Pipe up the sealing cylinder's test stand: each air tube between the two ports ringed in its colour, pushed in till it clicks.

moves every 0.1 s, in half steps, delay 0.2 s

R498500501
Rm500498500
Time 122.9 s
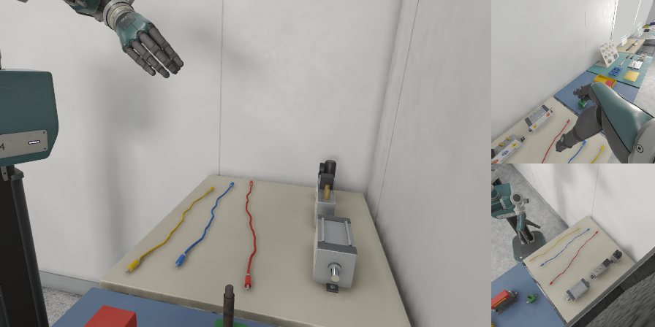C517 R468504417569572512522495403096t515488623i521606624m504606625r487607622l472604602e389470364

Ri498500500m500481499r500489501l500498501
Ri496500500m500456485r500458494l502476507
Ri495500500m502446462r502437467l506446496
Rm502461457r503451448l507440468
Ri498500500m502484470l505463455
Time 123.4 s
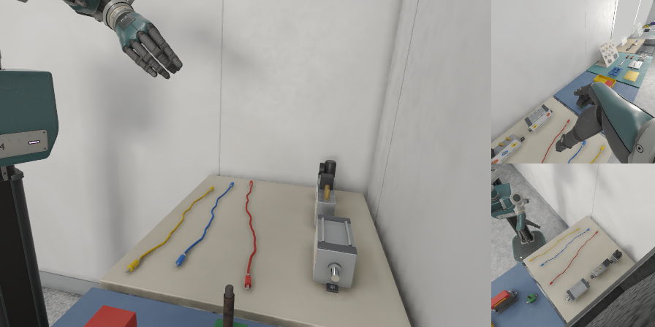C517 R468504417569572512522496403079t515488623i517606624m504560608r488560612l474575609e389470364

Rl501490466
Rm500499494
Rm500500496r500500498l500502495
R500494502m500500497r500501496l501501497
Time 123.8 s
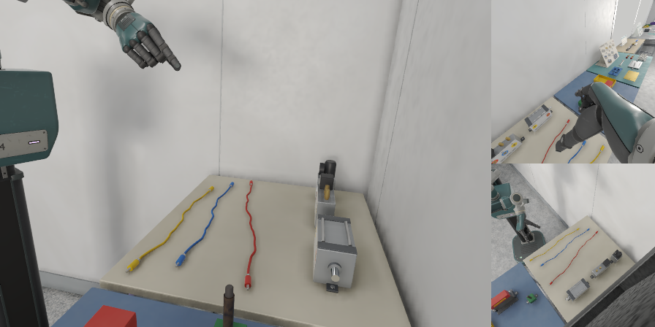C517 R468504417569572512522496403071t515488623i515605624m506544577r490539570l478538563e389470364

R500480502r500501496e500482500
R499464504r500500498l500500499e500464500
R497456503r500500499e502456499
R498464501e502462499
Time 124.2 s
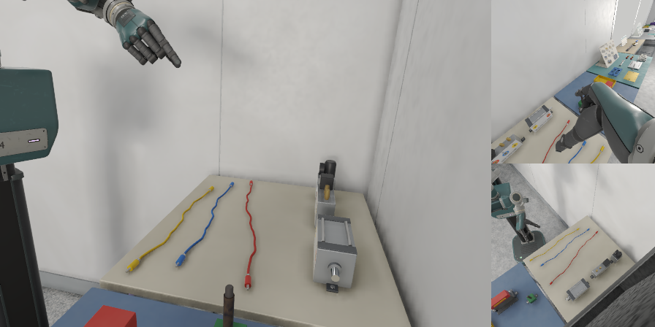C517 R468500417569572512522496403072t515488623i515606624m506544574r490540567l479539560e389466364

R500478502e502478499
hold
hold
R498498501
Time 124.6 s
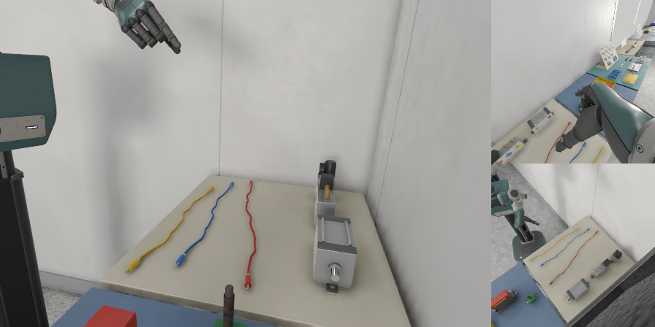C517 R468495417569572512522496403072t515488623i515606624m506544574r490540566l479539560e389461364

hold
hold
R497506497t500506502i500495502e495496497
R494516490500498502500t500511502i500489502e483488494
R489536479499494506500t500511501i500489501e481494479
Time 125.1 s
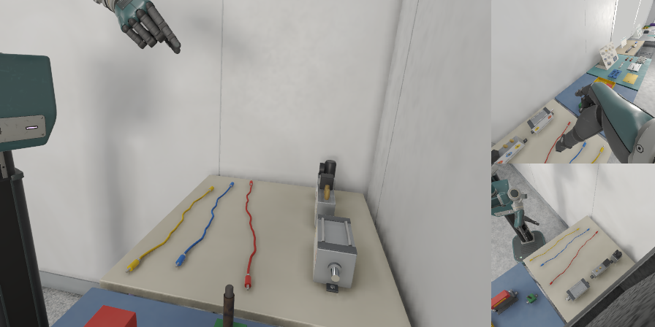C517 R468495417569572512522496403070t515489623i515604624m506544574r490540566l479539560e389461364

R484556467498492508500t500510499i500488496e486510459
R481572454499490510500t500508495i500490491
R480582447499488512500t500510490i500488484
R477586446497488514500t501512483i501489486e495548431
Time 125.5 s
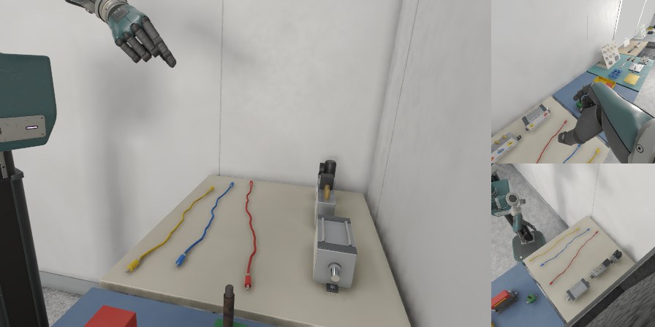C517 R465506410564575515527496404046t515504623i515586621m506544574r490540566l479539560e386462357

R477586446497488514500t500510487i501490492e495552433
R479588447497488514500t500511492i501490498
R479588447497488514500t501510498i501495500
R478588449495488513500t501505499i501495500
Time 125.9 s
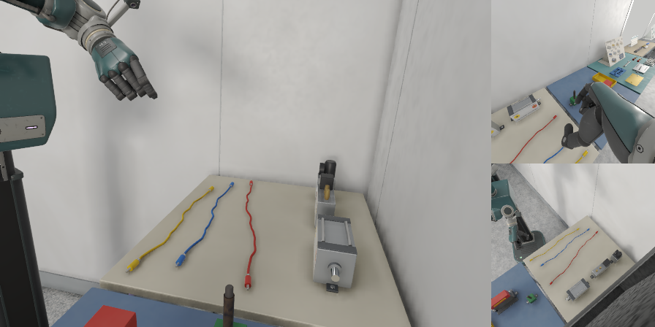C517 R460524398555581519536497407025t516518607i517572608m506544574r490540566l479539560e384472343

R478586449495488511500
R478586449497488512500
R479586447497488514500
R479588447495488513500t500502500
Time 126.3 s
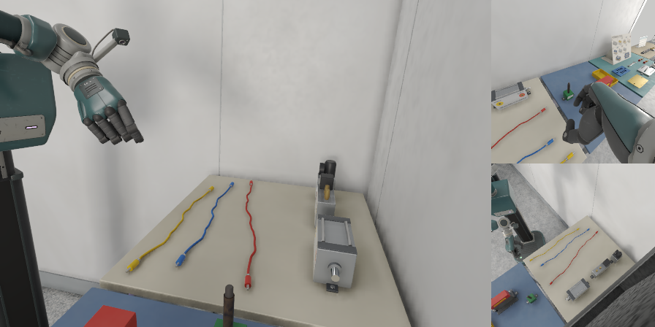C517 R455543387546586521545498411017t517523606i518567608m506544574r490540566l479539560e379482332

R479588447493488513500e472540464
R479584451493488511500t500503500
R480576456495490511500t500501499i500497499
R484560465496492509500t501506498i501492497m500500497r500500497l500500498
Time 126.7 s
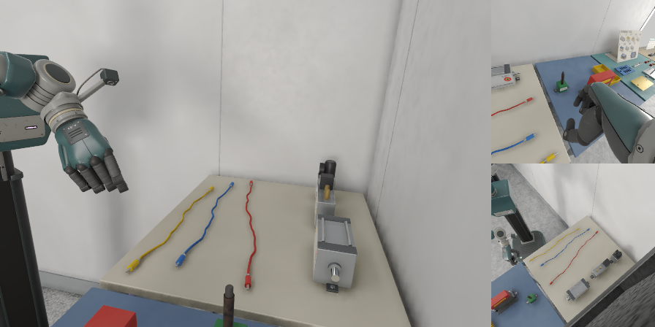C517 R451561375536591521553499415015t517525606i518567608m506544574r490540566l479539560e374491324

R490540475497494505500t501501500i500501500m501500500r499500500l501500500
R495520488t500500501i499503501m500500501r500500501
R499508498l500500501
hold
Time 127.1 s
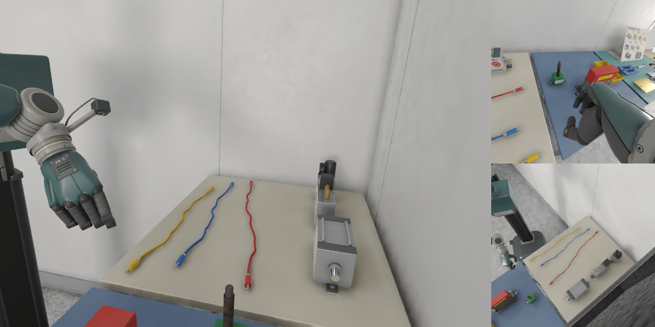C517 R448571369531593521557500418011t518528606i518566607m507544574r490540566l479539559e370496320

hold
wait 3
R499498506
hold
hold
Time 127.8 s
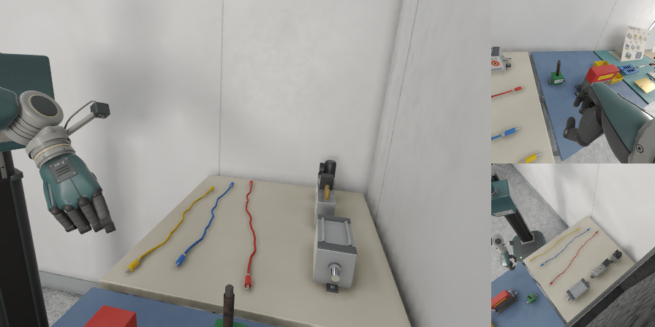C517 R448571369531593521557500417013t517527607i517567608m506544574r490540566l479539560e370496320

hold
B500500501
B501503506
B504507515
B506512526
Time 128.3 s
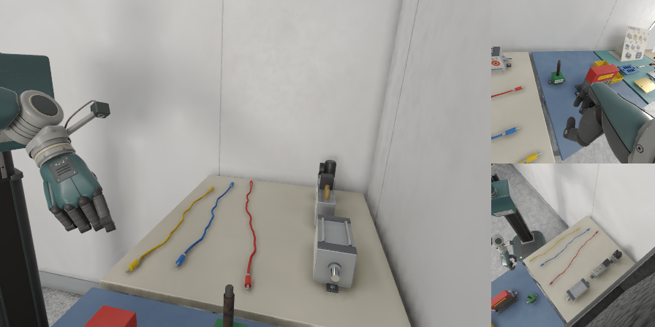C517 R449571370531593521557500418013t517527607i517567608m506544574r490540566l479539560e371496320

B508517537
B510521546
B512525554
B514529562
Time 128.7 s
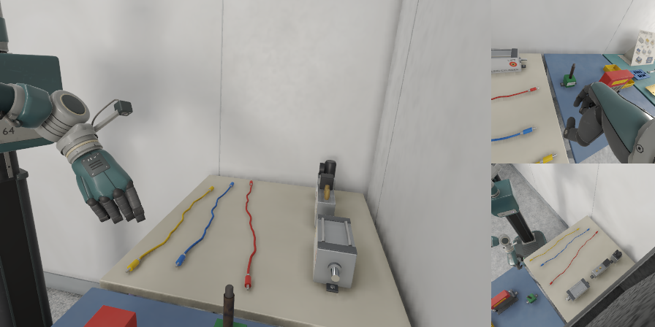C517 R461571383529593524565500424013t517527607i517567608m506544574r490540566l479539560e389496327

R500498502 B515532569
B515534575
B516536579
B516538581
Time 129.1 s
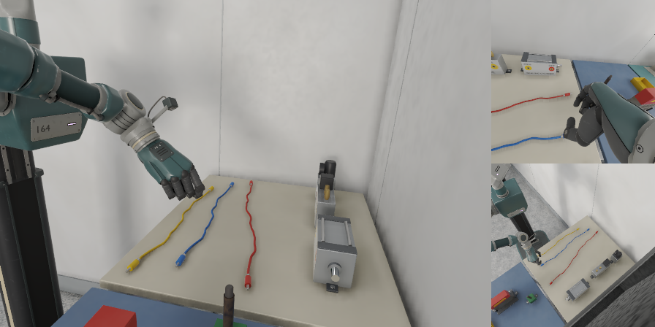C517 R482571414524593530578500438013t517527607i517567608m506544574r490540566l479539560e422496344

B517539582
B517539583
B517538582
B516536580
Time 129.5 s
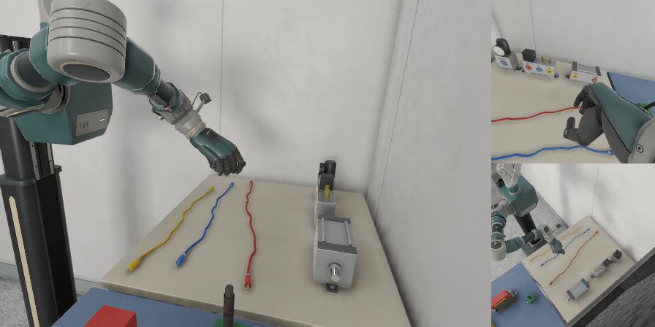C517 R498571456516593534591500458013t517527607i517567608m506544574r490540566l479539560e456496374

B515534575
B514532570
B513530563
B512526557
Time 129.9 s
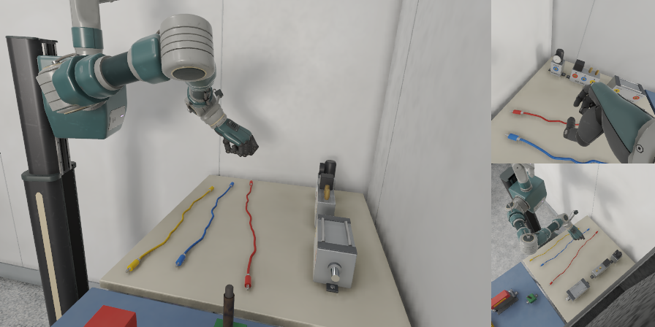C517 R503571497508593537598500479013t517527607i517567608m506544574r490540566l479539560e480496408

B511522548
B509517539
B507513528
B504508519
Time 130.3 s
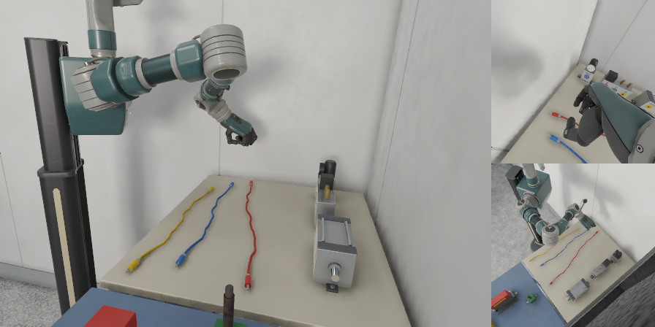C517 R502571525502593538600500494013t517527607i517567608m506544574r490540566l479539560e492496433

hold
hold
hold
hold
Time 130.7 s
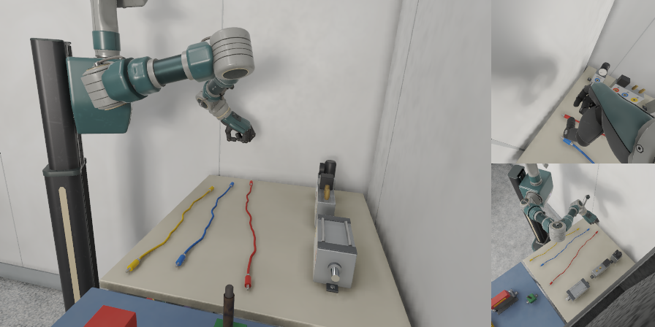C517 R501571531501593538600500497013t517527607i517567608m506544574r490540566l479539560e495496439

hold
hold
hold
hold
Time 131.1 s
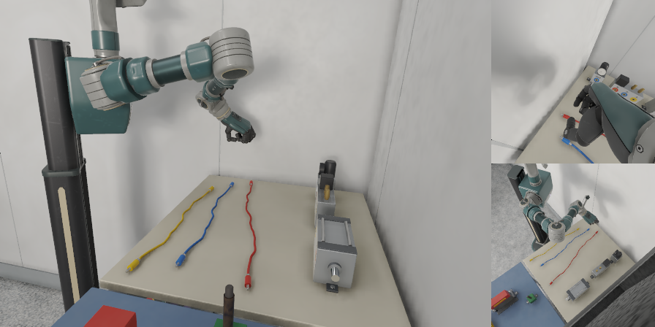C517 R501571531501593538600500497013t517527607i517567608m506544574r490540566l479539560e495496439

hold
R500512502
R502526500
R506550500
R510570501
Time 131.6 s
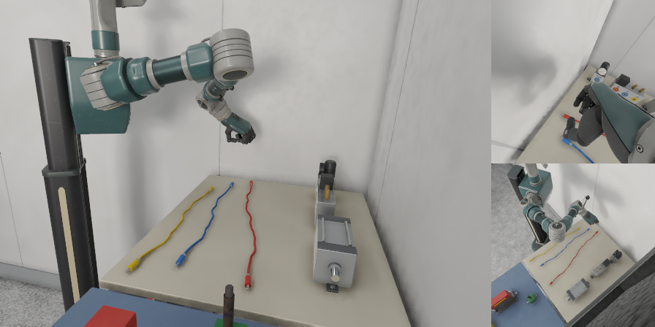C517 R501574531501593538600500497013t517527607i517567608m506544574r490540566l479539560e495498439

R515586500
R519588499500502500500
R521582499e508552510
R521568499e505538514
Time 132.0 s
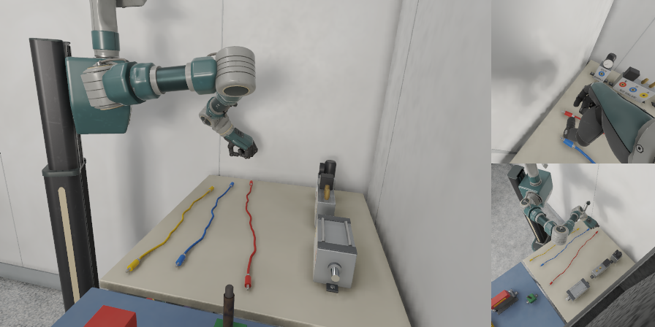C517 R505590531501593538600500497013t517527607i517567608m506544574r490540566l479539560e498509441

R515548500e503528505
R511530499
hold
hold
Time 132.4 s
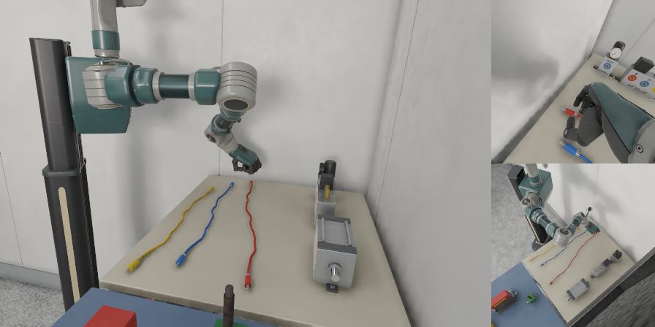C517 R508601530501593538600500497013t517527607i517567608m506544574r490540566l479539560e498516443

R498498501498500500500
R498500501
hold
hold
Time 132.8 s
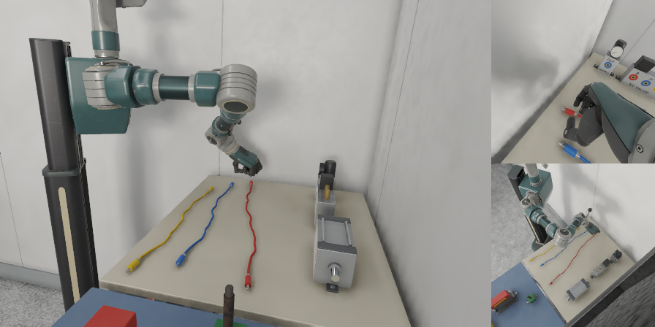C517 R509602530501593537600500497013t517527607i517567608m506544574r490540566l479539560e498516443

hold
R504510501
R510524501
R516540500
R518548501
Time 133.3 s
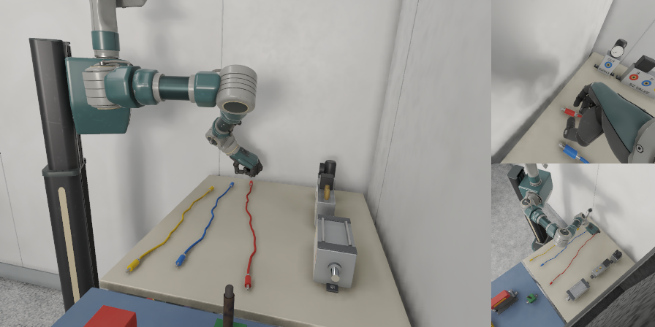C517 R510604530501593537600500497013t517527607i517567608m506544574r490540566l479539560e498518443

R514546502
R506536501
R500522500
R498512500
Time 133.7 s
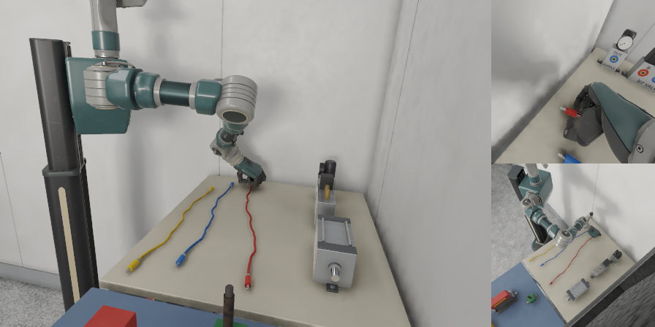C517 R513613530501593537600500497013t517527607i517567608m506544574r490540566l479539560e498524444

R498510500t500499500
hold
Rt499499501
hold
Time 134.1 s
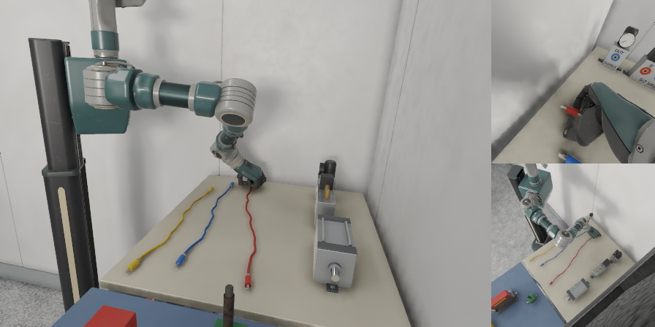C517 R513614530501593538600500497013t518527605i517566607m506544574r490540566l479539560e498525445

Rt499499502i500501501
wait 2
R496504499
R496500499t499502501i500498501
Rt499504501i500496501
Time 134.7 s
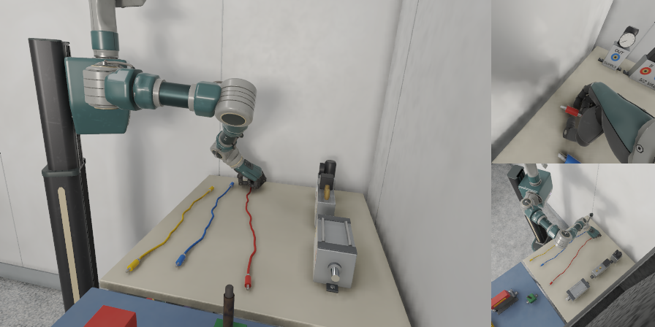C517 R513614530501593537600500497013t518527606i518566607m506544574r490540566l479539560e498525444

R496500499i500495500
Rt500504500i501495500
Ri501495500
Rt500502500i501495500
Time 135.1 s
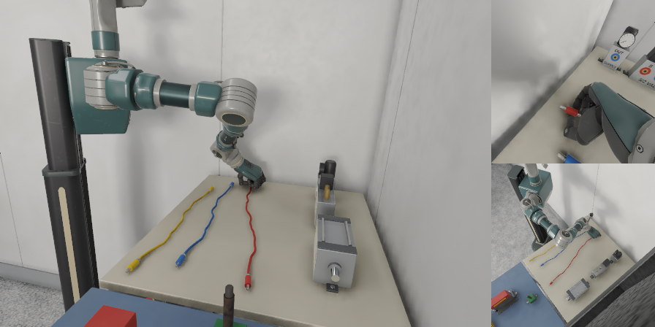C517 R513614530501593537600500497007t518530607i518563608m506544574r490540566l479539560e498524444

Rt499502500i500495500
Rt500504498i501494497r500500499
Rt502517490i504483488m500500497r500500497l500500498
Rt504527481i506476479l501500497
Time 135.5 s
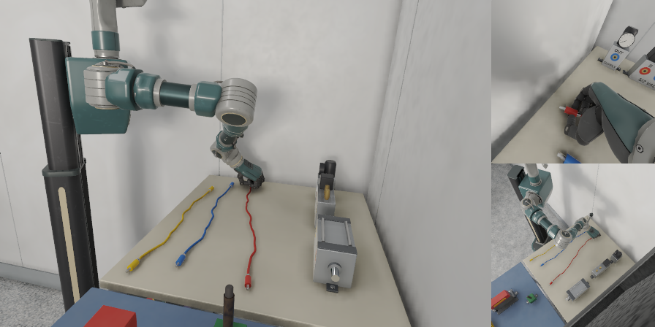C517 R513614530501593537600500497003t518532607i518558609m506544574r490540566l479539560e498524444

R498498501t503523485i505479484m500500497r500500497
R498492501t502521488i504481488m500500497r500500497l501501497
R498484501500502498500t501516492i503484491m500500497r500500497
R493470502500506498500t501514492i503485491m500500497r500500497l500500498
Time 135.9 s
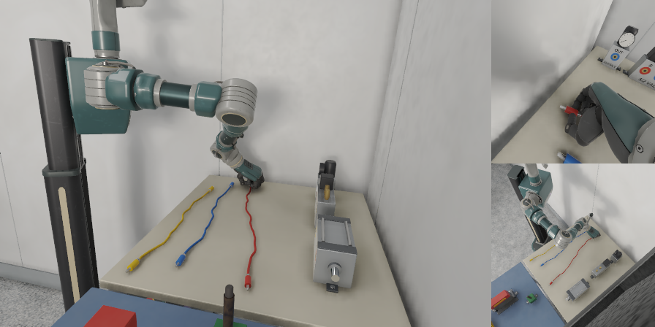C517 R513614530501593537600500497000t518535605i519557607m506544571r490540563l479539557e498524444

R487456503500512500500t502515491m500500497r500500497l500500498
R479442503500522502500e503470513
R468438504501530502500m500500497r500501497l500501498
R453444506502536500500t502517490i503483489m500500497l500501498
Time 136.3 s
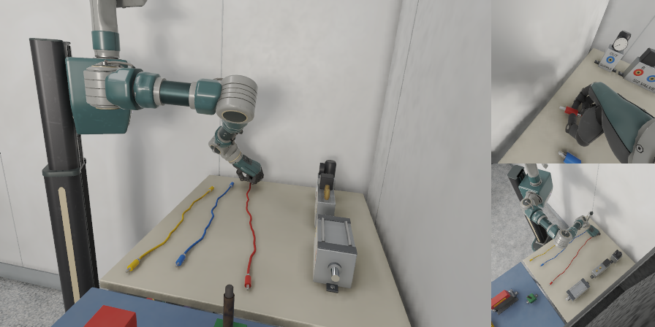C517 R512607530504593537600500490001t517535606i519557608m506544567r490540559l479540554e499520445

R443460504500538500500t503520487i504480486
R447476499500540500500t504523485i505478484m500501498r499501499l500501499
R457492491500540500500t504526482i505475481l500501499
R484500475501540502500t505528479i507473478r499502499
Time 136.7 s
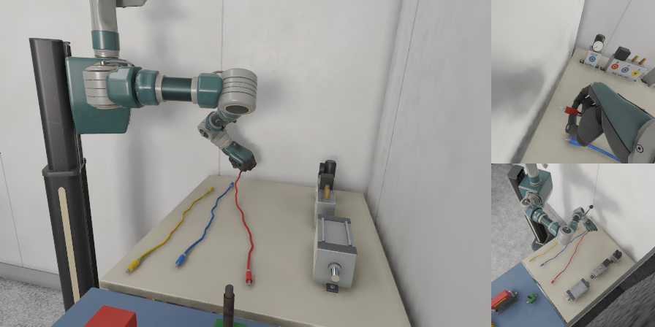C517 R503596530513592536594501465000t518535606i519557608m506544564r491541557l478541552e499519453

R514500462501540502500
R540500450500540500500t504524482i506476481m500501499r500501499l500501499e501504473
R551500447500540500500t503520487i505479485m500501498r500501498l500501498e500500469
R553498446500540500500t502516490i504482489e499500463
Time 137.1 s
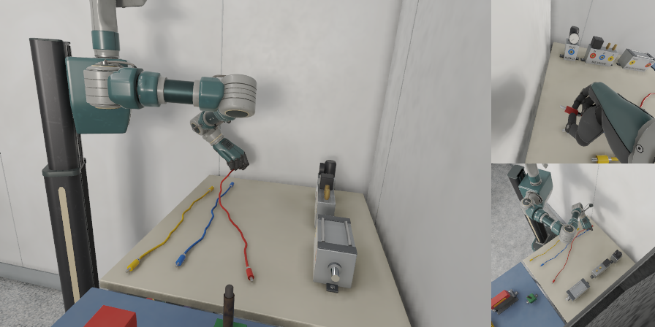C517 R502596524521592532580503439000t518536606i519557608m506545563r490543556l478542551e499522453

R553498446502540500500t501514492i503485491e498500467
R555498446502540500500m500500501r500501501l500499501
R555498446500540500500
R555496446500538498500
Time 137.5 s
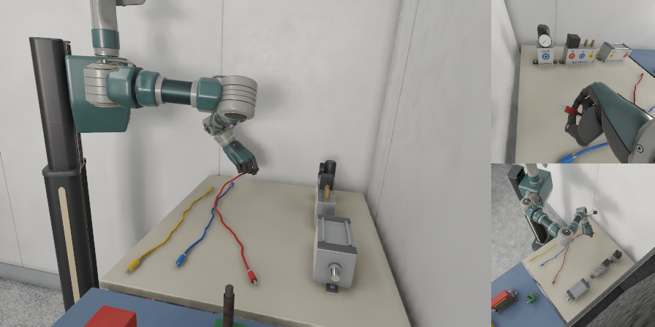C517 R514596512530592526559504419001t519535606i519557608m506546561r490543554l478543549e499522445

R554500444500538498500
R556500444500540500500
R555498446502540500500
R554498450502540499500
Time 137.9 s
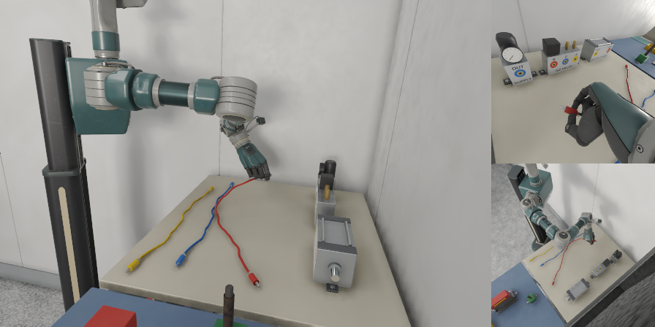C517 R527596500536592517534504406001t518535606i519557608m506546562r490544555l477542550e498523440

R552502451500540498500
R547512462500540498500
R542520474500538498500
R536526487500536498500
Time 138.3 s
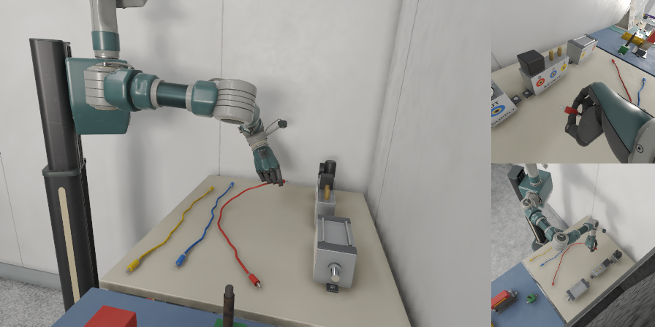C517 R539596489540591507505506400001t518535606i519557608m506546562r490544555l477542550e498525438

R533526492500534498500
R528522495500526498500
R524516496500518498500
R517506496
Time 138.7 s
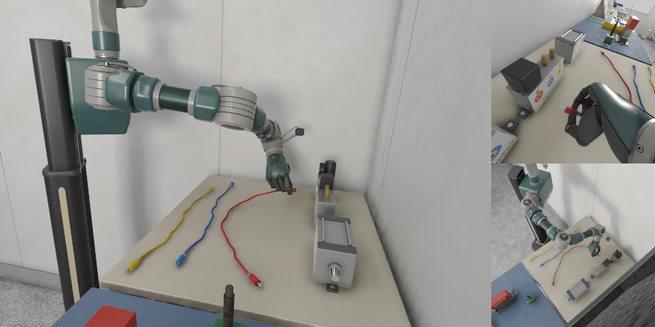C517 R548602486541591497479506402001t518535606i519557608m506546562r490544555l477542550e498530445

R511500499500504500500
hold
Ri503484490m500499501r500499500l501500501
hold
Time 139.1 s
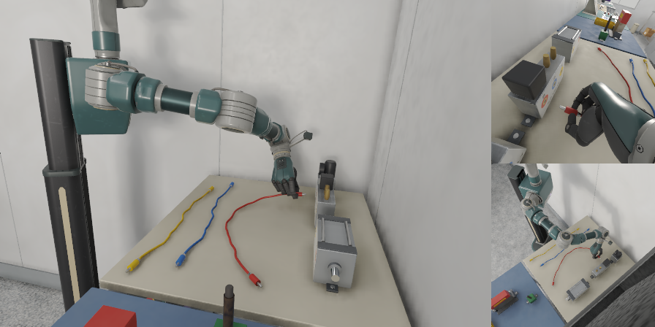C517 R551603485541591495473507404001t518535606i519557608m506546562r490544555l477542550e498531447

hold
hold
R511498497503498505500
R522498493504498509500
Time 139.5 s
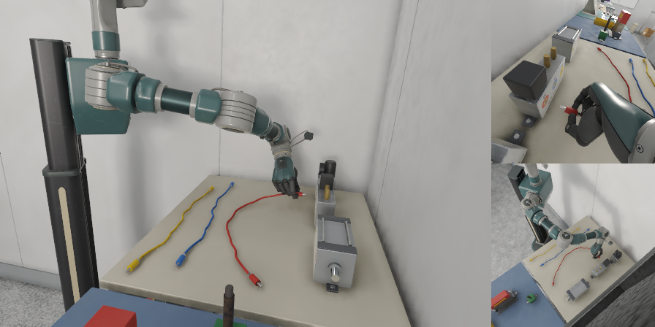C517 R551603485541591495473507404001t518535606i518557608m506545563r490543556l478542551e498531447

R529496491504500509500
R529496493502500507500
R522498495
R515498498
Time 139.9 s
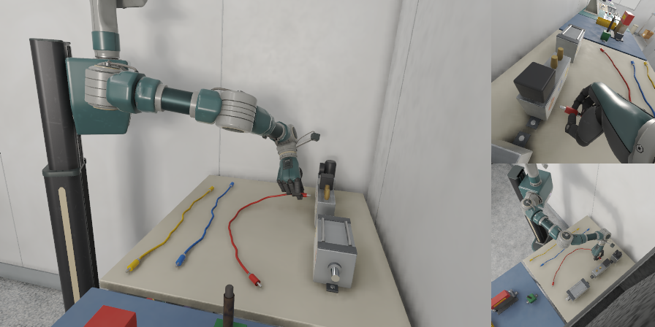C517 R556603483536593497473507404001t518535606i518557608m506545563r490543556l478542551e498531449

R509498498
R507496498
R509496498
R511496499t502518490i504481487
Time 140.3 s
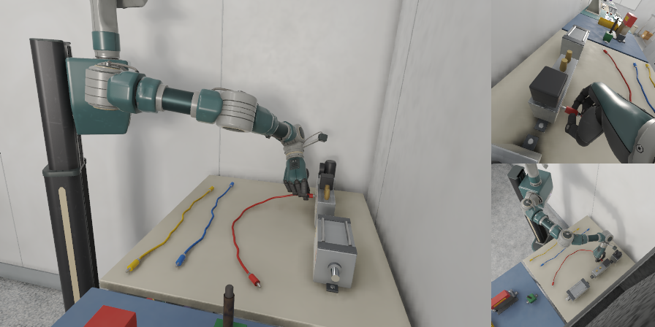C517 R559603483535594498474507404001t518535606i518557608m506545563r490543556l478542551e498531450

R513496497t503521487i505479484
R513496497500500500500t504524484i506476480
R511498499t505527481i507474478
Rt506529478i507472475
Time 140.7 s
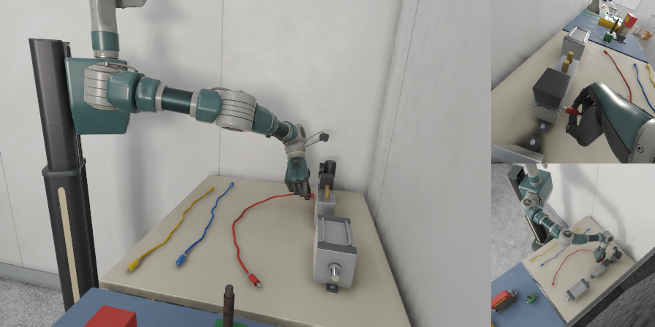C517 R561603482535594497474507404001t516535606i519557608m506545563r490543556l478542551e498531451

Rt507530477i508471473
hold
hold
hold
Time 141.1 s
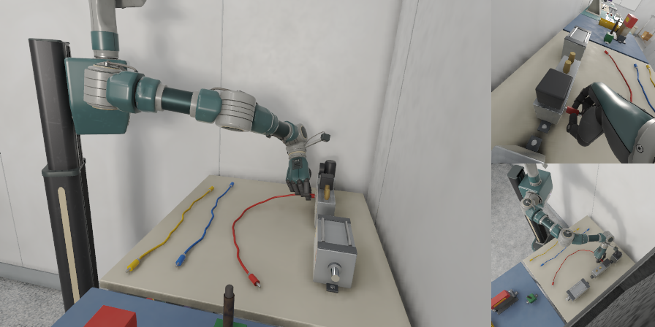C517 R561603482534594498474507404000t516537605i518558608m506545563r490543556l478542551e498531452

R512496495
R517496492
R520494493
R522494493
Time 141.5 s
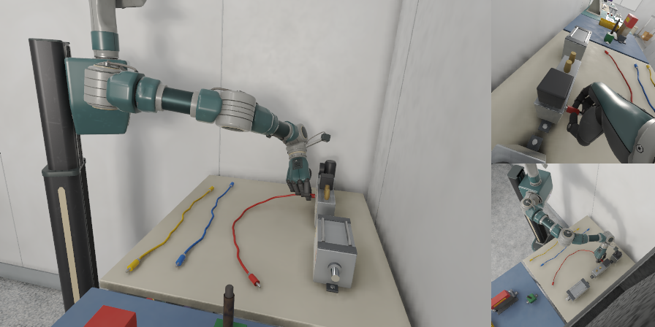C517 R562603482534594498474507404000t515538605i518559607m506545563r490543556l478542551e498531452

R522496493
R520496495
R520494493
hold
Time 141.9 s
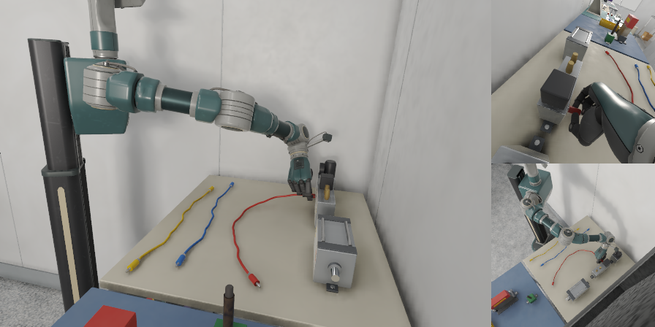C517 R563603482534594498474507404000t513539604i518560607m506545563r490543556l478542551e498532453

hold
R518494492
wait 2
R510496494
R502498499t508521485i506474482
R500498500t503508496i502490496
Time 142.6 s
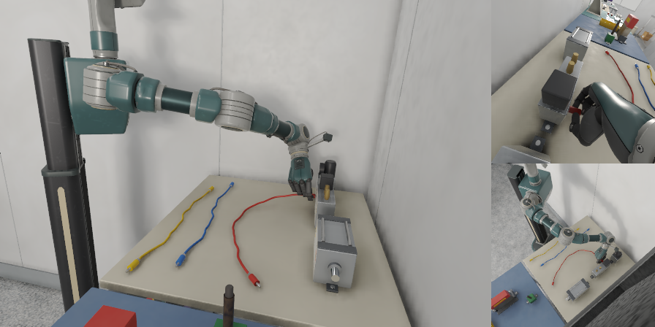C517 R563603482535594498474507404000t513539604i518560607m506545563r490543556l478542551e498532453

R498498500t499500500i500500501
R489498501500500502500t500499500i500501500
R479500503501500504500t500499500i499502500
R472500505t500499499i499502499
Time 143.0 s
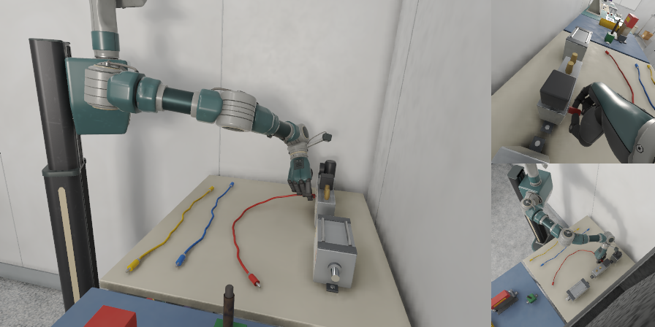C517 R562603482535594497473507404001t512537605i518561608m506545563r490543556l478542551e498531452

R469498507501498504500t500497499i500503499
hold
R491498502t502496501i500501500m500499504r500499502l500499501
R498498501t503497502i500499501m500499506r500498506l501498505
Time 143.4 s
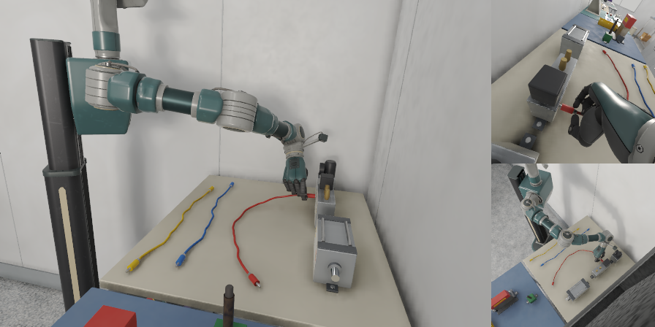C517 R557603483532595498474507404005t512534604i518564607m506545563r490543556l478542551e498531449

Rt505502503i500496501m500499511r500498510l501497508
Ri500496501m500500508
Ri501495500
Rt501502500i501495500
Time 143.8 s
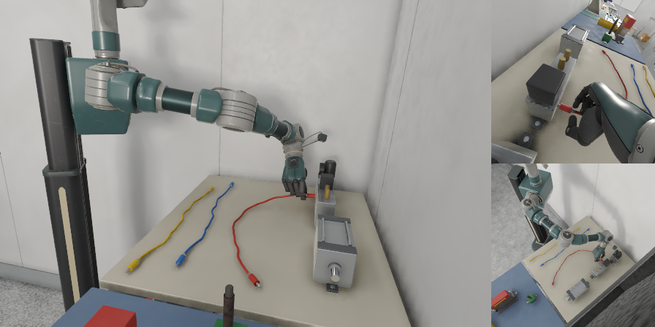C517 R557603483532595498474507404003t517534607i518561608m506543573r490541565l479539558e498531449

Rt500502500i501495500
Ri500495500
Ri500500499
Rt501511493i502488492m500500498r500500499l500501499
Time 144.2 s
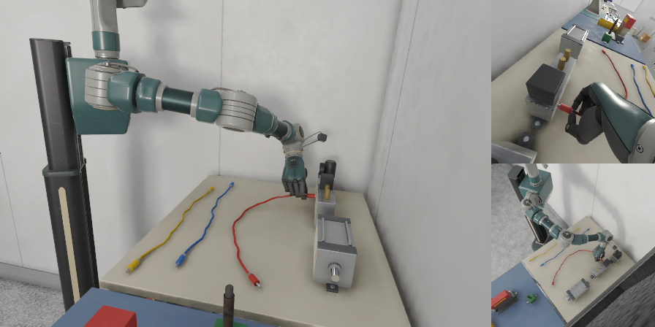C517 R557603483532595498474507404000t518536607i519557609m506544574r490541566l479539559e498531449

Rt503523483i505478482m500500497r500500497l501501498
Rt505531473i506470471m500500497l501500497
R502496500i505470472m500500497r500500497l501500497
R507494498t505526479i506473478m500500497r500500497
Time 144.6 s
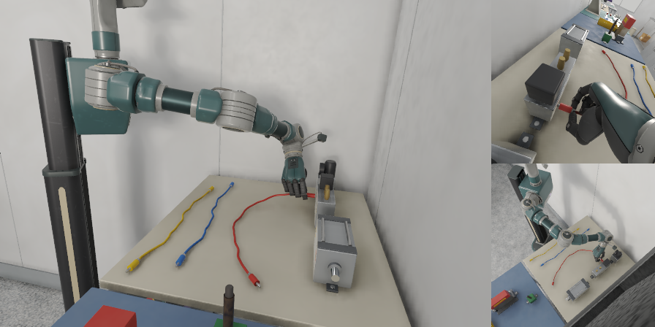C517 R557603483532595498474507404000t517538605i520555607m506544571r490541564l479539557e498531449

R512492495t504522485i505476483m500500497r500500497l500500498
R516492494t504520487i505477484m500500497r500500497l500500498
R520492493t505523483i506474480m500500497l500501498
R525490490t506525480i507471476m500500497r500501497l500501498
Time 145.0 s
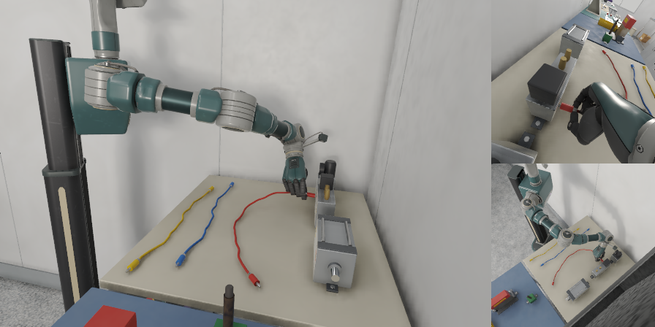C517 R558603483531595498474507404000t516540604i519556608m506544568r490541560l479539554e498531450

R525490490t507528477i508469472m500500497l500501498
R525490490500500498500m500500497r500501498
Rm500501498l500501499
Rt508525478r499501499
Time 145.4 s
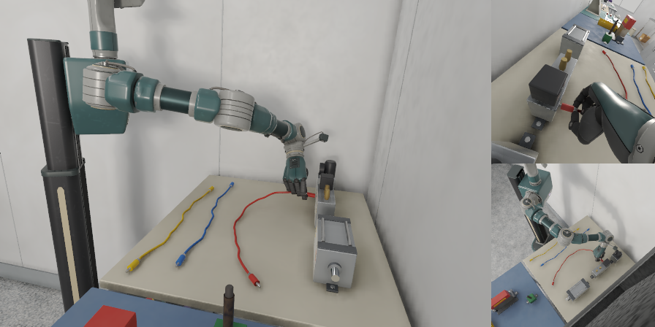C517 R558603483531595498474507404000t515543604i518558608m506544564r490541557l478541552e498531451

hold
hold
R516496494
R509500498
R513500497
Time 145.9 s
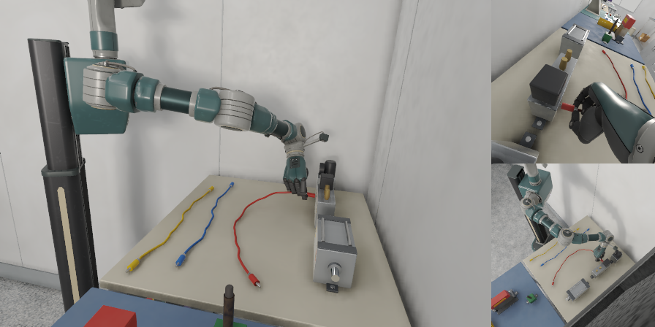C517 R558603483531595498473507404000t515543603i518558608m506545563r490542557l478541551e498531451

R518496494
R524486488t506520486r500501499
R521480483t507519490i507473472
R521482483i508473471
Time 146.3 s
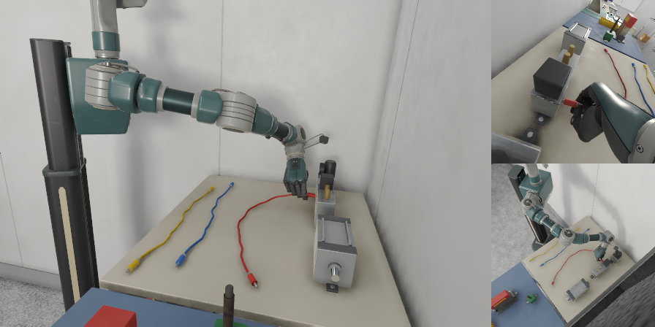C517 R559605485530595499474507404000t515550597i519550607m506546563r490543556l478541551e498532453

Rt508519488i508472469
Rt508519488
Ri508472468
hold
R520484480
R519484482
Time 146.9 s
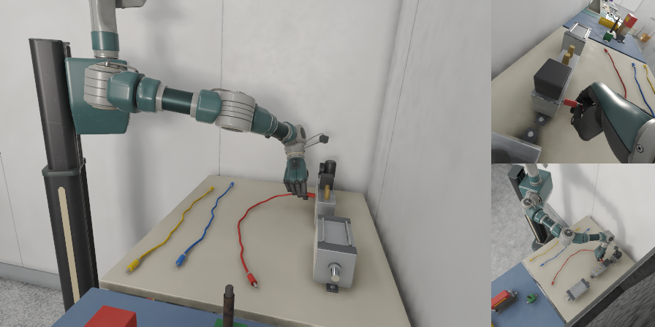C517 R559605485531595499474507404000t515550597i519550609m506546564r490543556l478541551e498532453

R514488485
R509492490t508519487i508472469
R503494495t506511494i506479478m500498502r500499502l500500501
R496496499t503494505i501497493m500499504r500498506l501497503
R495494495t502481510i499512499m500498506r500498505l501498507
R494490490t502479511i499513499r500499507
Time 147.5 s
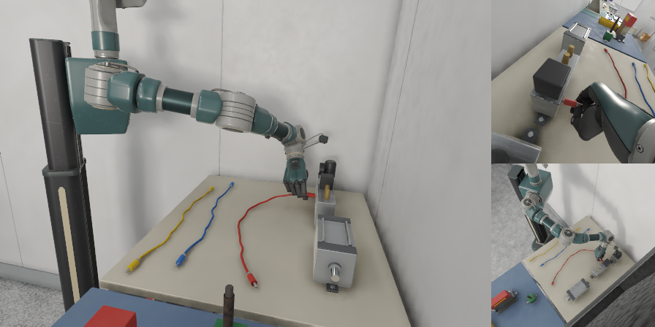C517 R559605485532595498474507404000t516550597i519550609m506546564r490542557l478541552e498532453

R493484488t501482509i499511498m500499505r500499505l500500504
R490484489t500494501i499505498m500500505
Ri500502499m500500507l500500501
Rt500501499i500499500m500500503
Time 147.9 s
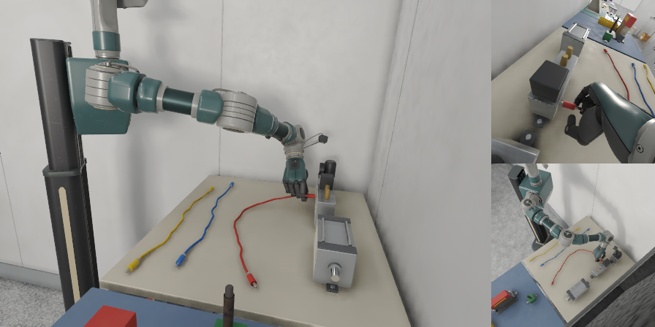C517 R558603483532595498474507404009t518530608i518564608m506544571r490540565l478539559e498531449

hold
Rt500505500i500495500
hold
Ri501495500
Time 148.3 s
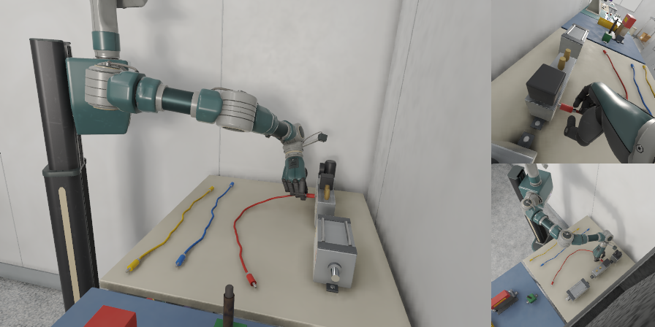C517 R557603483531595499474507404008t517530607i518564608m506544575r490540566l478539559e498531449

Ri500495500
Ri500495500
Rt500501500i500495500
Rt500502500i500501500
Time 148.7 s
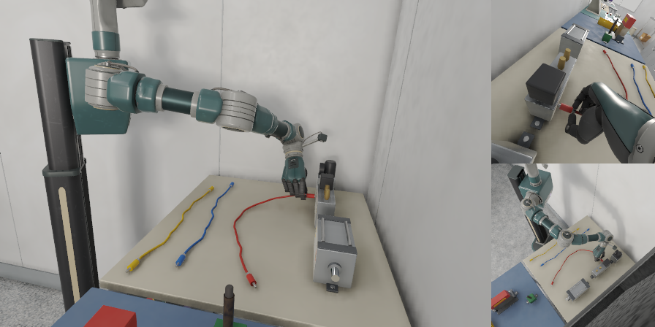C517 R557603483531595499474507404001t517535607i518558608m506544575r490540566l478539559e498531449

Rt500499499i500499499
Rt502511493i503487492m500500498r500500499l501500499
Rt504523483i506476482m500500497r500500497l501500497
Rt506531474i508471473m500500497
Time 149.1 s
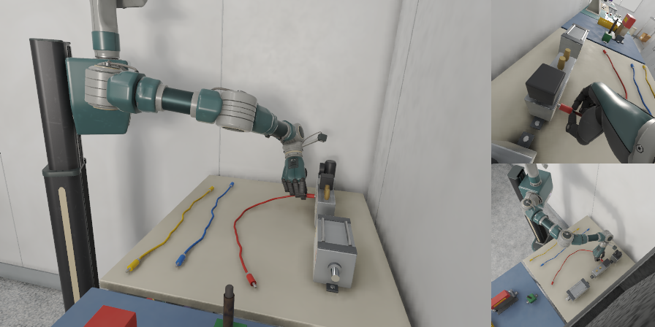C517 R557603483531595499474507404000t517536606i518557608m506544575r490540566l478539559e498531449

Rm500500497r500500497l501500497
R502496499t505530475i507472475m500500497r500500497
R507494496t505529476m500500497l500501498
R514492493m500500497r500500497l500500498
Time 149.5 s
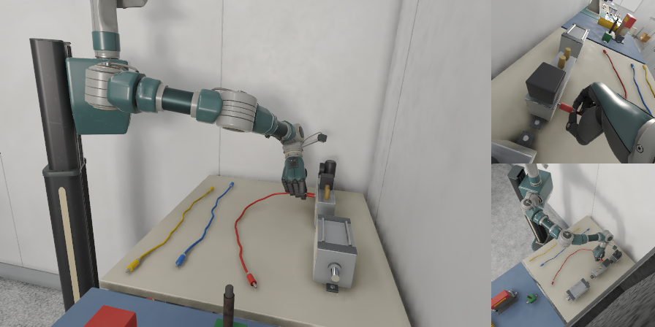C517 R557604484531595499474507404000t518538605i519555606m507544570r490540562l479539556e498531450

R518492492t506529475m500500497l500500498
R521492491m500500497r500501497l500501498
R523492489
R525492490i508469474m500500497l500501499
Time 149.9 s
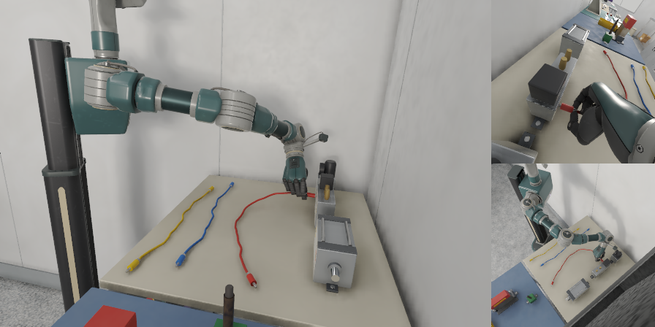C517 R558603483531595499474507404000t516541604i519557607m507544566r490540559l479540553e498531451

Rt508527476m500501498r500501499l500501499
R523492489
hold
Rm500500499r500501499
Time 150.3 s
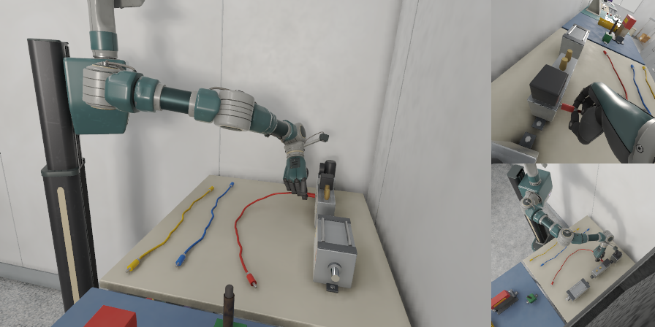C517 R558603483531595499474507404000t515542604i518558607m507545563r490541557l478541552e498531451

hold
hold
R516496496
R510500501
R513500499
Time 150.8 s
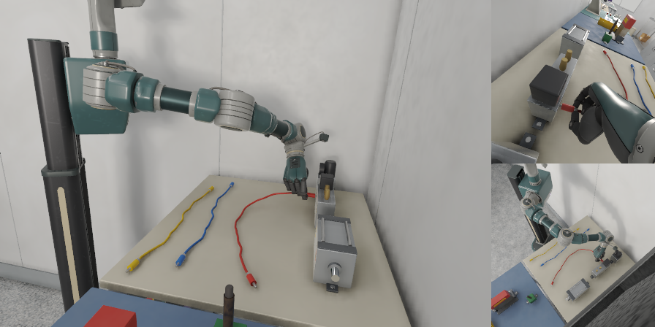C517 R558603483531595498474507404000t515542604i518558607m507545562r490542556l478542551e498531451

R519496497
R522492493
R525492492
R525492492
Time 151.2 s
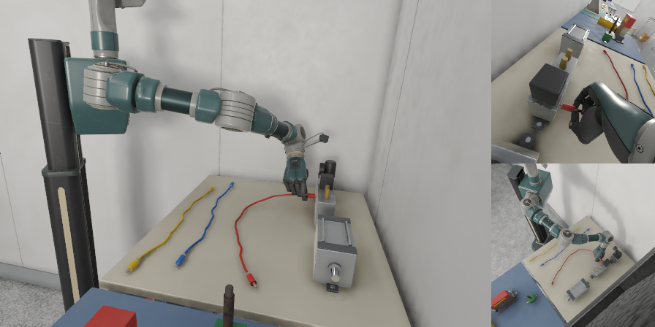C517 R558604483531595498473507404000t515543604i518559607m507545562r490542556l478542551e498532452

R524492494
hold
hold
R516494500
R512496503
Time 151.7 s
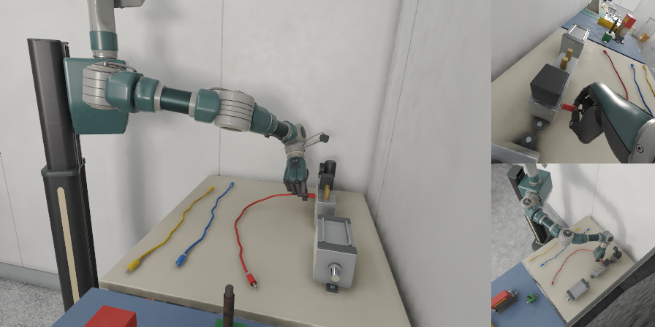C517 R559604483531595498473507404000t514543604i518560607m507545562r490542556l478542551e498532452

R514496502
R519494499
R523492498
R526490496t508523479r499501499
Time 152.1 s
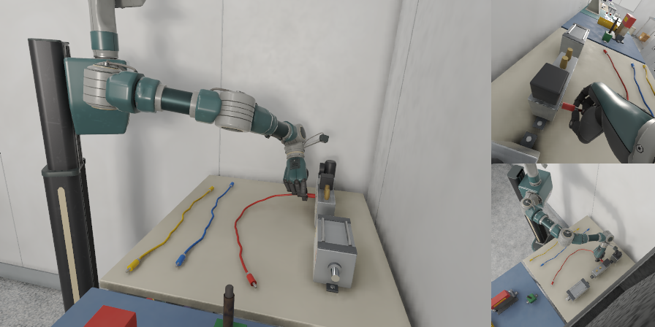C517 R559604484531595498473507404000t515544603i518560607m507545562r490542556l478542551e498532452

R526490494
hold
hold
R516494500
R510496502
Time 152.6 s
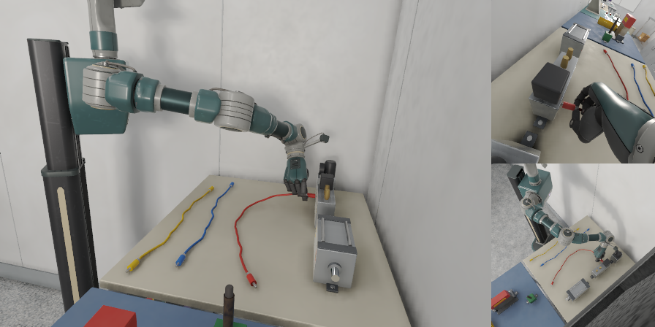C517 R559604484531595498473507404000t515545603i518561607m507545562r489543556l478542551e498532453

R514494502
R518492501
R523490498
R525482490t506517488i508470473
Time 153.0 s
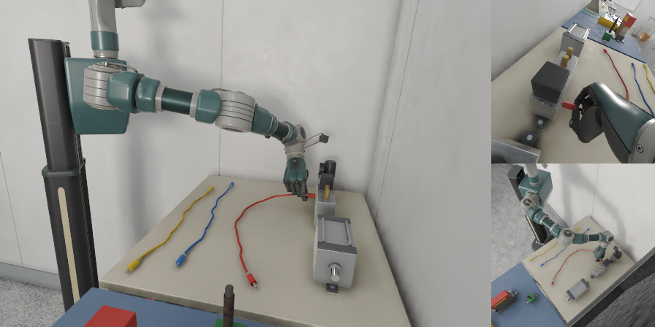C517 R559605485531595499473507404000t516547601i518560607m507545562r489543556l478542551e498532453

Rt507518490i508473472
Ri508472470
Rt507519488i508472468
hold
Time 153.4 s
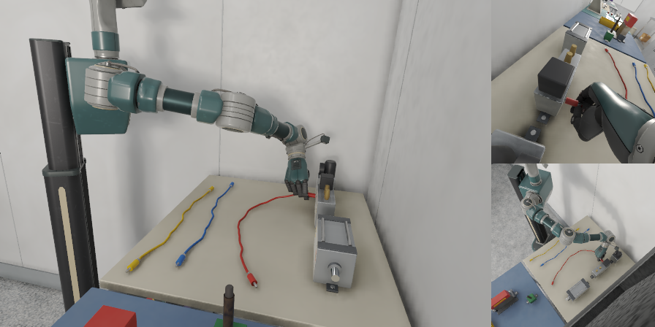C517 R560605486531595499474507404000t516551597i519551609m507546563r489543556l478542551e498532455

hold
R513488489
R508490494t507518487i508471469
R500494498t505510494i506478478m500499502r500499502l500499501
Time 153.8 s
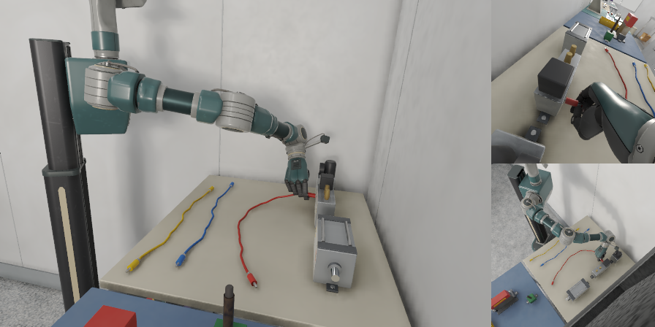C517 R560605486531595499474507404000t516552597i519551609m507546563r489543556l478542551e498532454

R494496499t503493505i502496493m500500504r501498506l501497503
R491492494t501480510i499511498m499498510l501498507
R488488489t501478511i498514499m499500508r500499508
R487482486t500482509i497512497m500500509r500499506l500500504
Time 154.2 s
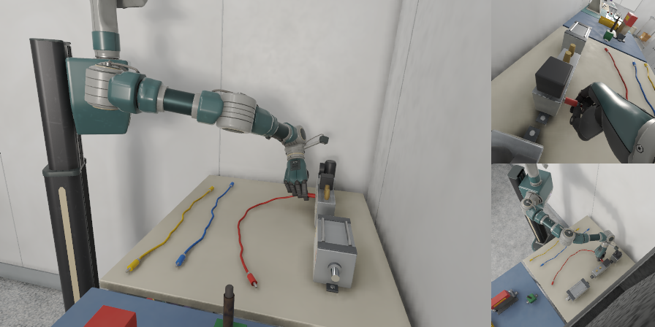C517 R559606485531595499474507404000t517547599i520554610m506544566r490541561l479539555e498532453

R487484484t500494501i498506496m500500509r500500503
R490490491i499501498m500500506r500500501l500500501
Ri500498501m500500501
Ri500497501m500500498
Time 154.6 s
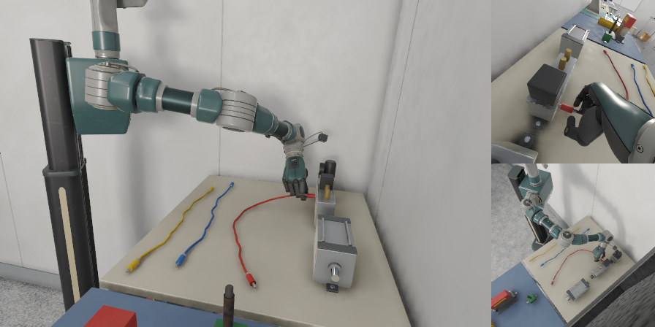C517 R557603483532595499474507404010t517530607i517567607m506544577r490540566l478539559e498531449

Rt500503500i500499501m500500498
Rt500504500i500495500
Rm500500499
Ri501495500
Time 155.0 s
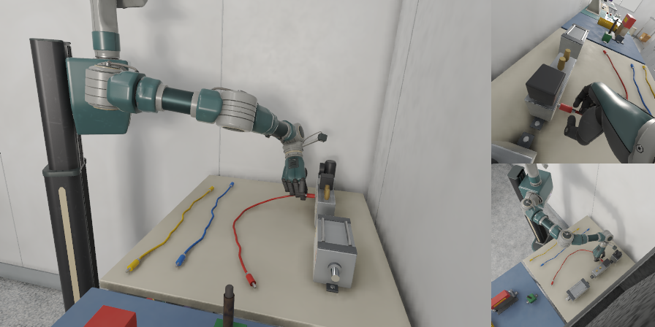C517 R557603483531595499474507404006t517532607i517564608m506544575r490540566l478539559e498531449

Rt500501500i501495500
Rt500501500i501495500
Rt500502500i500495500
Rt500503500i500500499
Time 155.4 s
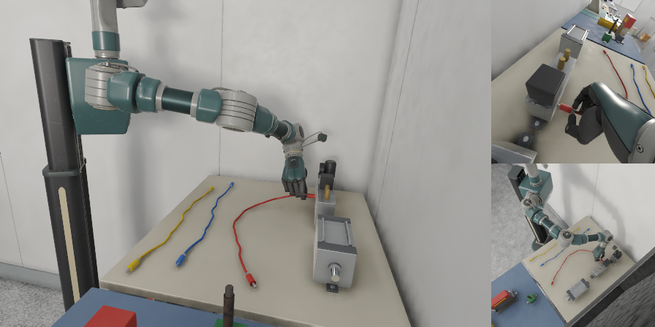C517 R557603483531595499474507404001t517535607i519558608m506544574r490540566l478539559e498531449

Rt500501500
Rt502511493i503487492m500500499r500500498l501500499
Rt503522483i505476483m500500497r500500497l501500497
Rt505526479i507473479m500500497r500500497
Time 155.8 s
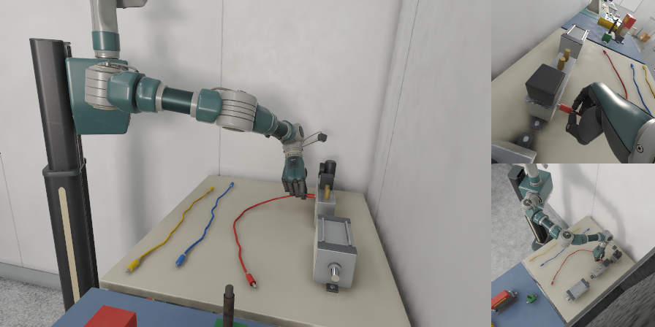C517 R557603483531595499474507404000t517537607i519557607m506544574r490540566l479539559e498531449

R500498500t504525481i506477483m500500497r500500497l501500497
R506496500t504528477i506475479m500500497r500500497
R513496497t505531473i507472475m500500497r500500497l500500498
R517494496t506532471i508470473m500500497r500500497l500500498
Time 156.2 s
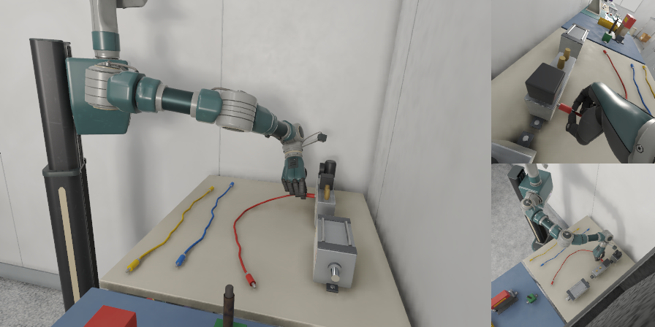C517 R557603484531595499474507404000t518537607i519555607m506544570r490540562l479539555e498531450

R522494493m500500497r500500497l500500498
Ri508469472m500500497r500501497l500501498
Rm500500497
hold
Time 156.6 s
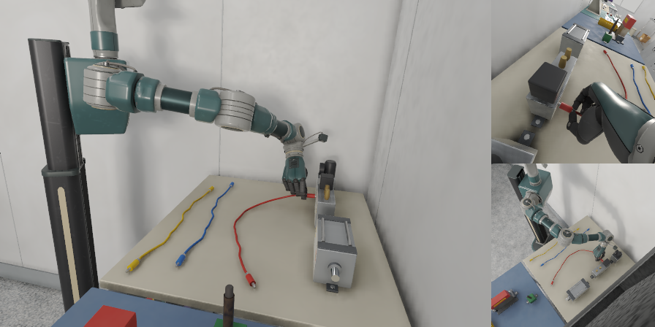C517 R558603484530595499474507404000t517540607i518557608m506544566r491540558l479540553e498531451

Rm500501498r499501499l500501499
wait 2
R515492491r500501499l500501499
R513490491
R515490489
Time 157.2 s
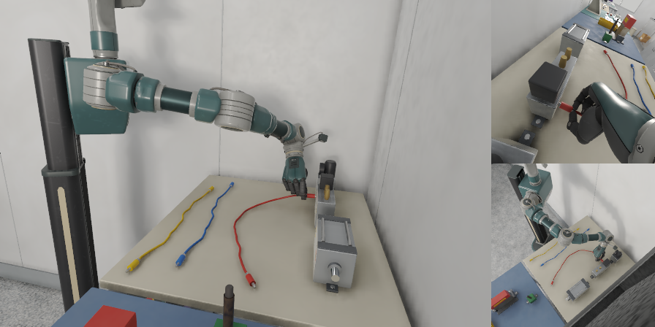C517 R558603484531595499474507404000t517540607i518557607m506545563r490541557l478541551e498531451

R519490488
R522490487
R524490488
hold
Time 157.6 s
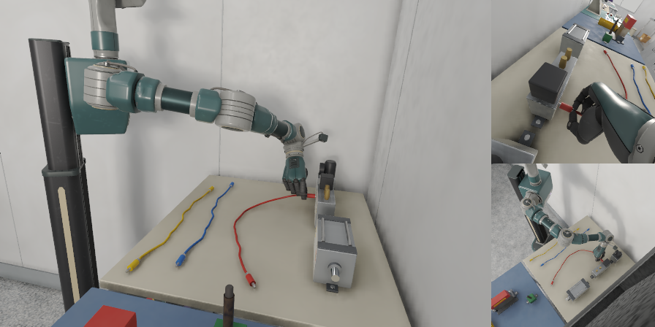C517 R558603484530595499474507404000t517540607i518557607m506545563r490542556l478542551e498531451

hold
hold
R510494492499500496500
R503498495499498496500
R499500498499496496500
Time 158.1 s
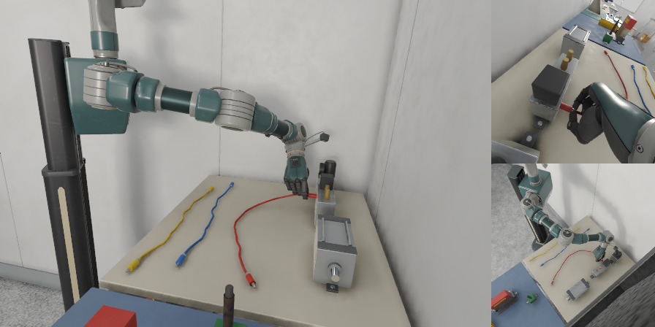C517 R559603483531595499475507404000t517540607i518557607m506545563r490542556l478542551e498531451

R494502500
R492502500
hold
hold
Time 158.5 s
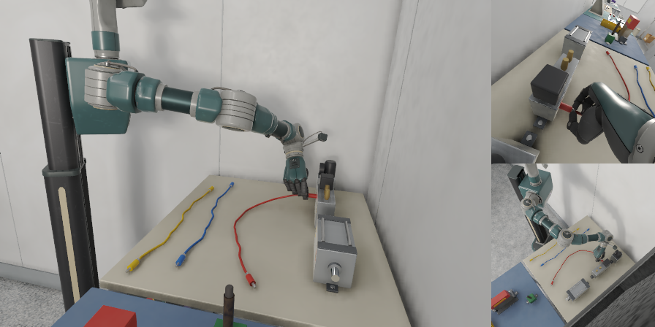C517 R559603483533594499477507403000t517540607i519557607m506545563r490542556l478542551e498530449

hold
hold
Rt505527475i507470476m500500501l500500501
Rt503516488i504482489m500499505r500499504l501499504
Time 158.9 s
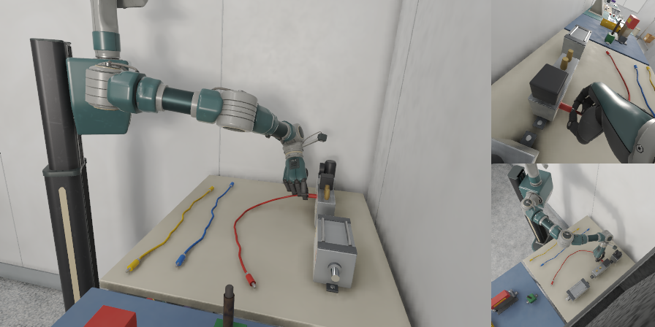C517 R558603483533594499477507403000t517540606i519557607m506545563r490542556l478542551e498530449

Rt501498498i500500499m500501507r500498508l501498506
Rt500490501i499507501m500499509r500499506l501498506
Rt500490502i499509501l500499502
Rt500491500i499508501r500500502l500500502
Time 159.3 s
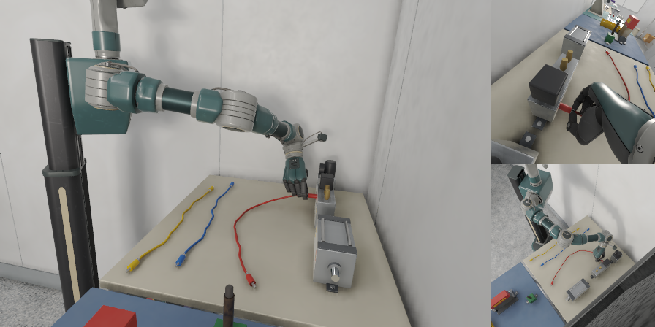C517 R558603483533594499476507403000t518536606i519558607m507544570r490540563l479540556e498530449

Rt500498499i500502500m500500502r500500502l500500502
Rr500500502l500499502
R498494501t500498500i500502500r500500502
R496488501
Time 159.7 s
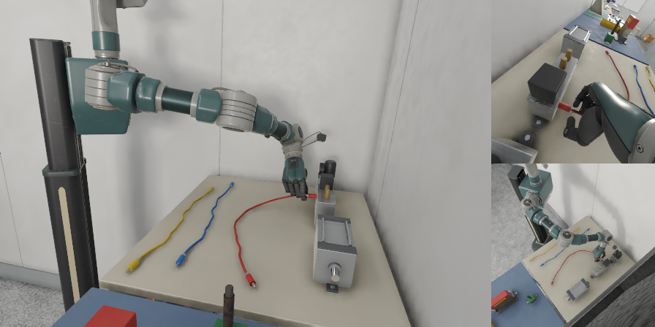C517 R558603483533594499477507403009t518529606i518565608m507543574r490540565l478539559e498531449

R489474503
R478460505498504500500
R466452497499512498500
R453454482498518500500e499466471
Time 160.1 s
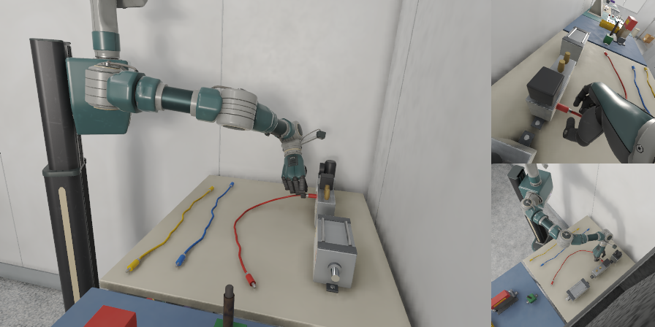C517 R556599484533594498476507403013t518526607i518567608m507543575r490540566l478539559e498528447

R451464456498522500500e498452460
R453480432498524500500e495456447
R456492412498526500500
R457498402498528501500
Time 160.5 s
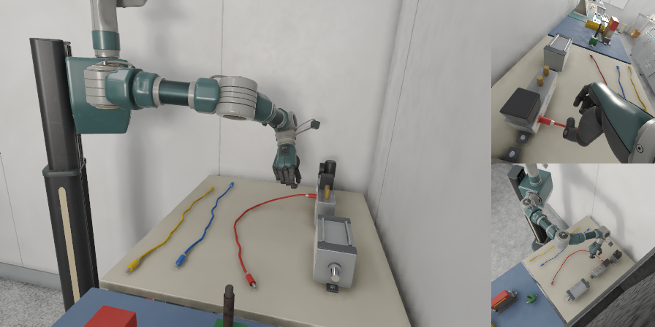C517 R547592475534594493462506408013t518526607i518567608m507543575r490540566l478539559e498520439

R459500401498528501500
R459502401496526501500
R459500401496526501500
R459500401498526500500
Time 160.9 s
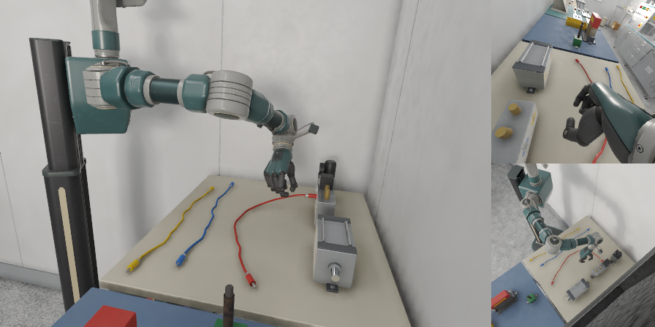C517 R539592454531594485445505417014t518526607i518567608m507543575r490540566l478539559e493519422

R459500401498528500500
R459500401496526501500
R459500401496526501500
R461500401498526501500
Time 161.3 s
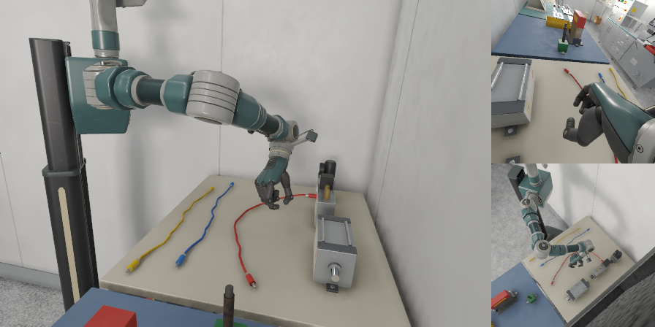C517 R531592432527594478430503429014t518526607i518567608m507543575r490540566l478539559e485519406

R461502401498526501500
R461502403498526501500
R462510408498528500500
R466522417496528499500
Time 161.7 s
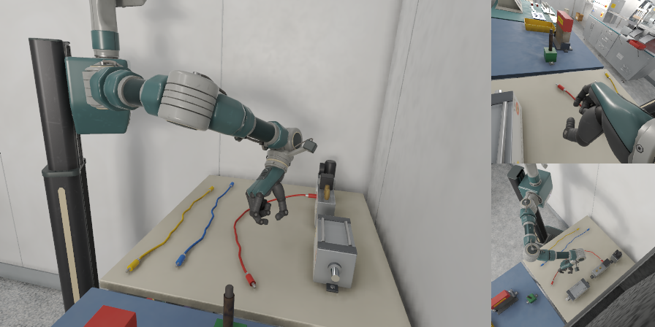C517 R523593411522593472418502443014t518526607i518567608m507543575r490540566l478539559e474519393

R471536428496524501500
R478546443498522501500e495498495
R482542456498520501500
R489528472498514500500
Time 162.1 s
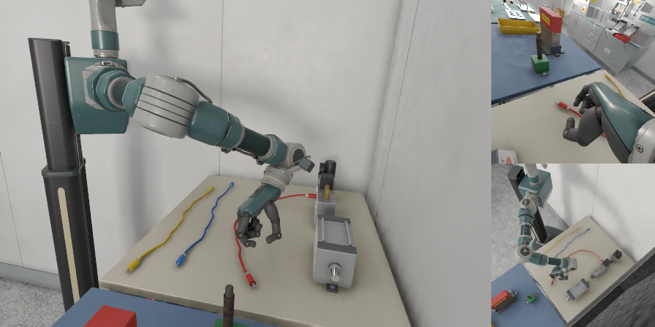C517 R517600395515593467409501459014t518526607i518567608m507543575r490540566l478539559e469521388

R489516485
R493506494500502500500
hold
hold
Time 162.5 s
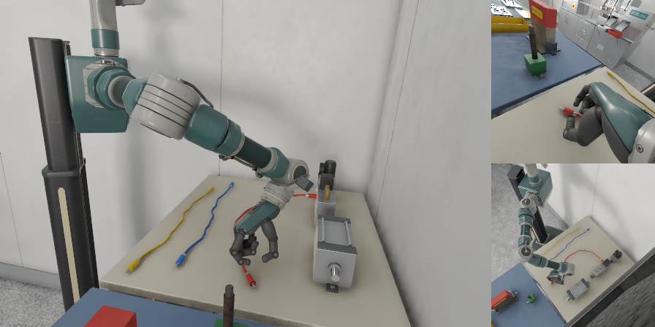C517 R515604390513593465406500466014t518526607i518567608m507543575r490540566l478539559e469521388

hold
hold
R492512498
R487526493
R486540492
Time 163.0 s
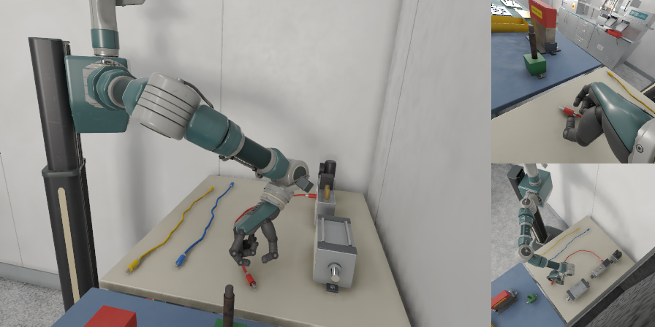C517 R515605391513593465406500466014t518526607i518567608m507543575r490540566l478539559e469521388

R487542493
R490532498
R494516500
R498506501
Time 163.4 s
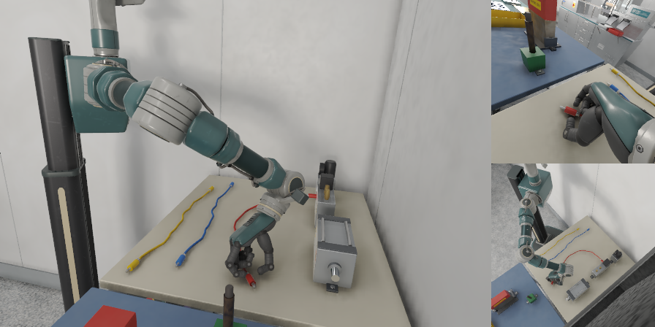C517 R513613389513593465406500466014t518526607i518567608m507543575r490540566l478539559e470524389

Rt499500500
hold
Ri499500500
Rt498500501
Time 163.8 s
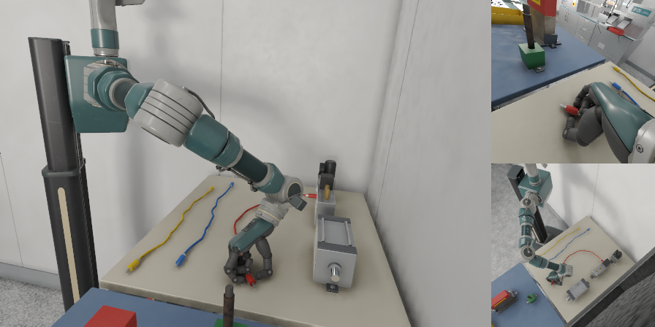C517 R513614389513593465406500466013t518527606i518567608m507543575r490540566l478539559e470524389

hold
hold
R496504501t498500501
R496506501
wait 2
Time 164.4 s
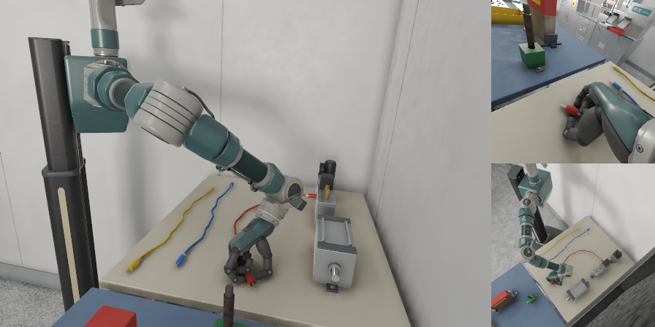C517 R513614389513593465406501466013t518527606i517567607m507543575r490540566l478539559e470524389

hold
R496502499t497500502
R494500499500496502500t498502501i500498501
Rt499505500i500495500
Rt500505500i501495500
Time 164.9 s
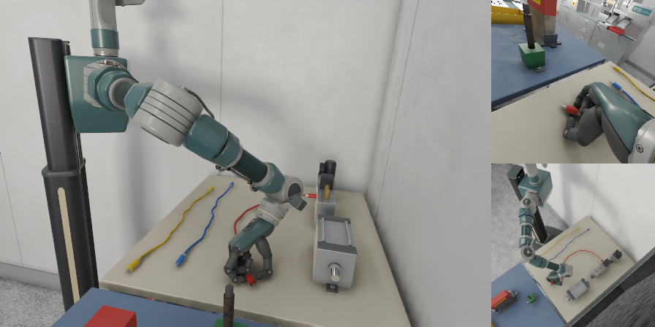C517 R513614389514593465406501465013t517527607i517567608m507543575r490540566l478539559e469524389

R496500501500500500500i501495500
R496500501i501495500
Ri500495500
Rt499502500i500495500
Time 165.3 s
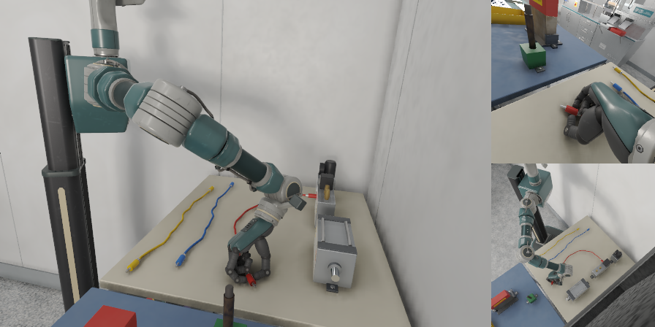C517 R513614389514593465407501464005t518532606i518560608m507543575r490540566l478539559e469524388

Rt500499500i500499500
Rt501512494i502489493m500500498r500500498l501501499
Rt503524485i505478483m500500497r500500497l501501497
Rt504528481i506476480m500500497r500500497
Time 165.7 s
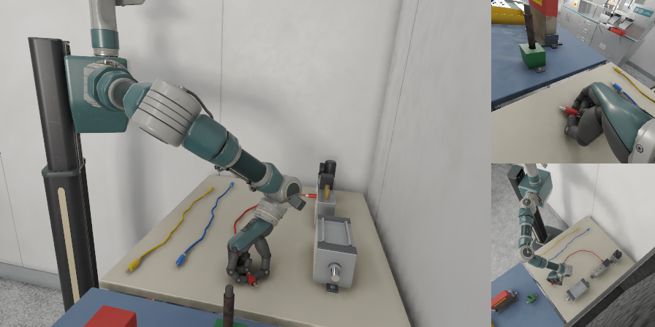C517 R512614389514593465407500464002t518533606i518557607m507543574r490540566l478539559e469524388

R498492501t503523486i505479485m500500497r500500497l501500498
R498484501t502520488i504481487m500500497r500500497l501500498
R499472504500494500500t501516491i503484490m500500497r500500497l500500498
R502462509500488500500t501514492i503485491m500500497r500500497l500500498
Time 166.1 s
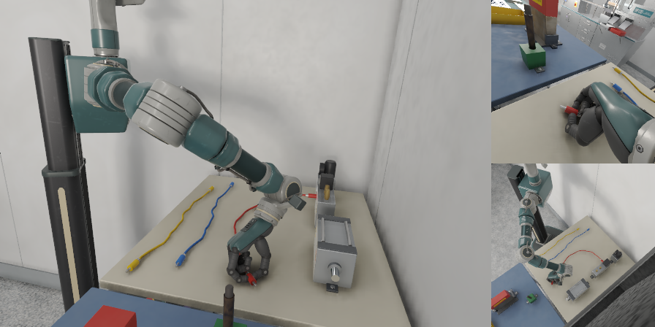C517 R512613389514593465407500464000t518535606i519557607m507543570r490540562l479540556e469524388

R507450514500478498500m500500497r500500497l500500498
R508444517499470496500
R512444519499464496500m500500497r500501498l500501498
R516452525499462496500
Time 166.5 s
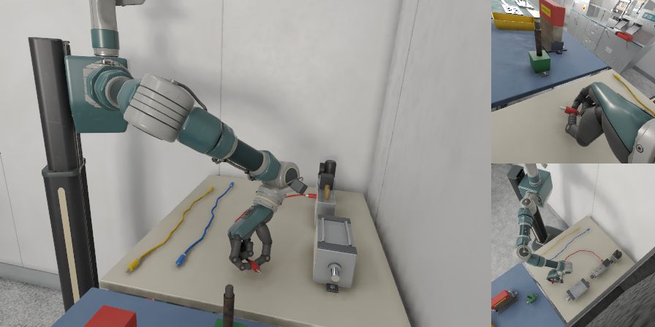C517 R514604391520593468413501451000t518535606i519557607m507543566r490540559l479540553e465521385

R525466533500460498500
R529480539500460498500m500501498r499501499l500501499
R534494538501460496500
R531506531501462496500
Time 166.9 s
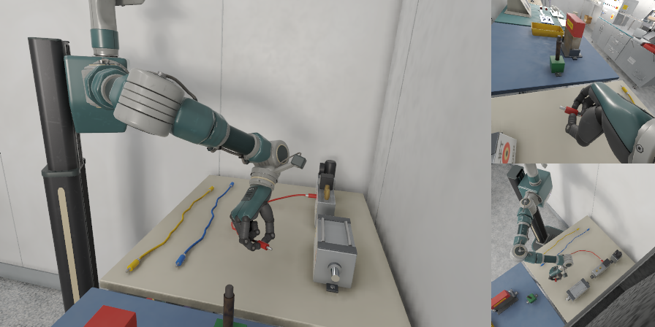C517 R519596398530592475431503428001t518535606i519557607m507544564r490541557l478541552e464519384

R528516518501462496500m500501500r500501499
R528522505503460497500
R526524496503462497500t502517490i503483490r500501499
R524522494502466499500t503520488i504481487
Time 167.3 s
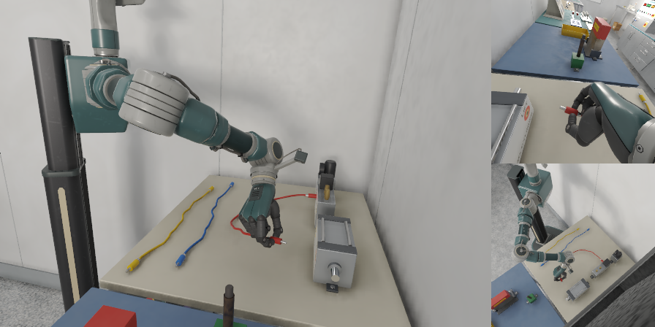C517 R527599402538592486454506412001t518535606i519557607m507545563r490542556l478542551e464520384

R522518493500474498500t504523485i505478484
R520512493500482498500t504526482i506476481
R516506496500490498500t503522485i505478484m500500499r500501499l500501499
R511500499t502518489i504482488m500500498
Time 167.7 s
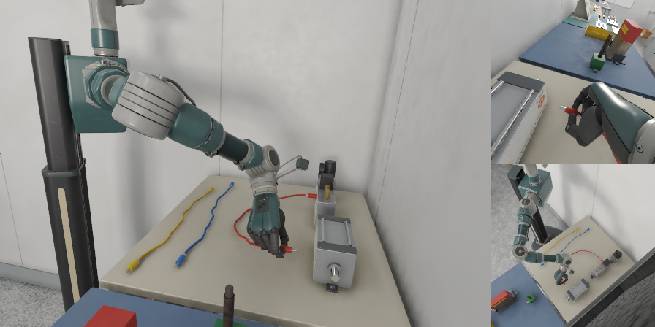C517 R532603401540591495472507404001t518535606i519556607m507545563r490543556l478542551e463520383

Rt502515492i503485491m500500499
hold
Rt502515491m500500501
hold
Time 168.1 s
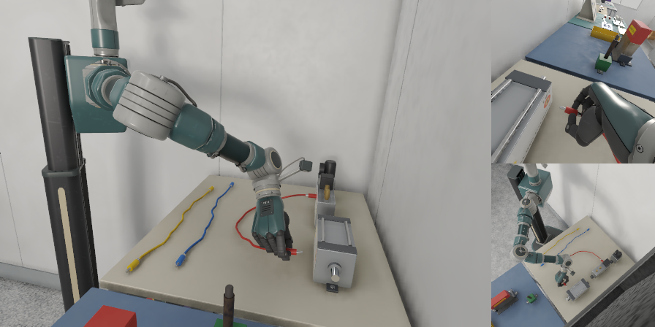C517 R534604401541591495474507404001t518535606i519557608m507545561r490543555l478543550e463520383

hold
R509498496501500504500
R519498490504498509500
R527496490504498509500
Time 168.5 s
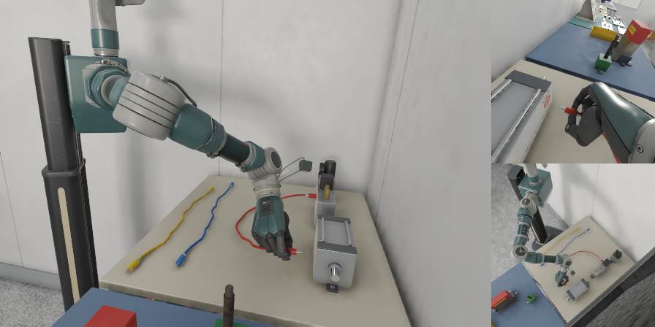C517 R534604400540592496473507404001t518535606i519557608m507545562r490543555l478543550e463520384

R527496492502500507500
R522496495
R513498497500500502500
R509498498
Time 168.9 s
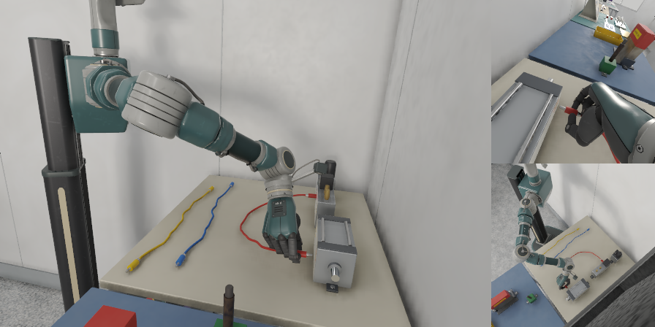C517 R540603398535594498474507404001t518535606i519557608m507545562r490543555l478543550e466520386

R508496500
R508496500
R512496503t503518489i504482488r500500501l501499501
R514496503t504521486i504479485
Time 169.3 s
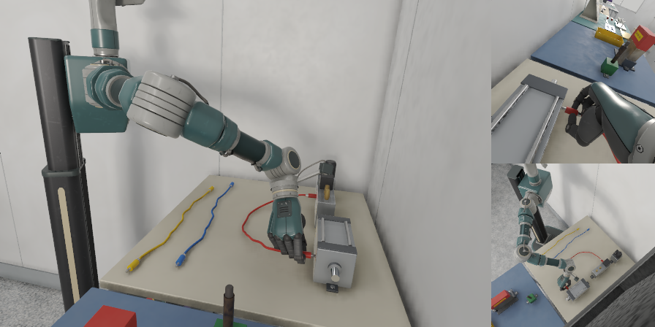C517 R542603398534594497473507404001t517535606i519557608m507545562r490543555l478543550e468520387

R514496503t505524483i506477482
R510496502t505527480i507475479
Rt505529478i507472476
Rt506530476i508471474
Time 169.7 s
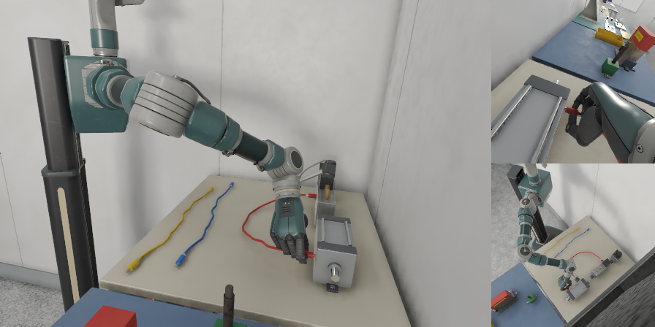C517 R543603398534594497473507404001t518535605i518557607m507545562r490543556l478542551e469520388

hold
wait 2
R504496501
R502498500t504523484i506475482
R500498500t501508495i502490495
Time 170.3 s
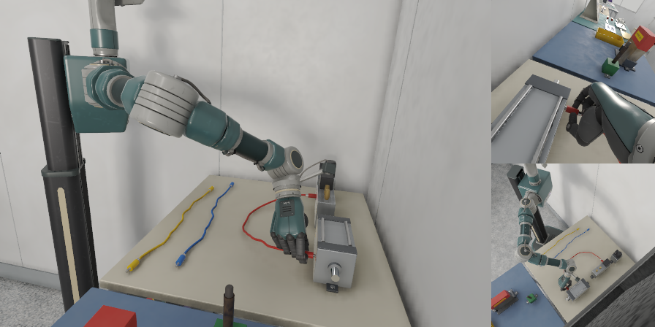C517 R543603398534594497473507404000t517537605i518558607m507545562r490543556l478542551e469520388

R498498501t500499500i500500501
R491498502t500499500i500501500
R484498504501500502500t500498500i500501500
R480498505501500504500t500498499i500501499
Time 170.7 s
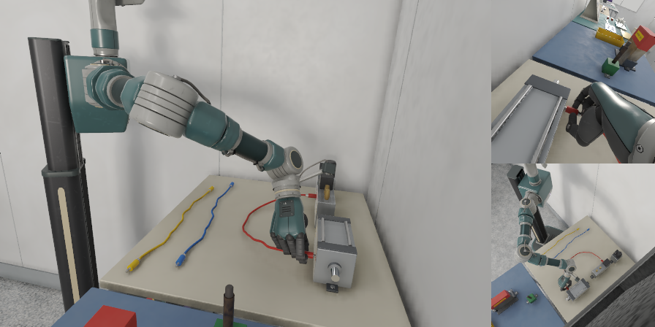C517 R543603398535594497474507404002t517535606i518560608m507545562r490543556l478542551e468520387

R480498505501500504500t500496500i500503499
R485498502t500497500i500503499
Rm500499503r500499502l500499501
Rm500499506r500500504l501497503
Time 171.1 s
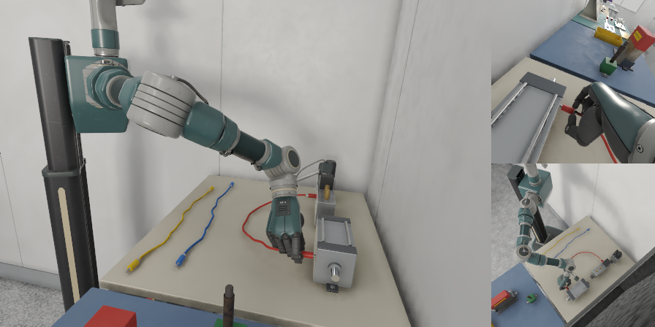C517 R540603399532595498473507404007t518532605i518562607m507545562r490543556l478542551e467520386

Rt500500501r500499504l500498505
Rm500500506l500499503
Rm500500506r500497504l500500502
Rr500498505l501500502
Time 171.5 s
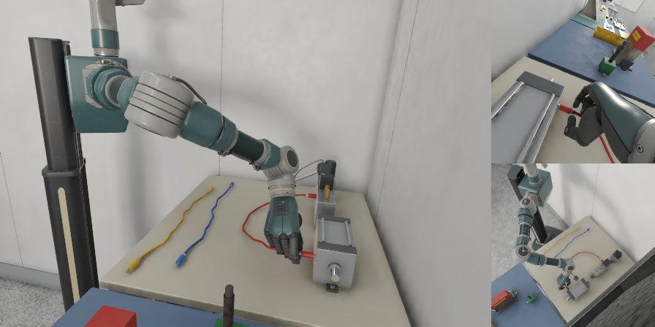C517 R539603399532595498473507404008t518531606i518564607m507544568r490542560l478539555e467520386

R499498504m499500503
Rt500503500i500498501r500500503l500500503
Rt500505500i500496501l500500503
Ri500495500
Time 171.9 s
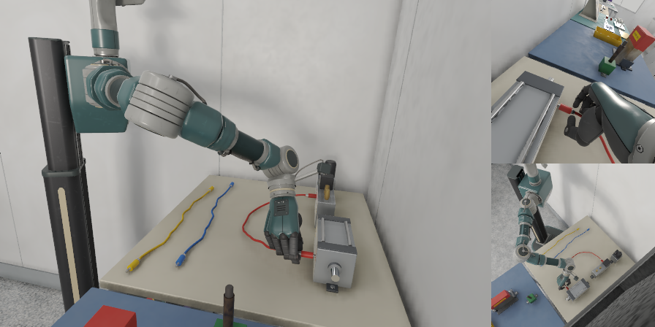C517 R539603399532595498473507404008t518531606i518564607m506544574r490540565l479539557e467520386

Ri500495500
Ri501495500
Rt500501500i501495500
Rt500502500i500499499
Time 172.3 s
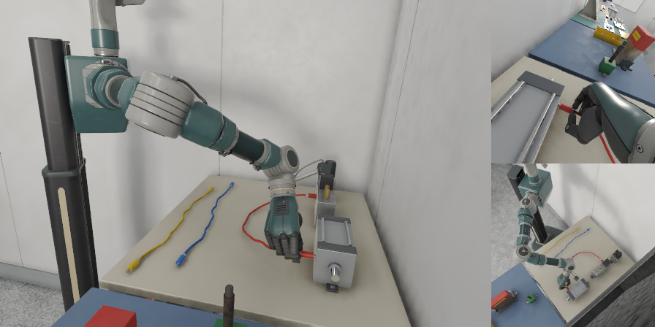C517 R539603399532595498473507404001t518536606i518559608m506544574r490540566l479539560e467520386

Rt501503497i501494496r500500499
Rt502517489i504482488m500500498r500500497l500500498
Rt504527478i506473477m500500497l501500497
Rt505531474i508471473m500500497r500500497
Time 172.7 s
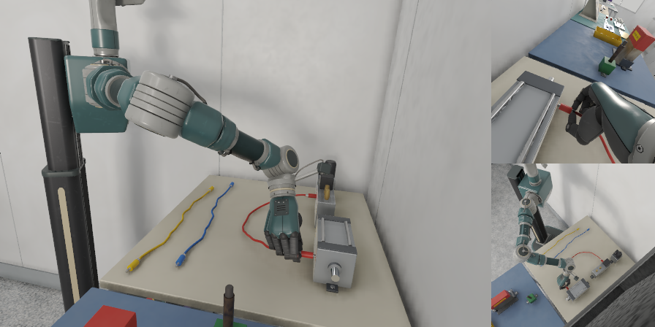C517 R539603399532595498473507404000t518536606i519557608m506544574r490540566l479539560e467520386

R500494500500500500500m500500497r500500497l501501497
R504492501i507471474m500500497r500500497
R508490500500500500500t506530475i508471474m500500497r500500497l500500498
R513490499m500500497r500500497l500500498
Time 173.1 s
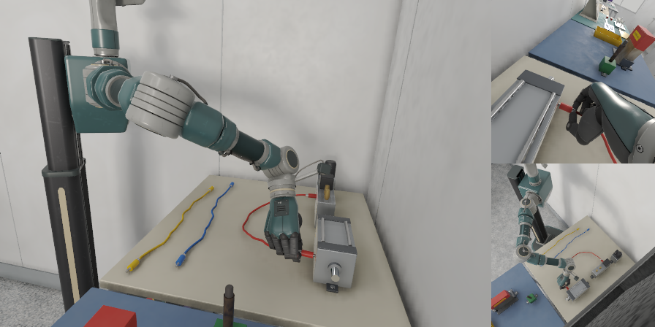C517 R539603399532595498474507404000t518539605i519555607m506544570r490540562l479540556e467520386

R515490500
R516490500t506529474i508469473m500500497r500501498l500501498
hold
R515492498m500501497r499501498l500501498
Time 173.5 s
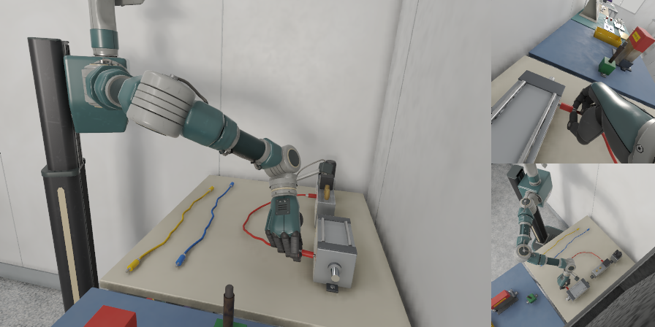C517 R540603399531595498473507404000t516540605i519557607m506544566r491540559l479540553e468520387

hold
hold
Rr500502499l500501499
hold
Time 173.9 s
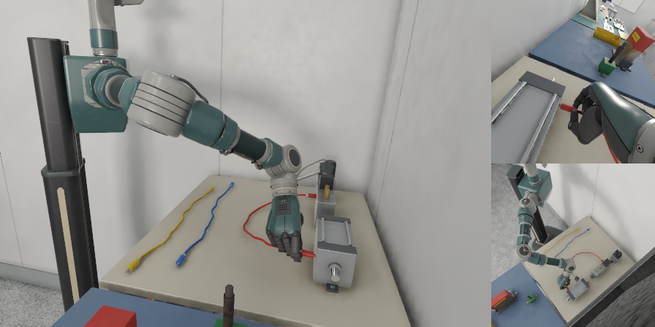C517 R540603399531595498473507404000t515541605i518558608m506545563r490542556l478542551e468520387

hold
R514494502
R514496502
R518494501
R525492500
R526490503
R529490501
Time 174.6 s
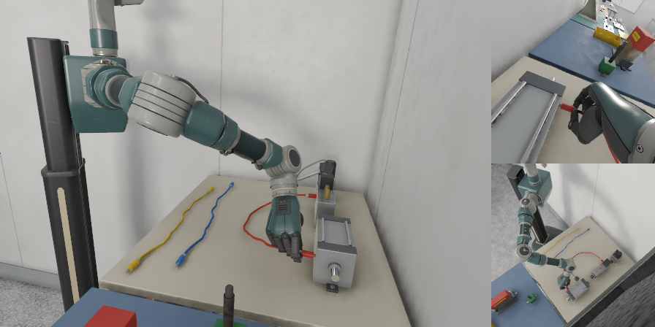C517 R540603399531595498473507404000t515542605i518558607m506545563r490543556l478542551e468520388

hold
hold
hold
R520494503
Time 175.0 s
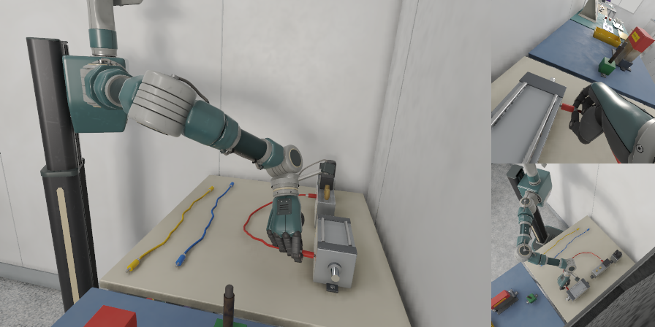C517 R540603399531595498472507404000t514542605i518559607m506545563r490543556l478542551e469521388

R515496504
R519496505
R526494505
R530490506
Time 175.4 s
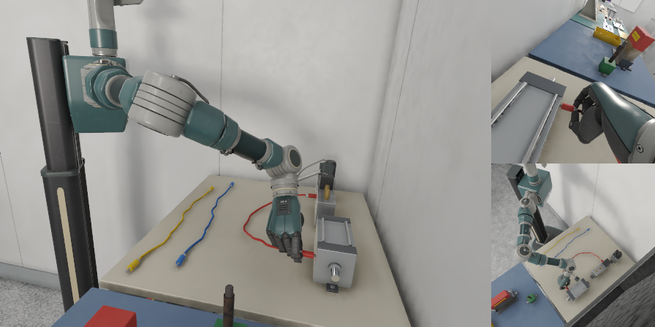C517 R540603399531595498472507404000t515543604i518559607m506545563r490543556l478542551e469521388

R530490504
R530490504t509525476
hold
hold
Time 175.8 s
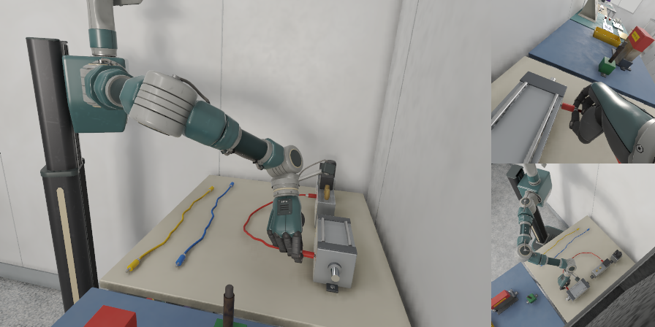C517 R541603399531595498472507404000t514543604i518560607m506545563r490543556l478542551e469521388

R522492504
R514494502t509525477i508467475
R504496501t507518486i506473482m500499502r500499502l500499501
R496496501t504503497i502489495m500500506r500498506l501498505
R495496503t503489501i500503500m500498508l501499506
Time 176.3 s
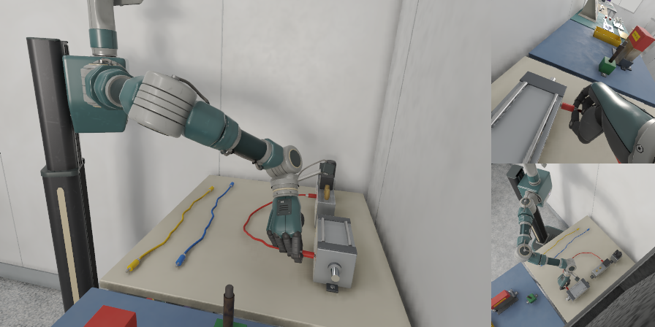C517 R540603399532595498473507404000t515543604i518559607m506545563r490542556l478542551e468521387

R497496503t502489502i499506501m500499505l501498507
R498496501t501489502i499507500m500500502r500500502
Rt500495501i499504500m500500502r500500502
Rt500499500i500501500r500500502
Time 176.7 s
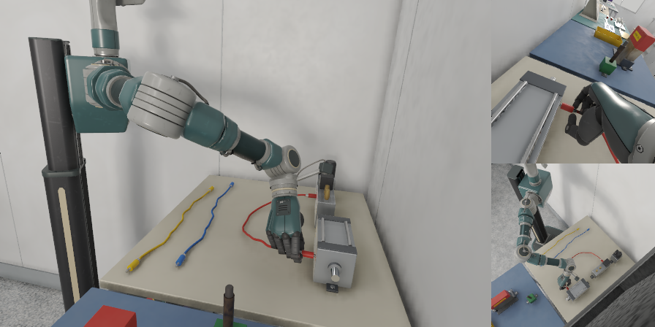C517 R540603400532595499474507404007t518531606i518564608m506543570r490540562l479539559e467521387

Rt500501500i500499500m500500502r500500502
R496498501t500501500m500500502r500500502
Rr500500502
Ri500499500m500501502
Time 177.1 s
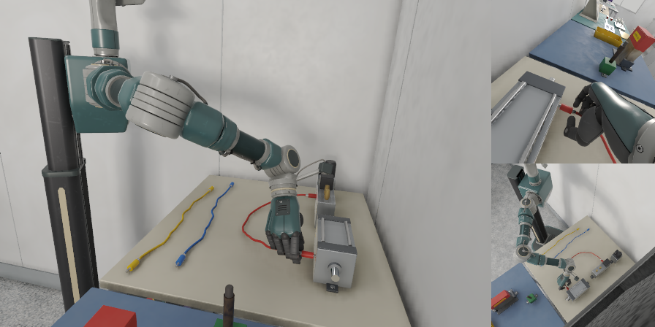C517 R540603399532595499474507404009t518530606i518564608m506543573r490540565l479539559e467520386

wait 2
R498500501
Rt500502500i500497500
Rt500504500i501495500
Rt500504500i501495500
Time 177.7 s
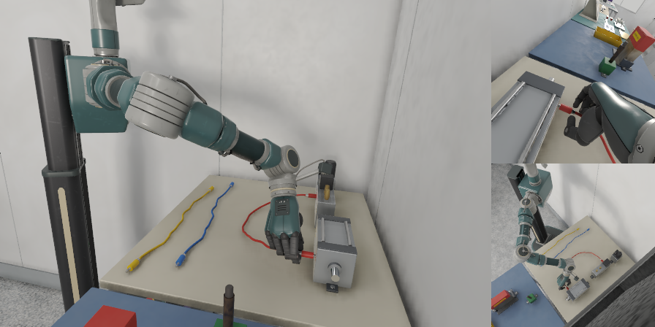C517 R540603399532595499474507404008t518530606i518564608m506544574r490540566l479539559e467521386

Rt500503500i501495500
Rt500502500i500495500
Rt500502500i500495500
Rt500501500i500500499
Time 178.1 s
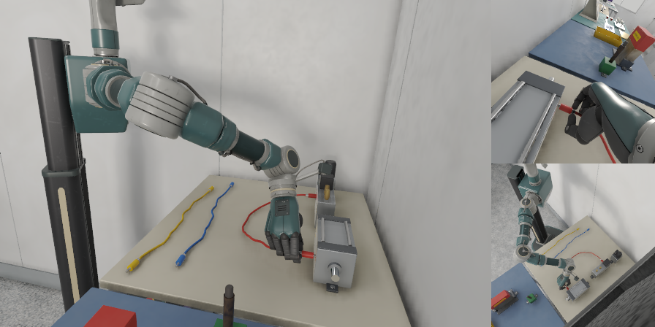C517 R540603399532595499474507404001t518535607i519558608m506544575r490540566l479539559e467521386

Rt501509494i502490493m500500498r500500499l500500499
Rt503520486i505481485m500500497r500500497l500500498
Rt505528477i507473477m500500497l501500497
R498498501t505528477i507473477m500500497r500500497
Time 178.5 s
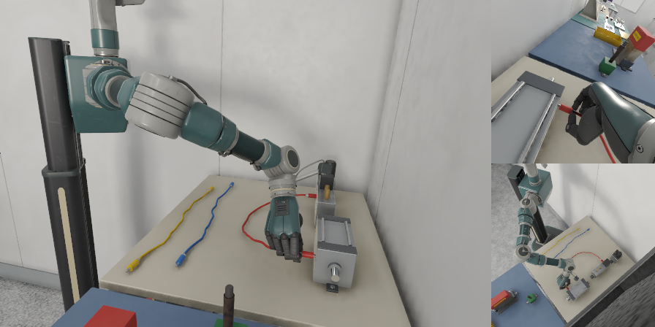C517 R539603399532595499474507404000t518536606i519556607m506544573r490540565l479539559e467521386

R500496502t505528477i507473477m500500497r500500497l501501497
R503494503t505529475i507472475m500500497r500500497
R506492501t505529475m500500497r500500497l500500498
R510492502t505529475i507471475m500500497r500500497l500500498
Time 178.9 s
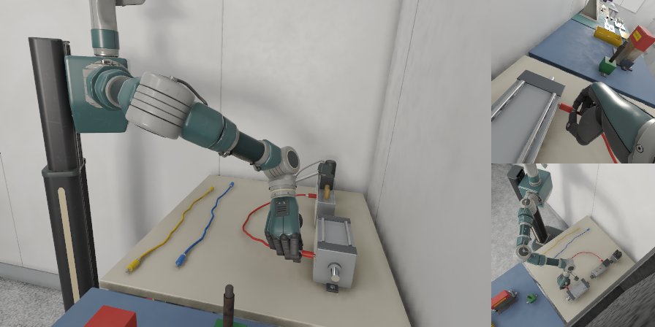C517 R539604399531595499474507404000t518538605i519555607m506544569r490540561l479539555e467521386

R514492502m500500497l500500498
R516490500
Ri508469474m500500497r500501498l500501499
hold
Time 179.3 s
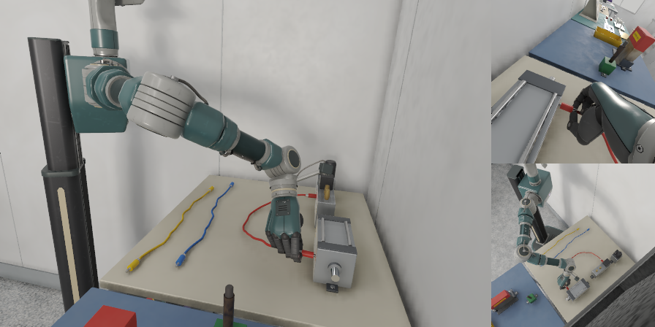C517 R540603399531595498473507404000t516540605i519556607m506544566r490540558l479540553e468521387

hold
R512496501m500501499r499501499l500501499
hold
R516496502
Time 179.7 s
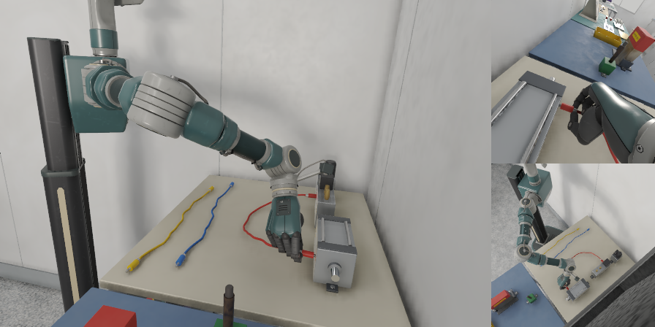C517 R540603399531595498473507404000t516540605i519557607m506544563r490541557l478541552e468521387

R522494504r500502499
R526492505
R528490505
R528490503
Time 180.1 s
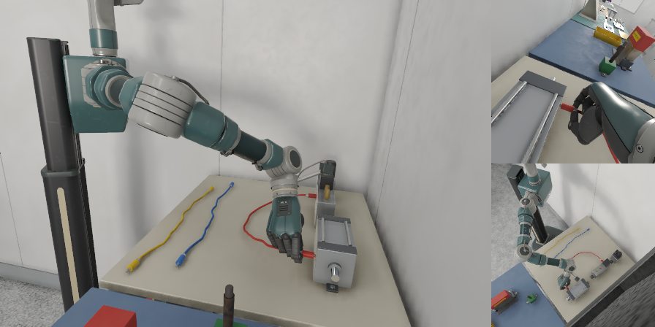C517 R540603399531595498473507404000t516541604i518558607m506545562r490543556l478541551e469521388

hold
hold
R514492503
R506494501499496496500
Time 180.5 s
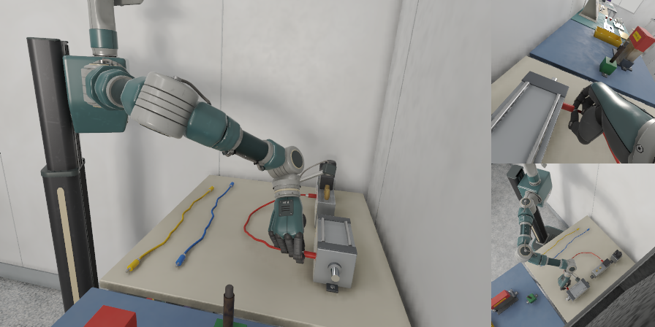C517 R541604399531595498472507404000t515542604i518558607m506545562r490543556l478541551e469521388

R500496500499494496500
R494498499
hold
R496496499
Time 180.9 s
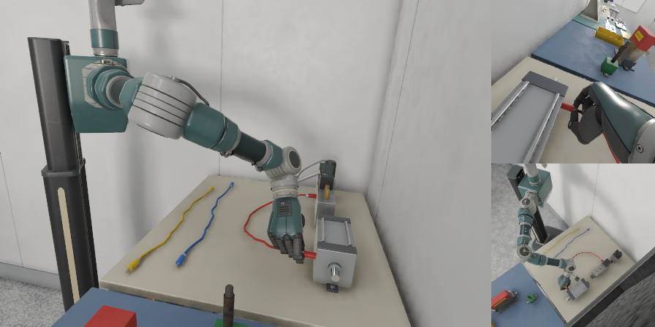C517 R541604399533594499475508403000t517542604i518558607m506545562r490543556l478541551e468521387

Rt505522482i508470471
Rt506521486i508473470
Rt506522486
R495484488499502498500i508473468
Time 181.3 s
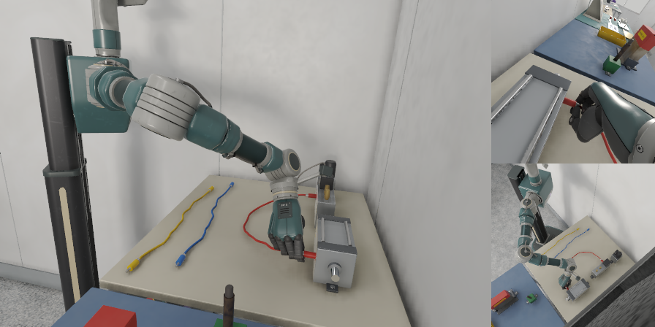C517 R542605401532595500476508403000t518549598i519549609m506546563r490543556l478541551e468521387

R493486488i509472466
hold
Rt506521484i509472468
R491486485t504513493i506479478m500499501r500499502l500499501
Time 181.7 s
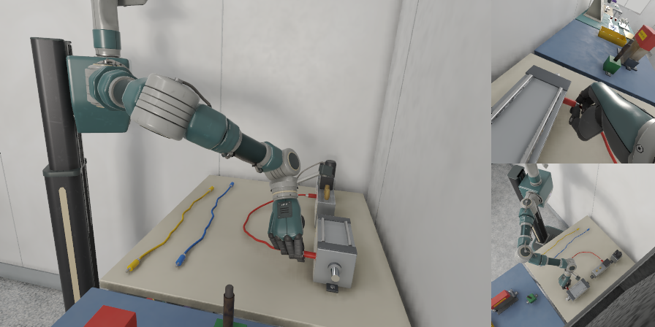C517 R542605401532595500477508403000t518549599i519550610m506546563r490543556l478541551e468521387

Rt501496503i501497491m500497505r500498506l501499503
Rt500483507i499513497m500498509r500499506l501498507
Rt500481508i499514497m500499506r500498507l500499504
Rt500482508i499511497m500500505r500499505
Rt500493502m500500504r500499503l500500502
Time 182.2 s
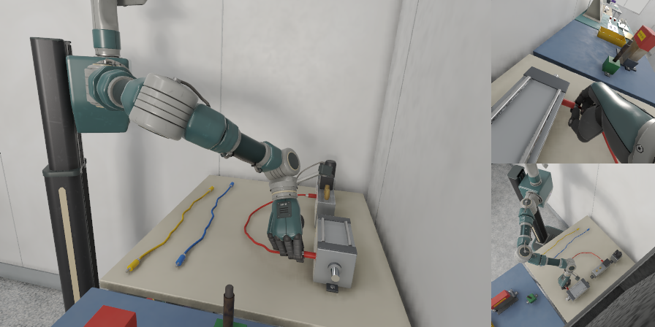C517 R541604399533595499476507403000t518540603i518558609m506543569r490541562l479539556e466521386

Rt500500499i500501500r500500502
R499498504t500499499i500503501r500500501
R496492501m500501501l501500501
R491482502
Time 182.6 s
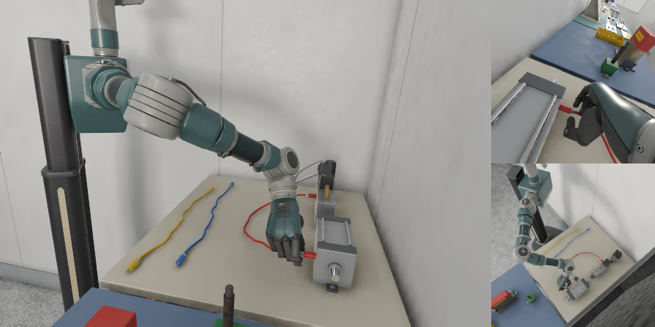C517 R541604398533594499475507403009t517529607i518565607m506543574r490540566l478539558e467521386

R480464505500494500500l500500501
R468452512500486500500
R457450530499478498500
R452458552499472498500
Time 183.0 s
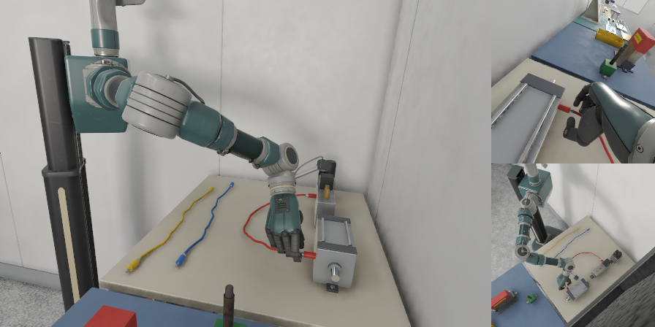C517 R538599400533594500478507403013t518527606i518567608m506544575r490540566l479539559e462520383

R455474577498468500500
R459488595498464500500
R462498606498464500500
R464500608498464500500
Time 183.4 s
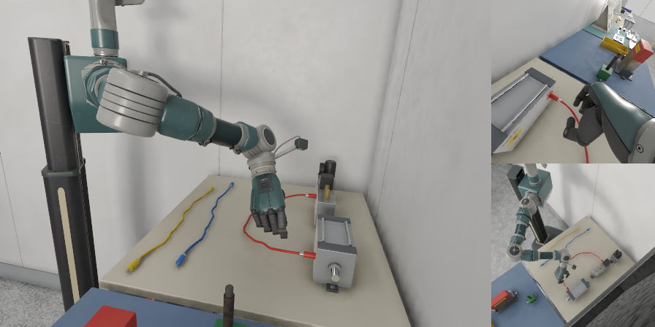C517 R529592412534594505499506400013t518527606i518567608m506544575r490540566l478539559e458519380

R464500608499464498500
R464500608500464498500
R464500608500464498500
R464500608500464500500
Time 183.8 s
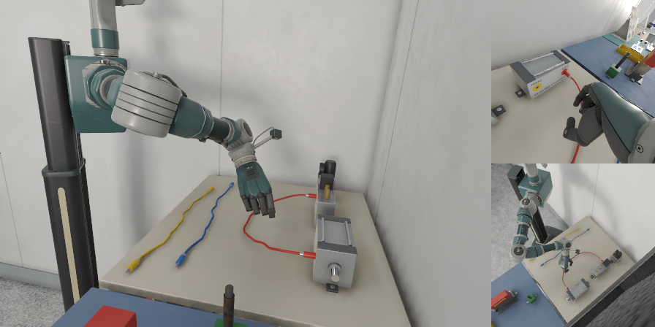C517 R522592435532594513525505403013t518527606i518567608m506544575r490540566l478539559e465520385

R464500608498464500500
R464500606499464498500
R464500608500464498500
R464500608500464498500
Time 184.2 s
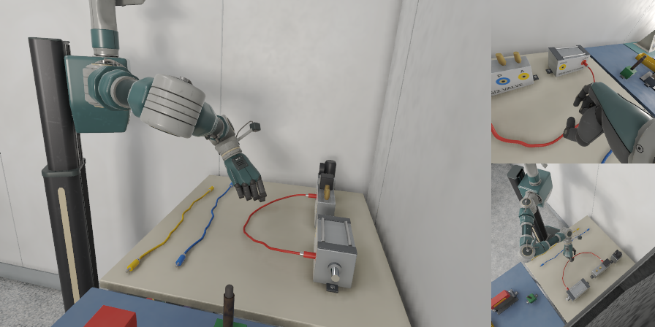C517 R514592457529594520549503413013t518527606i518567608m506544575r490540566l478539559e476522395

R464500608500464498500
R466500609500464498500e563460593
R466500609500464498500e558456597
R466498607499464498500e544480592
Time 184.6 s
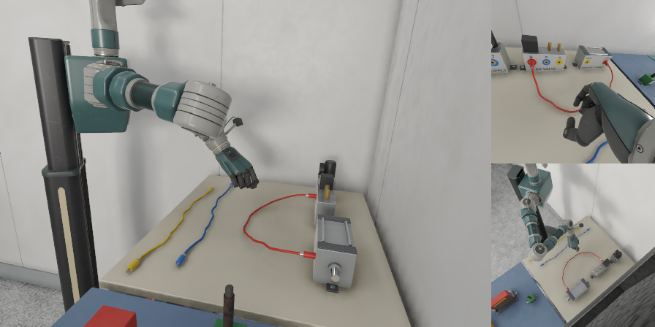C517 R506592480524593527570503429013t518527606i518567608m506544575r490540566l478539559e488522411

R462502606500464500500e532504583
R467502605500464498500
R469514597500464498500
R471528590502464499500
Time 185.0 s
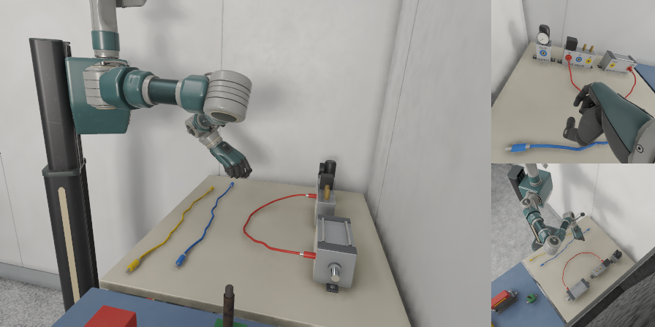C517 R499592503517593532586501449013t518527606i518567608m506544575r490540566l478539560e496519431

R475542572502466499500
R479550559500470498500
R486542540500478498500
R492528525500486500500
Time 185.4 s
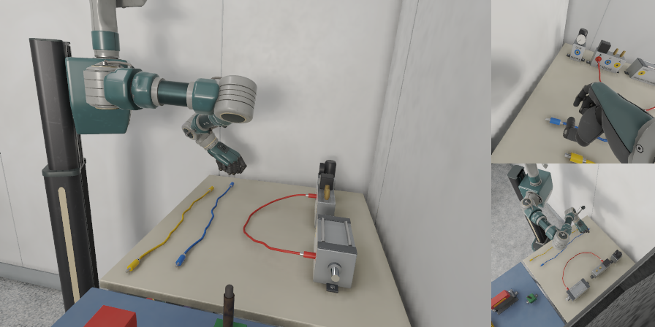C517 R494599520510593536596500472013t518527606i518567608m506544575r490540566l478539560e498525443

R495512511502492500500
hold
hold
hold
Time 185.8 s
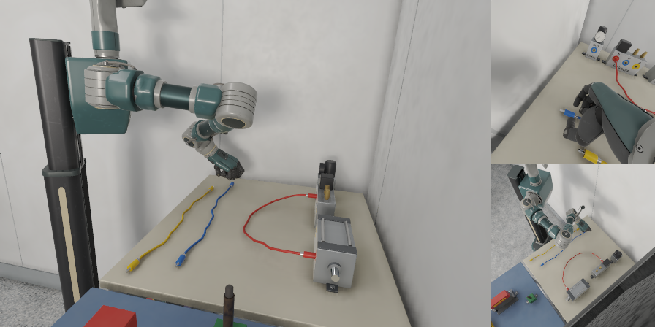C517 R492605525507593537598500482013t518527606i518567608m506544575r490540566l478539560e498527445

hold
R504512501
R509528498
R509542498498502500500
R507542498
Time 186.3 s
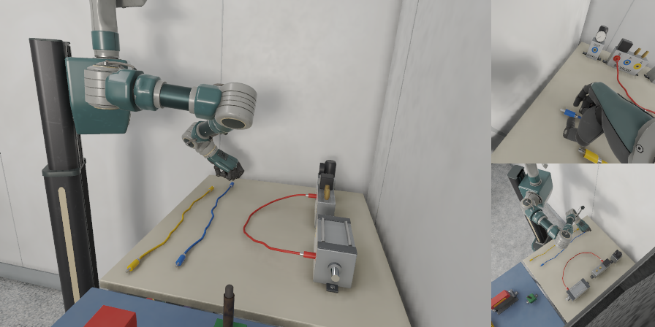C517 R493606525507593537598500482013t518527606i518567608m506544575r490540566l478539560e498528445

R504532499
R500516500
R498506501
hold
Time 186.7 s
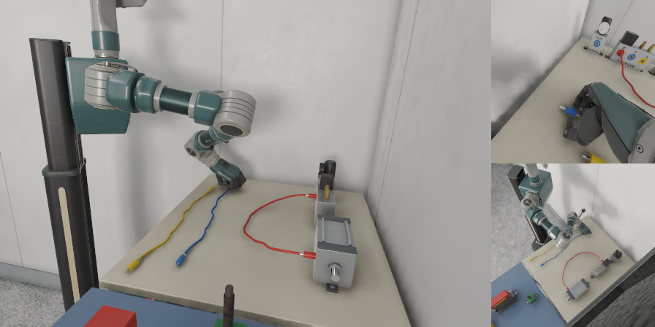C517 R495614524507593537598500481013t518527606i518567608m506544575r490540566l478539560e498532445

Ri499500500
Rt499499501
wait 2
R498502501
R498500501500498498500t500502501i500497500
Rt500504500i501495500
hold
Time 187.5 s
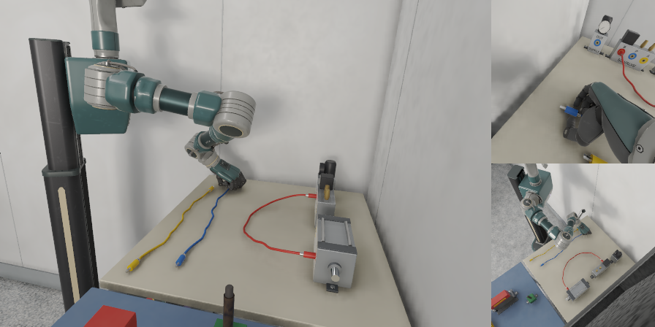C517 R494614524507593537598500481012t517528606i517567608m506544575r490540566l478539560e498532445

Rt500503500i501495500
Ri500495500
Rt499502500i500495500
Rt499502500i500495500
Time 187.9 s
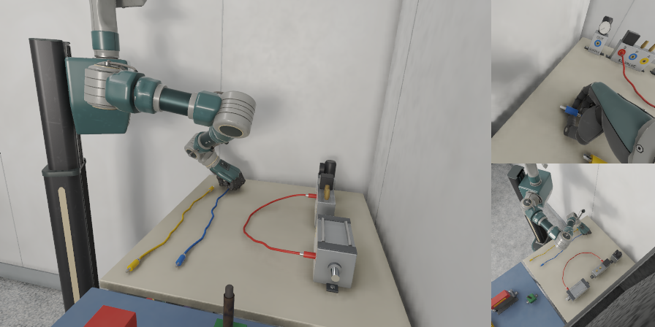C517 R494614524507593537598500482005t518532606i518560608m506544575r490540566l478539560e498532445

Rt500499500i500499500
Rt501512494i502489493m500500498r500500498l501500499
Rt503524485i505479483m500500497r500500497l501500497
R498498501t504528481i506476480m500500497r500500497
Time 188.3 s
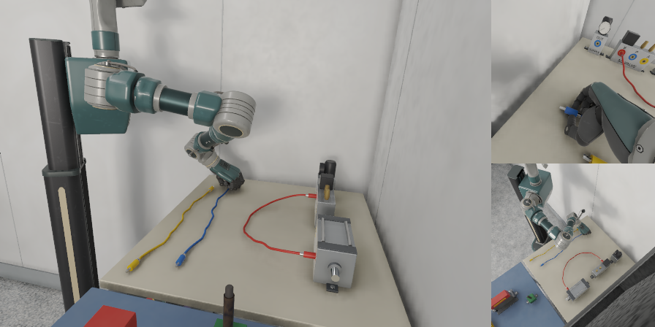C517 R495614524507593537598500482002t518533606i518557607m507544574r490540566l479539559e498532445

R498492501t503523486i505479485m500500497r500500497l501500497
R500482500500502500500t502520489i504480488m500500497r500500497
R504470499500508502500t501515492i503484491m500500497r500500497l500500498
R511460499501514504500t501514492i503485491m500500497r500500497l500500498e503470495
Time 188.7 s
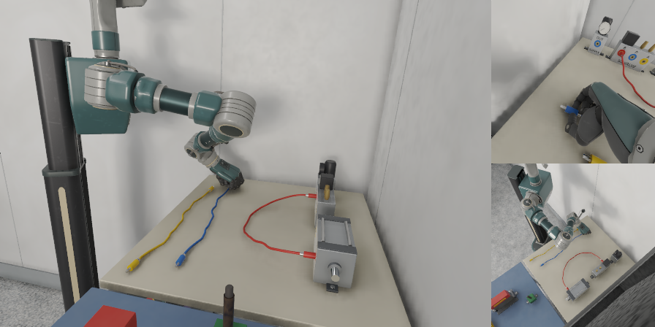C517 R495612524507593537598500481000t518535605i519557607m507544570r490540562l479539556e498531445

R521454499503524505500m500500497l500500498
R528450497502532507500m500500497r500501497l500501498
R533450494502536507500
R534452494504538507500m500500497l500501498
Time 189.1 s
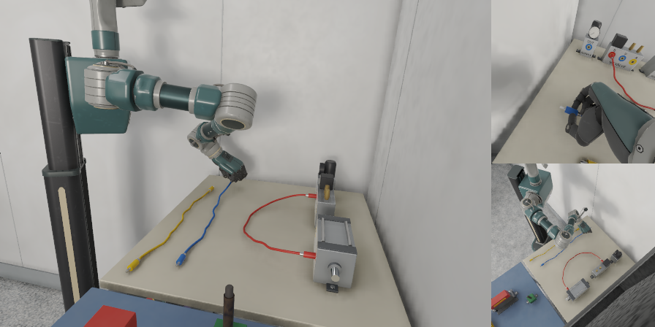C517 R499603523510592537594504466001t518535606i519557608m507544566r490540559l479540553e498526444

R541464494504538507500m500501498r499501499
R548476492504538507500
R556488492505538505500
R558496490507540506500t502515492m500500499r500501499l500501500
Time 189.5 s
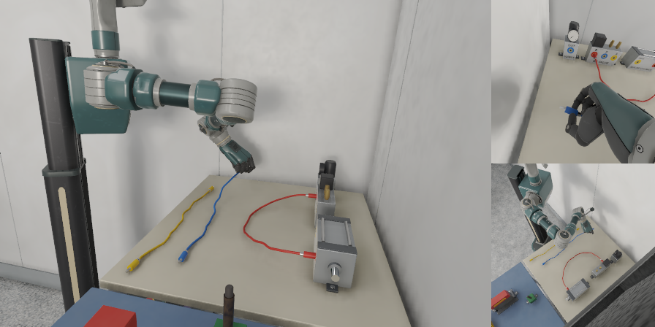C517 R508596522515592536581510442001t518535606i519557608m507545563r490541557l478541551e498523443

R558500490507540506500
R558500490507538504500
R558498490508538502500
R558500490508538502500
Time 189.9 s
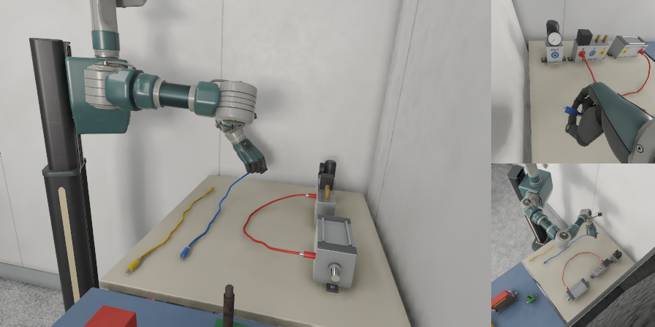C517 R521595520521591536561517422001t518535606i519557608m507545562r490542556l478542551e498525444

R558500490508538502500
R558500490508538502500
R558498490510540502500
R558500490510540502500
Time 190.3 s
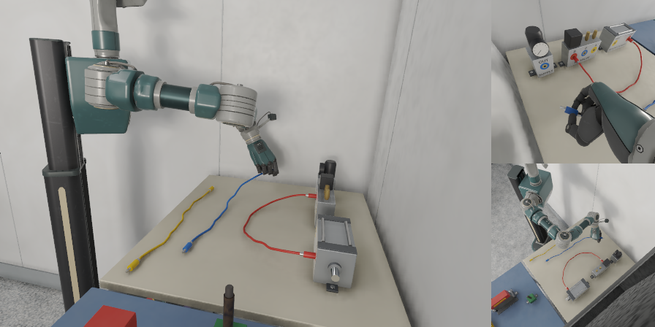C517 R535595517529589534537523410001t518535606i519557608m507545562r490542556l478542551e498527446

R554502491508538500500
R550506492508538500500
R541512494509538498500
R531520493509538498500
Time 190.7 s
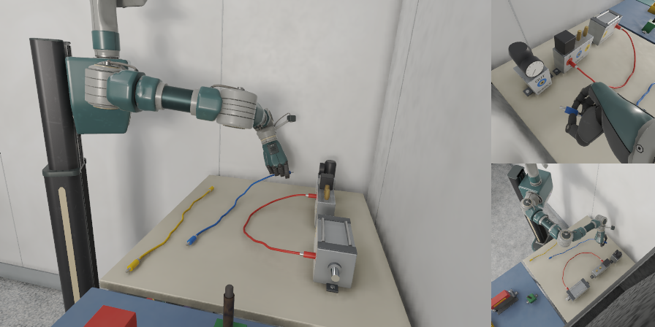C517 R547596515537588531510529405001t517535606i519557608m507545562r490542556l478542551e498529450

R524524496509538498500
R524524496507536498500
R524520496505528497500
R522514495505520497500
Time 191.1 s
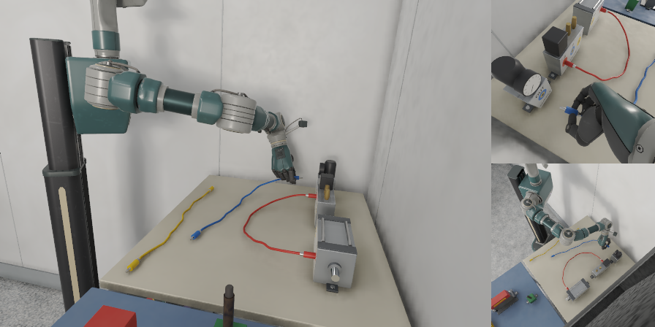C517 R554601514545586525484535408001t517535606i519557608m507545562r490542556l478542551e498534456

R517506498
R511502497
R504498499500502500500
hold
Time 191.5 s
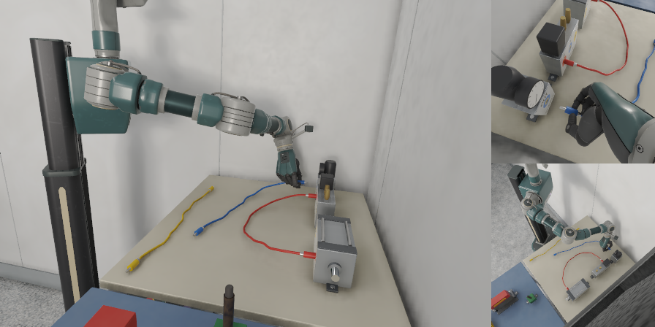C517 R558603513548585523476538410001t517535606i519557608m507545562r490542556l478542551e497535459

R498498501500500500500
Rt503515491r500501499
hold
hold
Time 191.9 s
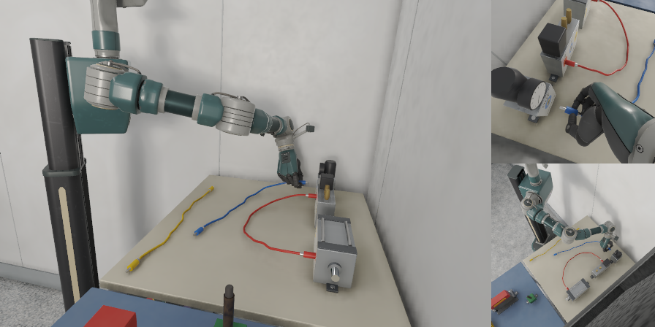C517 R559603513548585522475538411001t517535606i519557608m507545562r490542556l478542551e497535459

R505500497501498504500
R517500492504496509500
R523500489504496509500
R525500492500498506500
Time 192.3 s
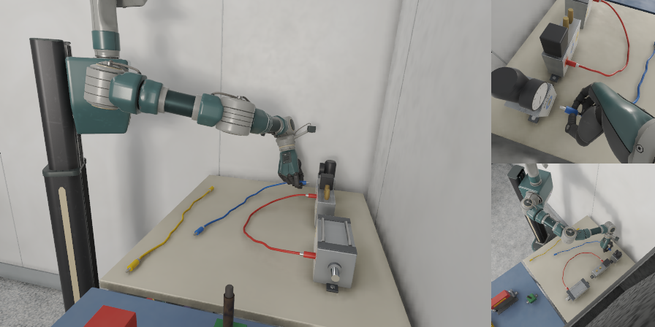C517 R560603512545586524476538411001t518535606i519557608m507545562r490543556l478542551e497535459

R517500496
R511498497500500500500
R507496496
R507496496
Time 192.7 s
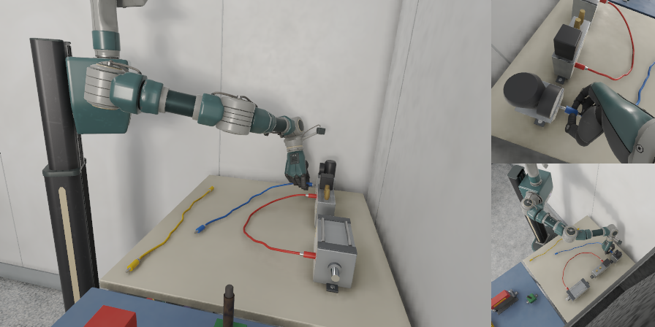C517 R565603510542587525475537411001t518535606i519557608m507545562r490543556l478542551e497535462

R511494497t504518490i504482488
R516494496t505521487i505479485
R518494494t506524484i506477482
R521494491t506527481i507475479
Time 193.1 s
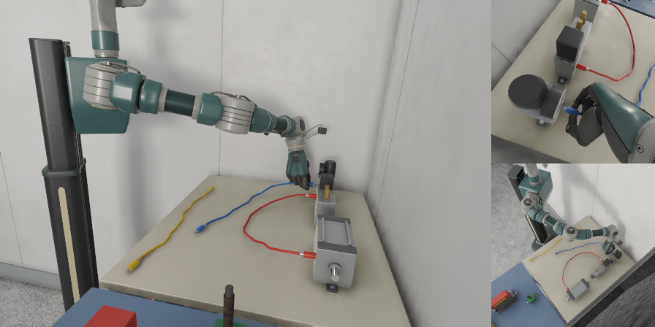C517 R565603510542587525476537411001t517535605i518557608m507545562r490543556l478542551e497535463

Rt505529478i507472476
Rt505530476i508471474
hold
hold
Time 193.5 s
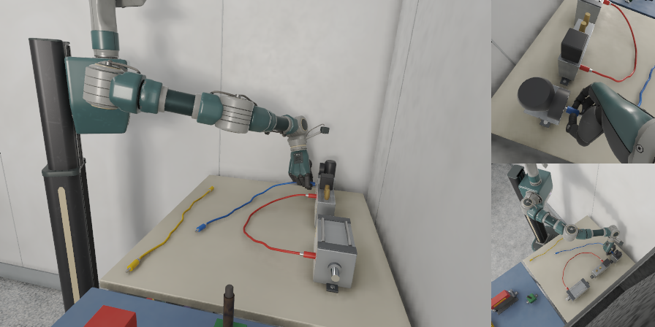C517 R568603510542587525476537411000t516536605i518558608m507545562r490543556l478542551e497535464

hold
R503498497
R502500499t505523484i506475482
R500500500500500500500t502508495i502490495
R496498501t500499500i500500501
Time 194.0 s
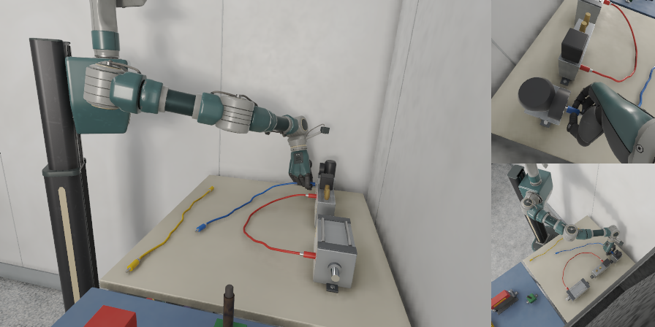C517 R568602510542587525476538411000t516537605i518558608m507545562r490543556l478542551e497535464

R491498502500500502500t500499500i500501500
R484498504501498504500t500498500i500501500
R478498507t500498499i500501499
R478498507501498502500t500495500i499503499m500500502r500499501l500499501
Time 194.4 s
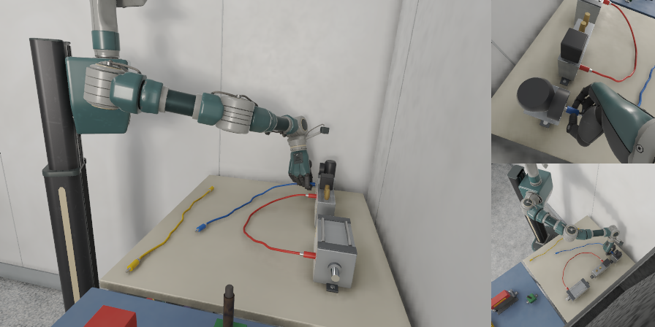C517 R567603510542587525475537411002t516535606i518560608m507545562r490543556l478542551e497535463

R484498504t501496501i500504499m500499506r500499502l500500503
R493498502500500502500t501498501i500503500m500498507r500498506l500499503
Ri500501500m500499507r500499504l501498506
Ri500499500m500500506r500497504
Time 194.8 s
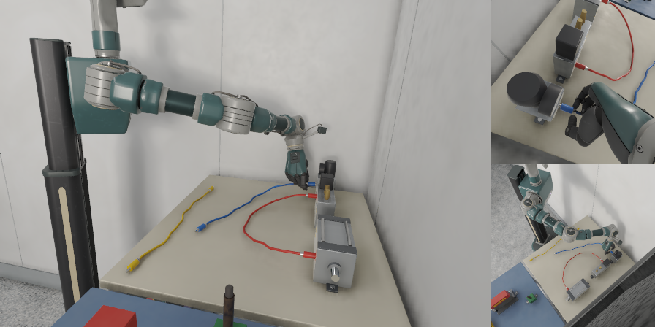C517 R564602511540588526476538411008t517530606i518564607m507544566r490542557l478541553e497535462

Rr500498503l500500503
Rr500499503l500500502
hold
hold
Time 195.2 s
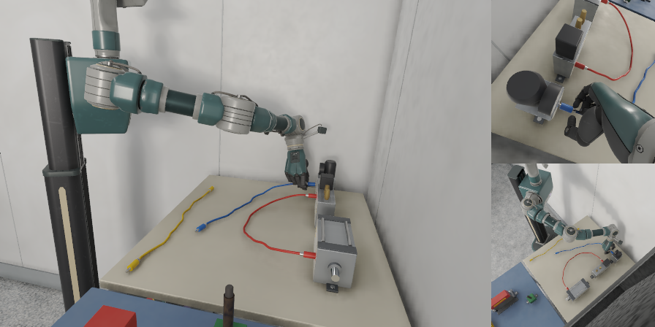C517 R564603511539588526476537411008t517530606i518563607m507543574r490539564l478539559e497535462

Rr500501501
R496498501t500502500i500498500r500501502
Rt500505500i500495500
hold
R498498501i501495500
Ri500501500
Rt501501500i500501500
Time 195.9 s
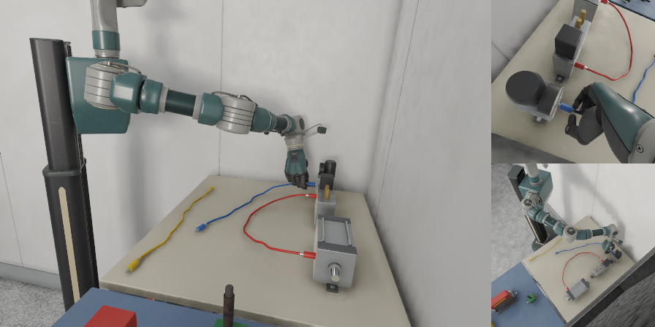C517 R564602511539588526475537411001t517535606i518560608m507543574r490540566l478539559e497535462

Rt501502500
Rt500503500
hold
Rt500502500
Rt501503497i501494497
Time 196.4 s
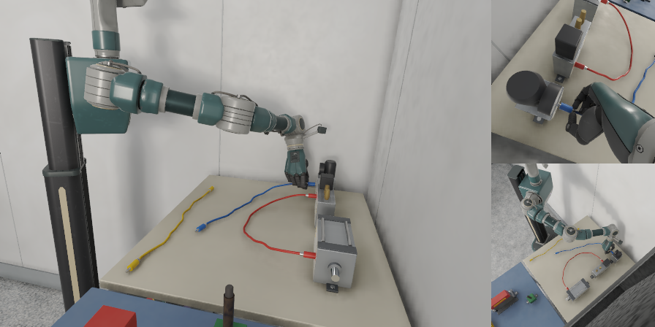C517 R564602511539588526476537411000t518538606i518560608m507543574r490540566l478539559e497535462

Rt502515489i503483489m500500498r500500497l501500498
Rt503522483i505477483m500500497
R500498500m500500497r500500497l501501497
R502496500t504523483i505476482m500500497r500500497
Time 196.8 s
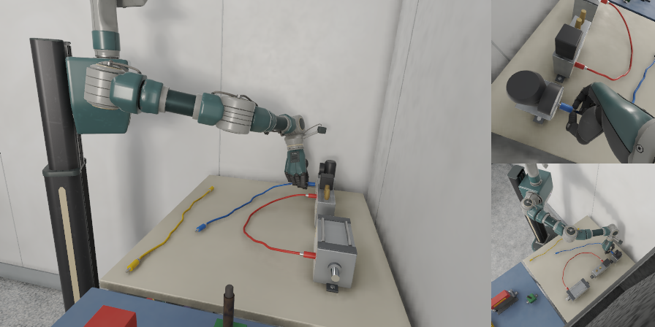C517 R563603511539588526476537411000t518538605i519560608m507543573r490540564l479539558e497535462

R505494497t504524482i505477483m500500497r500500497l500500498
R507492496t505526479i506475480m500500497r500500497l500500498
R510492492t506528476i507473477m500500497r500500497l500500498
R513492491i507472477m500500497l500501498
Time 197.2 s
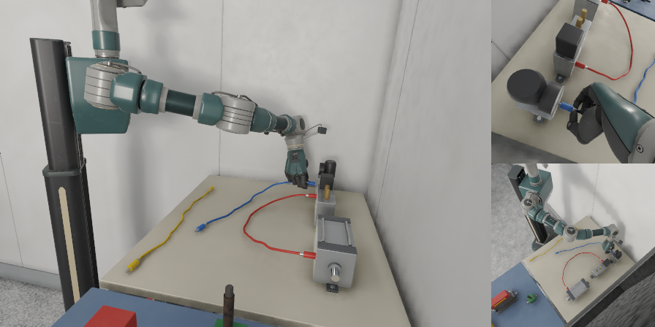C517 R564603512539588526476537410000t517540604i519557606m507544568r490540561l479540555e497535463

Rm500500497r500501498l500501498
hold
Rt507527476m500501498r500501498l500501498
hold
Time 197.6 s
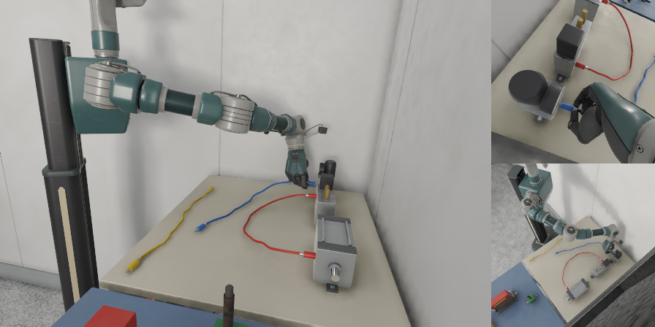C517 R564602512539588526476537410000t516542604i519558606m507544564r490541558l478541552e497535463

hold
R507498496m500501499r499501499
R506500500
R509498496
R515496491
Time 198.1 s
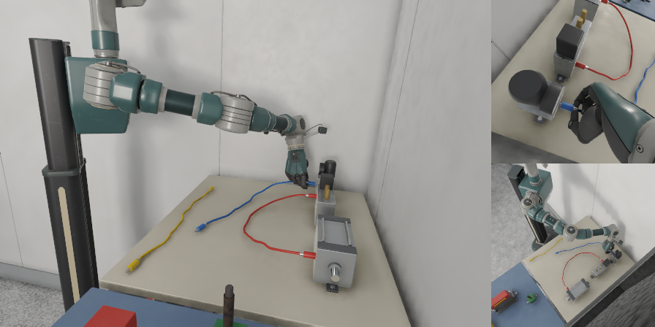C517 R564603512539588526475537411000t516543603i518559606m507545563r490542556l478542551e497535464

R519492488t507525479r500501500
R524490486
R526486480t506521484i507472476
R523484475t506520488i507473474
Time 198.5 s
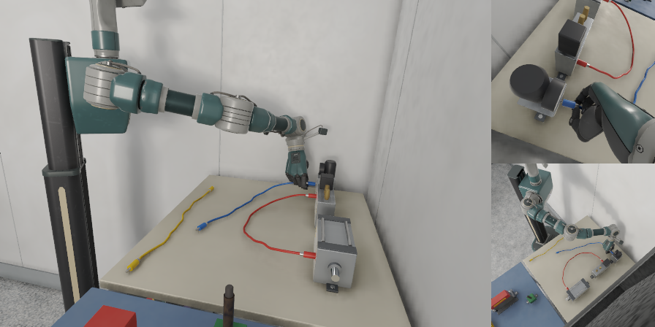C517 R565604513538588527476537410000t517550597i519553607m507546563r490542556l478542551e496535466

Rt507520488
Ri508473472
Rt508520487i508472470
hold
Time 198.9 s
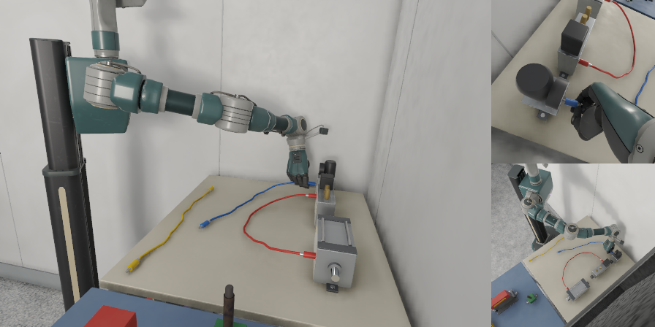C517 R566603514539588527476538410000t515551598i519552609m507547563r490543556l478542551e496535466

hold
R514490479
R509492488t508519486i508472471m500498500
R501494494t506512493i506479479m500497502r500500502l500499501
R494496499t503494504i502496492m500496506r500498506l501499503
R491494494t501481508i499510498m499498506r500498505l501497506
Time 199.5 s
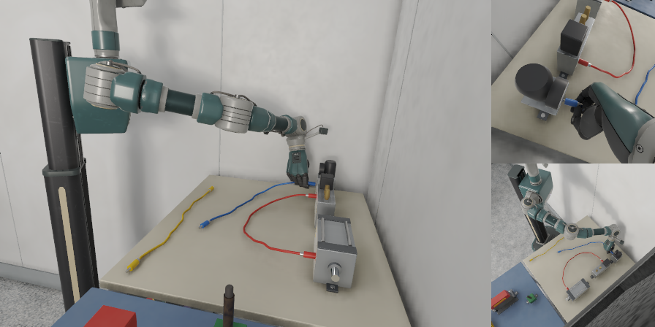C517 R565604514539588526476537411000t516552598i519552609m507547564r490543556l478542551e496535466

R491490487t502479509i499511498m499499508r500498507l501498507
R492486483i499509498m500500508
R492486483t500494502i499504498m500500508r500500502
Ri500501498m500501504r500500501
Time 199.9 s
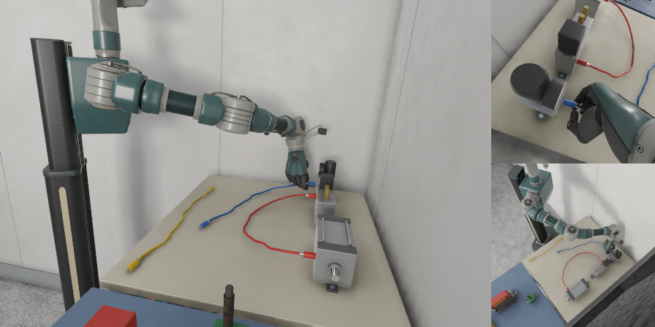C517 R564603512539588526475537411005t518533606i518564609m506543571r490540564l479539558e497535463

R494498499i500499500m500501500
Rm500500498r500500501
Ri500498501
R498498500
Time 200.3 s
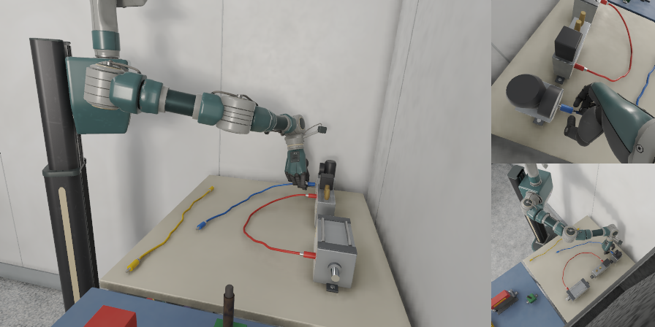C517 R563602511539588526475537411009t517530607i518565607m506544576r490540566l479539559e497534461

hold
hold
R496498501
Rt500502500i500497500
Rt500504500i500495500
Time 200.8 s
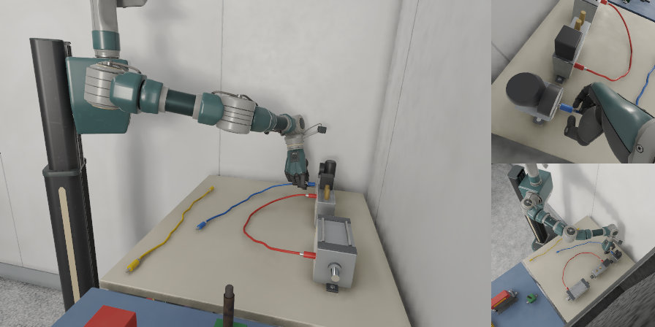C517 R563602511539588526475537411008t517530607i518564608m506543575r490540566l479539559e497534461

Ri500495500
Rt500503500i501494500
Ri500499499
Rt500502500
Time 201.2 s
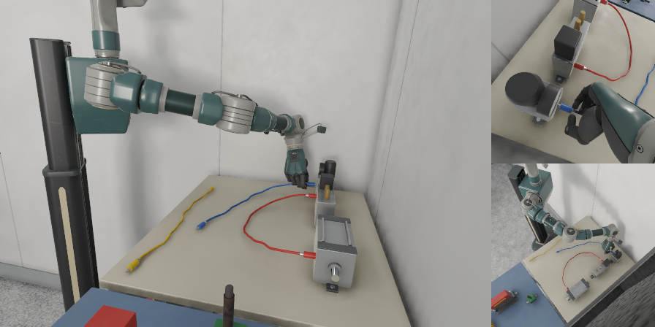C517 R563602511539588526476537411002t517534607i518560609m506543574r490540566l479539559e497534461

Rt500502499i500501499
Rt500503500
Rt500503500
Rt501504497i501494497m500500499
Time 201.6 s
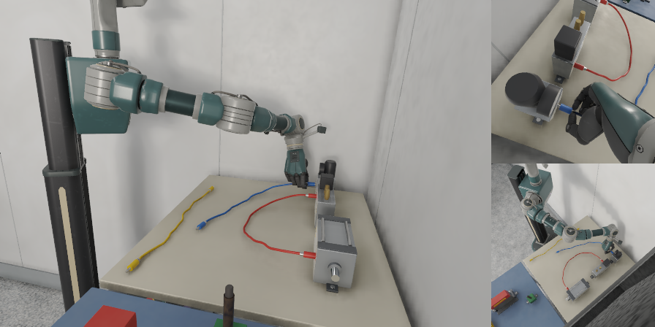C517 R563602511539588526475537411000t517536606i518559608m506543575r490540566l479539559e497534461

R496498501t503517488i504482488m500500497r500500498l500501498
Rt505527477i507473478r500500497l500500497
Rt505530474i507472475m500500497r500500497l501500497
R500498498t505531473i508471475m500500497r500500497l501501498
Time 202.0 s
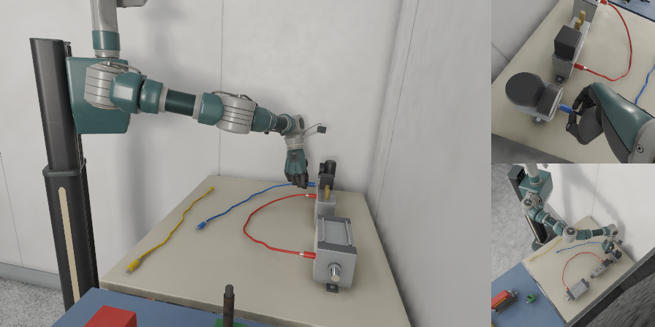C517 R563602511539588526476537411000t518537606i518558607m506543573r490540565l479539558e497534461

R502498499m500500497r500500497l501501498
R507498498m500500497r500500497l500500498
R510498494i508470474m500500497r500500497l500500498
R513496491
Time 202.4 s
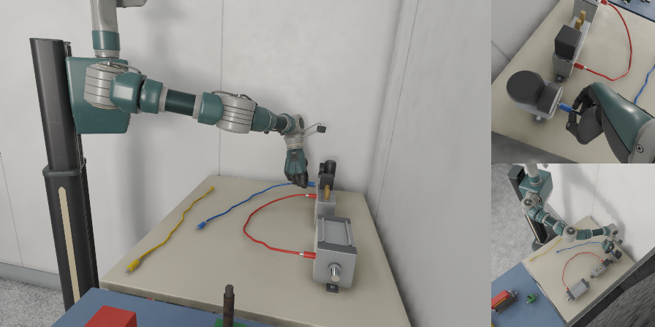C517 R563602512539588526476537410000t518539607i518559608m506543569r490540561l479540555e497534462

R516496487i508469473m500500497r500501497l500501498
R515496489
hold
Rm500501498r500501499l500501499
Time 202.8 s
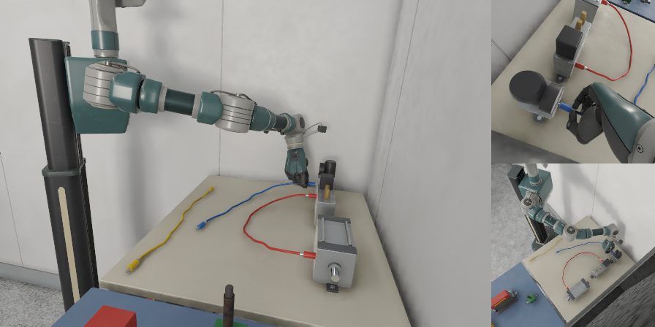C517 R564601512539588526476537410000t518540606i518560608m506544565r490540558l479541552e497534463

Rt506529472
hold
Rr499501499
R514496487
R516496486
R521496483
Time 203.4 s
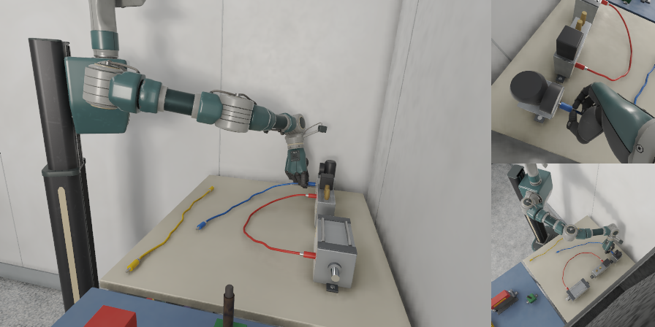C517 R564601512539588526476537410000t518540606i518560608m506545563r490542556l478542551e497534463

R524494479
R524496479
hold
hold
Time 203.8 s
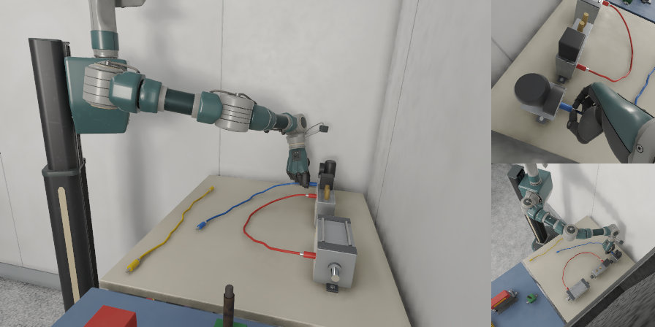C517 R565601511538588526476537410000t518541606i518561608m506545563r490542556l478542551e497534464

hold
R514496487
R506498491501500496500
R499500498
R492502500499500498500
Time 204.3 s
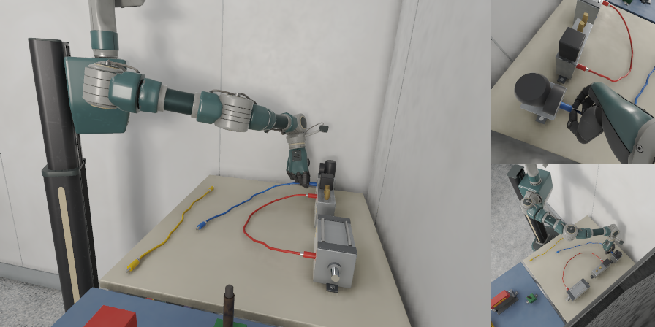C517 R565601511539588526476537410000t518541606i518561608m506545563r490542556l478542551e497534463

R492500500
R492500498500500500500
hold
hold
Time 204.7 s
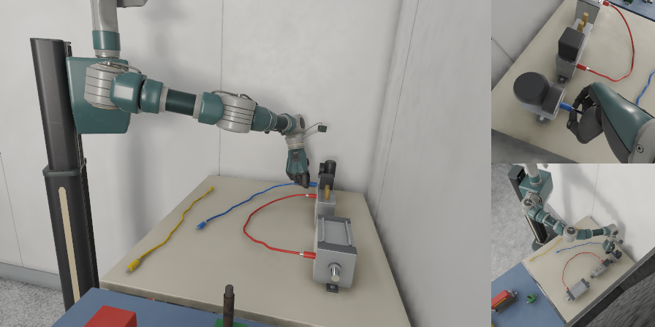C517 R565601512540588526477537410000t518541606i518561608m506545563r490542556l478542551e497534462

hold
Rt505526477i508469475m500500501r500501500
Rt502514489i504480488m500499505r500499504l501499503
Rt500496498i501497497m500501507r500498508l501497505
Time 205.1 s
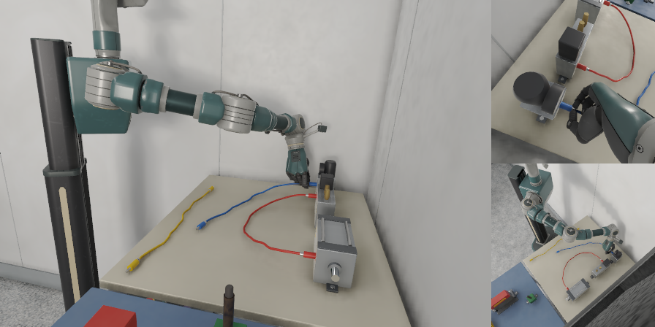C517 R565601511540588527478538410000t518541606i518561608m506545563r490542556l478542551e497534461

Rt499489501i500504499m500501508l500498504
Rt499489502i499506500m500500506r500500504
Rt499492501i499506501m500499504r500500502l500500502
Rt500498500i500502500r500500502
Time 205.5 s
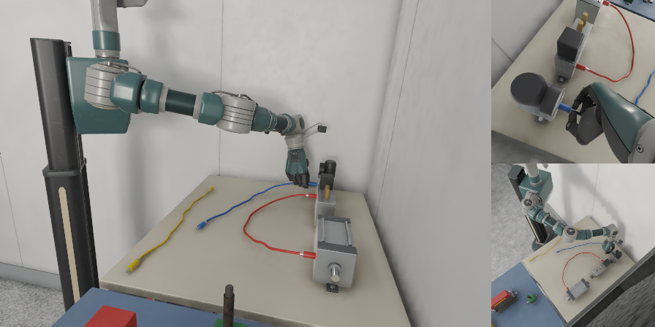C517 R564602511540588527477538410004t518534606i518561607m506545571r490540563l478539556e497534461

Rr500500502
R498496501t500498500i500502500l501500502
R495488503i499502500
R487476503498504500500i499502500
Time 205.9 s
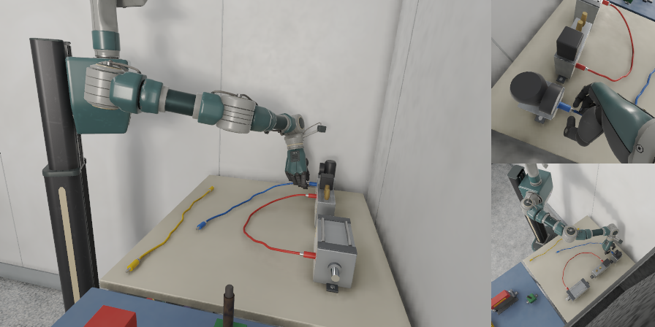C517 R564602511540588526477538410010t518529607i518565607m506544574r490540566l478539558e497534461

R476464504498510500500
R462458503496518499500
R448460495494526500500
R437470482493532502500
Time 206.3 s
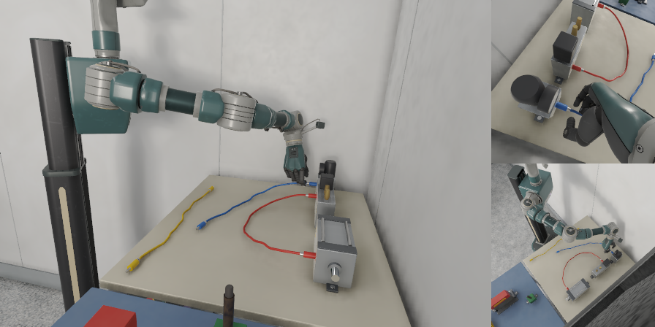C517 R561596512542588524473537411013t518527607i517567608m506544574r490540566l479539559e498531460

R430482466493536504500
R430492451491538504500e503484464
R430498445491540504500e502466459
R430500443493540504500e502454459
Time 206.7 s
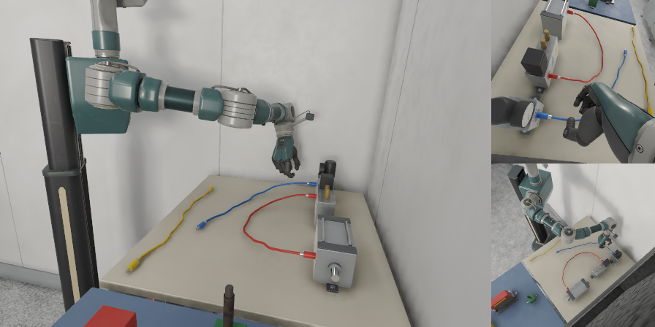C517 R548591506544589509452532418013t518527607i517567608m506544574r490540566l479539559e498529453

R430502443492540506500e501456465
R431500441492540506500e499462463
R431500441494540507500
R431502441494540509500
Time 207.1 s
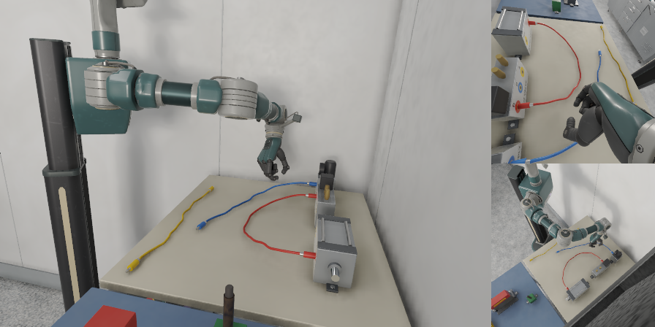C517 R534591493542591492430526433013t518527607i517567608m506544574r490540566l479539559e499519445

R432502441494540509500
R432502441494538507500
R432500441496538507500e486492441
R432500441496538509500e483490438
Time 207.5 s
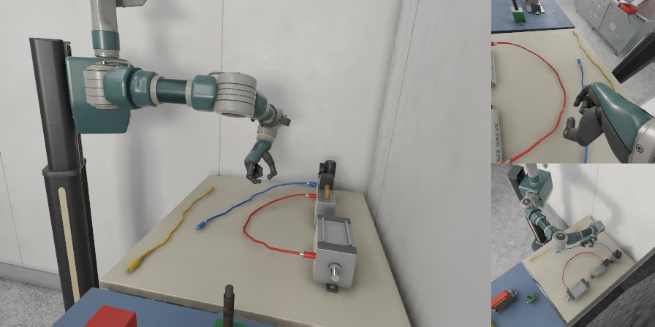C517 R520592480533592477413520455013t518527607i517567608m506544574r490540566l479539559e496520432

R432500441496540509500e478498434
R433502439496540509500e473506427
R435500440498538508500e466504423
R434502442498538508500
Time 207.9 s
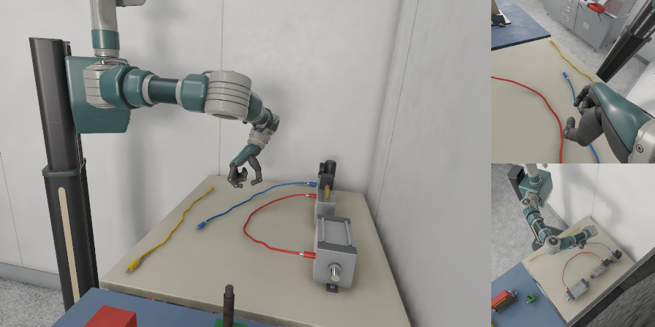C517 R506592467520592467403514480013t518527607i517567608m506544574r490540566l479539559e492519418

R436506442498538510500
R442516446499538510500
R450528454500540508500
R457538460500538508500
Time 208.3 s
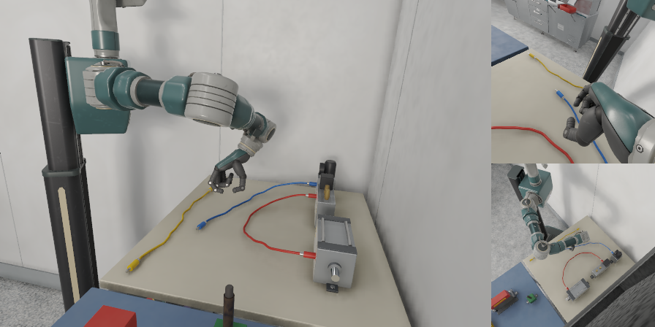C517 R492593454504593463401508507013t518527607i517567608m506544574r490540566l479539559e483521403

R463544466500534508500
R472538474500528506500
R480528482501520504500
R488514491501510502500
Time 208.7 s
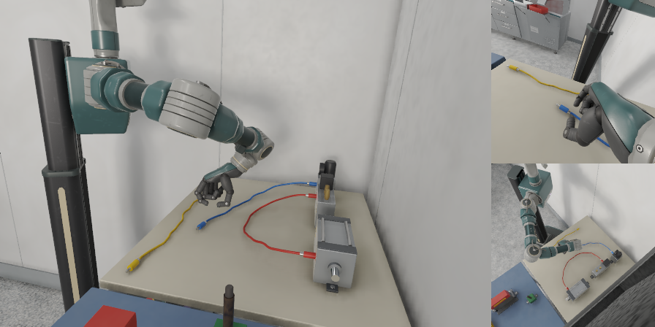C517 R483601446489593464406502533013t518527607i517567608m506544574r490540566l479539559e476524395

R495506497
hold
hold
R498498501
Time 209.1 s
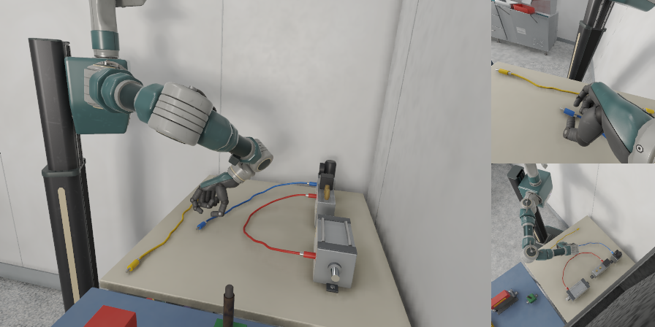C517 R481604444485593466408500539013t518527607i517567608m506544574r490540566l479539559e474525393

hold
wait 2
R491514502500504500500
R484530504500506500500
R483542504
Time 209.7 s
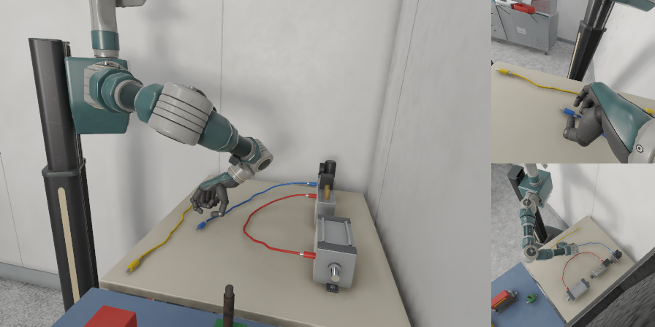C517 R481605444485593466408500540013t518527607i517567608m506544574r490540566l479539559e474525393

R486544505500502500500
R491532504
R494518500
hold
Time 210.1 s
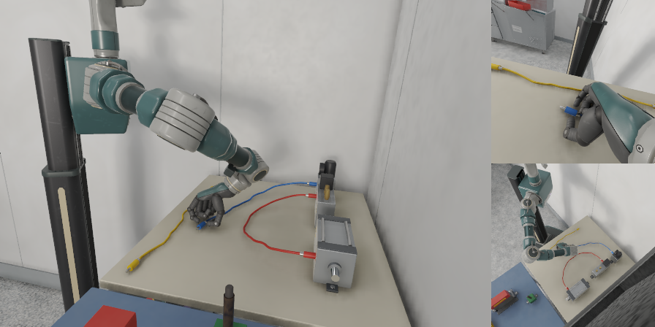C517 R478614445484593466409500542013t518527607i517567608m506544574r490540566l479539559e475529395

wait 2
R498502501
R498500501500498500500t499502500i500497500
Rt500505500i501495500
hold
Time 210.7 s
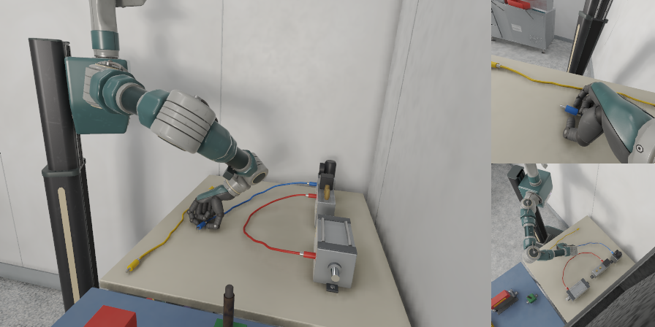C517 R479614445484593466409500542012t518527606i517566607m506544574r490540566l479539559e475529395

Ri501495500
Ri500495500
Rt499501500i500495500
Rt499502500i500495500
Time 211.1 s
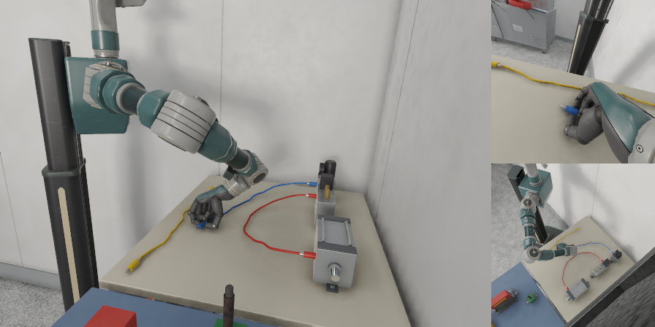C517 R478614445484593466409500541004t518532606i518560608m506544574r490540566l479539559e475529395

Rt500504498i501495497
Rt502518490i504484489m500500498r500500497l500500498
Rt504528481i506476480m500500497
R498498501t503523486i505479485m500500497r500500497l501500497
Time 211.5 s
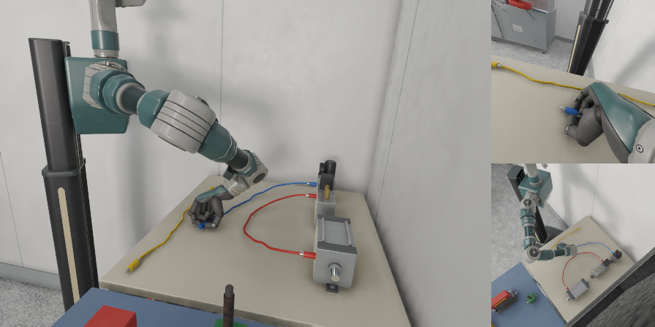C517 R478614445484593466409500541001t518534605i519557607m506544573r490540565l479539559e475529395

R498492501t502520489i504481488m500500497r500500497
R498484501t502516492i504484491m500500497r500500497l501501498
R501474502500494498500t502515492i503485491m500500497r500500497l500500498
R509464506500488498500m500500497r500500497l500500498
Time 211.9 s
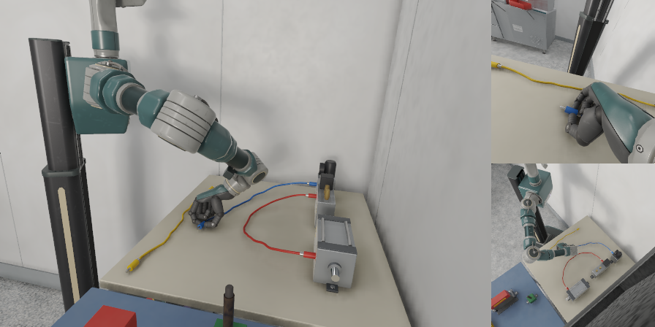C517 R478613445484593466409500541000t518535606i518557608m507544569r490540562l479539555e475528394

R517452513498480500500
R525446517498472500500m500500497r500501497l500501498
R530446520498466500500
R536450522498462500500m500500497l500501498
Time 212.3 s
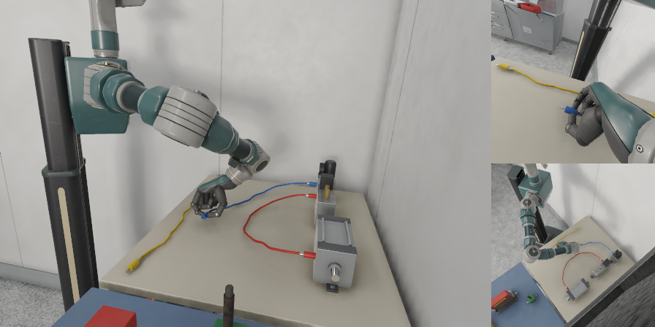C517 R482604447490593464404501528001t518535606i519557608m507544566r490540558l479540553e477526396

R541462525498462500500
R549474527499462498500m500501498r500501499l500501499
R554488530499462498500
R557496533499462498500e536490559
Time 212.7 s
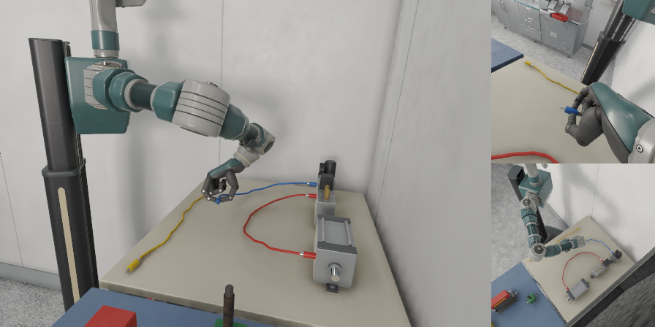C517 R492596451501592462400502502001t518535606i519557608m507544563r490541557l478541551e484523405

R557500533500462498500r499502499e537478565
R558498531500462498500e533476564
R558498531499462498500e528486561
R558500531499462498500e523484562
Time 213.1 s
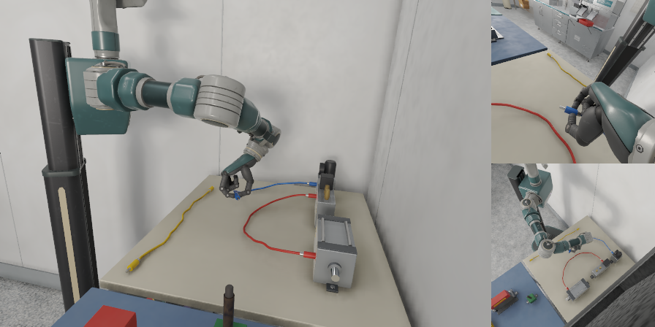C517 R505595458512592464403503474001t518535606i519557608m507545562r490543556l478542551e492520418

R558500531500462498500t502517490i503483489e520480559
R560498530500462498500t502515492i503485491e517484556
R558498531500462498500e512490549
R558500531501462496500
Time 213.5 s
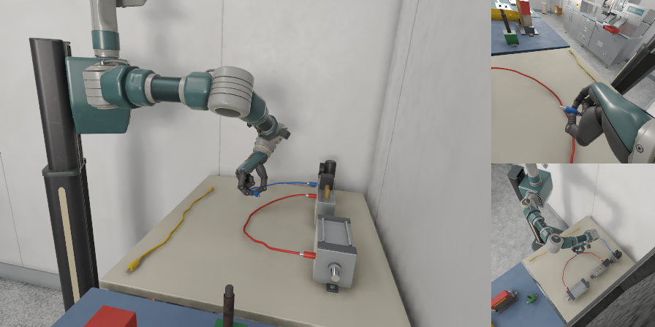C517 R518595464523592468414503449001t518535606i519557608m507545562r490543556l478542551e496516431

R560498530501460496500
R558500530500462498500
R555502527500462498500t503518489i504482488
R550506521500462498500t503521486i505479485
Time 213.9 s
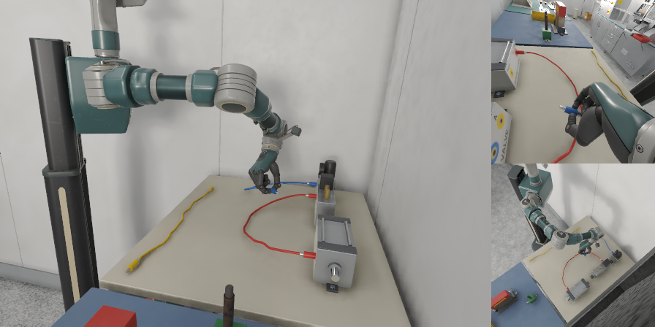C517 R531595471532592476432505427001t518535606i518557608m507545562r490543556l478542551e498516440

R543514511501462496500t503518489i504482488
R537522501501462496500
R530526495502464499500e499516487
R527524492502466499500t503521486i505480485
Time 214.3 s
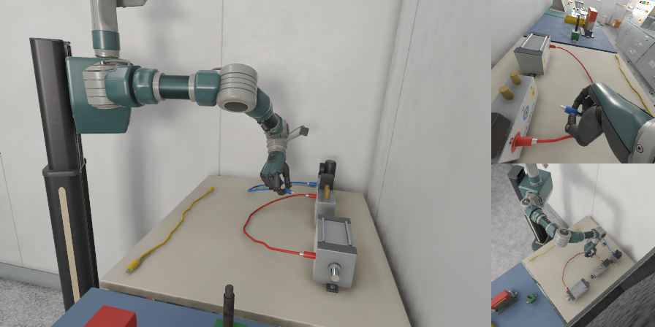C517 R542599474539591486455506411001t519535606i519557608m507545562r490543556l478542551e498516442

R523520491500474498500
R522512493500484498500t502517490i504483489r500500499l500501499
R517506498500492500500t501514492i503485491
R511500499
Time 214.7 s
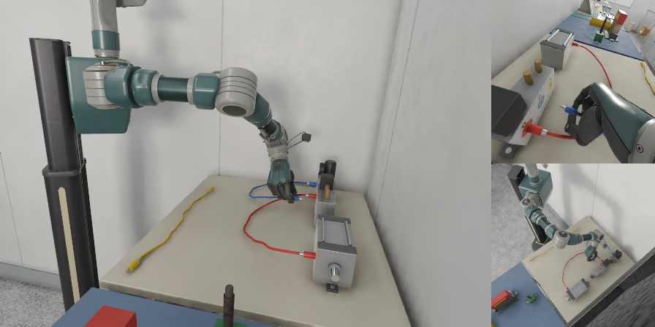C517 R548603473541591495472507404001t519535605i518557608m507545562r490543555l478542550e498518440

Rl501500501
R498498500500500498500
hold
R498498501
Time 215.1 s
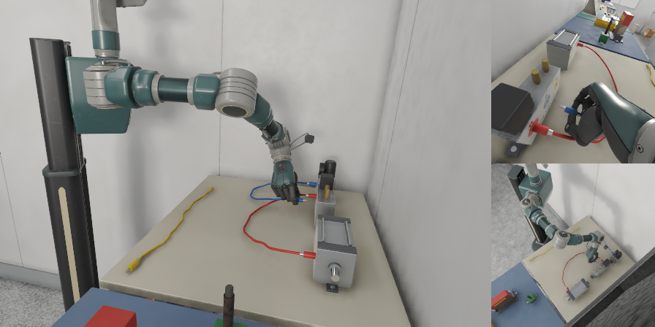C517 R549603472541591495474507404001t519535605i519557608m507545562r490543555l478542550e498518440

hold
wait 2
R509498498501500504500
R520498495503500511500
R527498492503500511500
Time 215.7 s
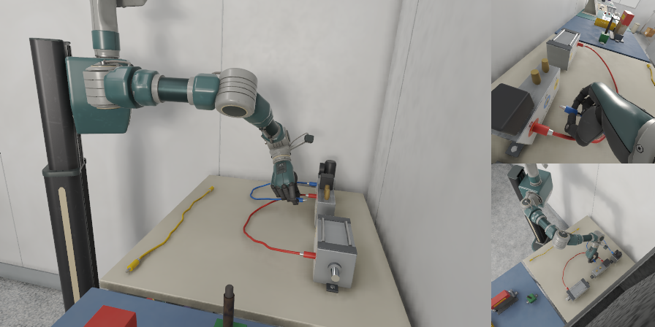C517 R549603472541591496474507404001t519535605i519557608m507545562r490543555l478542551e498518440

R527498492502500507500
R519498497
R511498499
R507498498
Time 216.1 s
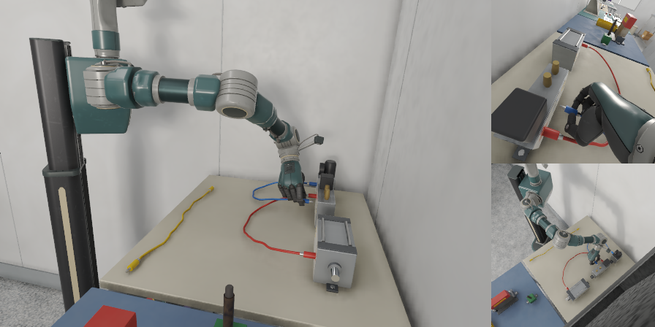C517 R555603471535594497473507404001t519535605i519557608m507545562r490543555l478542551e498520442

R509496498
R509496498
R511496499t502516491i503483489r500500501l500499500
R513496497t503519488i504480486
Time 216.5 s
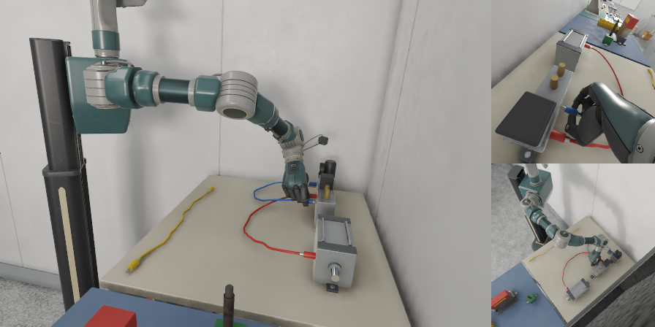C517 R557603471535594497473507404001t518535605i519557608m507545562r490543555l478542551e498520442

R515496498t504522486i505478483
Rt504525483i506476480
Rt505528480i507474477
Rt506530477i508472474
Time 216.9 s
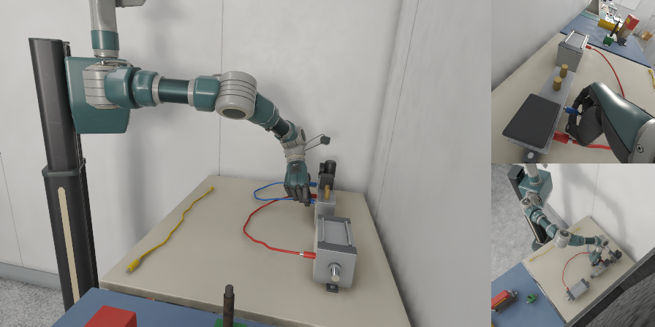C517 R558603470535594497473507404001t517535605i518557608m507545562r490543556l478542551e498520443

hold
Ri508471474
Rt506528478
hold
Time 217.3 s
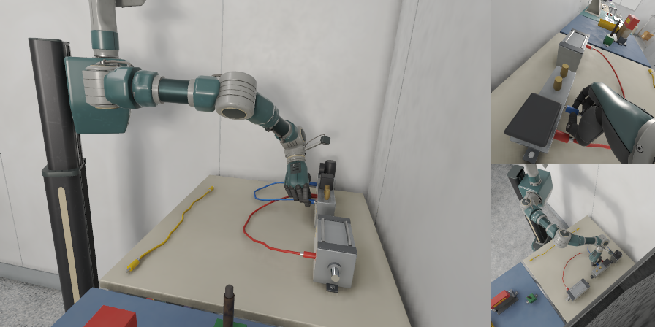C517 R558603471535594498473507404000t517537605i518559607m507545562r490543556l478542551e498520443

R504498499
R500498500t504522485i506475482
R498498500t501508495i502490495
R496498499t500499500i500500501
R491496502500500502500t500499500i500501500
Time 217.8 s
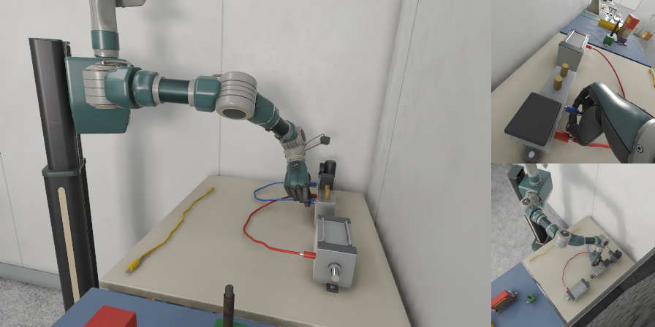C517 R558603471535594497473507404000t518536605i518558607m507545562r490543556l478542551e498520443

R484494504501500504500t500499500i500502500
R480494505501498504500t500498499i500502499
R480494505501498504500t500496500i500503499
Rt500497500
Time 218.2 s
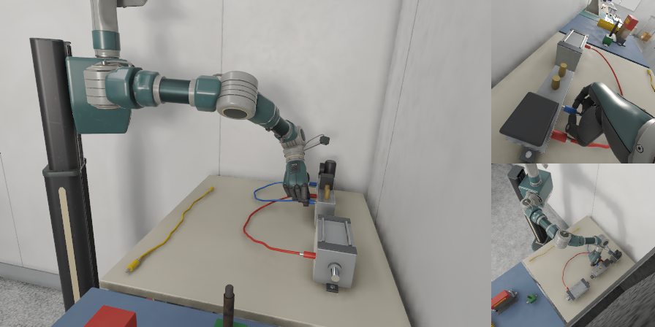C517 R556603471533594498474507404004t518534605i518561608m507545562r490543556l478542551e498519442

Rm500499504r500499502l500499501
Rt500499501m500499506r500498506l501498505
R496500501m500500507r500499504l501499504
Rm500500506r500497504l501499503
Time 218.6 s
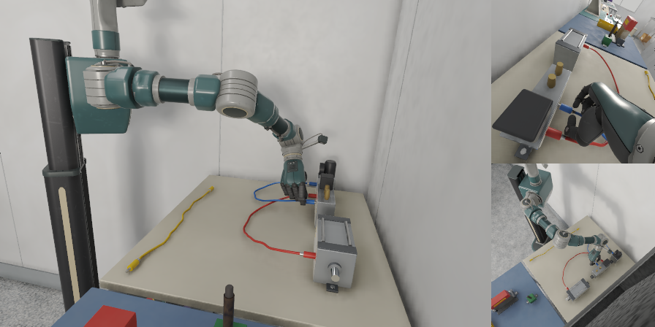C517 R555602471532595498474507404007t517531605i518564607m507544566r490542559l478540553e498519441

Rm500500505r500498504l500500502
Rm500499504
Rl500500502
Rt500505500i500496500r500501502l501499503
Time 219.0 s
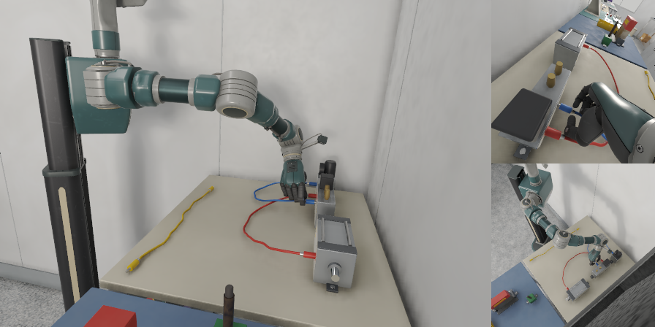C517 R555602471532595498474507404008t517531606i518564607m507544573r490539564l478540556e498519441

hold
Ri500496500
Ri500496500
Ri501496500
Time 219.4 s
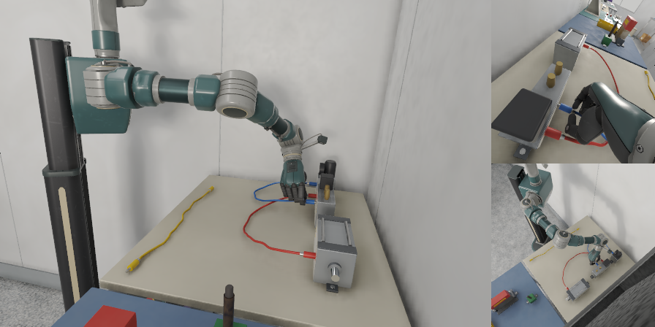C517 R555602471532595498474507404001t518535606i518560607m507543574r490540566l479539559e498519441

Rt500501500i500501500
Rt500502500i500501500
Rt500503500
Rt500503500
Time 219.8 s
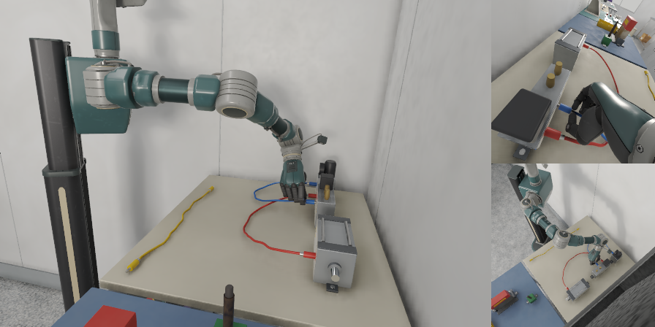C517 R555602471532595498474507404000t517536606i518559608m507543574r490540566l479539559e498519441

Rt501503498i501495498
Rt502511492i503486492m500500498r500500497l500501498
Rt503517487i504481487m500500497l501500497
R502496500t502519486i503480486m500500497r500500497l501501497
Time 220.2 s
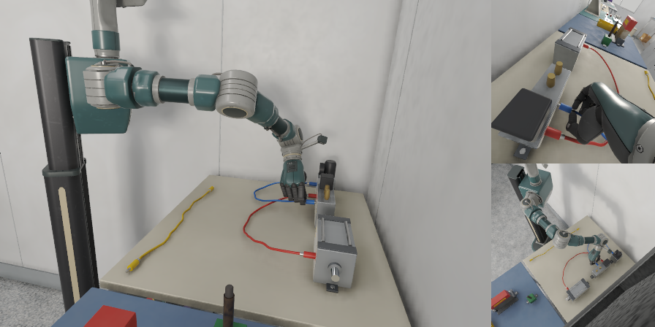C517 R554603471531595498474507404000t518538606i520559608m507543573r490540565l479539559e498519441

R506494501t503521485i503479484m500500497r500500497l501501498
R508494502t505523482i505477482m500500497r500500497l500500498
R511494499t506526479i507475479m500500497r500500497l500500498
R514494495t506528475i507472475m500500497r500500497l500500498
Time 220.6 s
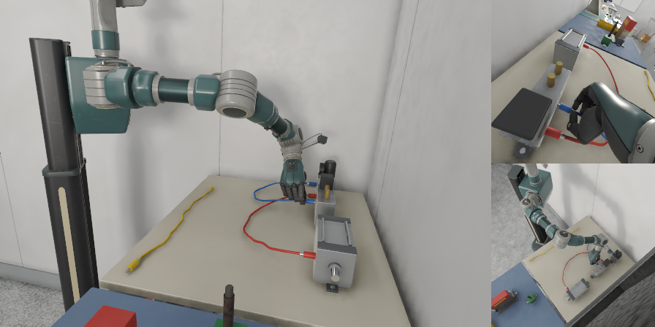C517 R555602472531595498474507404000t517539605i518558607m507543569r490540561l479540555e498519442

R518494494m500500497l500501498
R522494493t507529474i508470474m500500497r500501497l500501498
R527492492t507528475i508469473m500500497
R529492493
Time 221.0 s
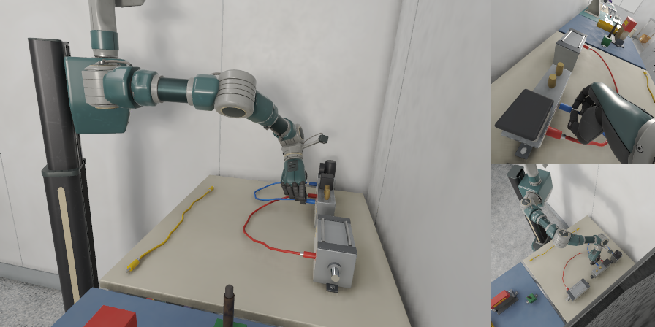C517 R555602471531595498474507404000t516543604i518560608m507543565r490540558l478541552e498520442

R527492490m500501499r500501499l500501499
hold
hold
R522496495t508525476i509466472m500501499r499502499
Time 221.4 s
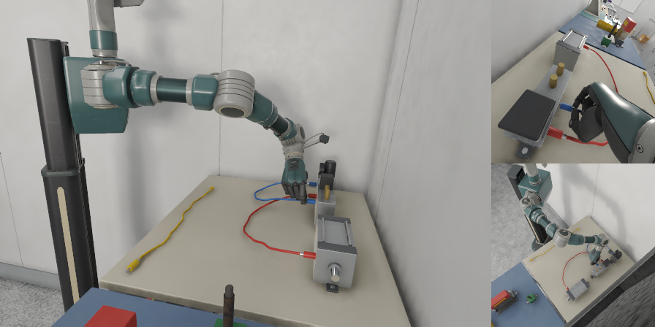C517 R555602472531595498474507404000t516544604i518562608m507544563r490542556l478542551e498520443

R517498498
R519496497
R524496496
R529494493500500498500
R527492492
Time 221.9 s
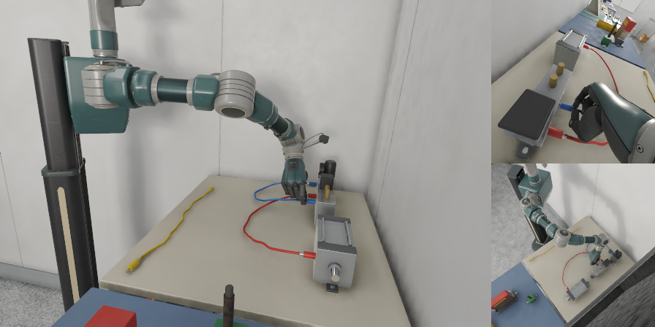C517 R556602472531595498473507404000t516545604i518563608m507545562r490543556l478542551e498520443

hold
hold
hold
R516494494
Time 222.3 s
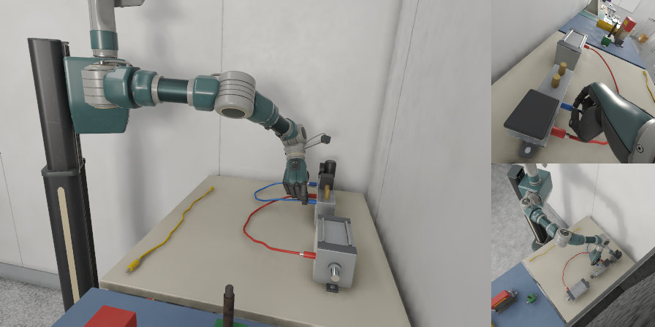C517 R557602472530595498473507404000t516545604i518563608m507545562r490543556l478542551e498520444

R507496496499496496500
R499498498499496496500
R492500498499496496500
R492500500
hold
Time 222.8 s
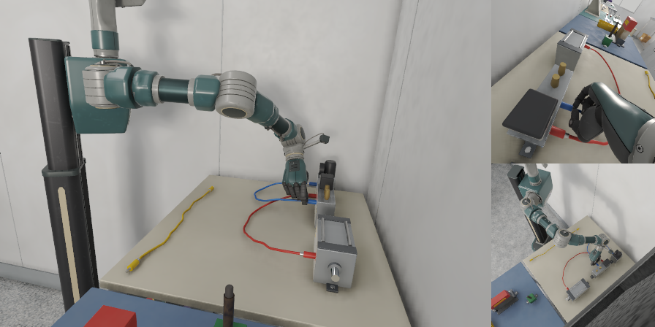C517 R556602472533595498474507404000t516545604i518563608m507545562r490543556l478542551e498520442

hold
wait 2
Rt506522480i508468475m500500501r500500501l500500501
Rt504510491i505479487m500499505r500498503
Rt501492500i501495497m500499506r500497508l501499504
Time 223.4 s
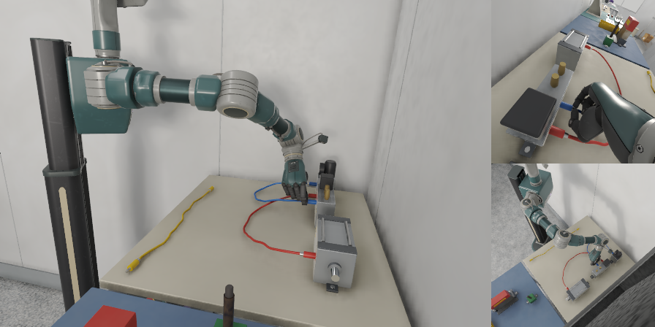C517 R556602472533594498475507403000t517545604i518563608m507545562r490543556l478542551e498519442

Rt501486503i500503499m500498508r500499505l501498505
Rt500486504m499499507r500500503
Rt500491502i499506501r500500502
Rt500498500i500502501l500500502
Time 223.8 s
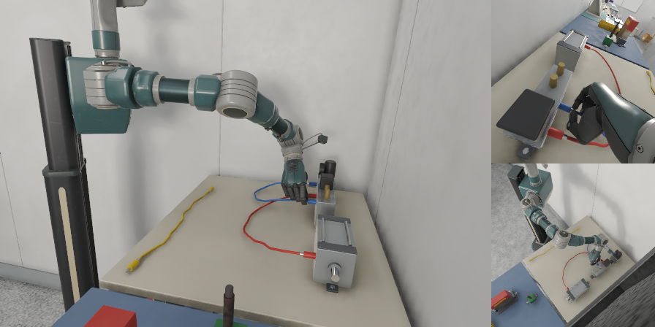C517 R556602472533594498475507403003t518534606i518561607m507543571r490541562l478540556e498519442

Rt500501499m500501501r500500502
R496496499t500498499i500502500r500500502l500500502
R496488501i499502500
R489476503500496500500
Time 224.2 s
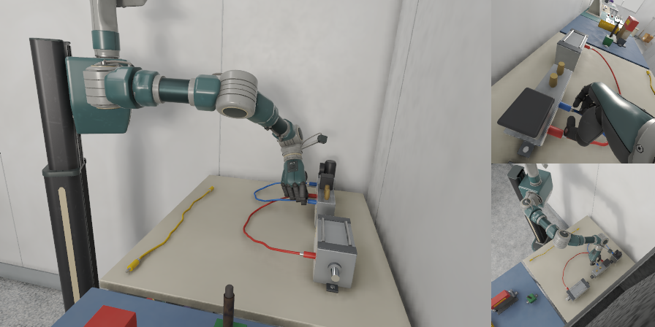C517 R556602472533594498475507403010t518529606i518565608m506543574r490541565l478540558e498519442

R480464505500492500500l501499501
R467458508498484500500
R450460516498476500500
R436468523498468500500
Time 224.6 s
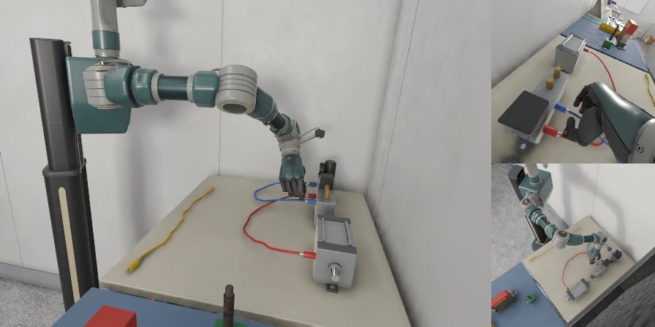C517 R552596473533594500481507402013t518527606i517567608m506544574r490541566l479539560e497514438

R428480529499464498500
R425490534499464498500e493474486
R424498538498464500500
R424500540498462500500
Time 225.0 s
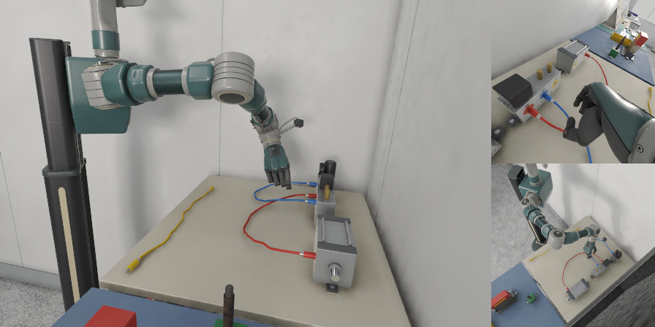C517 R538591478534594507506506400013t518527606i517567608m506544574r490541566l479539560e496508432

R422502540498462500500
R422500538498462500500
R424500538500464498500
R424500540500464498500
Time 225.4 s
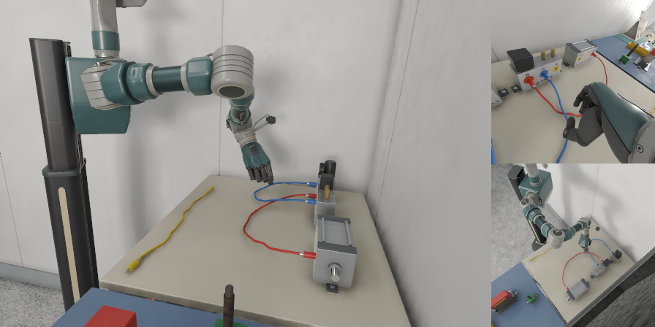C517 R522592486531594515533504406013t518527606i517567608m506544574r490541566l479539560e496506434

R422502540498462500500
R422502540498462500500
R424500538500464498500
R424500538500464498500
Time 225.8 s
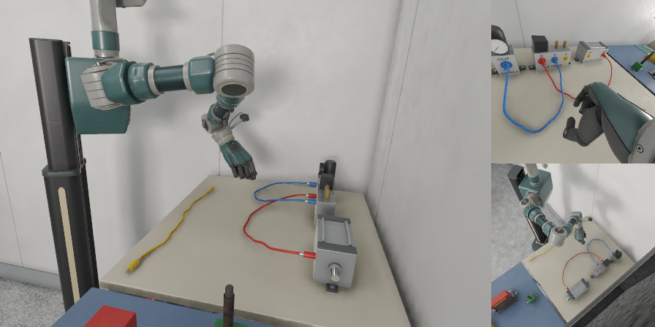C517 R506592495527594522557503418013t518527606i517567608m506544574r490541566l479539560e497506438

R424502538500462498500
R426504539499462498500
R428508537499462498500e504506555
R435520535500462498500e503514554
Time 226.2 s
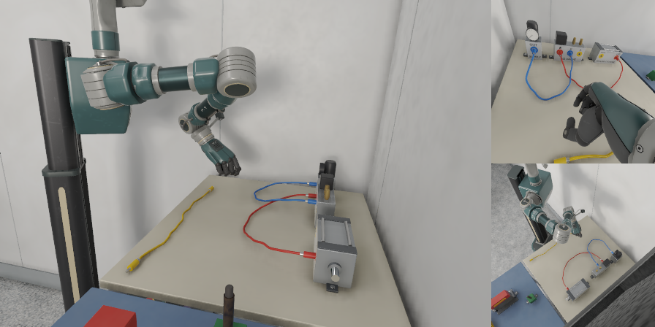C517 R490592503522593529577502436013t518527606i517567608m506544574r490541566l479539560e498507448

R443532529500464498500
R450540524500466498500
R458542520500466498500
R467536516500472498500
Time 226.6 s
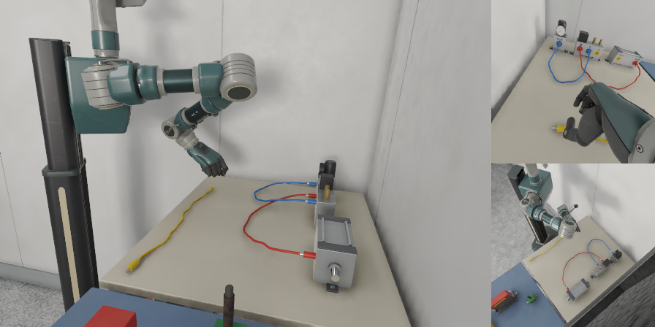C517 R478598509515593534591500458013t518527606i517567608m506544574r490541566l479539560e498512459

R479526511500482500500
R488514507500490500500
R493506504
hold
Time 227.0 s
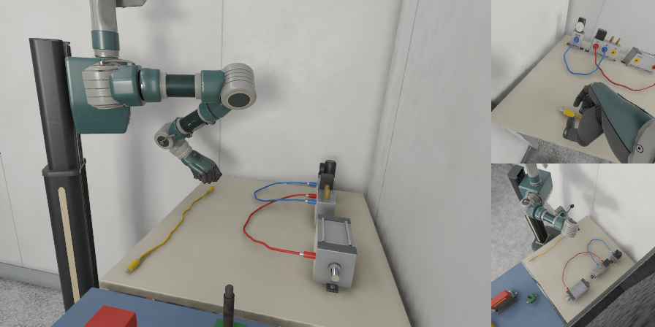C517 R473604511511593536596500472013t518527606i517567608m506544574r490541566l479539560e498516463

R498500501500500500500
hold
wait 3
R507512498500498500500
R514528495
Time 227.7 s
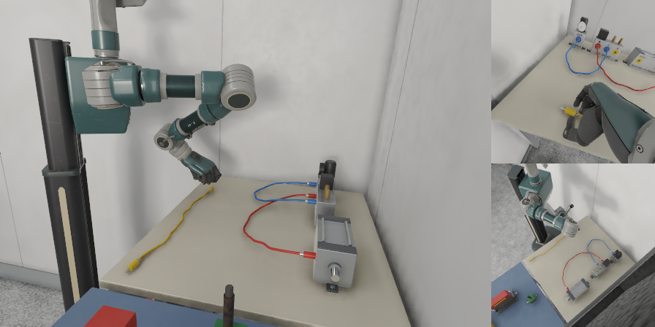C517 R473605511510593536596500473013t518527606i517567608m506544574r490541566l479539560e498516464

R516540496500498500500
R513544497
R506532500
R500518500
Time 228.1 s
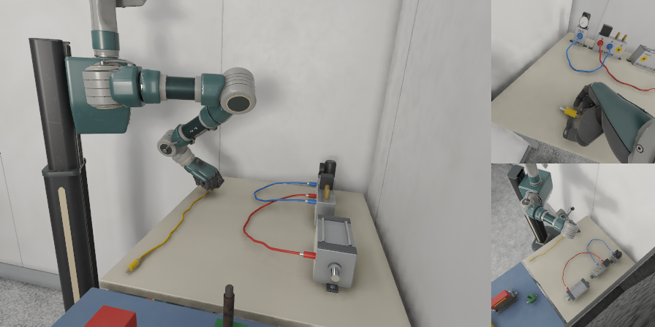C517 R476612511510593536597500474013t518527606i517567608m506544574r490541566l479539560e498520462

R498506501
hold
Rt499500501
hold
hold
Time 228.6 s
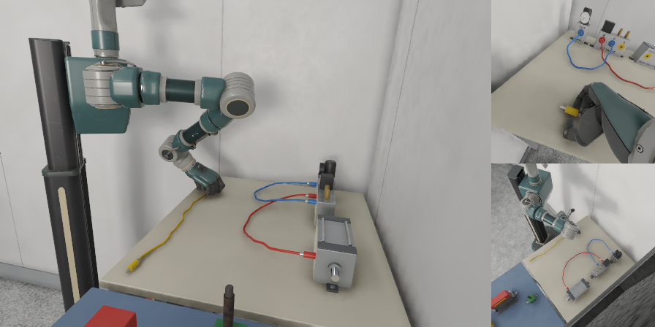C517 R476614511510593536597500474013t518527606i517567608m506544574r490541566l479539560e498522462

hold
R498500500t499502501i500497500
Rt500505500i501495500
hold
Ri501495500
Ri500495500
Rt499501500i500495500
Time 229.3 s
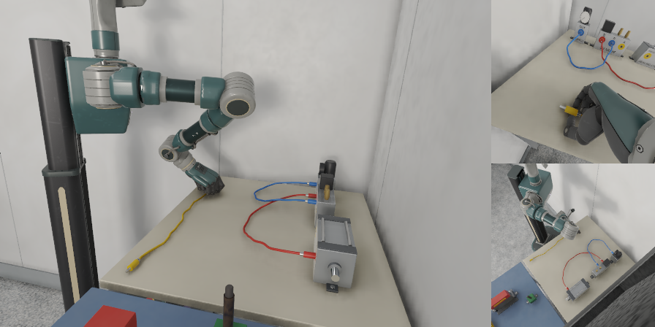C517 R476614510509593536597500474006t518531606i518562608m506544574r490541566l479539560e498521462

Rt499502500i500495500
Rt500504498i501495497
Rt502518490i503484489m500500497r500500498l500501498
Rt504527481i506476479r500500497l501500497
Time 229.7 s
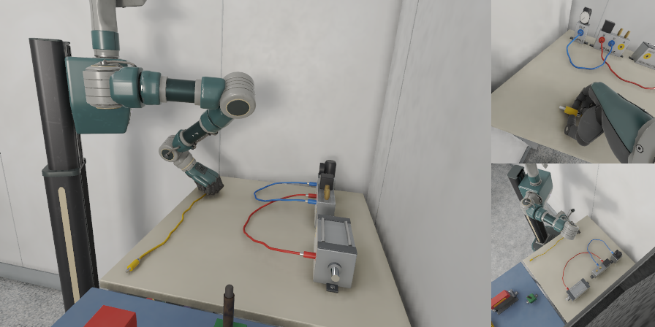C517 R476614510510593536597500474003t517532606i518558608m506544574r490541566l479539560e498521462

Rt503523486i504479485m500500497l501500497
R498494501t503520489i503481488m500500497r500500497l501501497
R500486500t503516492i503484492m500500497r500500497l501500498
R503472497500504500500t502514492i502485491m500500497l500500498
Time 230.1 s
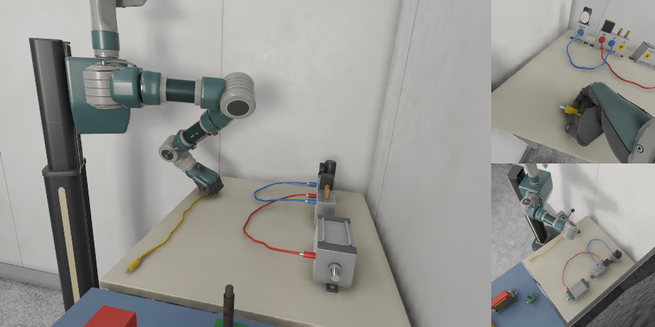C517 R476614510510593536597500474000t517535605i519557607m506544571r490541563l479539557e498521462

R508460492500510500500i503485491m500500497r500500497l500500498
R516448486500520500500
R526440480502530500500m500500497r500501497l500501498
R534442472502534500500e497454454
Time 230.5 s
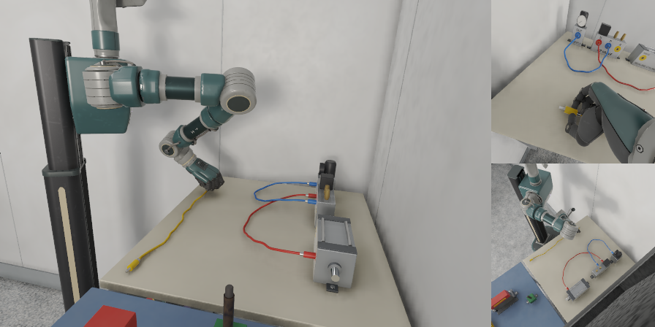C517 R478608509511593536595500469001t518535606i519557608m506544567r490540559l479540554e499516458

R542452463502536500500e495456449
R550468459502538500500t502515492m500501498r500501499l500501499
R555484454500538500500
R558494451500538502500
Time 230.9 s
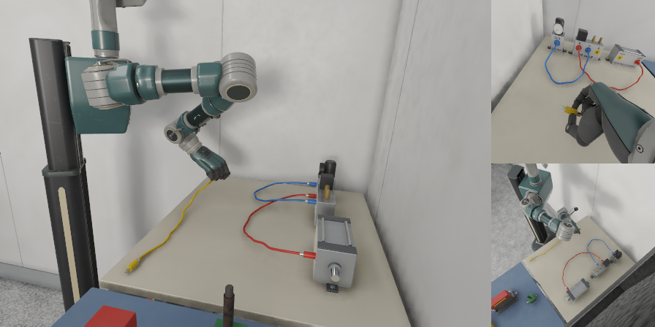C517 R486597502519592533585502447001t518535606i519557608m506544564r490541557l478541552e498507447

R562498450502538500500r500501499
R562500450502538500500e489516431
R563500448500538500500e488522435
R563500446500538500500e487514447
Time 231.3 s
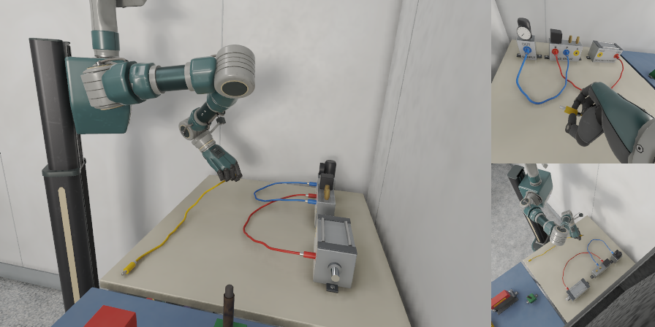C517 R500595492527592528567503426001t518535606i519557608m506545563r490542556l478541551e496507434

R562500450500538498500e489504456
R561500449502538499500
R561498449502538499500
R562498450500538498500
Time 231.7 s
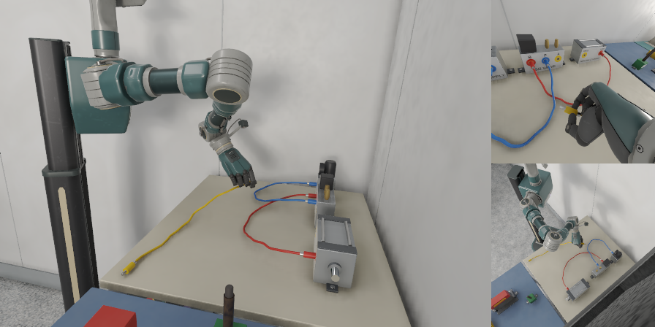C517 R514596480534592520544504410001t518535606i519557608m506545563r490543556l478541551e493509424

R562498450500538500500
R561500454500538500500
R559504455502538499500
R553512464502538499500
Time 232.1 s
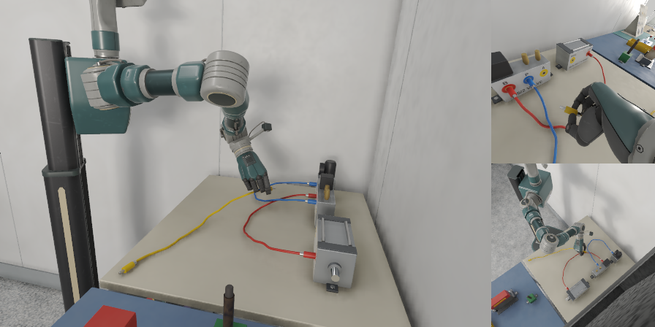C517 R528596469538592511517505402001t518535606i519557608m506545563r490543556l478541551e492510420

R546518473500538498500
R541524486500536498500
R534528494500532498500
R528524495500524498500
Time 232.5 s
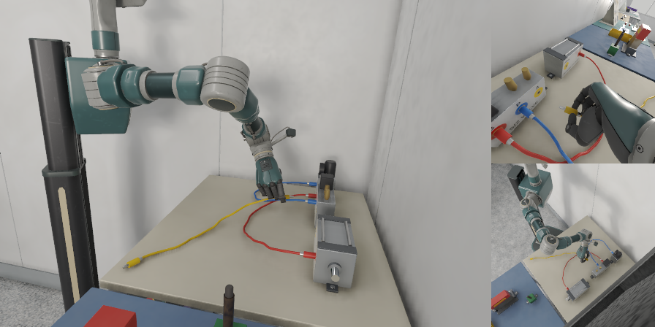C517 R539599462541591502490506401001t518535606i519557608m506545563r490543556l478541551e494514423

R524516496500516498500
R517506496500508498500
R511500499
R504498501500500500500
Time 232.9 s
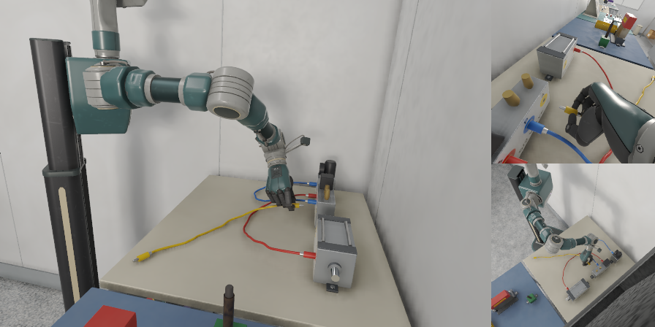C517 R546603460541591496474507404001t518535606i519557608m506545563r490543556l478541551e495518428

hold
hold
hold
hold
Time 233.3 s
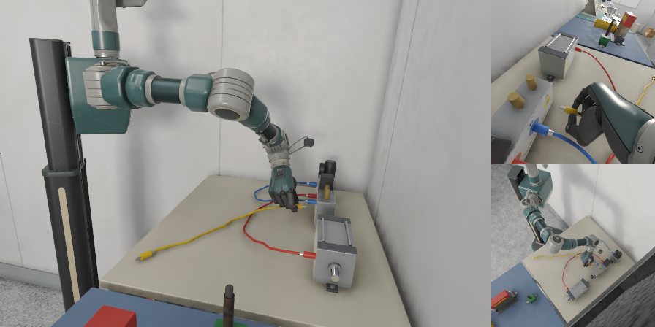C517 R547604460541591496474507404001t518535606i519557608m506545563r490543556l478541551e495518428

R507496496501500504500
R519496490504500509500
R526496488503500511500
R525498492
R519498497
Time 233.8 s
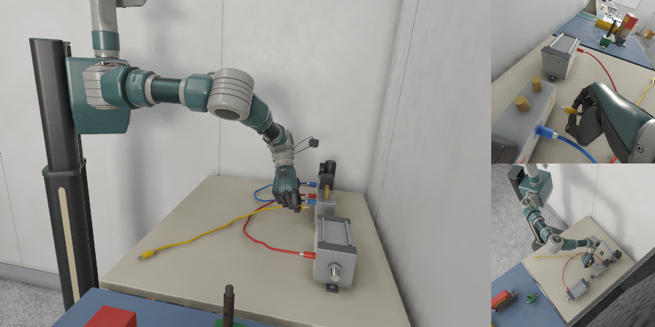C517 R550603459536593497473507404001t518535606i519557608m506545563r490543556l478541551e495519428

R513498499500500500500
R509496498
R507496498
R508496500
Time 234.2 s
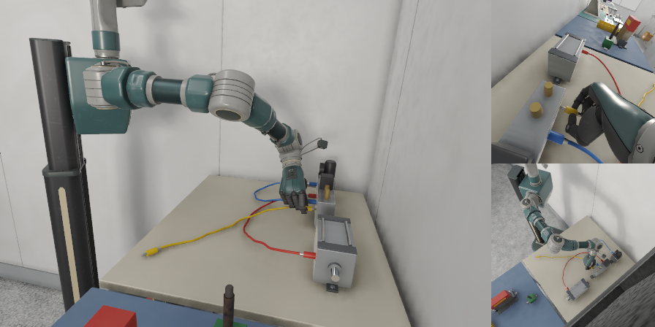C517 R554603458535594497474507404001t517535606i519557608m506545563r490543556l478541551e496519430

R510496501t504518489i504482487
R512496501t505521487i505479485
R515496500t506524484i506477482
Rt506527481i506475479
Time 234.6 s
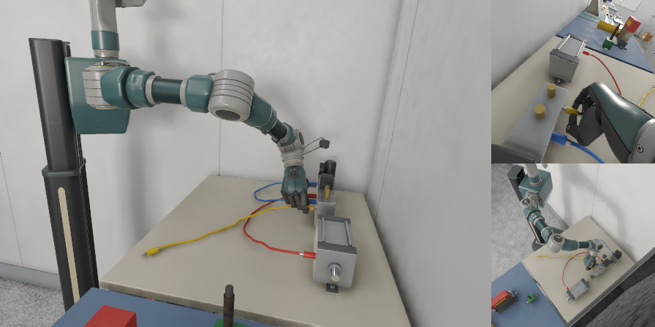C517 R555603458535594497474507404001t517535606i519557608m506545563r490543556l478541551e496519430

Rt506529478i507473476
Rt507530477i508472475
hold
Ri508471474
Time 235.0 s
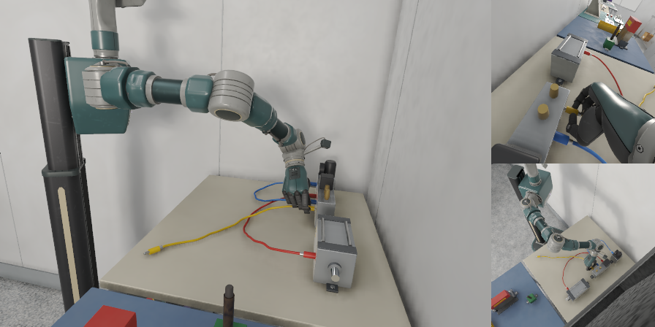C517 R556603458535594497474507404000t517536605i518558608m506545563r490543556l478541551e496520431

R507496498500500500500
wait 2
R504498499
R502498500t505523485i506475482
R500498500t502508495i502490495
R496498499t500499500i500500501e502494500
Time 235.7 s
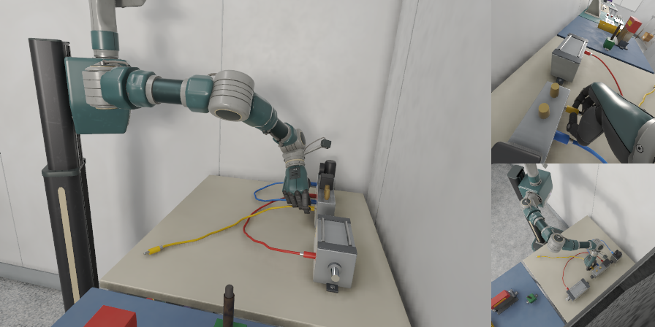C517 R556603458535594497474507404000t517537605i518559607m506545563r490543556l478541551e496520431

R491496502500500502500t500499500i500501500
R486496505501500504500t500499500i500502500
R480496505501500504500t500498499i500502499
R480494505501500504500t500496500i500503499
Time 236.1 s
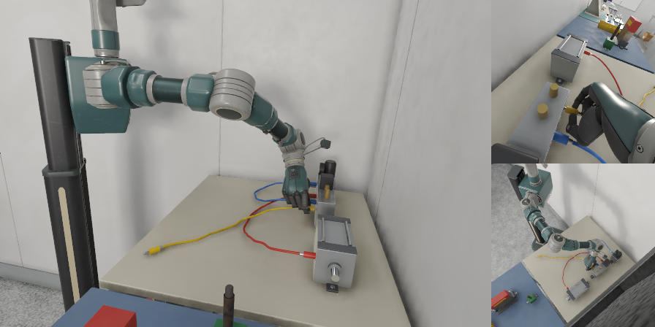C517 R555603458534594497474507404002t517535606i518560608m506545563r490543556l478541551e496518431

R486496505t500497500
Rm500499505r500499504l500499503
Rm500498507
Rt501499501m500498507r500497504l501497504
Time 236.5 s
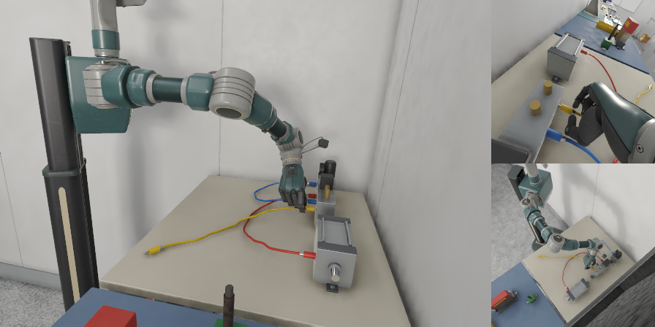C517 R552602459531595498473507404007t517531605i518563607m506545563r490543556l478541551e496518430

Rm500500506r500499505l501499504
Rm500501504l501499504
Rt500502500i500498500m500501503r500500504l500500504
Rt500505500i500496500
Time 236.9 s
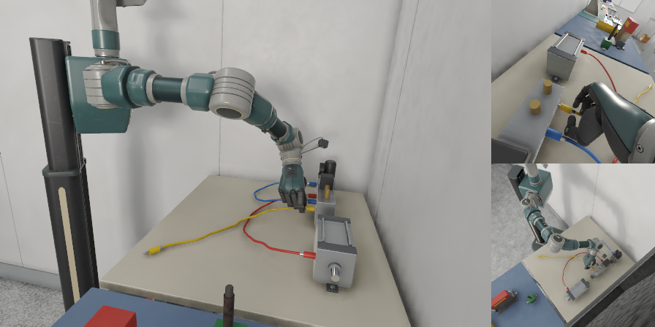C517 R552603459531595498473507404008t518530606i518564607m506543572r490540563l479539557e496518430

Ri500496500
Ri500495500
Ri501495500
Rt500501500i500500501
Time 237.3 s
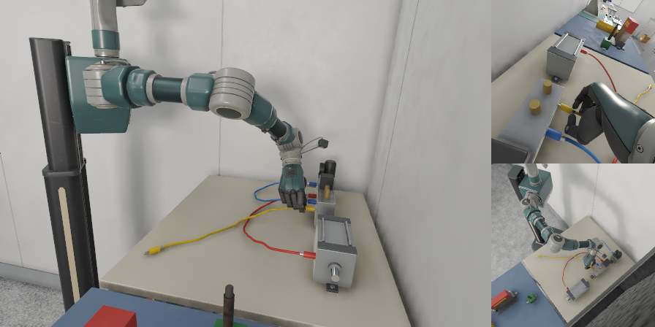C517 R552603459531595498473507404002t518535606i518560608m506543574r490540566l479539560e496518430

Rt500502500i500501500
Rt500503500
R498498501t500503500
Rt500498500i500499499
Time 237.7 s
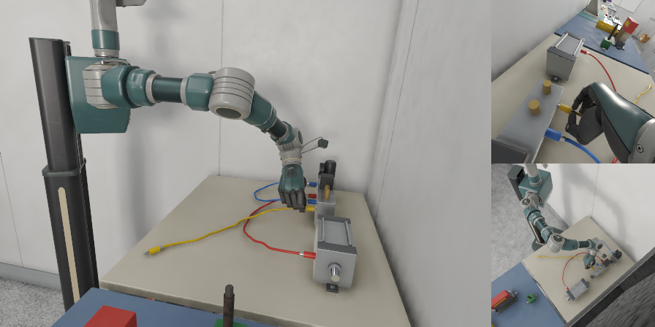C517 R552603459531595498473507404000t518537606i518560608m506544574r490540566l479539560e496518430

Rt501510493i502486492m500500499r500500499l500500499
Rt503522483i505477483m500500497r500500497l501500497
Rt505528478i507474479m500500497
R501496502t505529476i507473477m500500497r500500497l501501497
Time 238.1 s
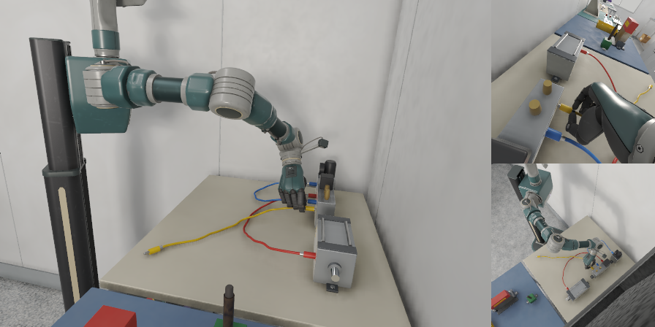C517 R552603459531595498473507404000t518537606i518558607m506544573r490540564l479539559e496518430

R504498501t505531473i508471474m500500497r500500497l501500497
R508496500m500500497l500500498
R513496497m500500497r500500497l500500498
R517494496t505530472i508469473m500500497l500500498
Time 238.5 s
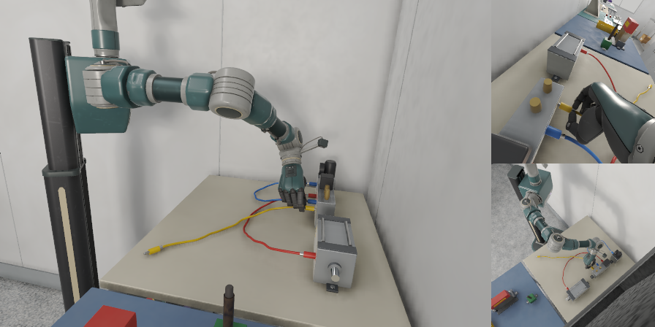C517 R552602460531595498474507404000t518539606i518559608m506544569r491540561l479539555e496518431

R520494495500500498500t505529473m500500497r499501497l500501498
R526492494
R531492493t506526475i509465472m500501498l500501499
hold
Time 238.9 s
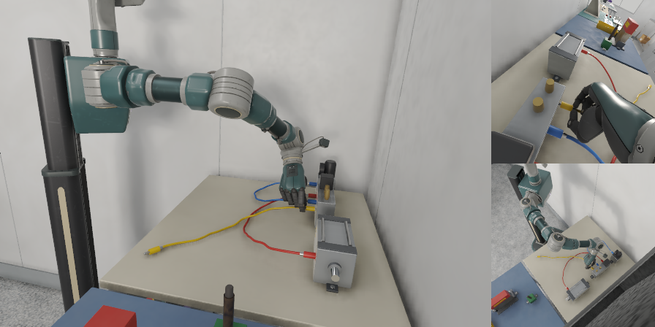C517 R553602460530595498474507404000t517544605i517564609m506544565r490540558l479540553e496519432

Ri509464471m500501498r500501499l500501499
R521492491
hold
Rr500502499l500501499
hold
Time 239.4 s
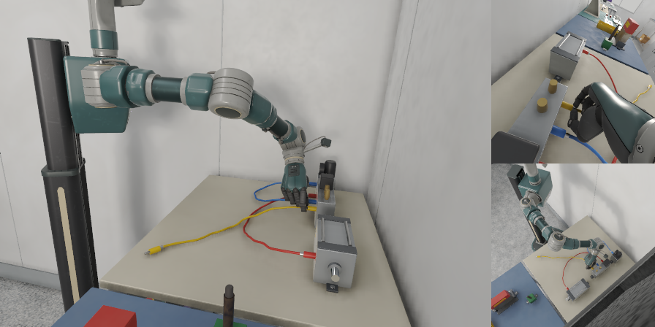C517 R554602460530595498473507404000t518544605i517564609m506545563r490542556l478542551e496519432

R521494491
R514494493499498496500
R507496496
R499498498499498496500
R492500498499498496500
R492500498
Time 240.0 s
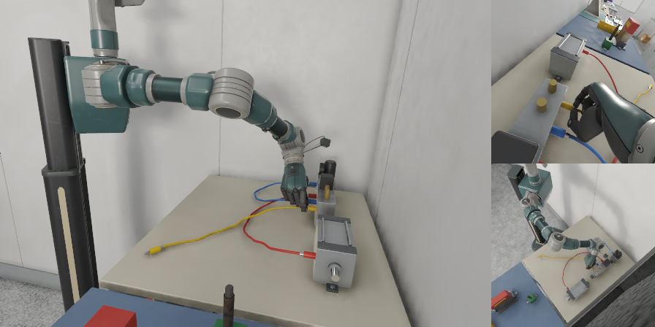C517 R554602460532595498474507404000t518544605i518563609m506545563r490543556l478542551e496518432

hold
hold
hold
hold
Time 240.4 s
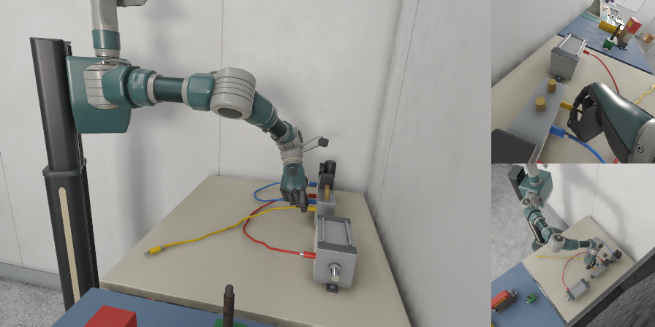C517 R554602460533594499475507403000t518544605i518563609m506545563r490543556l478542551e496518431

Rt504523479i508467475m500500501r500500501l501499501
Rt502511491i505478487m500499505r500500503
Rt500494500i501494497m500498508r500498507l501497505
Rt499487503i500502499m500500506r500498508l501498508
R495498503500500500500t499487503m500500506r500498506
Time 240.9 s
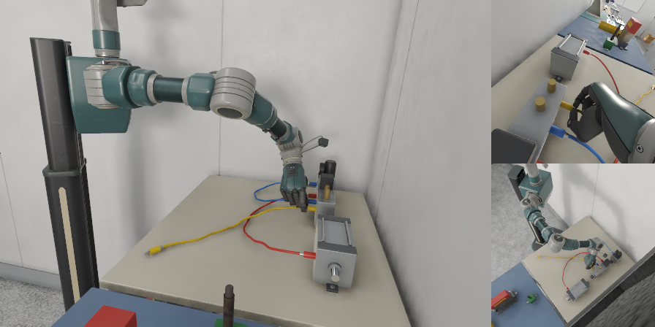C517 R554602460533594498475507403000t519541605i518561609m506544566r490543558l478541552e496518430

Rt499491501i499505500m500500505
Rt500498499i500502500r500500502l500500501
Rt500501499r500500501
R496496501t500498499i500502500
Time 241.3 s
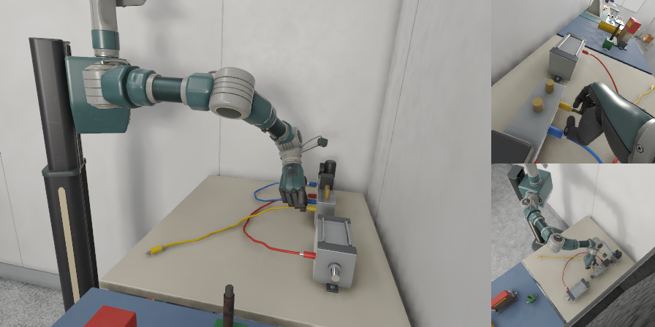C517 R553602460533594499475507403010t518529607i518564607m506543574r490540565l479539559e496518431

R496490501
R489478503500504500500
R480464505500508500500
R470458505498516500500
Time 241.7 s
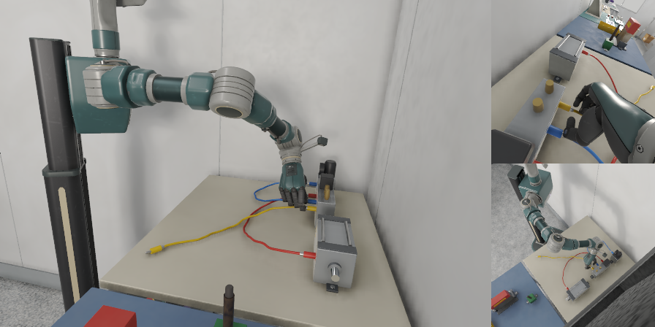C517 R552600460533594498474507404012t518527606i518566607m506543574r490540566l479539559e496517430

R458460504498526500500
R447468497498534500500
R439480486498538500500
R436490475498540500500
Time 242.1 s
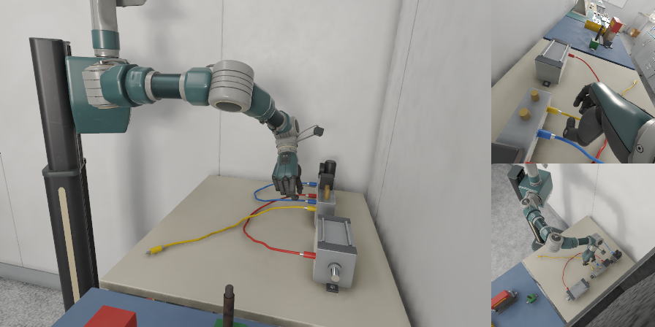C517 R544592460533594492458507409013t518527606i518567607m506543574r490540566l479539559e495513428

R436496469498540500500
R435498465498538501500e488498468
R435500465498538501500
R436500467498538501500
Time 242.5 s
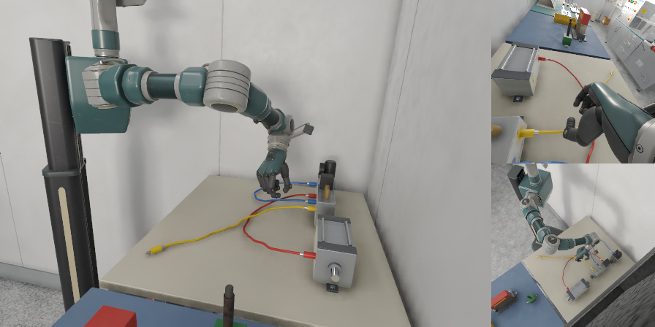C517 R531591453529594482435506425013t518527606i518567607m506543574r490540566l479539559e493513421

R436500467498540501500
R435500465498540501500
R435500465498538500500
R435500465500538500500
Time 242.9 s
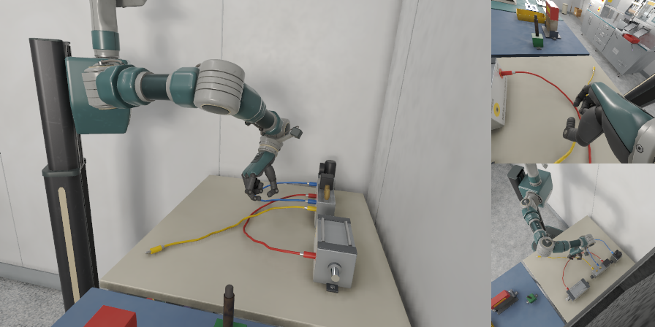C517 R518591446522594473416505446013t518527606i518567607m506543574r490540566l479539559e488514412

R437500465500540502500
R437500465498540501500
R437500465498538501500
R437500465500538502500
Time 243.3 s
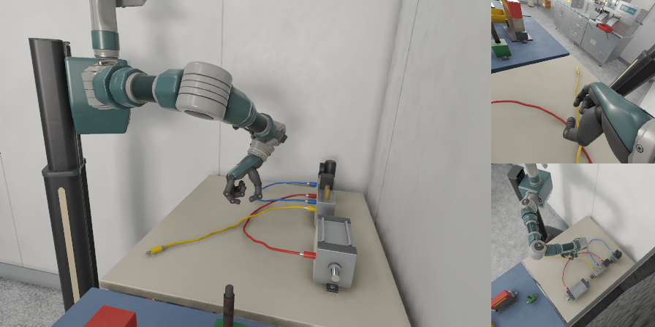C517 R505592438514594467404504472013t518527606i518567607m506543574r490540566l479539559e482516402

R437500465500538502500
R437500465498540501500
R437500465498540501500
R437500463500538502500
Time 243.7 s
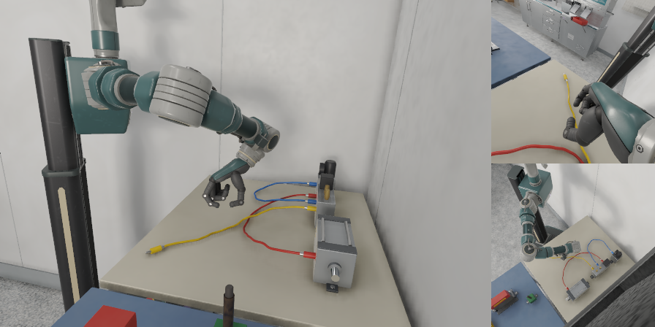C517 R491592430503593464400503499013t518527606i518567607m506543574r490540566l479539559e472517390

R435500463500538502500
R435500463500540502500
R437500465500540502500
R441506466500538502500
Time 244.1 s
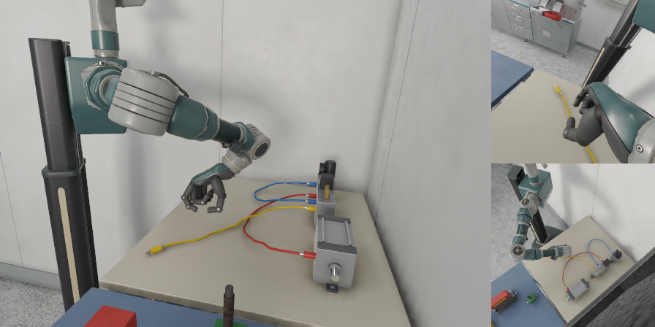C517 R478592422492593465404502528013t518527606i518567607m506543574r490540566l479539559e457520379

R444514467500538502500
R450522471500538502500
R457532474500538502500
R462538478498538501500e444510486
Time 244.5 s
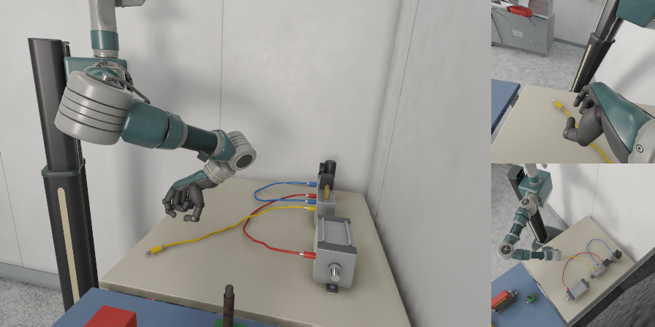C517 R466595415481593469415501553013t518527606i518567607m506543574r490540566l479539559e441521372

R466538481500534500500
R473530485500528500500
R480522489500520500500
R489512495500512500500
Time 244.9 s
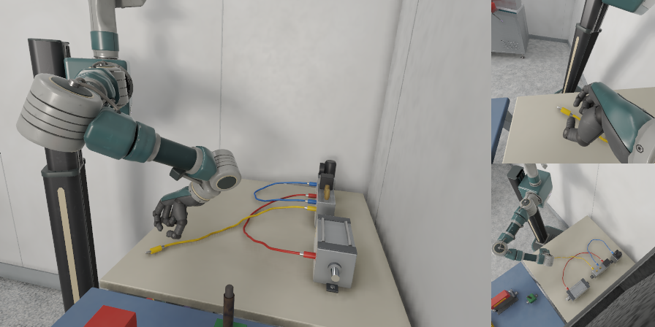C517 R459603410473593474431500572013t518527606i518567607m506543574r490540566l479539559e431523369

hold
hold
hold
hold
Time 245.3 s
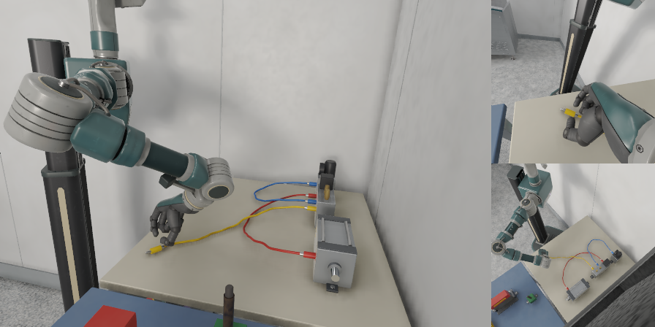C517 R458604410472593476435500576013t518527606i518567607m506543574r490540566l479539559e429523369

hold
R494514507
R491530510
R489542512e531492506
R491544510
R494534507
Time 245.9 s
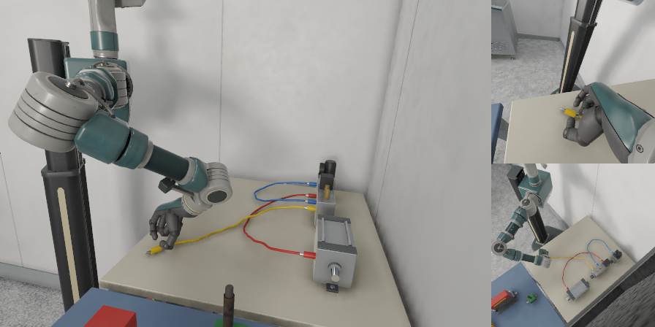C517 R456610411471593476435500576013t518527606i518567607m506543574r490540566l479539559e432522370

R497520503
hold
R498504501t499500501
hold
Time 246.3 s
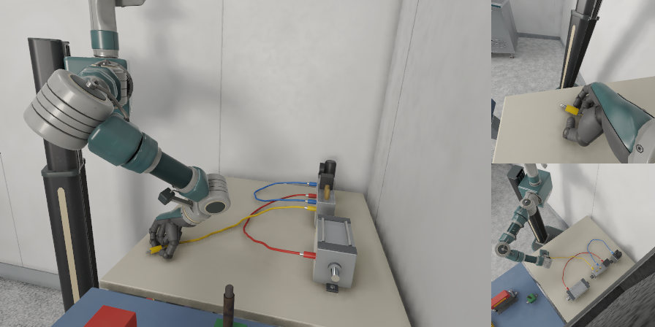C517 R456614412472593476435500576013t518527605i518566607m506543574r490540566l479539559e436522371

Ri499501501
Rt498500501
hold
Rt498499502
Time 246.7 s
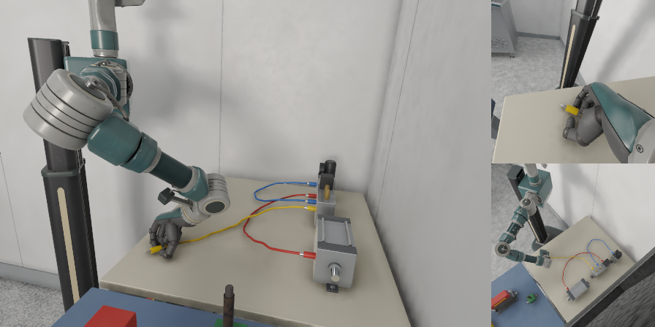C517 R456614412472593476435500576012t518527606i517566607m506543574r490540566l479539559e436522371

hold
R497502503500502500500m499501500
R497502503500504500500t499502501i500498501
R497502503t499505500i500495500
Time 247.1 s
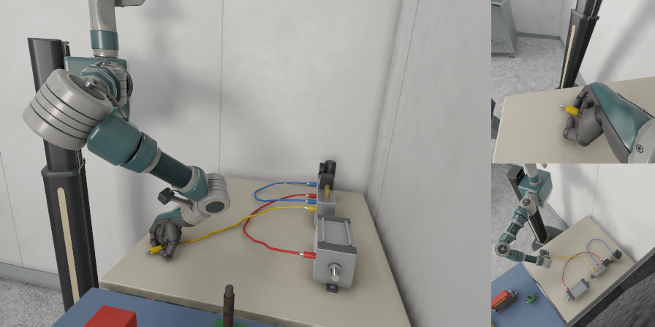C517 R456614412472593476435500576013t518527606i517567608m506543574r490540566l479539559e436522371

Ri501495500
Ri501495500m501500500
Ri501495500
Rt499502500i500495500
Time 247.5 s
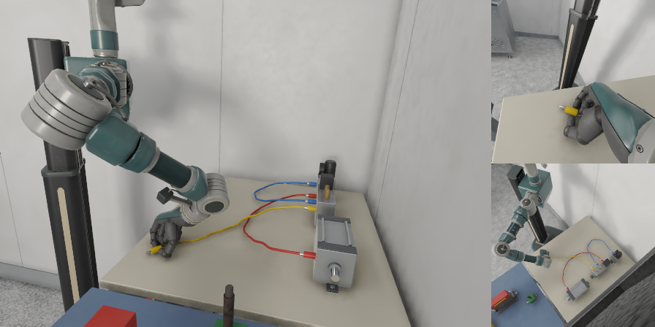C517 R456614412472593476436500577007t518531606i518562608m506544574r490540566l479539559e435522371

Rt499502500i500495500
Rt500501500i500499500
Rt501511494i502489493m500500499r500500499l500500499
Rt503524485i505479483m500500497r500500497l500500497
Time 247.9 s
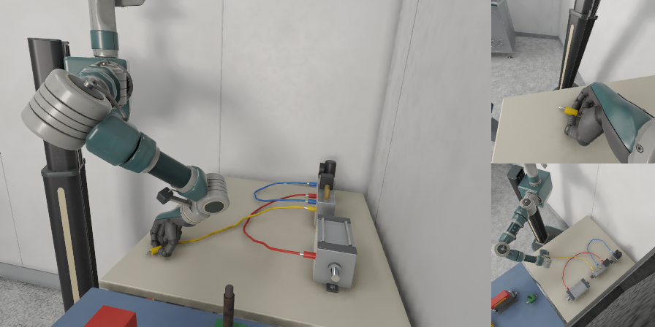C517 R456614412471593476436500577004t518532606i518558608m507544574r490540566l479539559e435522371

R498500501t504531478i507473476l501500497
R498492501t504526482i506476481m500500497r500500497
R498484501500498500500t503524485i505477485m500500497r500500497l501501498
R503474503500494500500t503519489i504480488m500500497l501500498
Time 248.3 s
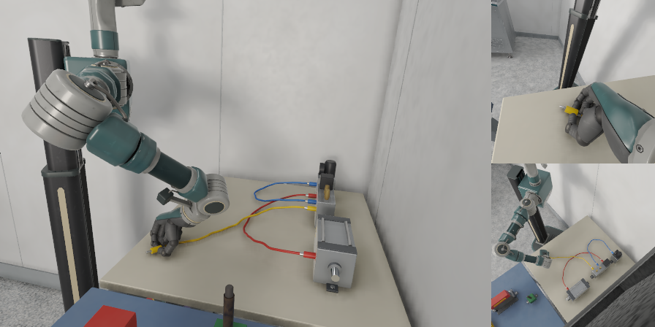C517 R456614412471593476436500577000t518535605i519557606m507544571r490540563l479539557e435522370

R509466504498488500500t502515491i504483490m500500497r500500497l500500498
R516458508498480500500t502514492i503485491m500500497l500500498
R524452510498472500500m500500497r500501497l500500498
R530450512500464500500
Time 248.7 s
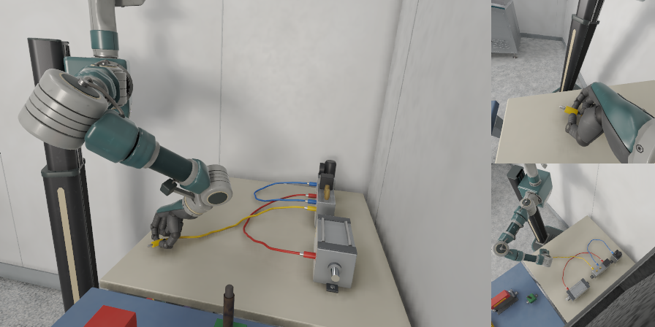C517 R458607413474593473430501571001t518535606i518557608m507544567r490540560l479540554e435522370

R532452510498462501500m500500497r499501498l500501498
R536460511498462501500
R542470513498462500500
R548482514498460500500m500501499r500501499l500501499
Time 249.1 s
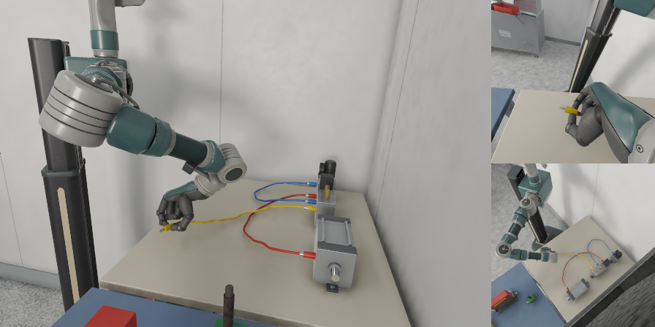C517 R465598415482592467414501550001t518535605i518557608m507544563r490541557l479540552e442521373

R552492515498460500500
R556498516500462500500
R556500516500462498500
R556500514499462498500
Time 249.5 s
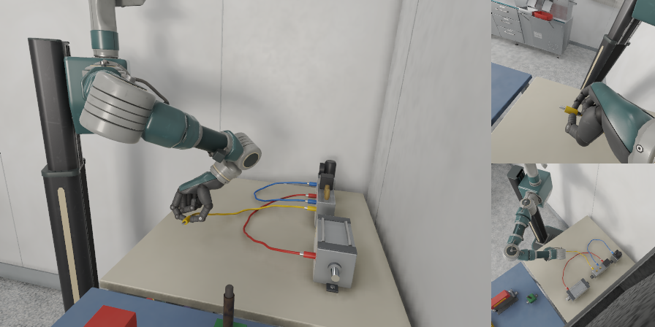C517 R477595417492592462403501524001t518535605i518557608m507545562r490542556l478541551e456521379

R556500516499462498500
R556498516499462498500
R554498514500460498500
R554498514500460498500
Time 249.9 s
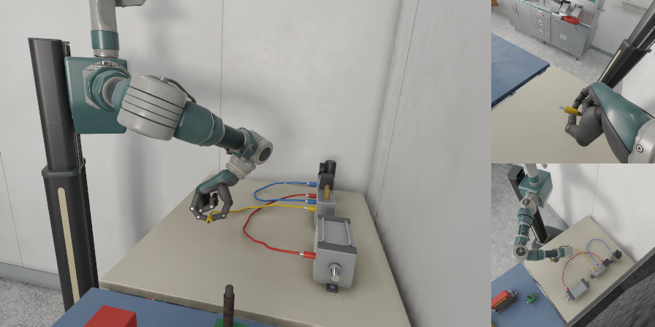C517 R489596420504592461400503496001t518535605i518557608m507545562r490542556l478541551e466521386

R556500514499462498500e537494532
R556500514499462498500e537490534
R556498514500462498500e529492530
R556498514500462498500
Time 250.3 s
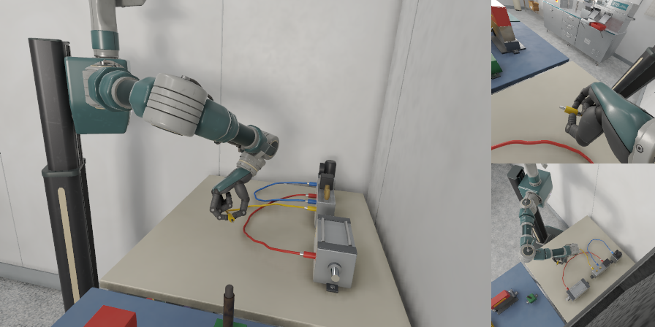C517 R502596423516592464405504469001t518535605i518557608m507545562r490542556l478541551e474520393

R555498512500462498500
R555498512500460498500
R554498514500460498500r500501499
R556500514499462498500
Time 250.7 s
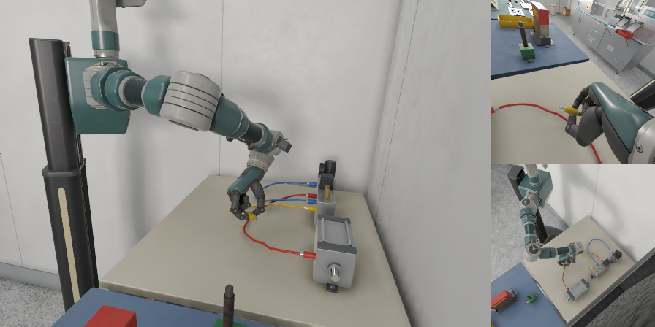C517 R515596426526592470418505443001t518535605i518557608m507545562r490542556l478541551e479519398

R555500512500462498500
R549504509500462498500
R542510505500462498500
R535518501500462498500t502516491i504483489
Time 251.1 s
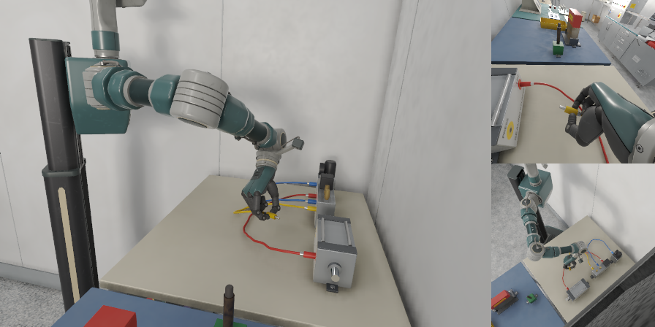C517 R527596429534592478437505423001t518535605i518557608m507545562r490543555l478541551e482519402

R528522497500462498500t501514492i503485490
R524522494500462498500t502518490i504482488
R522522493502466499500t502516491i504483489
R522518493502474499500i503483489
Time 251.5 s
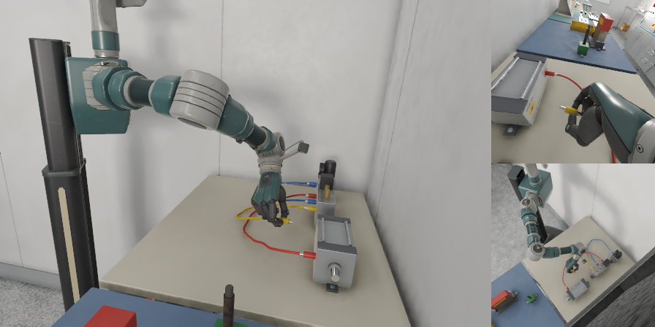C517 R534601429539591489460506408001t518535605i519557607m507545562r490543555l478541551e481519401

R520510493500482498500t502514493i503485491
R516504496
R509502498t502514492
R504498501
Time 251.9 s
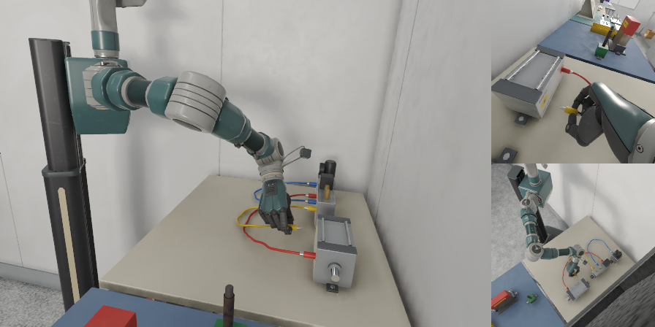C517 R539603427541591495474507404001t518535606i519557608m507545562r490543555l478541551e480520399

hold
hold
hold
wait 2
R507498496503500505500
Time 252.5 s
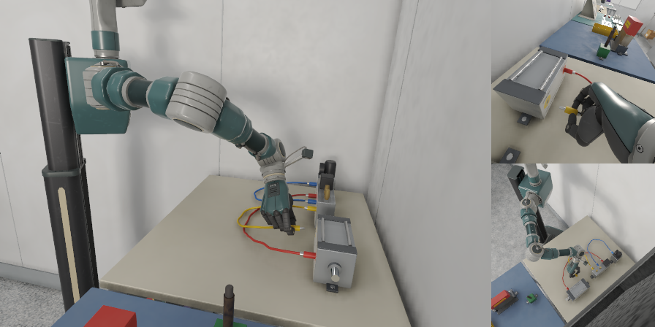C517 R540603427541591495474507404001t518535605i519557608m507545562r490543555l478541551e480520400

R519498490504498509500e507492506
R525498490504498509500
R525496492502500507500
R520498495
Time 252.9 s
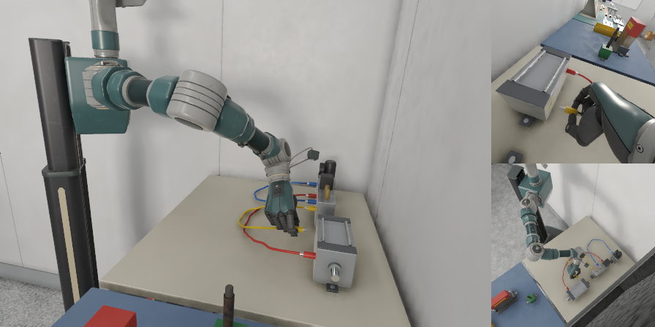C517 R543604426536593497474507404001t518535605i519557608m507545562r490543555l478541551e481519401

R513498497500500502500
R508498500
R506496500
R508496500
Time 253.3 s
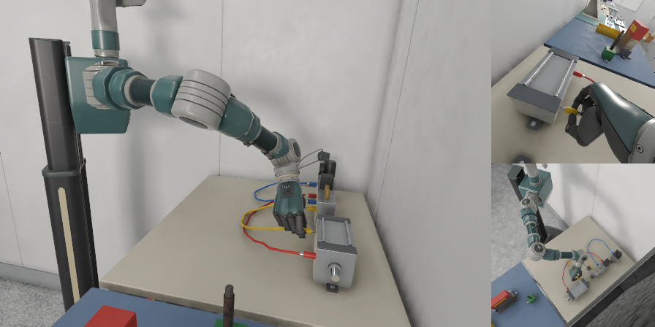C517 R547603425534594497474507404001t518535605i519557607m507545562r490543555l478541551e482519402

R512494503t503518490i503482488
R514494503t504521488i504479485
R514496502t505524485i505477482
Rt506526482i506474479
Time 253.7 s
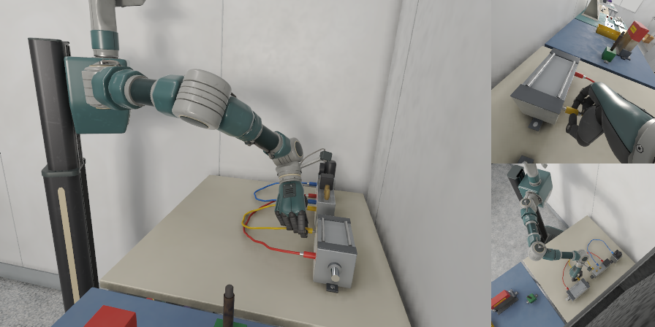C517 R548603425534594497473507404001t516535605i519557607m507545562r490543555l478541551e483519403

R508496502t507528478i507473476
Rt507529477i508472475
Rt507529478
hold
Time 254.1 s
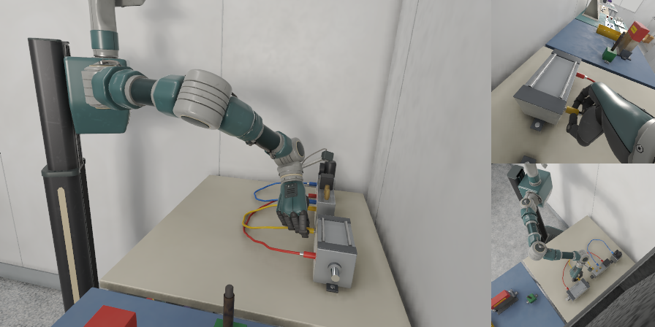C517 R549603425534594497473507404000t516536605i519558607m507545562r490543555l478541551e483519404

hold
R504496501
R502498500t506522485i506476483
R500498502t502508496i502490496
R498496501t499500500i500500501
R493496504t500499500i500501500
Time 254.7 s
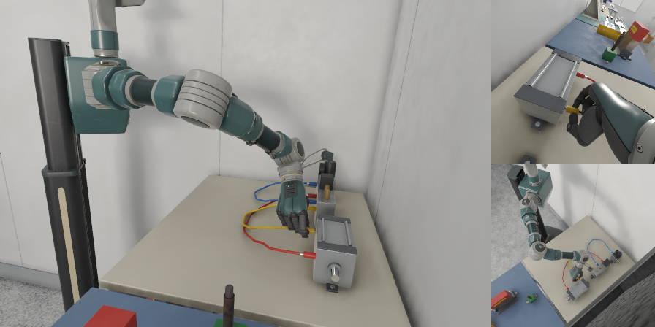C517 R549603425534594497474507404000t517536605i518558607m507545562r490543555l478541551e483519404

R486496507501500502500t500499499i500501499
R480494507501500504500t500498499i500501499
R480494507501500504500t500497500i500502499
R486496505
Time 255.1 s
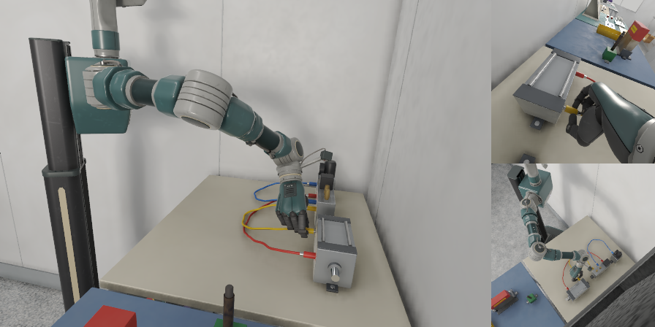C517 R547603425533594498474507404003t517535605i518561608m507545562r490543555l478541551e483519403

Rm500499502r500499502l500499501
Rt500499501m500499507r500499504l500499503
Rt501499501m500498507r500498507l501498507
Ri500501501m500499507
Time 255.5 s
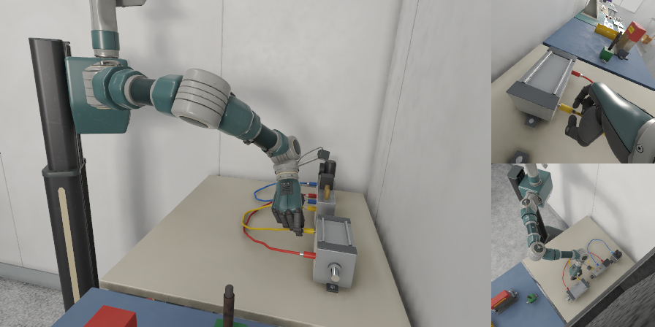C517 R545602426532595498473507404006t516532605i518562607m507544564r490542557l478541551e482519402

Rm499500505r500500502l500500503
Rm499501504r500500502l500500502
R498500501i499500500r500500502
Rt500503500i500497500r500499503l501500502
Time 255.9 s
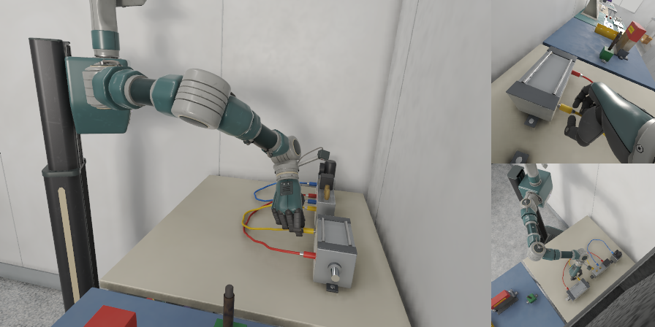C517 R545603426532595498473507404007t517531606i518563608m506543572r490541562l478539557e482519402

Rt500505500i500495500
Rl500500501
Ri500495500
Ri501495500
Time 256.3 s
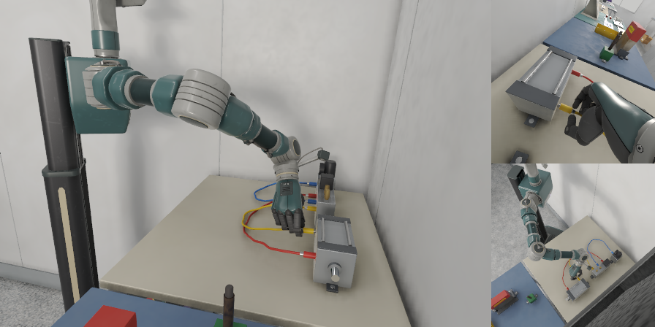C517 R545603426532595498473507404002t517534606i518560608m506544574r490540566l479539559e482519402

Rt500501500i500499499
Rt500498500i500498499
Rt502511493i503487492m500500499r500501499l500500499
Rt503521485i505478484m500500497r500500497l501500497
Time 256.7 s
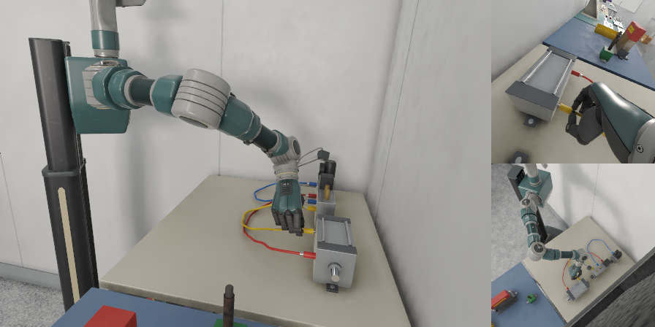C517 R545603426532595498473507404000t517536606i518558608m506544574r490540566l479539560e482519402

Rt505529477i508472475
Rt505531475i508471474m500500497r500500497l501501497
R502498500i508471473m500500497r500500497
R506496501500500500500t505530474i508470472m500500497r500500497l500500498
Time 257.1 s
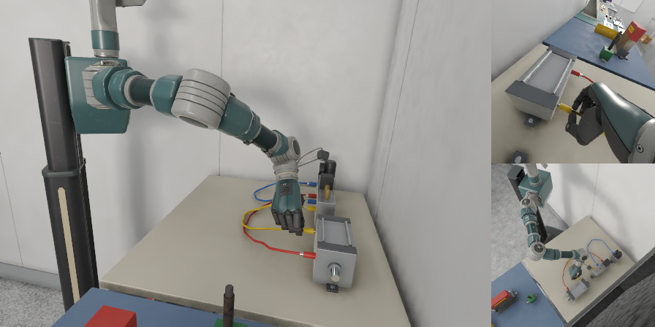C517 R545603426532595498474507404000t518537606i518557608m506544571r490540563l479539557e482519402

R510496501t505530473i508468471m500500497r500500497l500500498
R515494500
R518492501m500500497r500501497l500501498
R523492500
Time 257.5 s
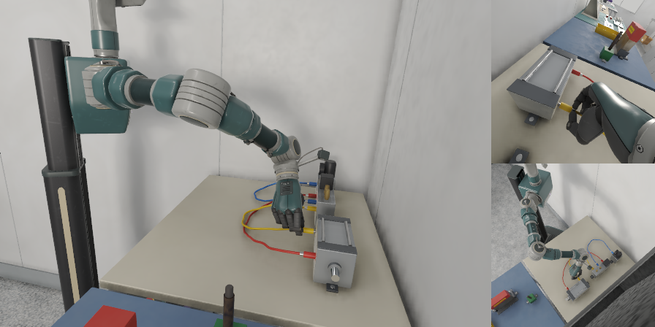C517 R545603427531595498474507404000t518539606i518559609m506544567r490540559l479540554e483519403

R527492499i509466470m500500497l500501498
R532490498t506528473m500501498r499501499
R527492499
hold
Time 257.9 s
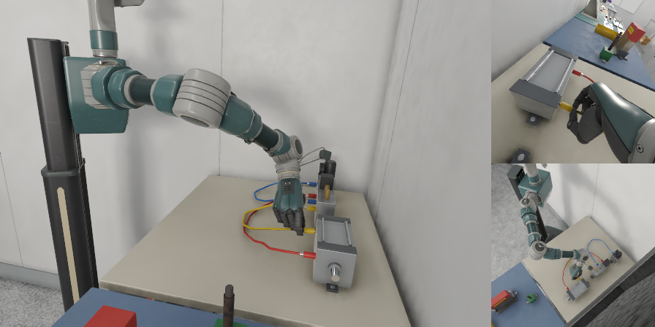C517 R547602427531595498473507404000t517542605i518561609m506544564r491541557l479541552e484519405

Rt506526474r500502499l500501499
hold
hold
R515494498499498496500
R507498498
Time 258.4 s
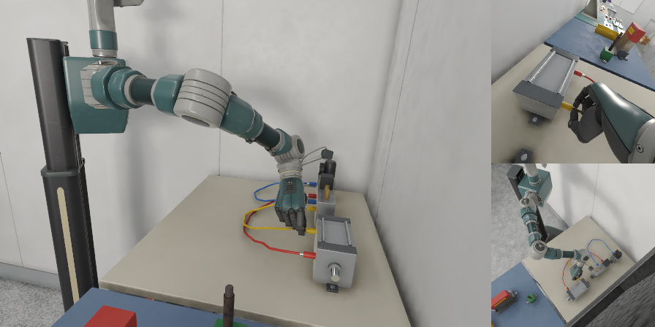C517 R547602427530595498473507404000t517543605i518562609m506545563r490543556l478542551e484519405

R499500498499496496500
R494502499
R494502500
hold
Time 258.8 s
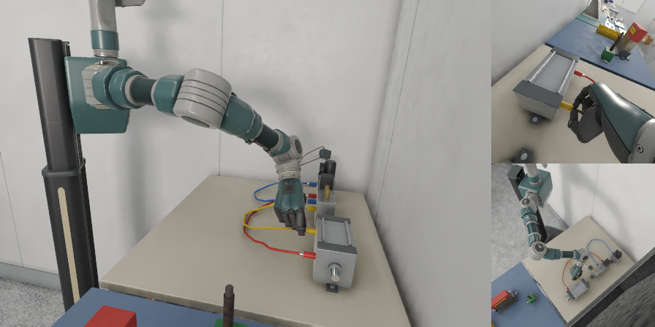C517 R547602427533594498475507403000t517543605i518562609m506545563r490543556l478542551e483519403

hold
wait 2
Rt505523478i508467475m500500501r500500501l500499501
Rt503511490i505477487m500499505r500499502l501498502
Rt501495500i501495497m500500506r500498505l501499505
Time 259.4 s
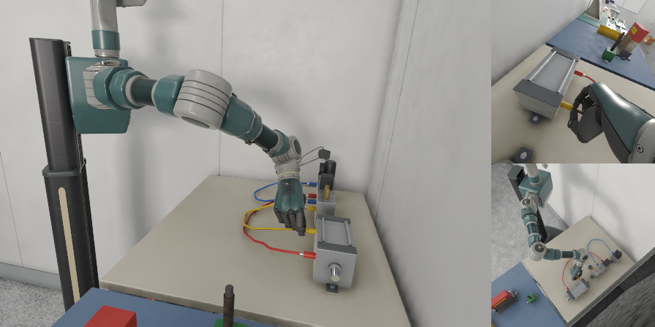C517 R547603427533594498476507403000t517543605i518562609m506545563r490543556l478542551e483519403

Rt500488501i500503499m500498508r500498508l500498505
Rt499489501i499506499m500500506l500499503
R497498503i499507500m500500505r500499505l500500502
Rt500498500i500502500r500500502l501500502
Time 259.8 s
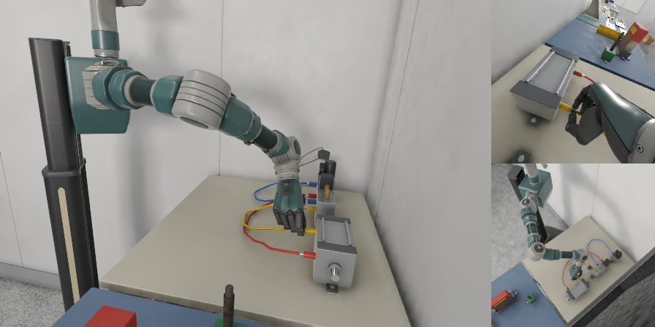C517 R546603427533595498475507403006t518532606i518562607m506543572r490541564l478539556e482519403

hold
R498494501t500498500i500502500l500500502
R496488501
R491476502500500498500t499495500i499505500l500500501
R483464504
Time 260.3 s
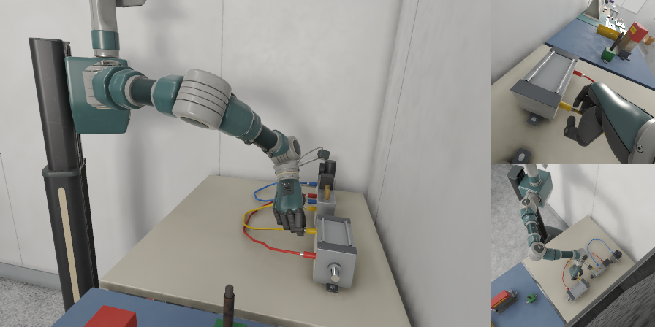C517 R546602427533594498475507403011t518528606i518566607m506544574r490540566l479540559e482519402

R473450508499500498500t499495500i499504500
R462438511499500496500t500496500i500504500
R453434513499500496500t500495500i500505500
R445434513497500495500t499495500i499504500e475476475
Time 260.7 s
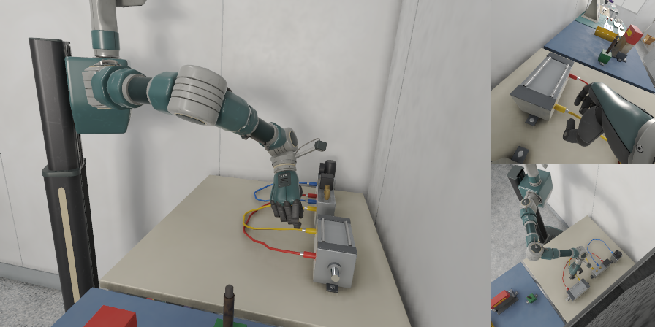C517 R542594428534594498475507403019t517523606i517571607m506544574r490540566l478540559e479515398

R441436514497500495500t499495501i499504500
R438438515499500496500t499495502i499504502
R438442515499502496500t499495504i499505504
R443448514499502496500t499496504i499505505
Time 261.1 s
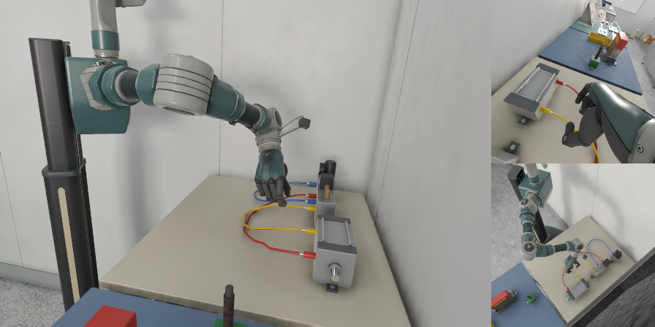C517 R531580430538592497476507403028t516517607i516577608m506544574r490540566l478540559e473511392

R453456513499500496500t500497504i500504505
R467470508499500498500t500498503
R480484505i500500501
hold
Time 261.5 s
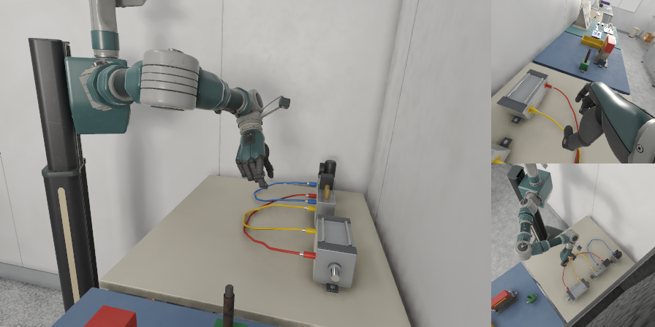C517 R521570432541591497476507403036t515512612i515583614m506544574r490540566l478540559e469510389

hold
R498498501
hold
hold
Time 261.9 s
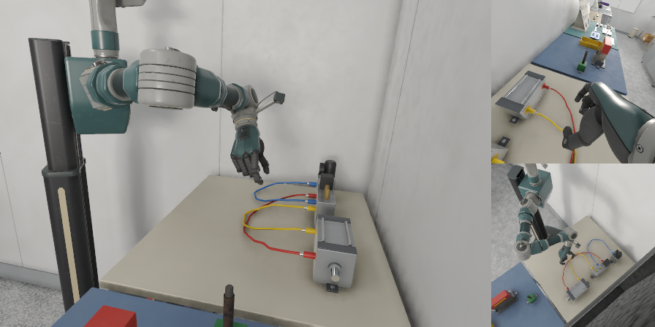C517 R519569433541591496475507403037t515511613i515583614m506544574r490540566l478540559e469510389

hold
hold
hold
hold
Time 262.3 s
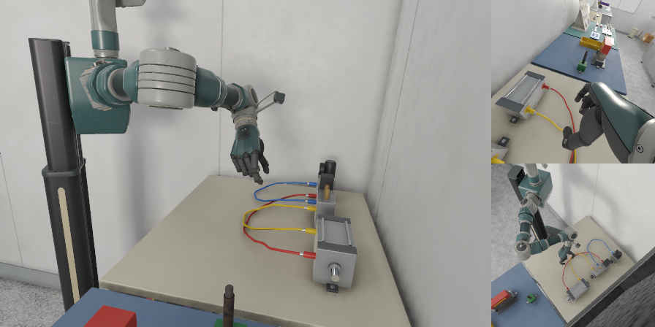C517 R519569433541591496475507403037t515511613i515583614m506544574r490540566l478540559e469510389

hold
hold
hold
hold
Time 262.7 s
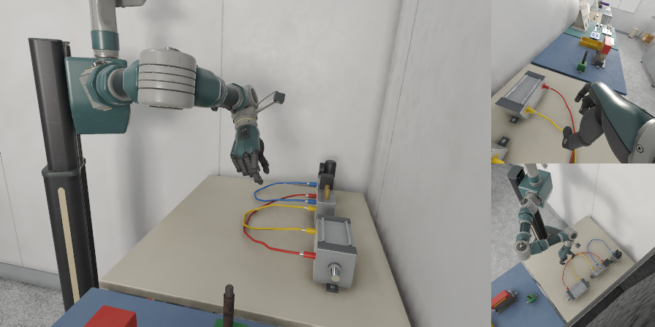C517 R519569433541591496475507403037t515511613i515583614m506544574r490540566l478540559e469510389

done
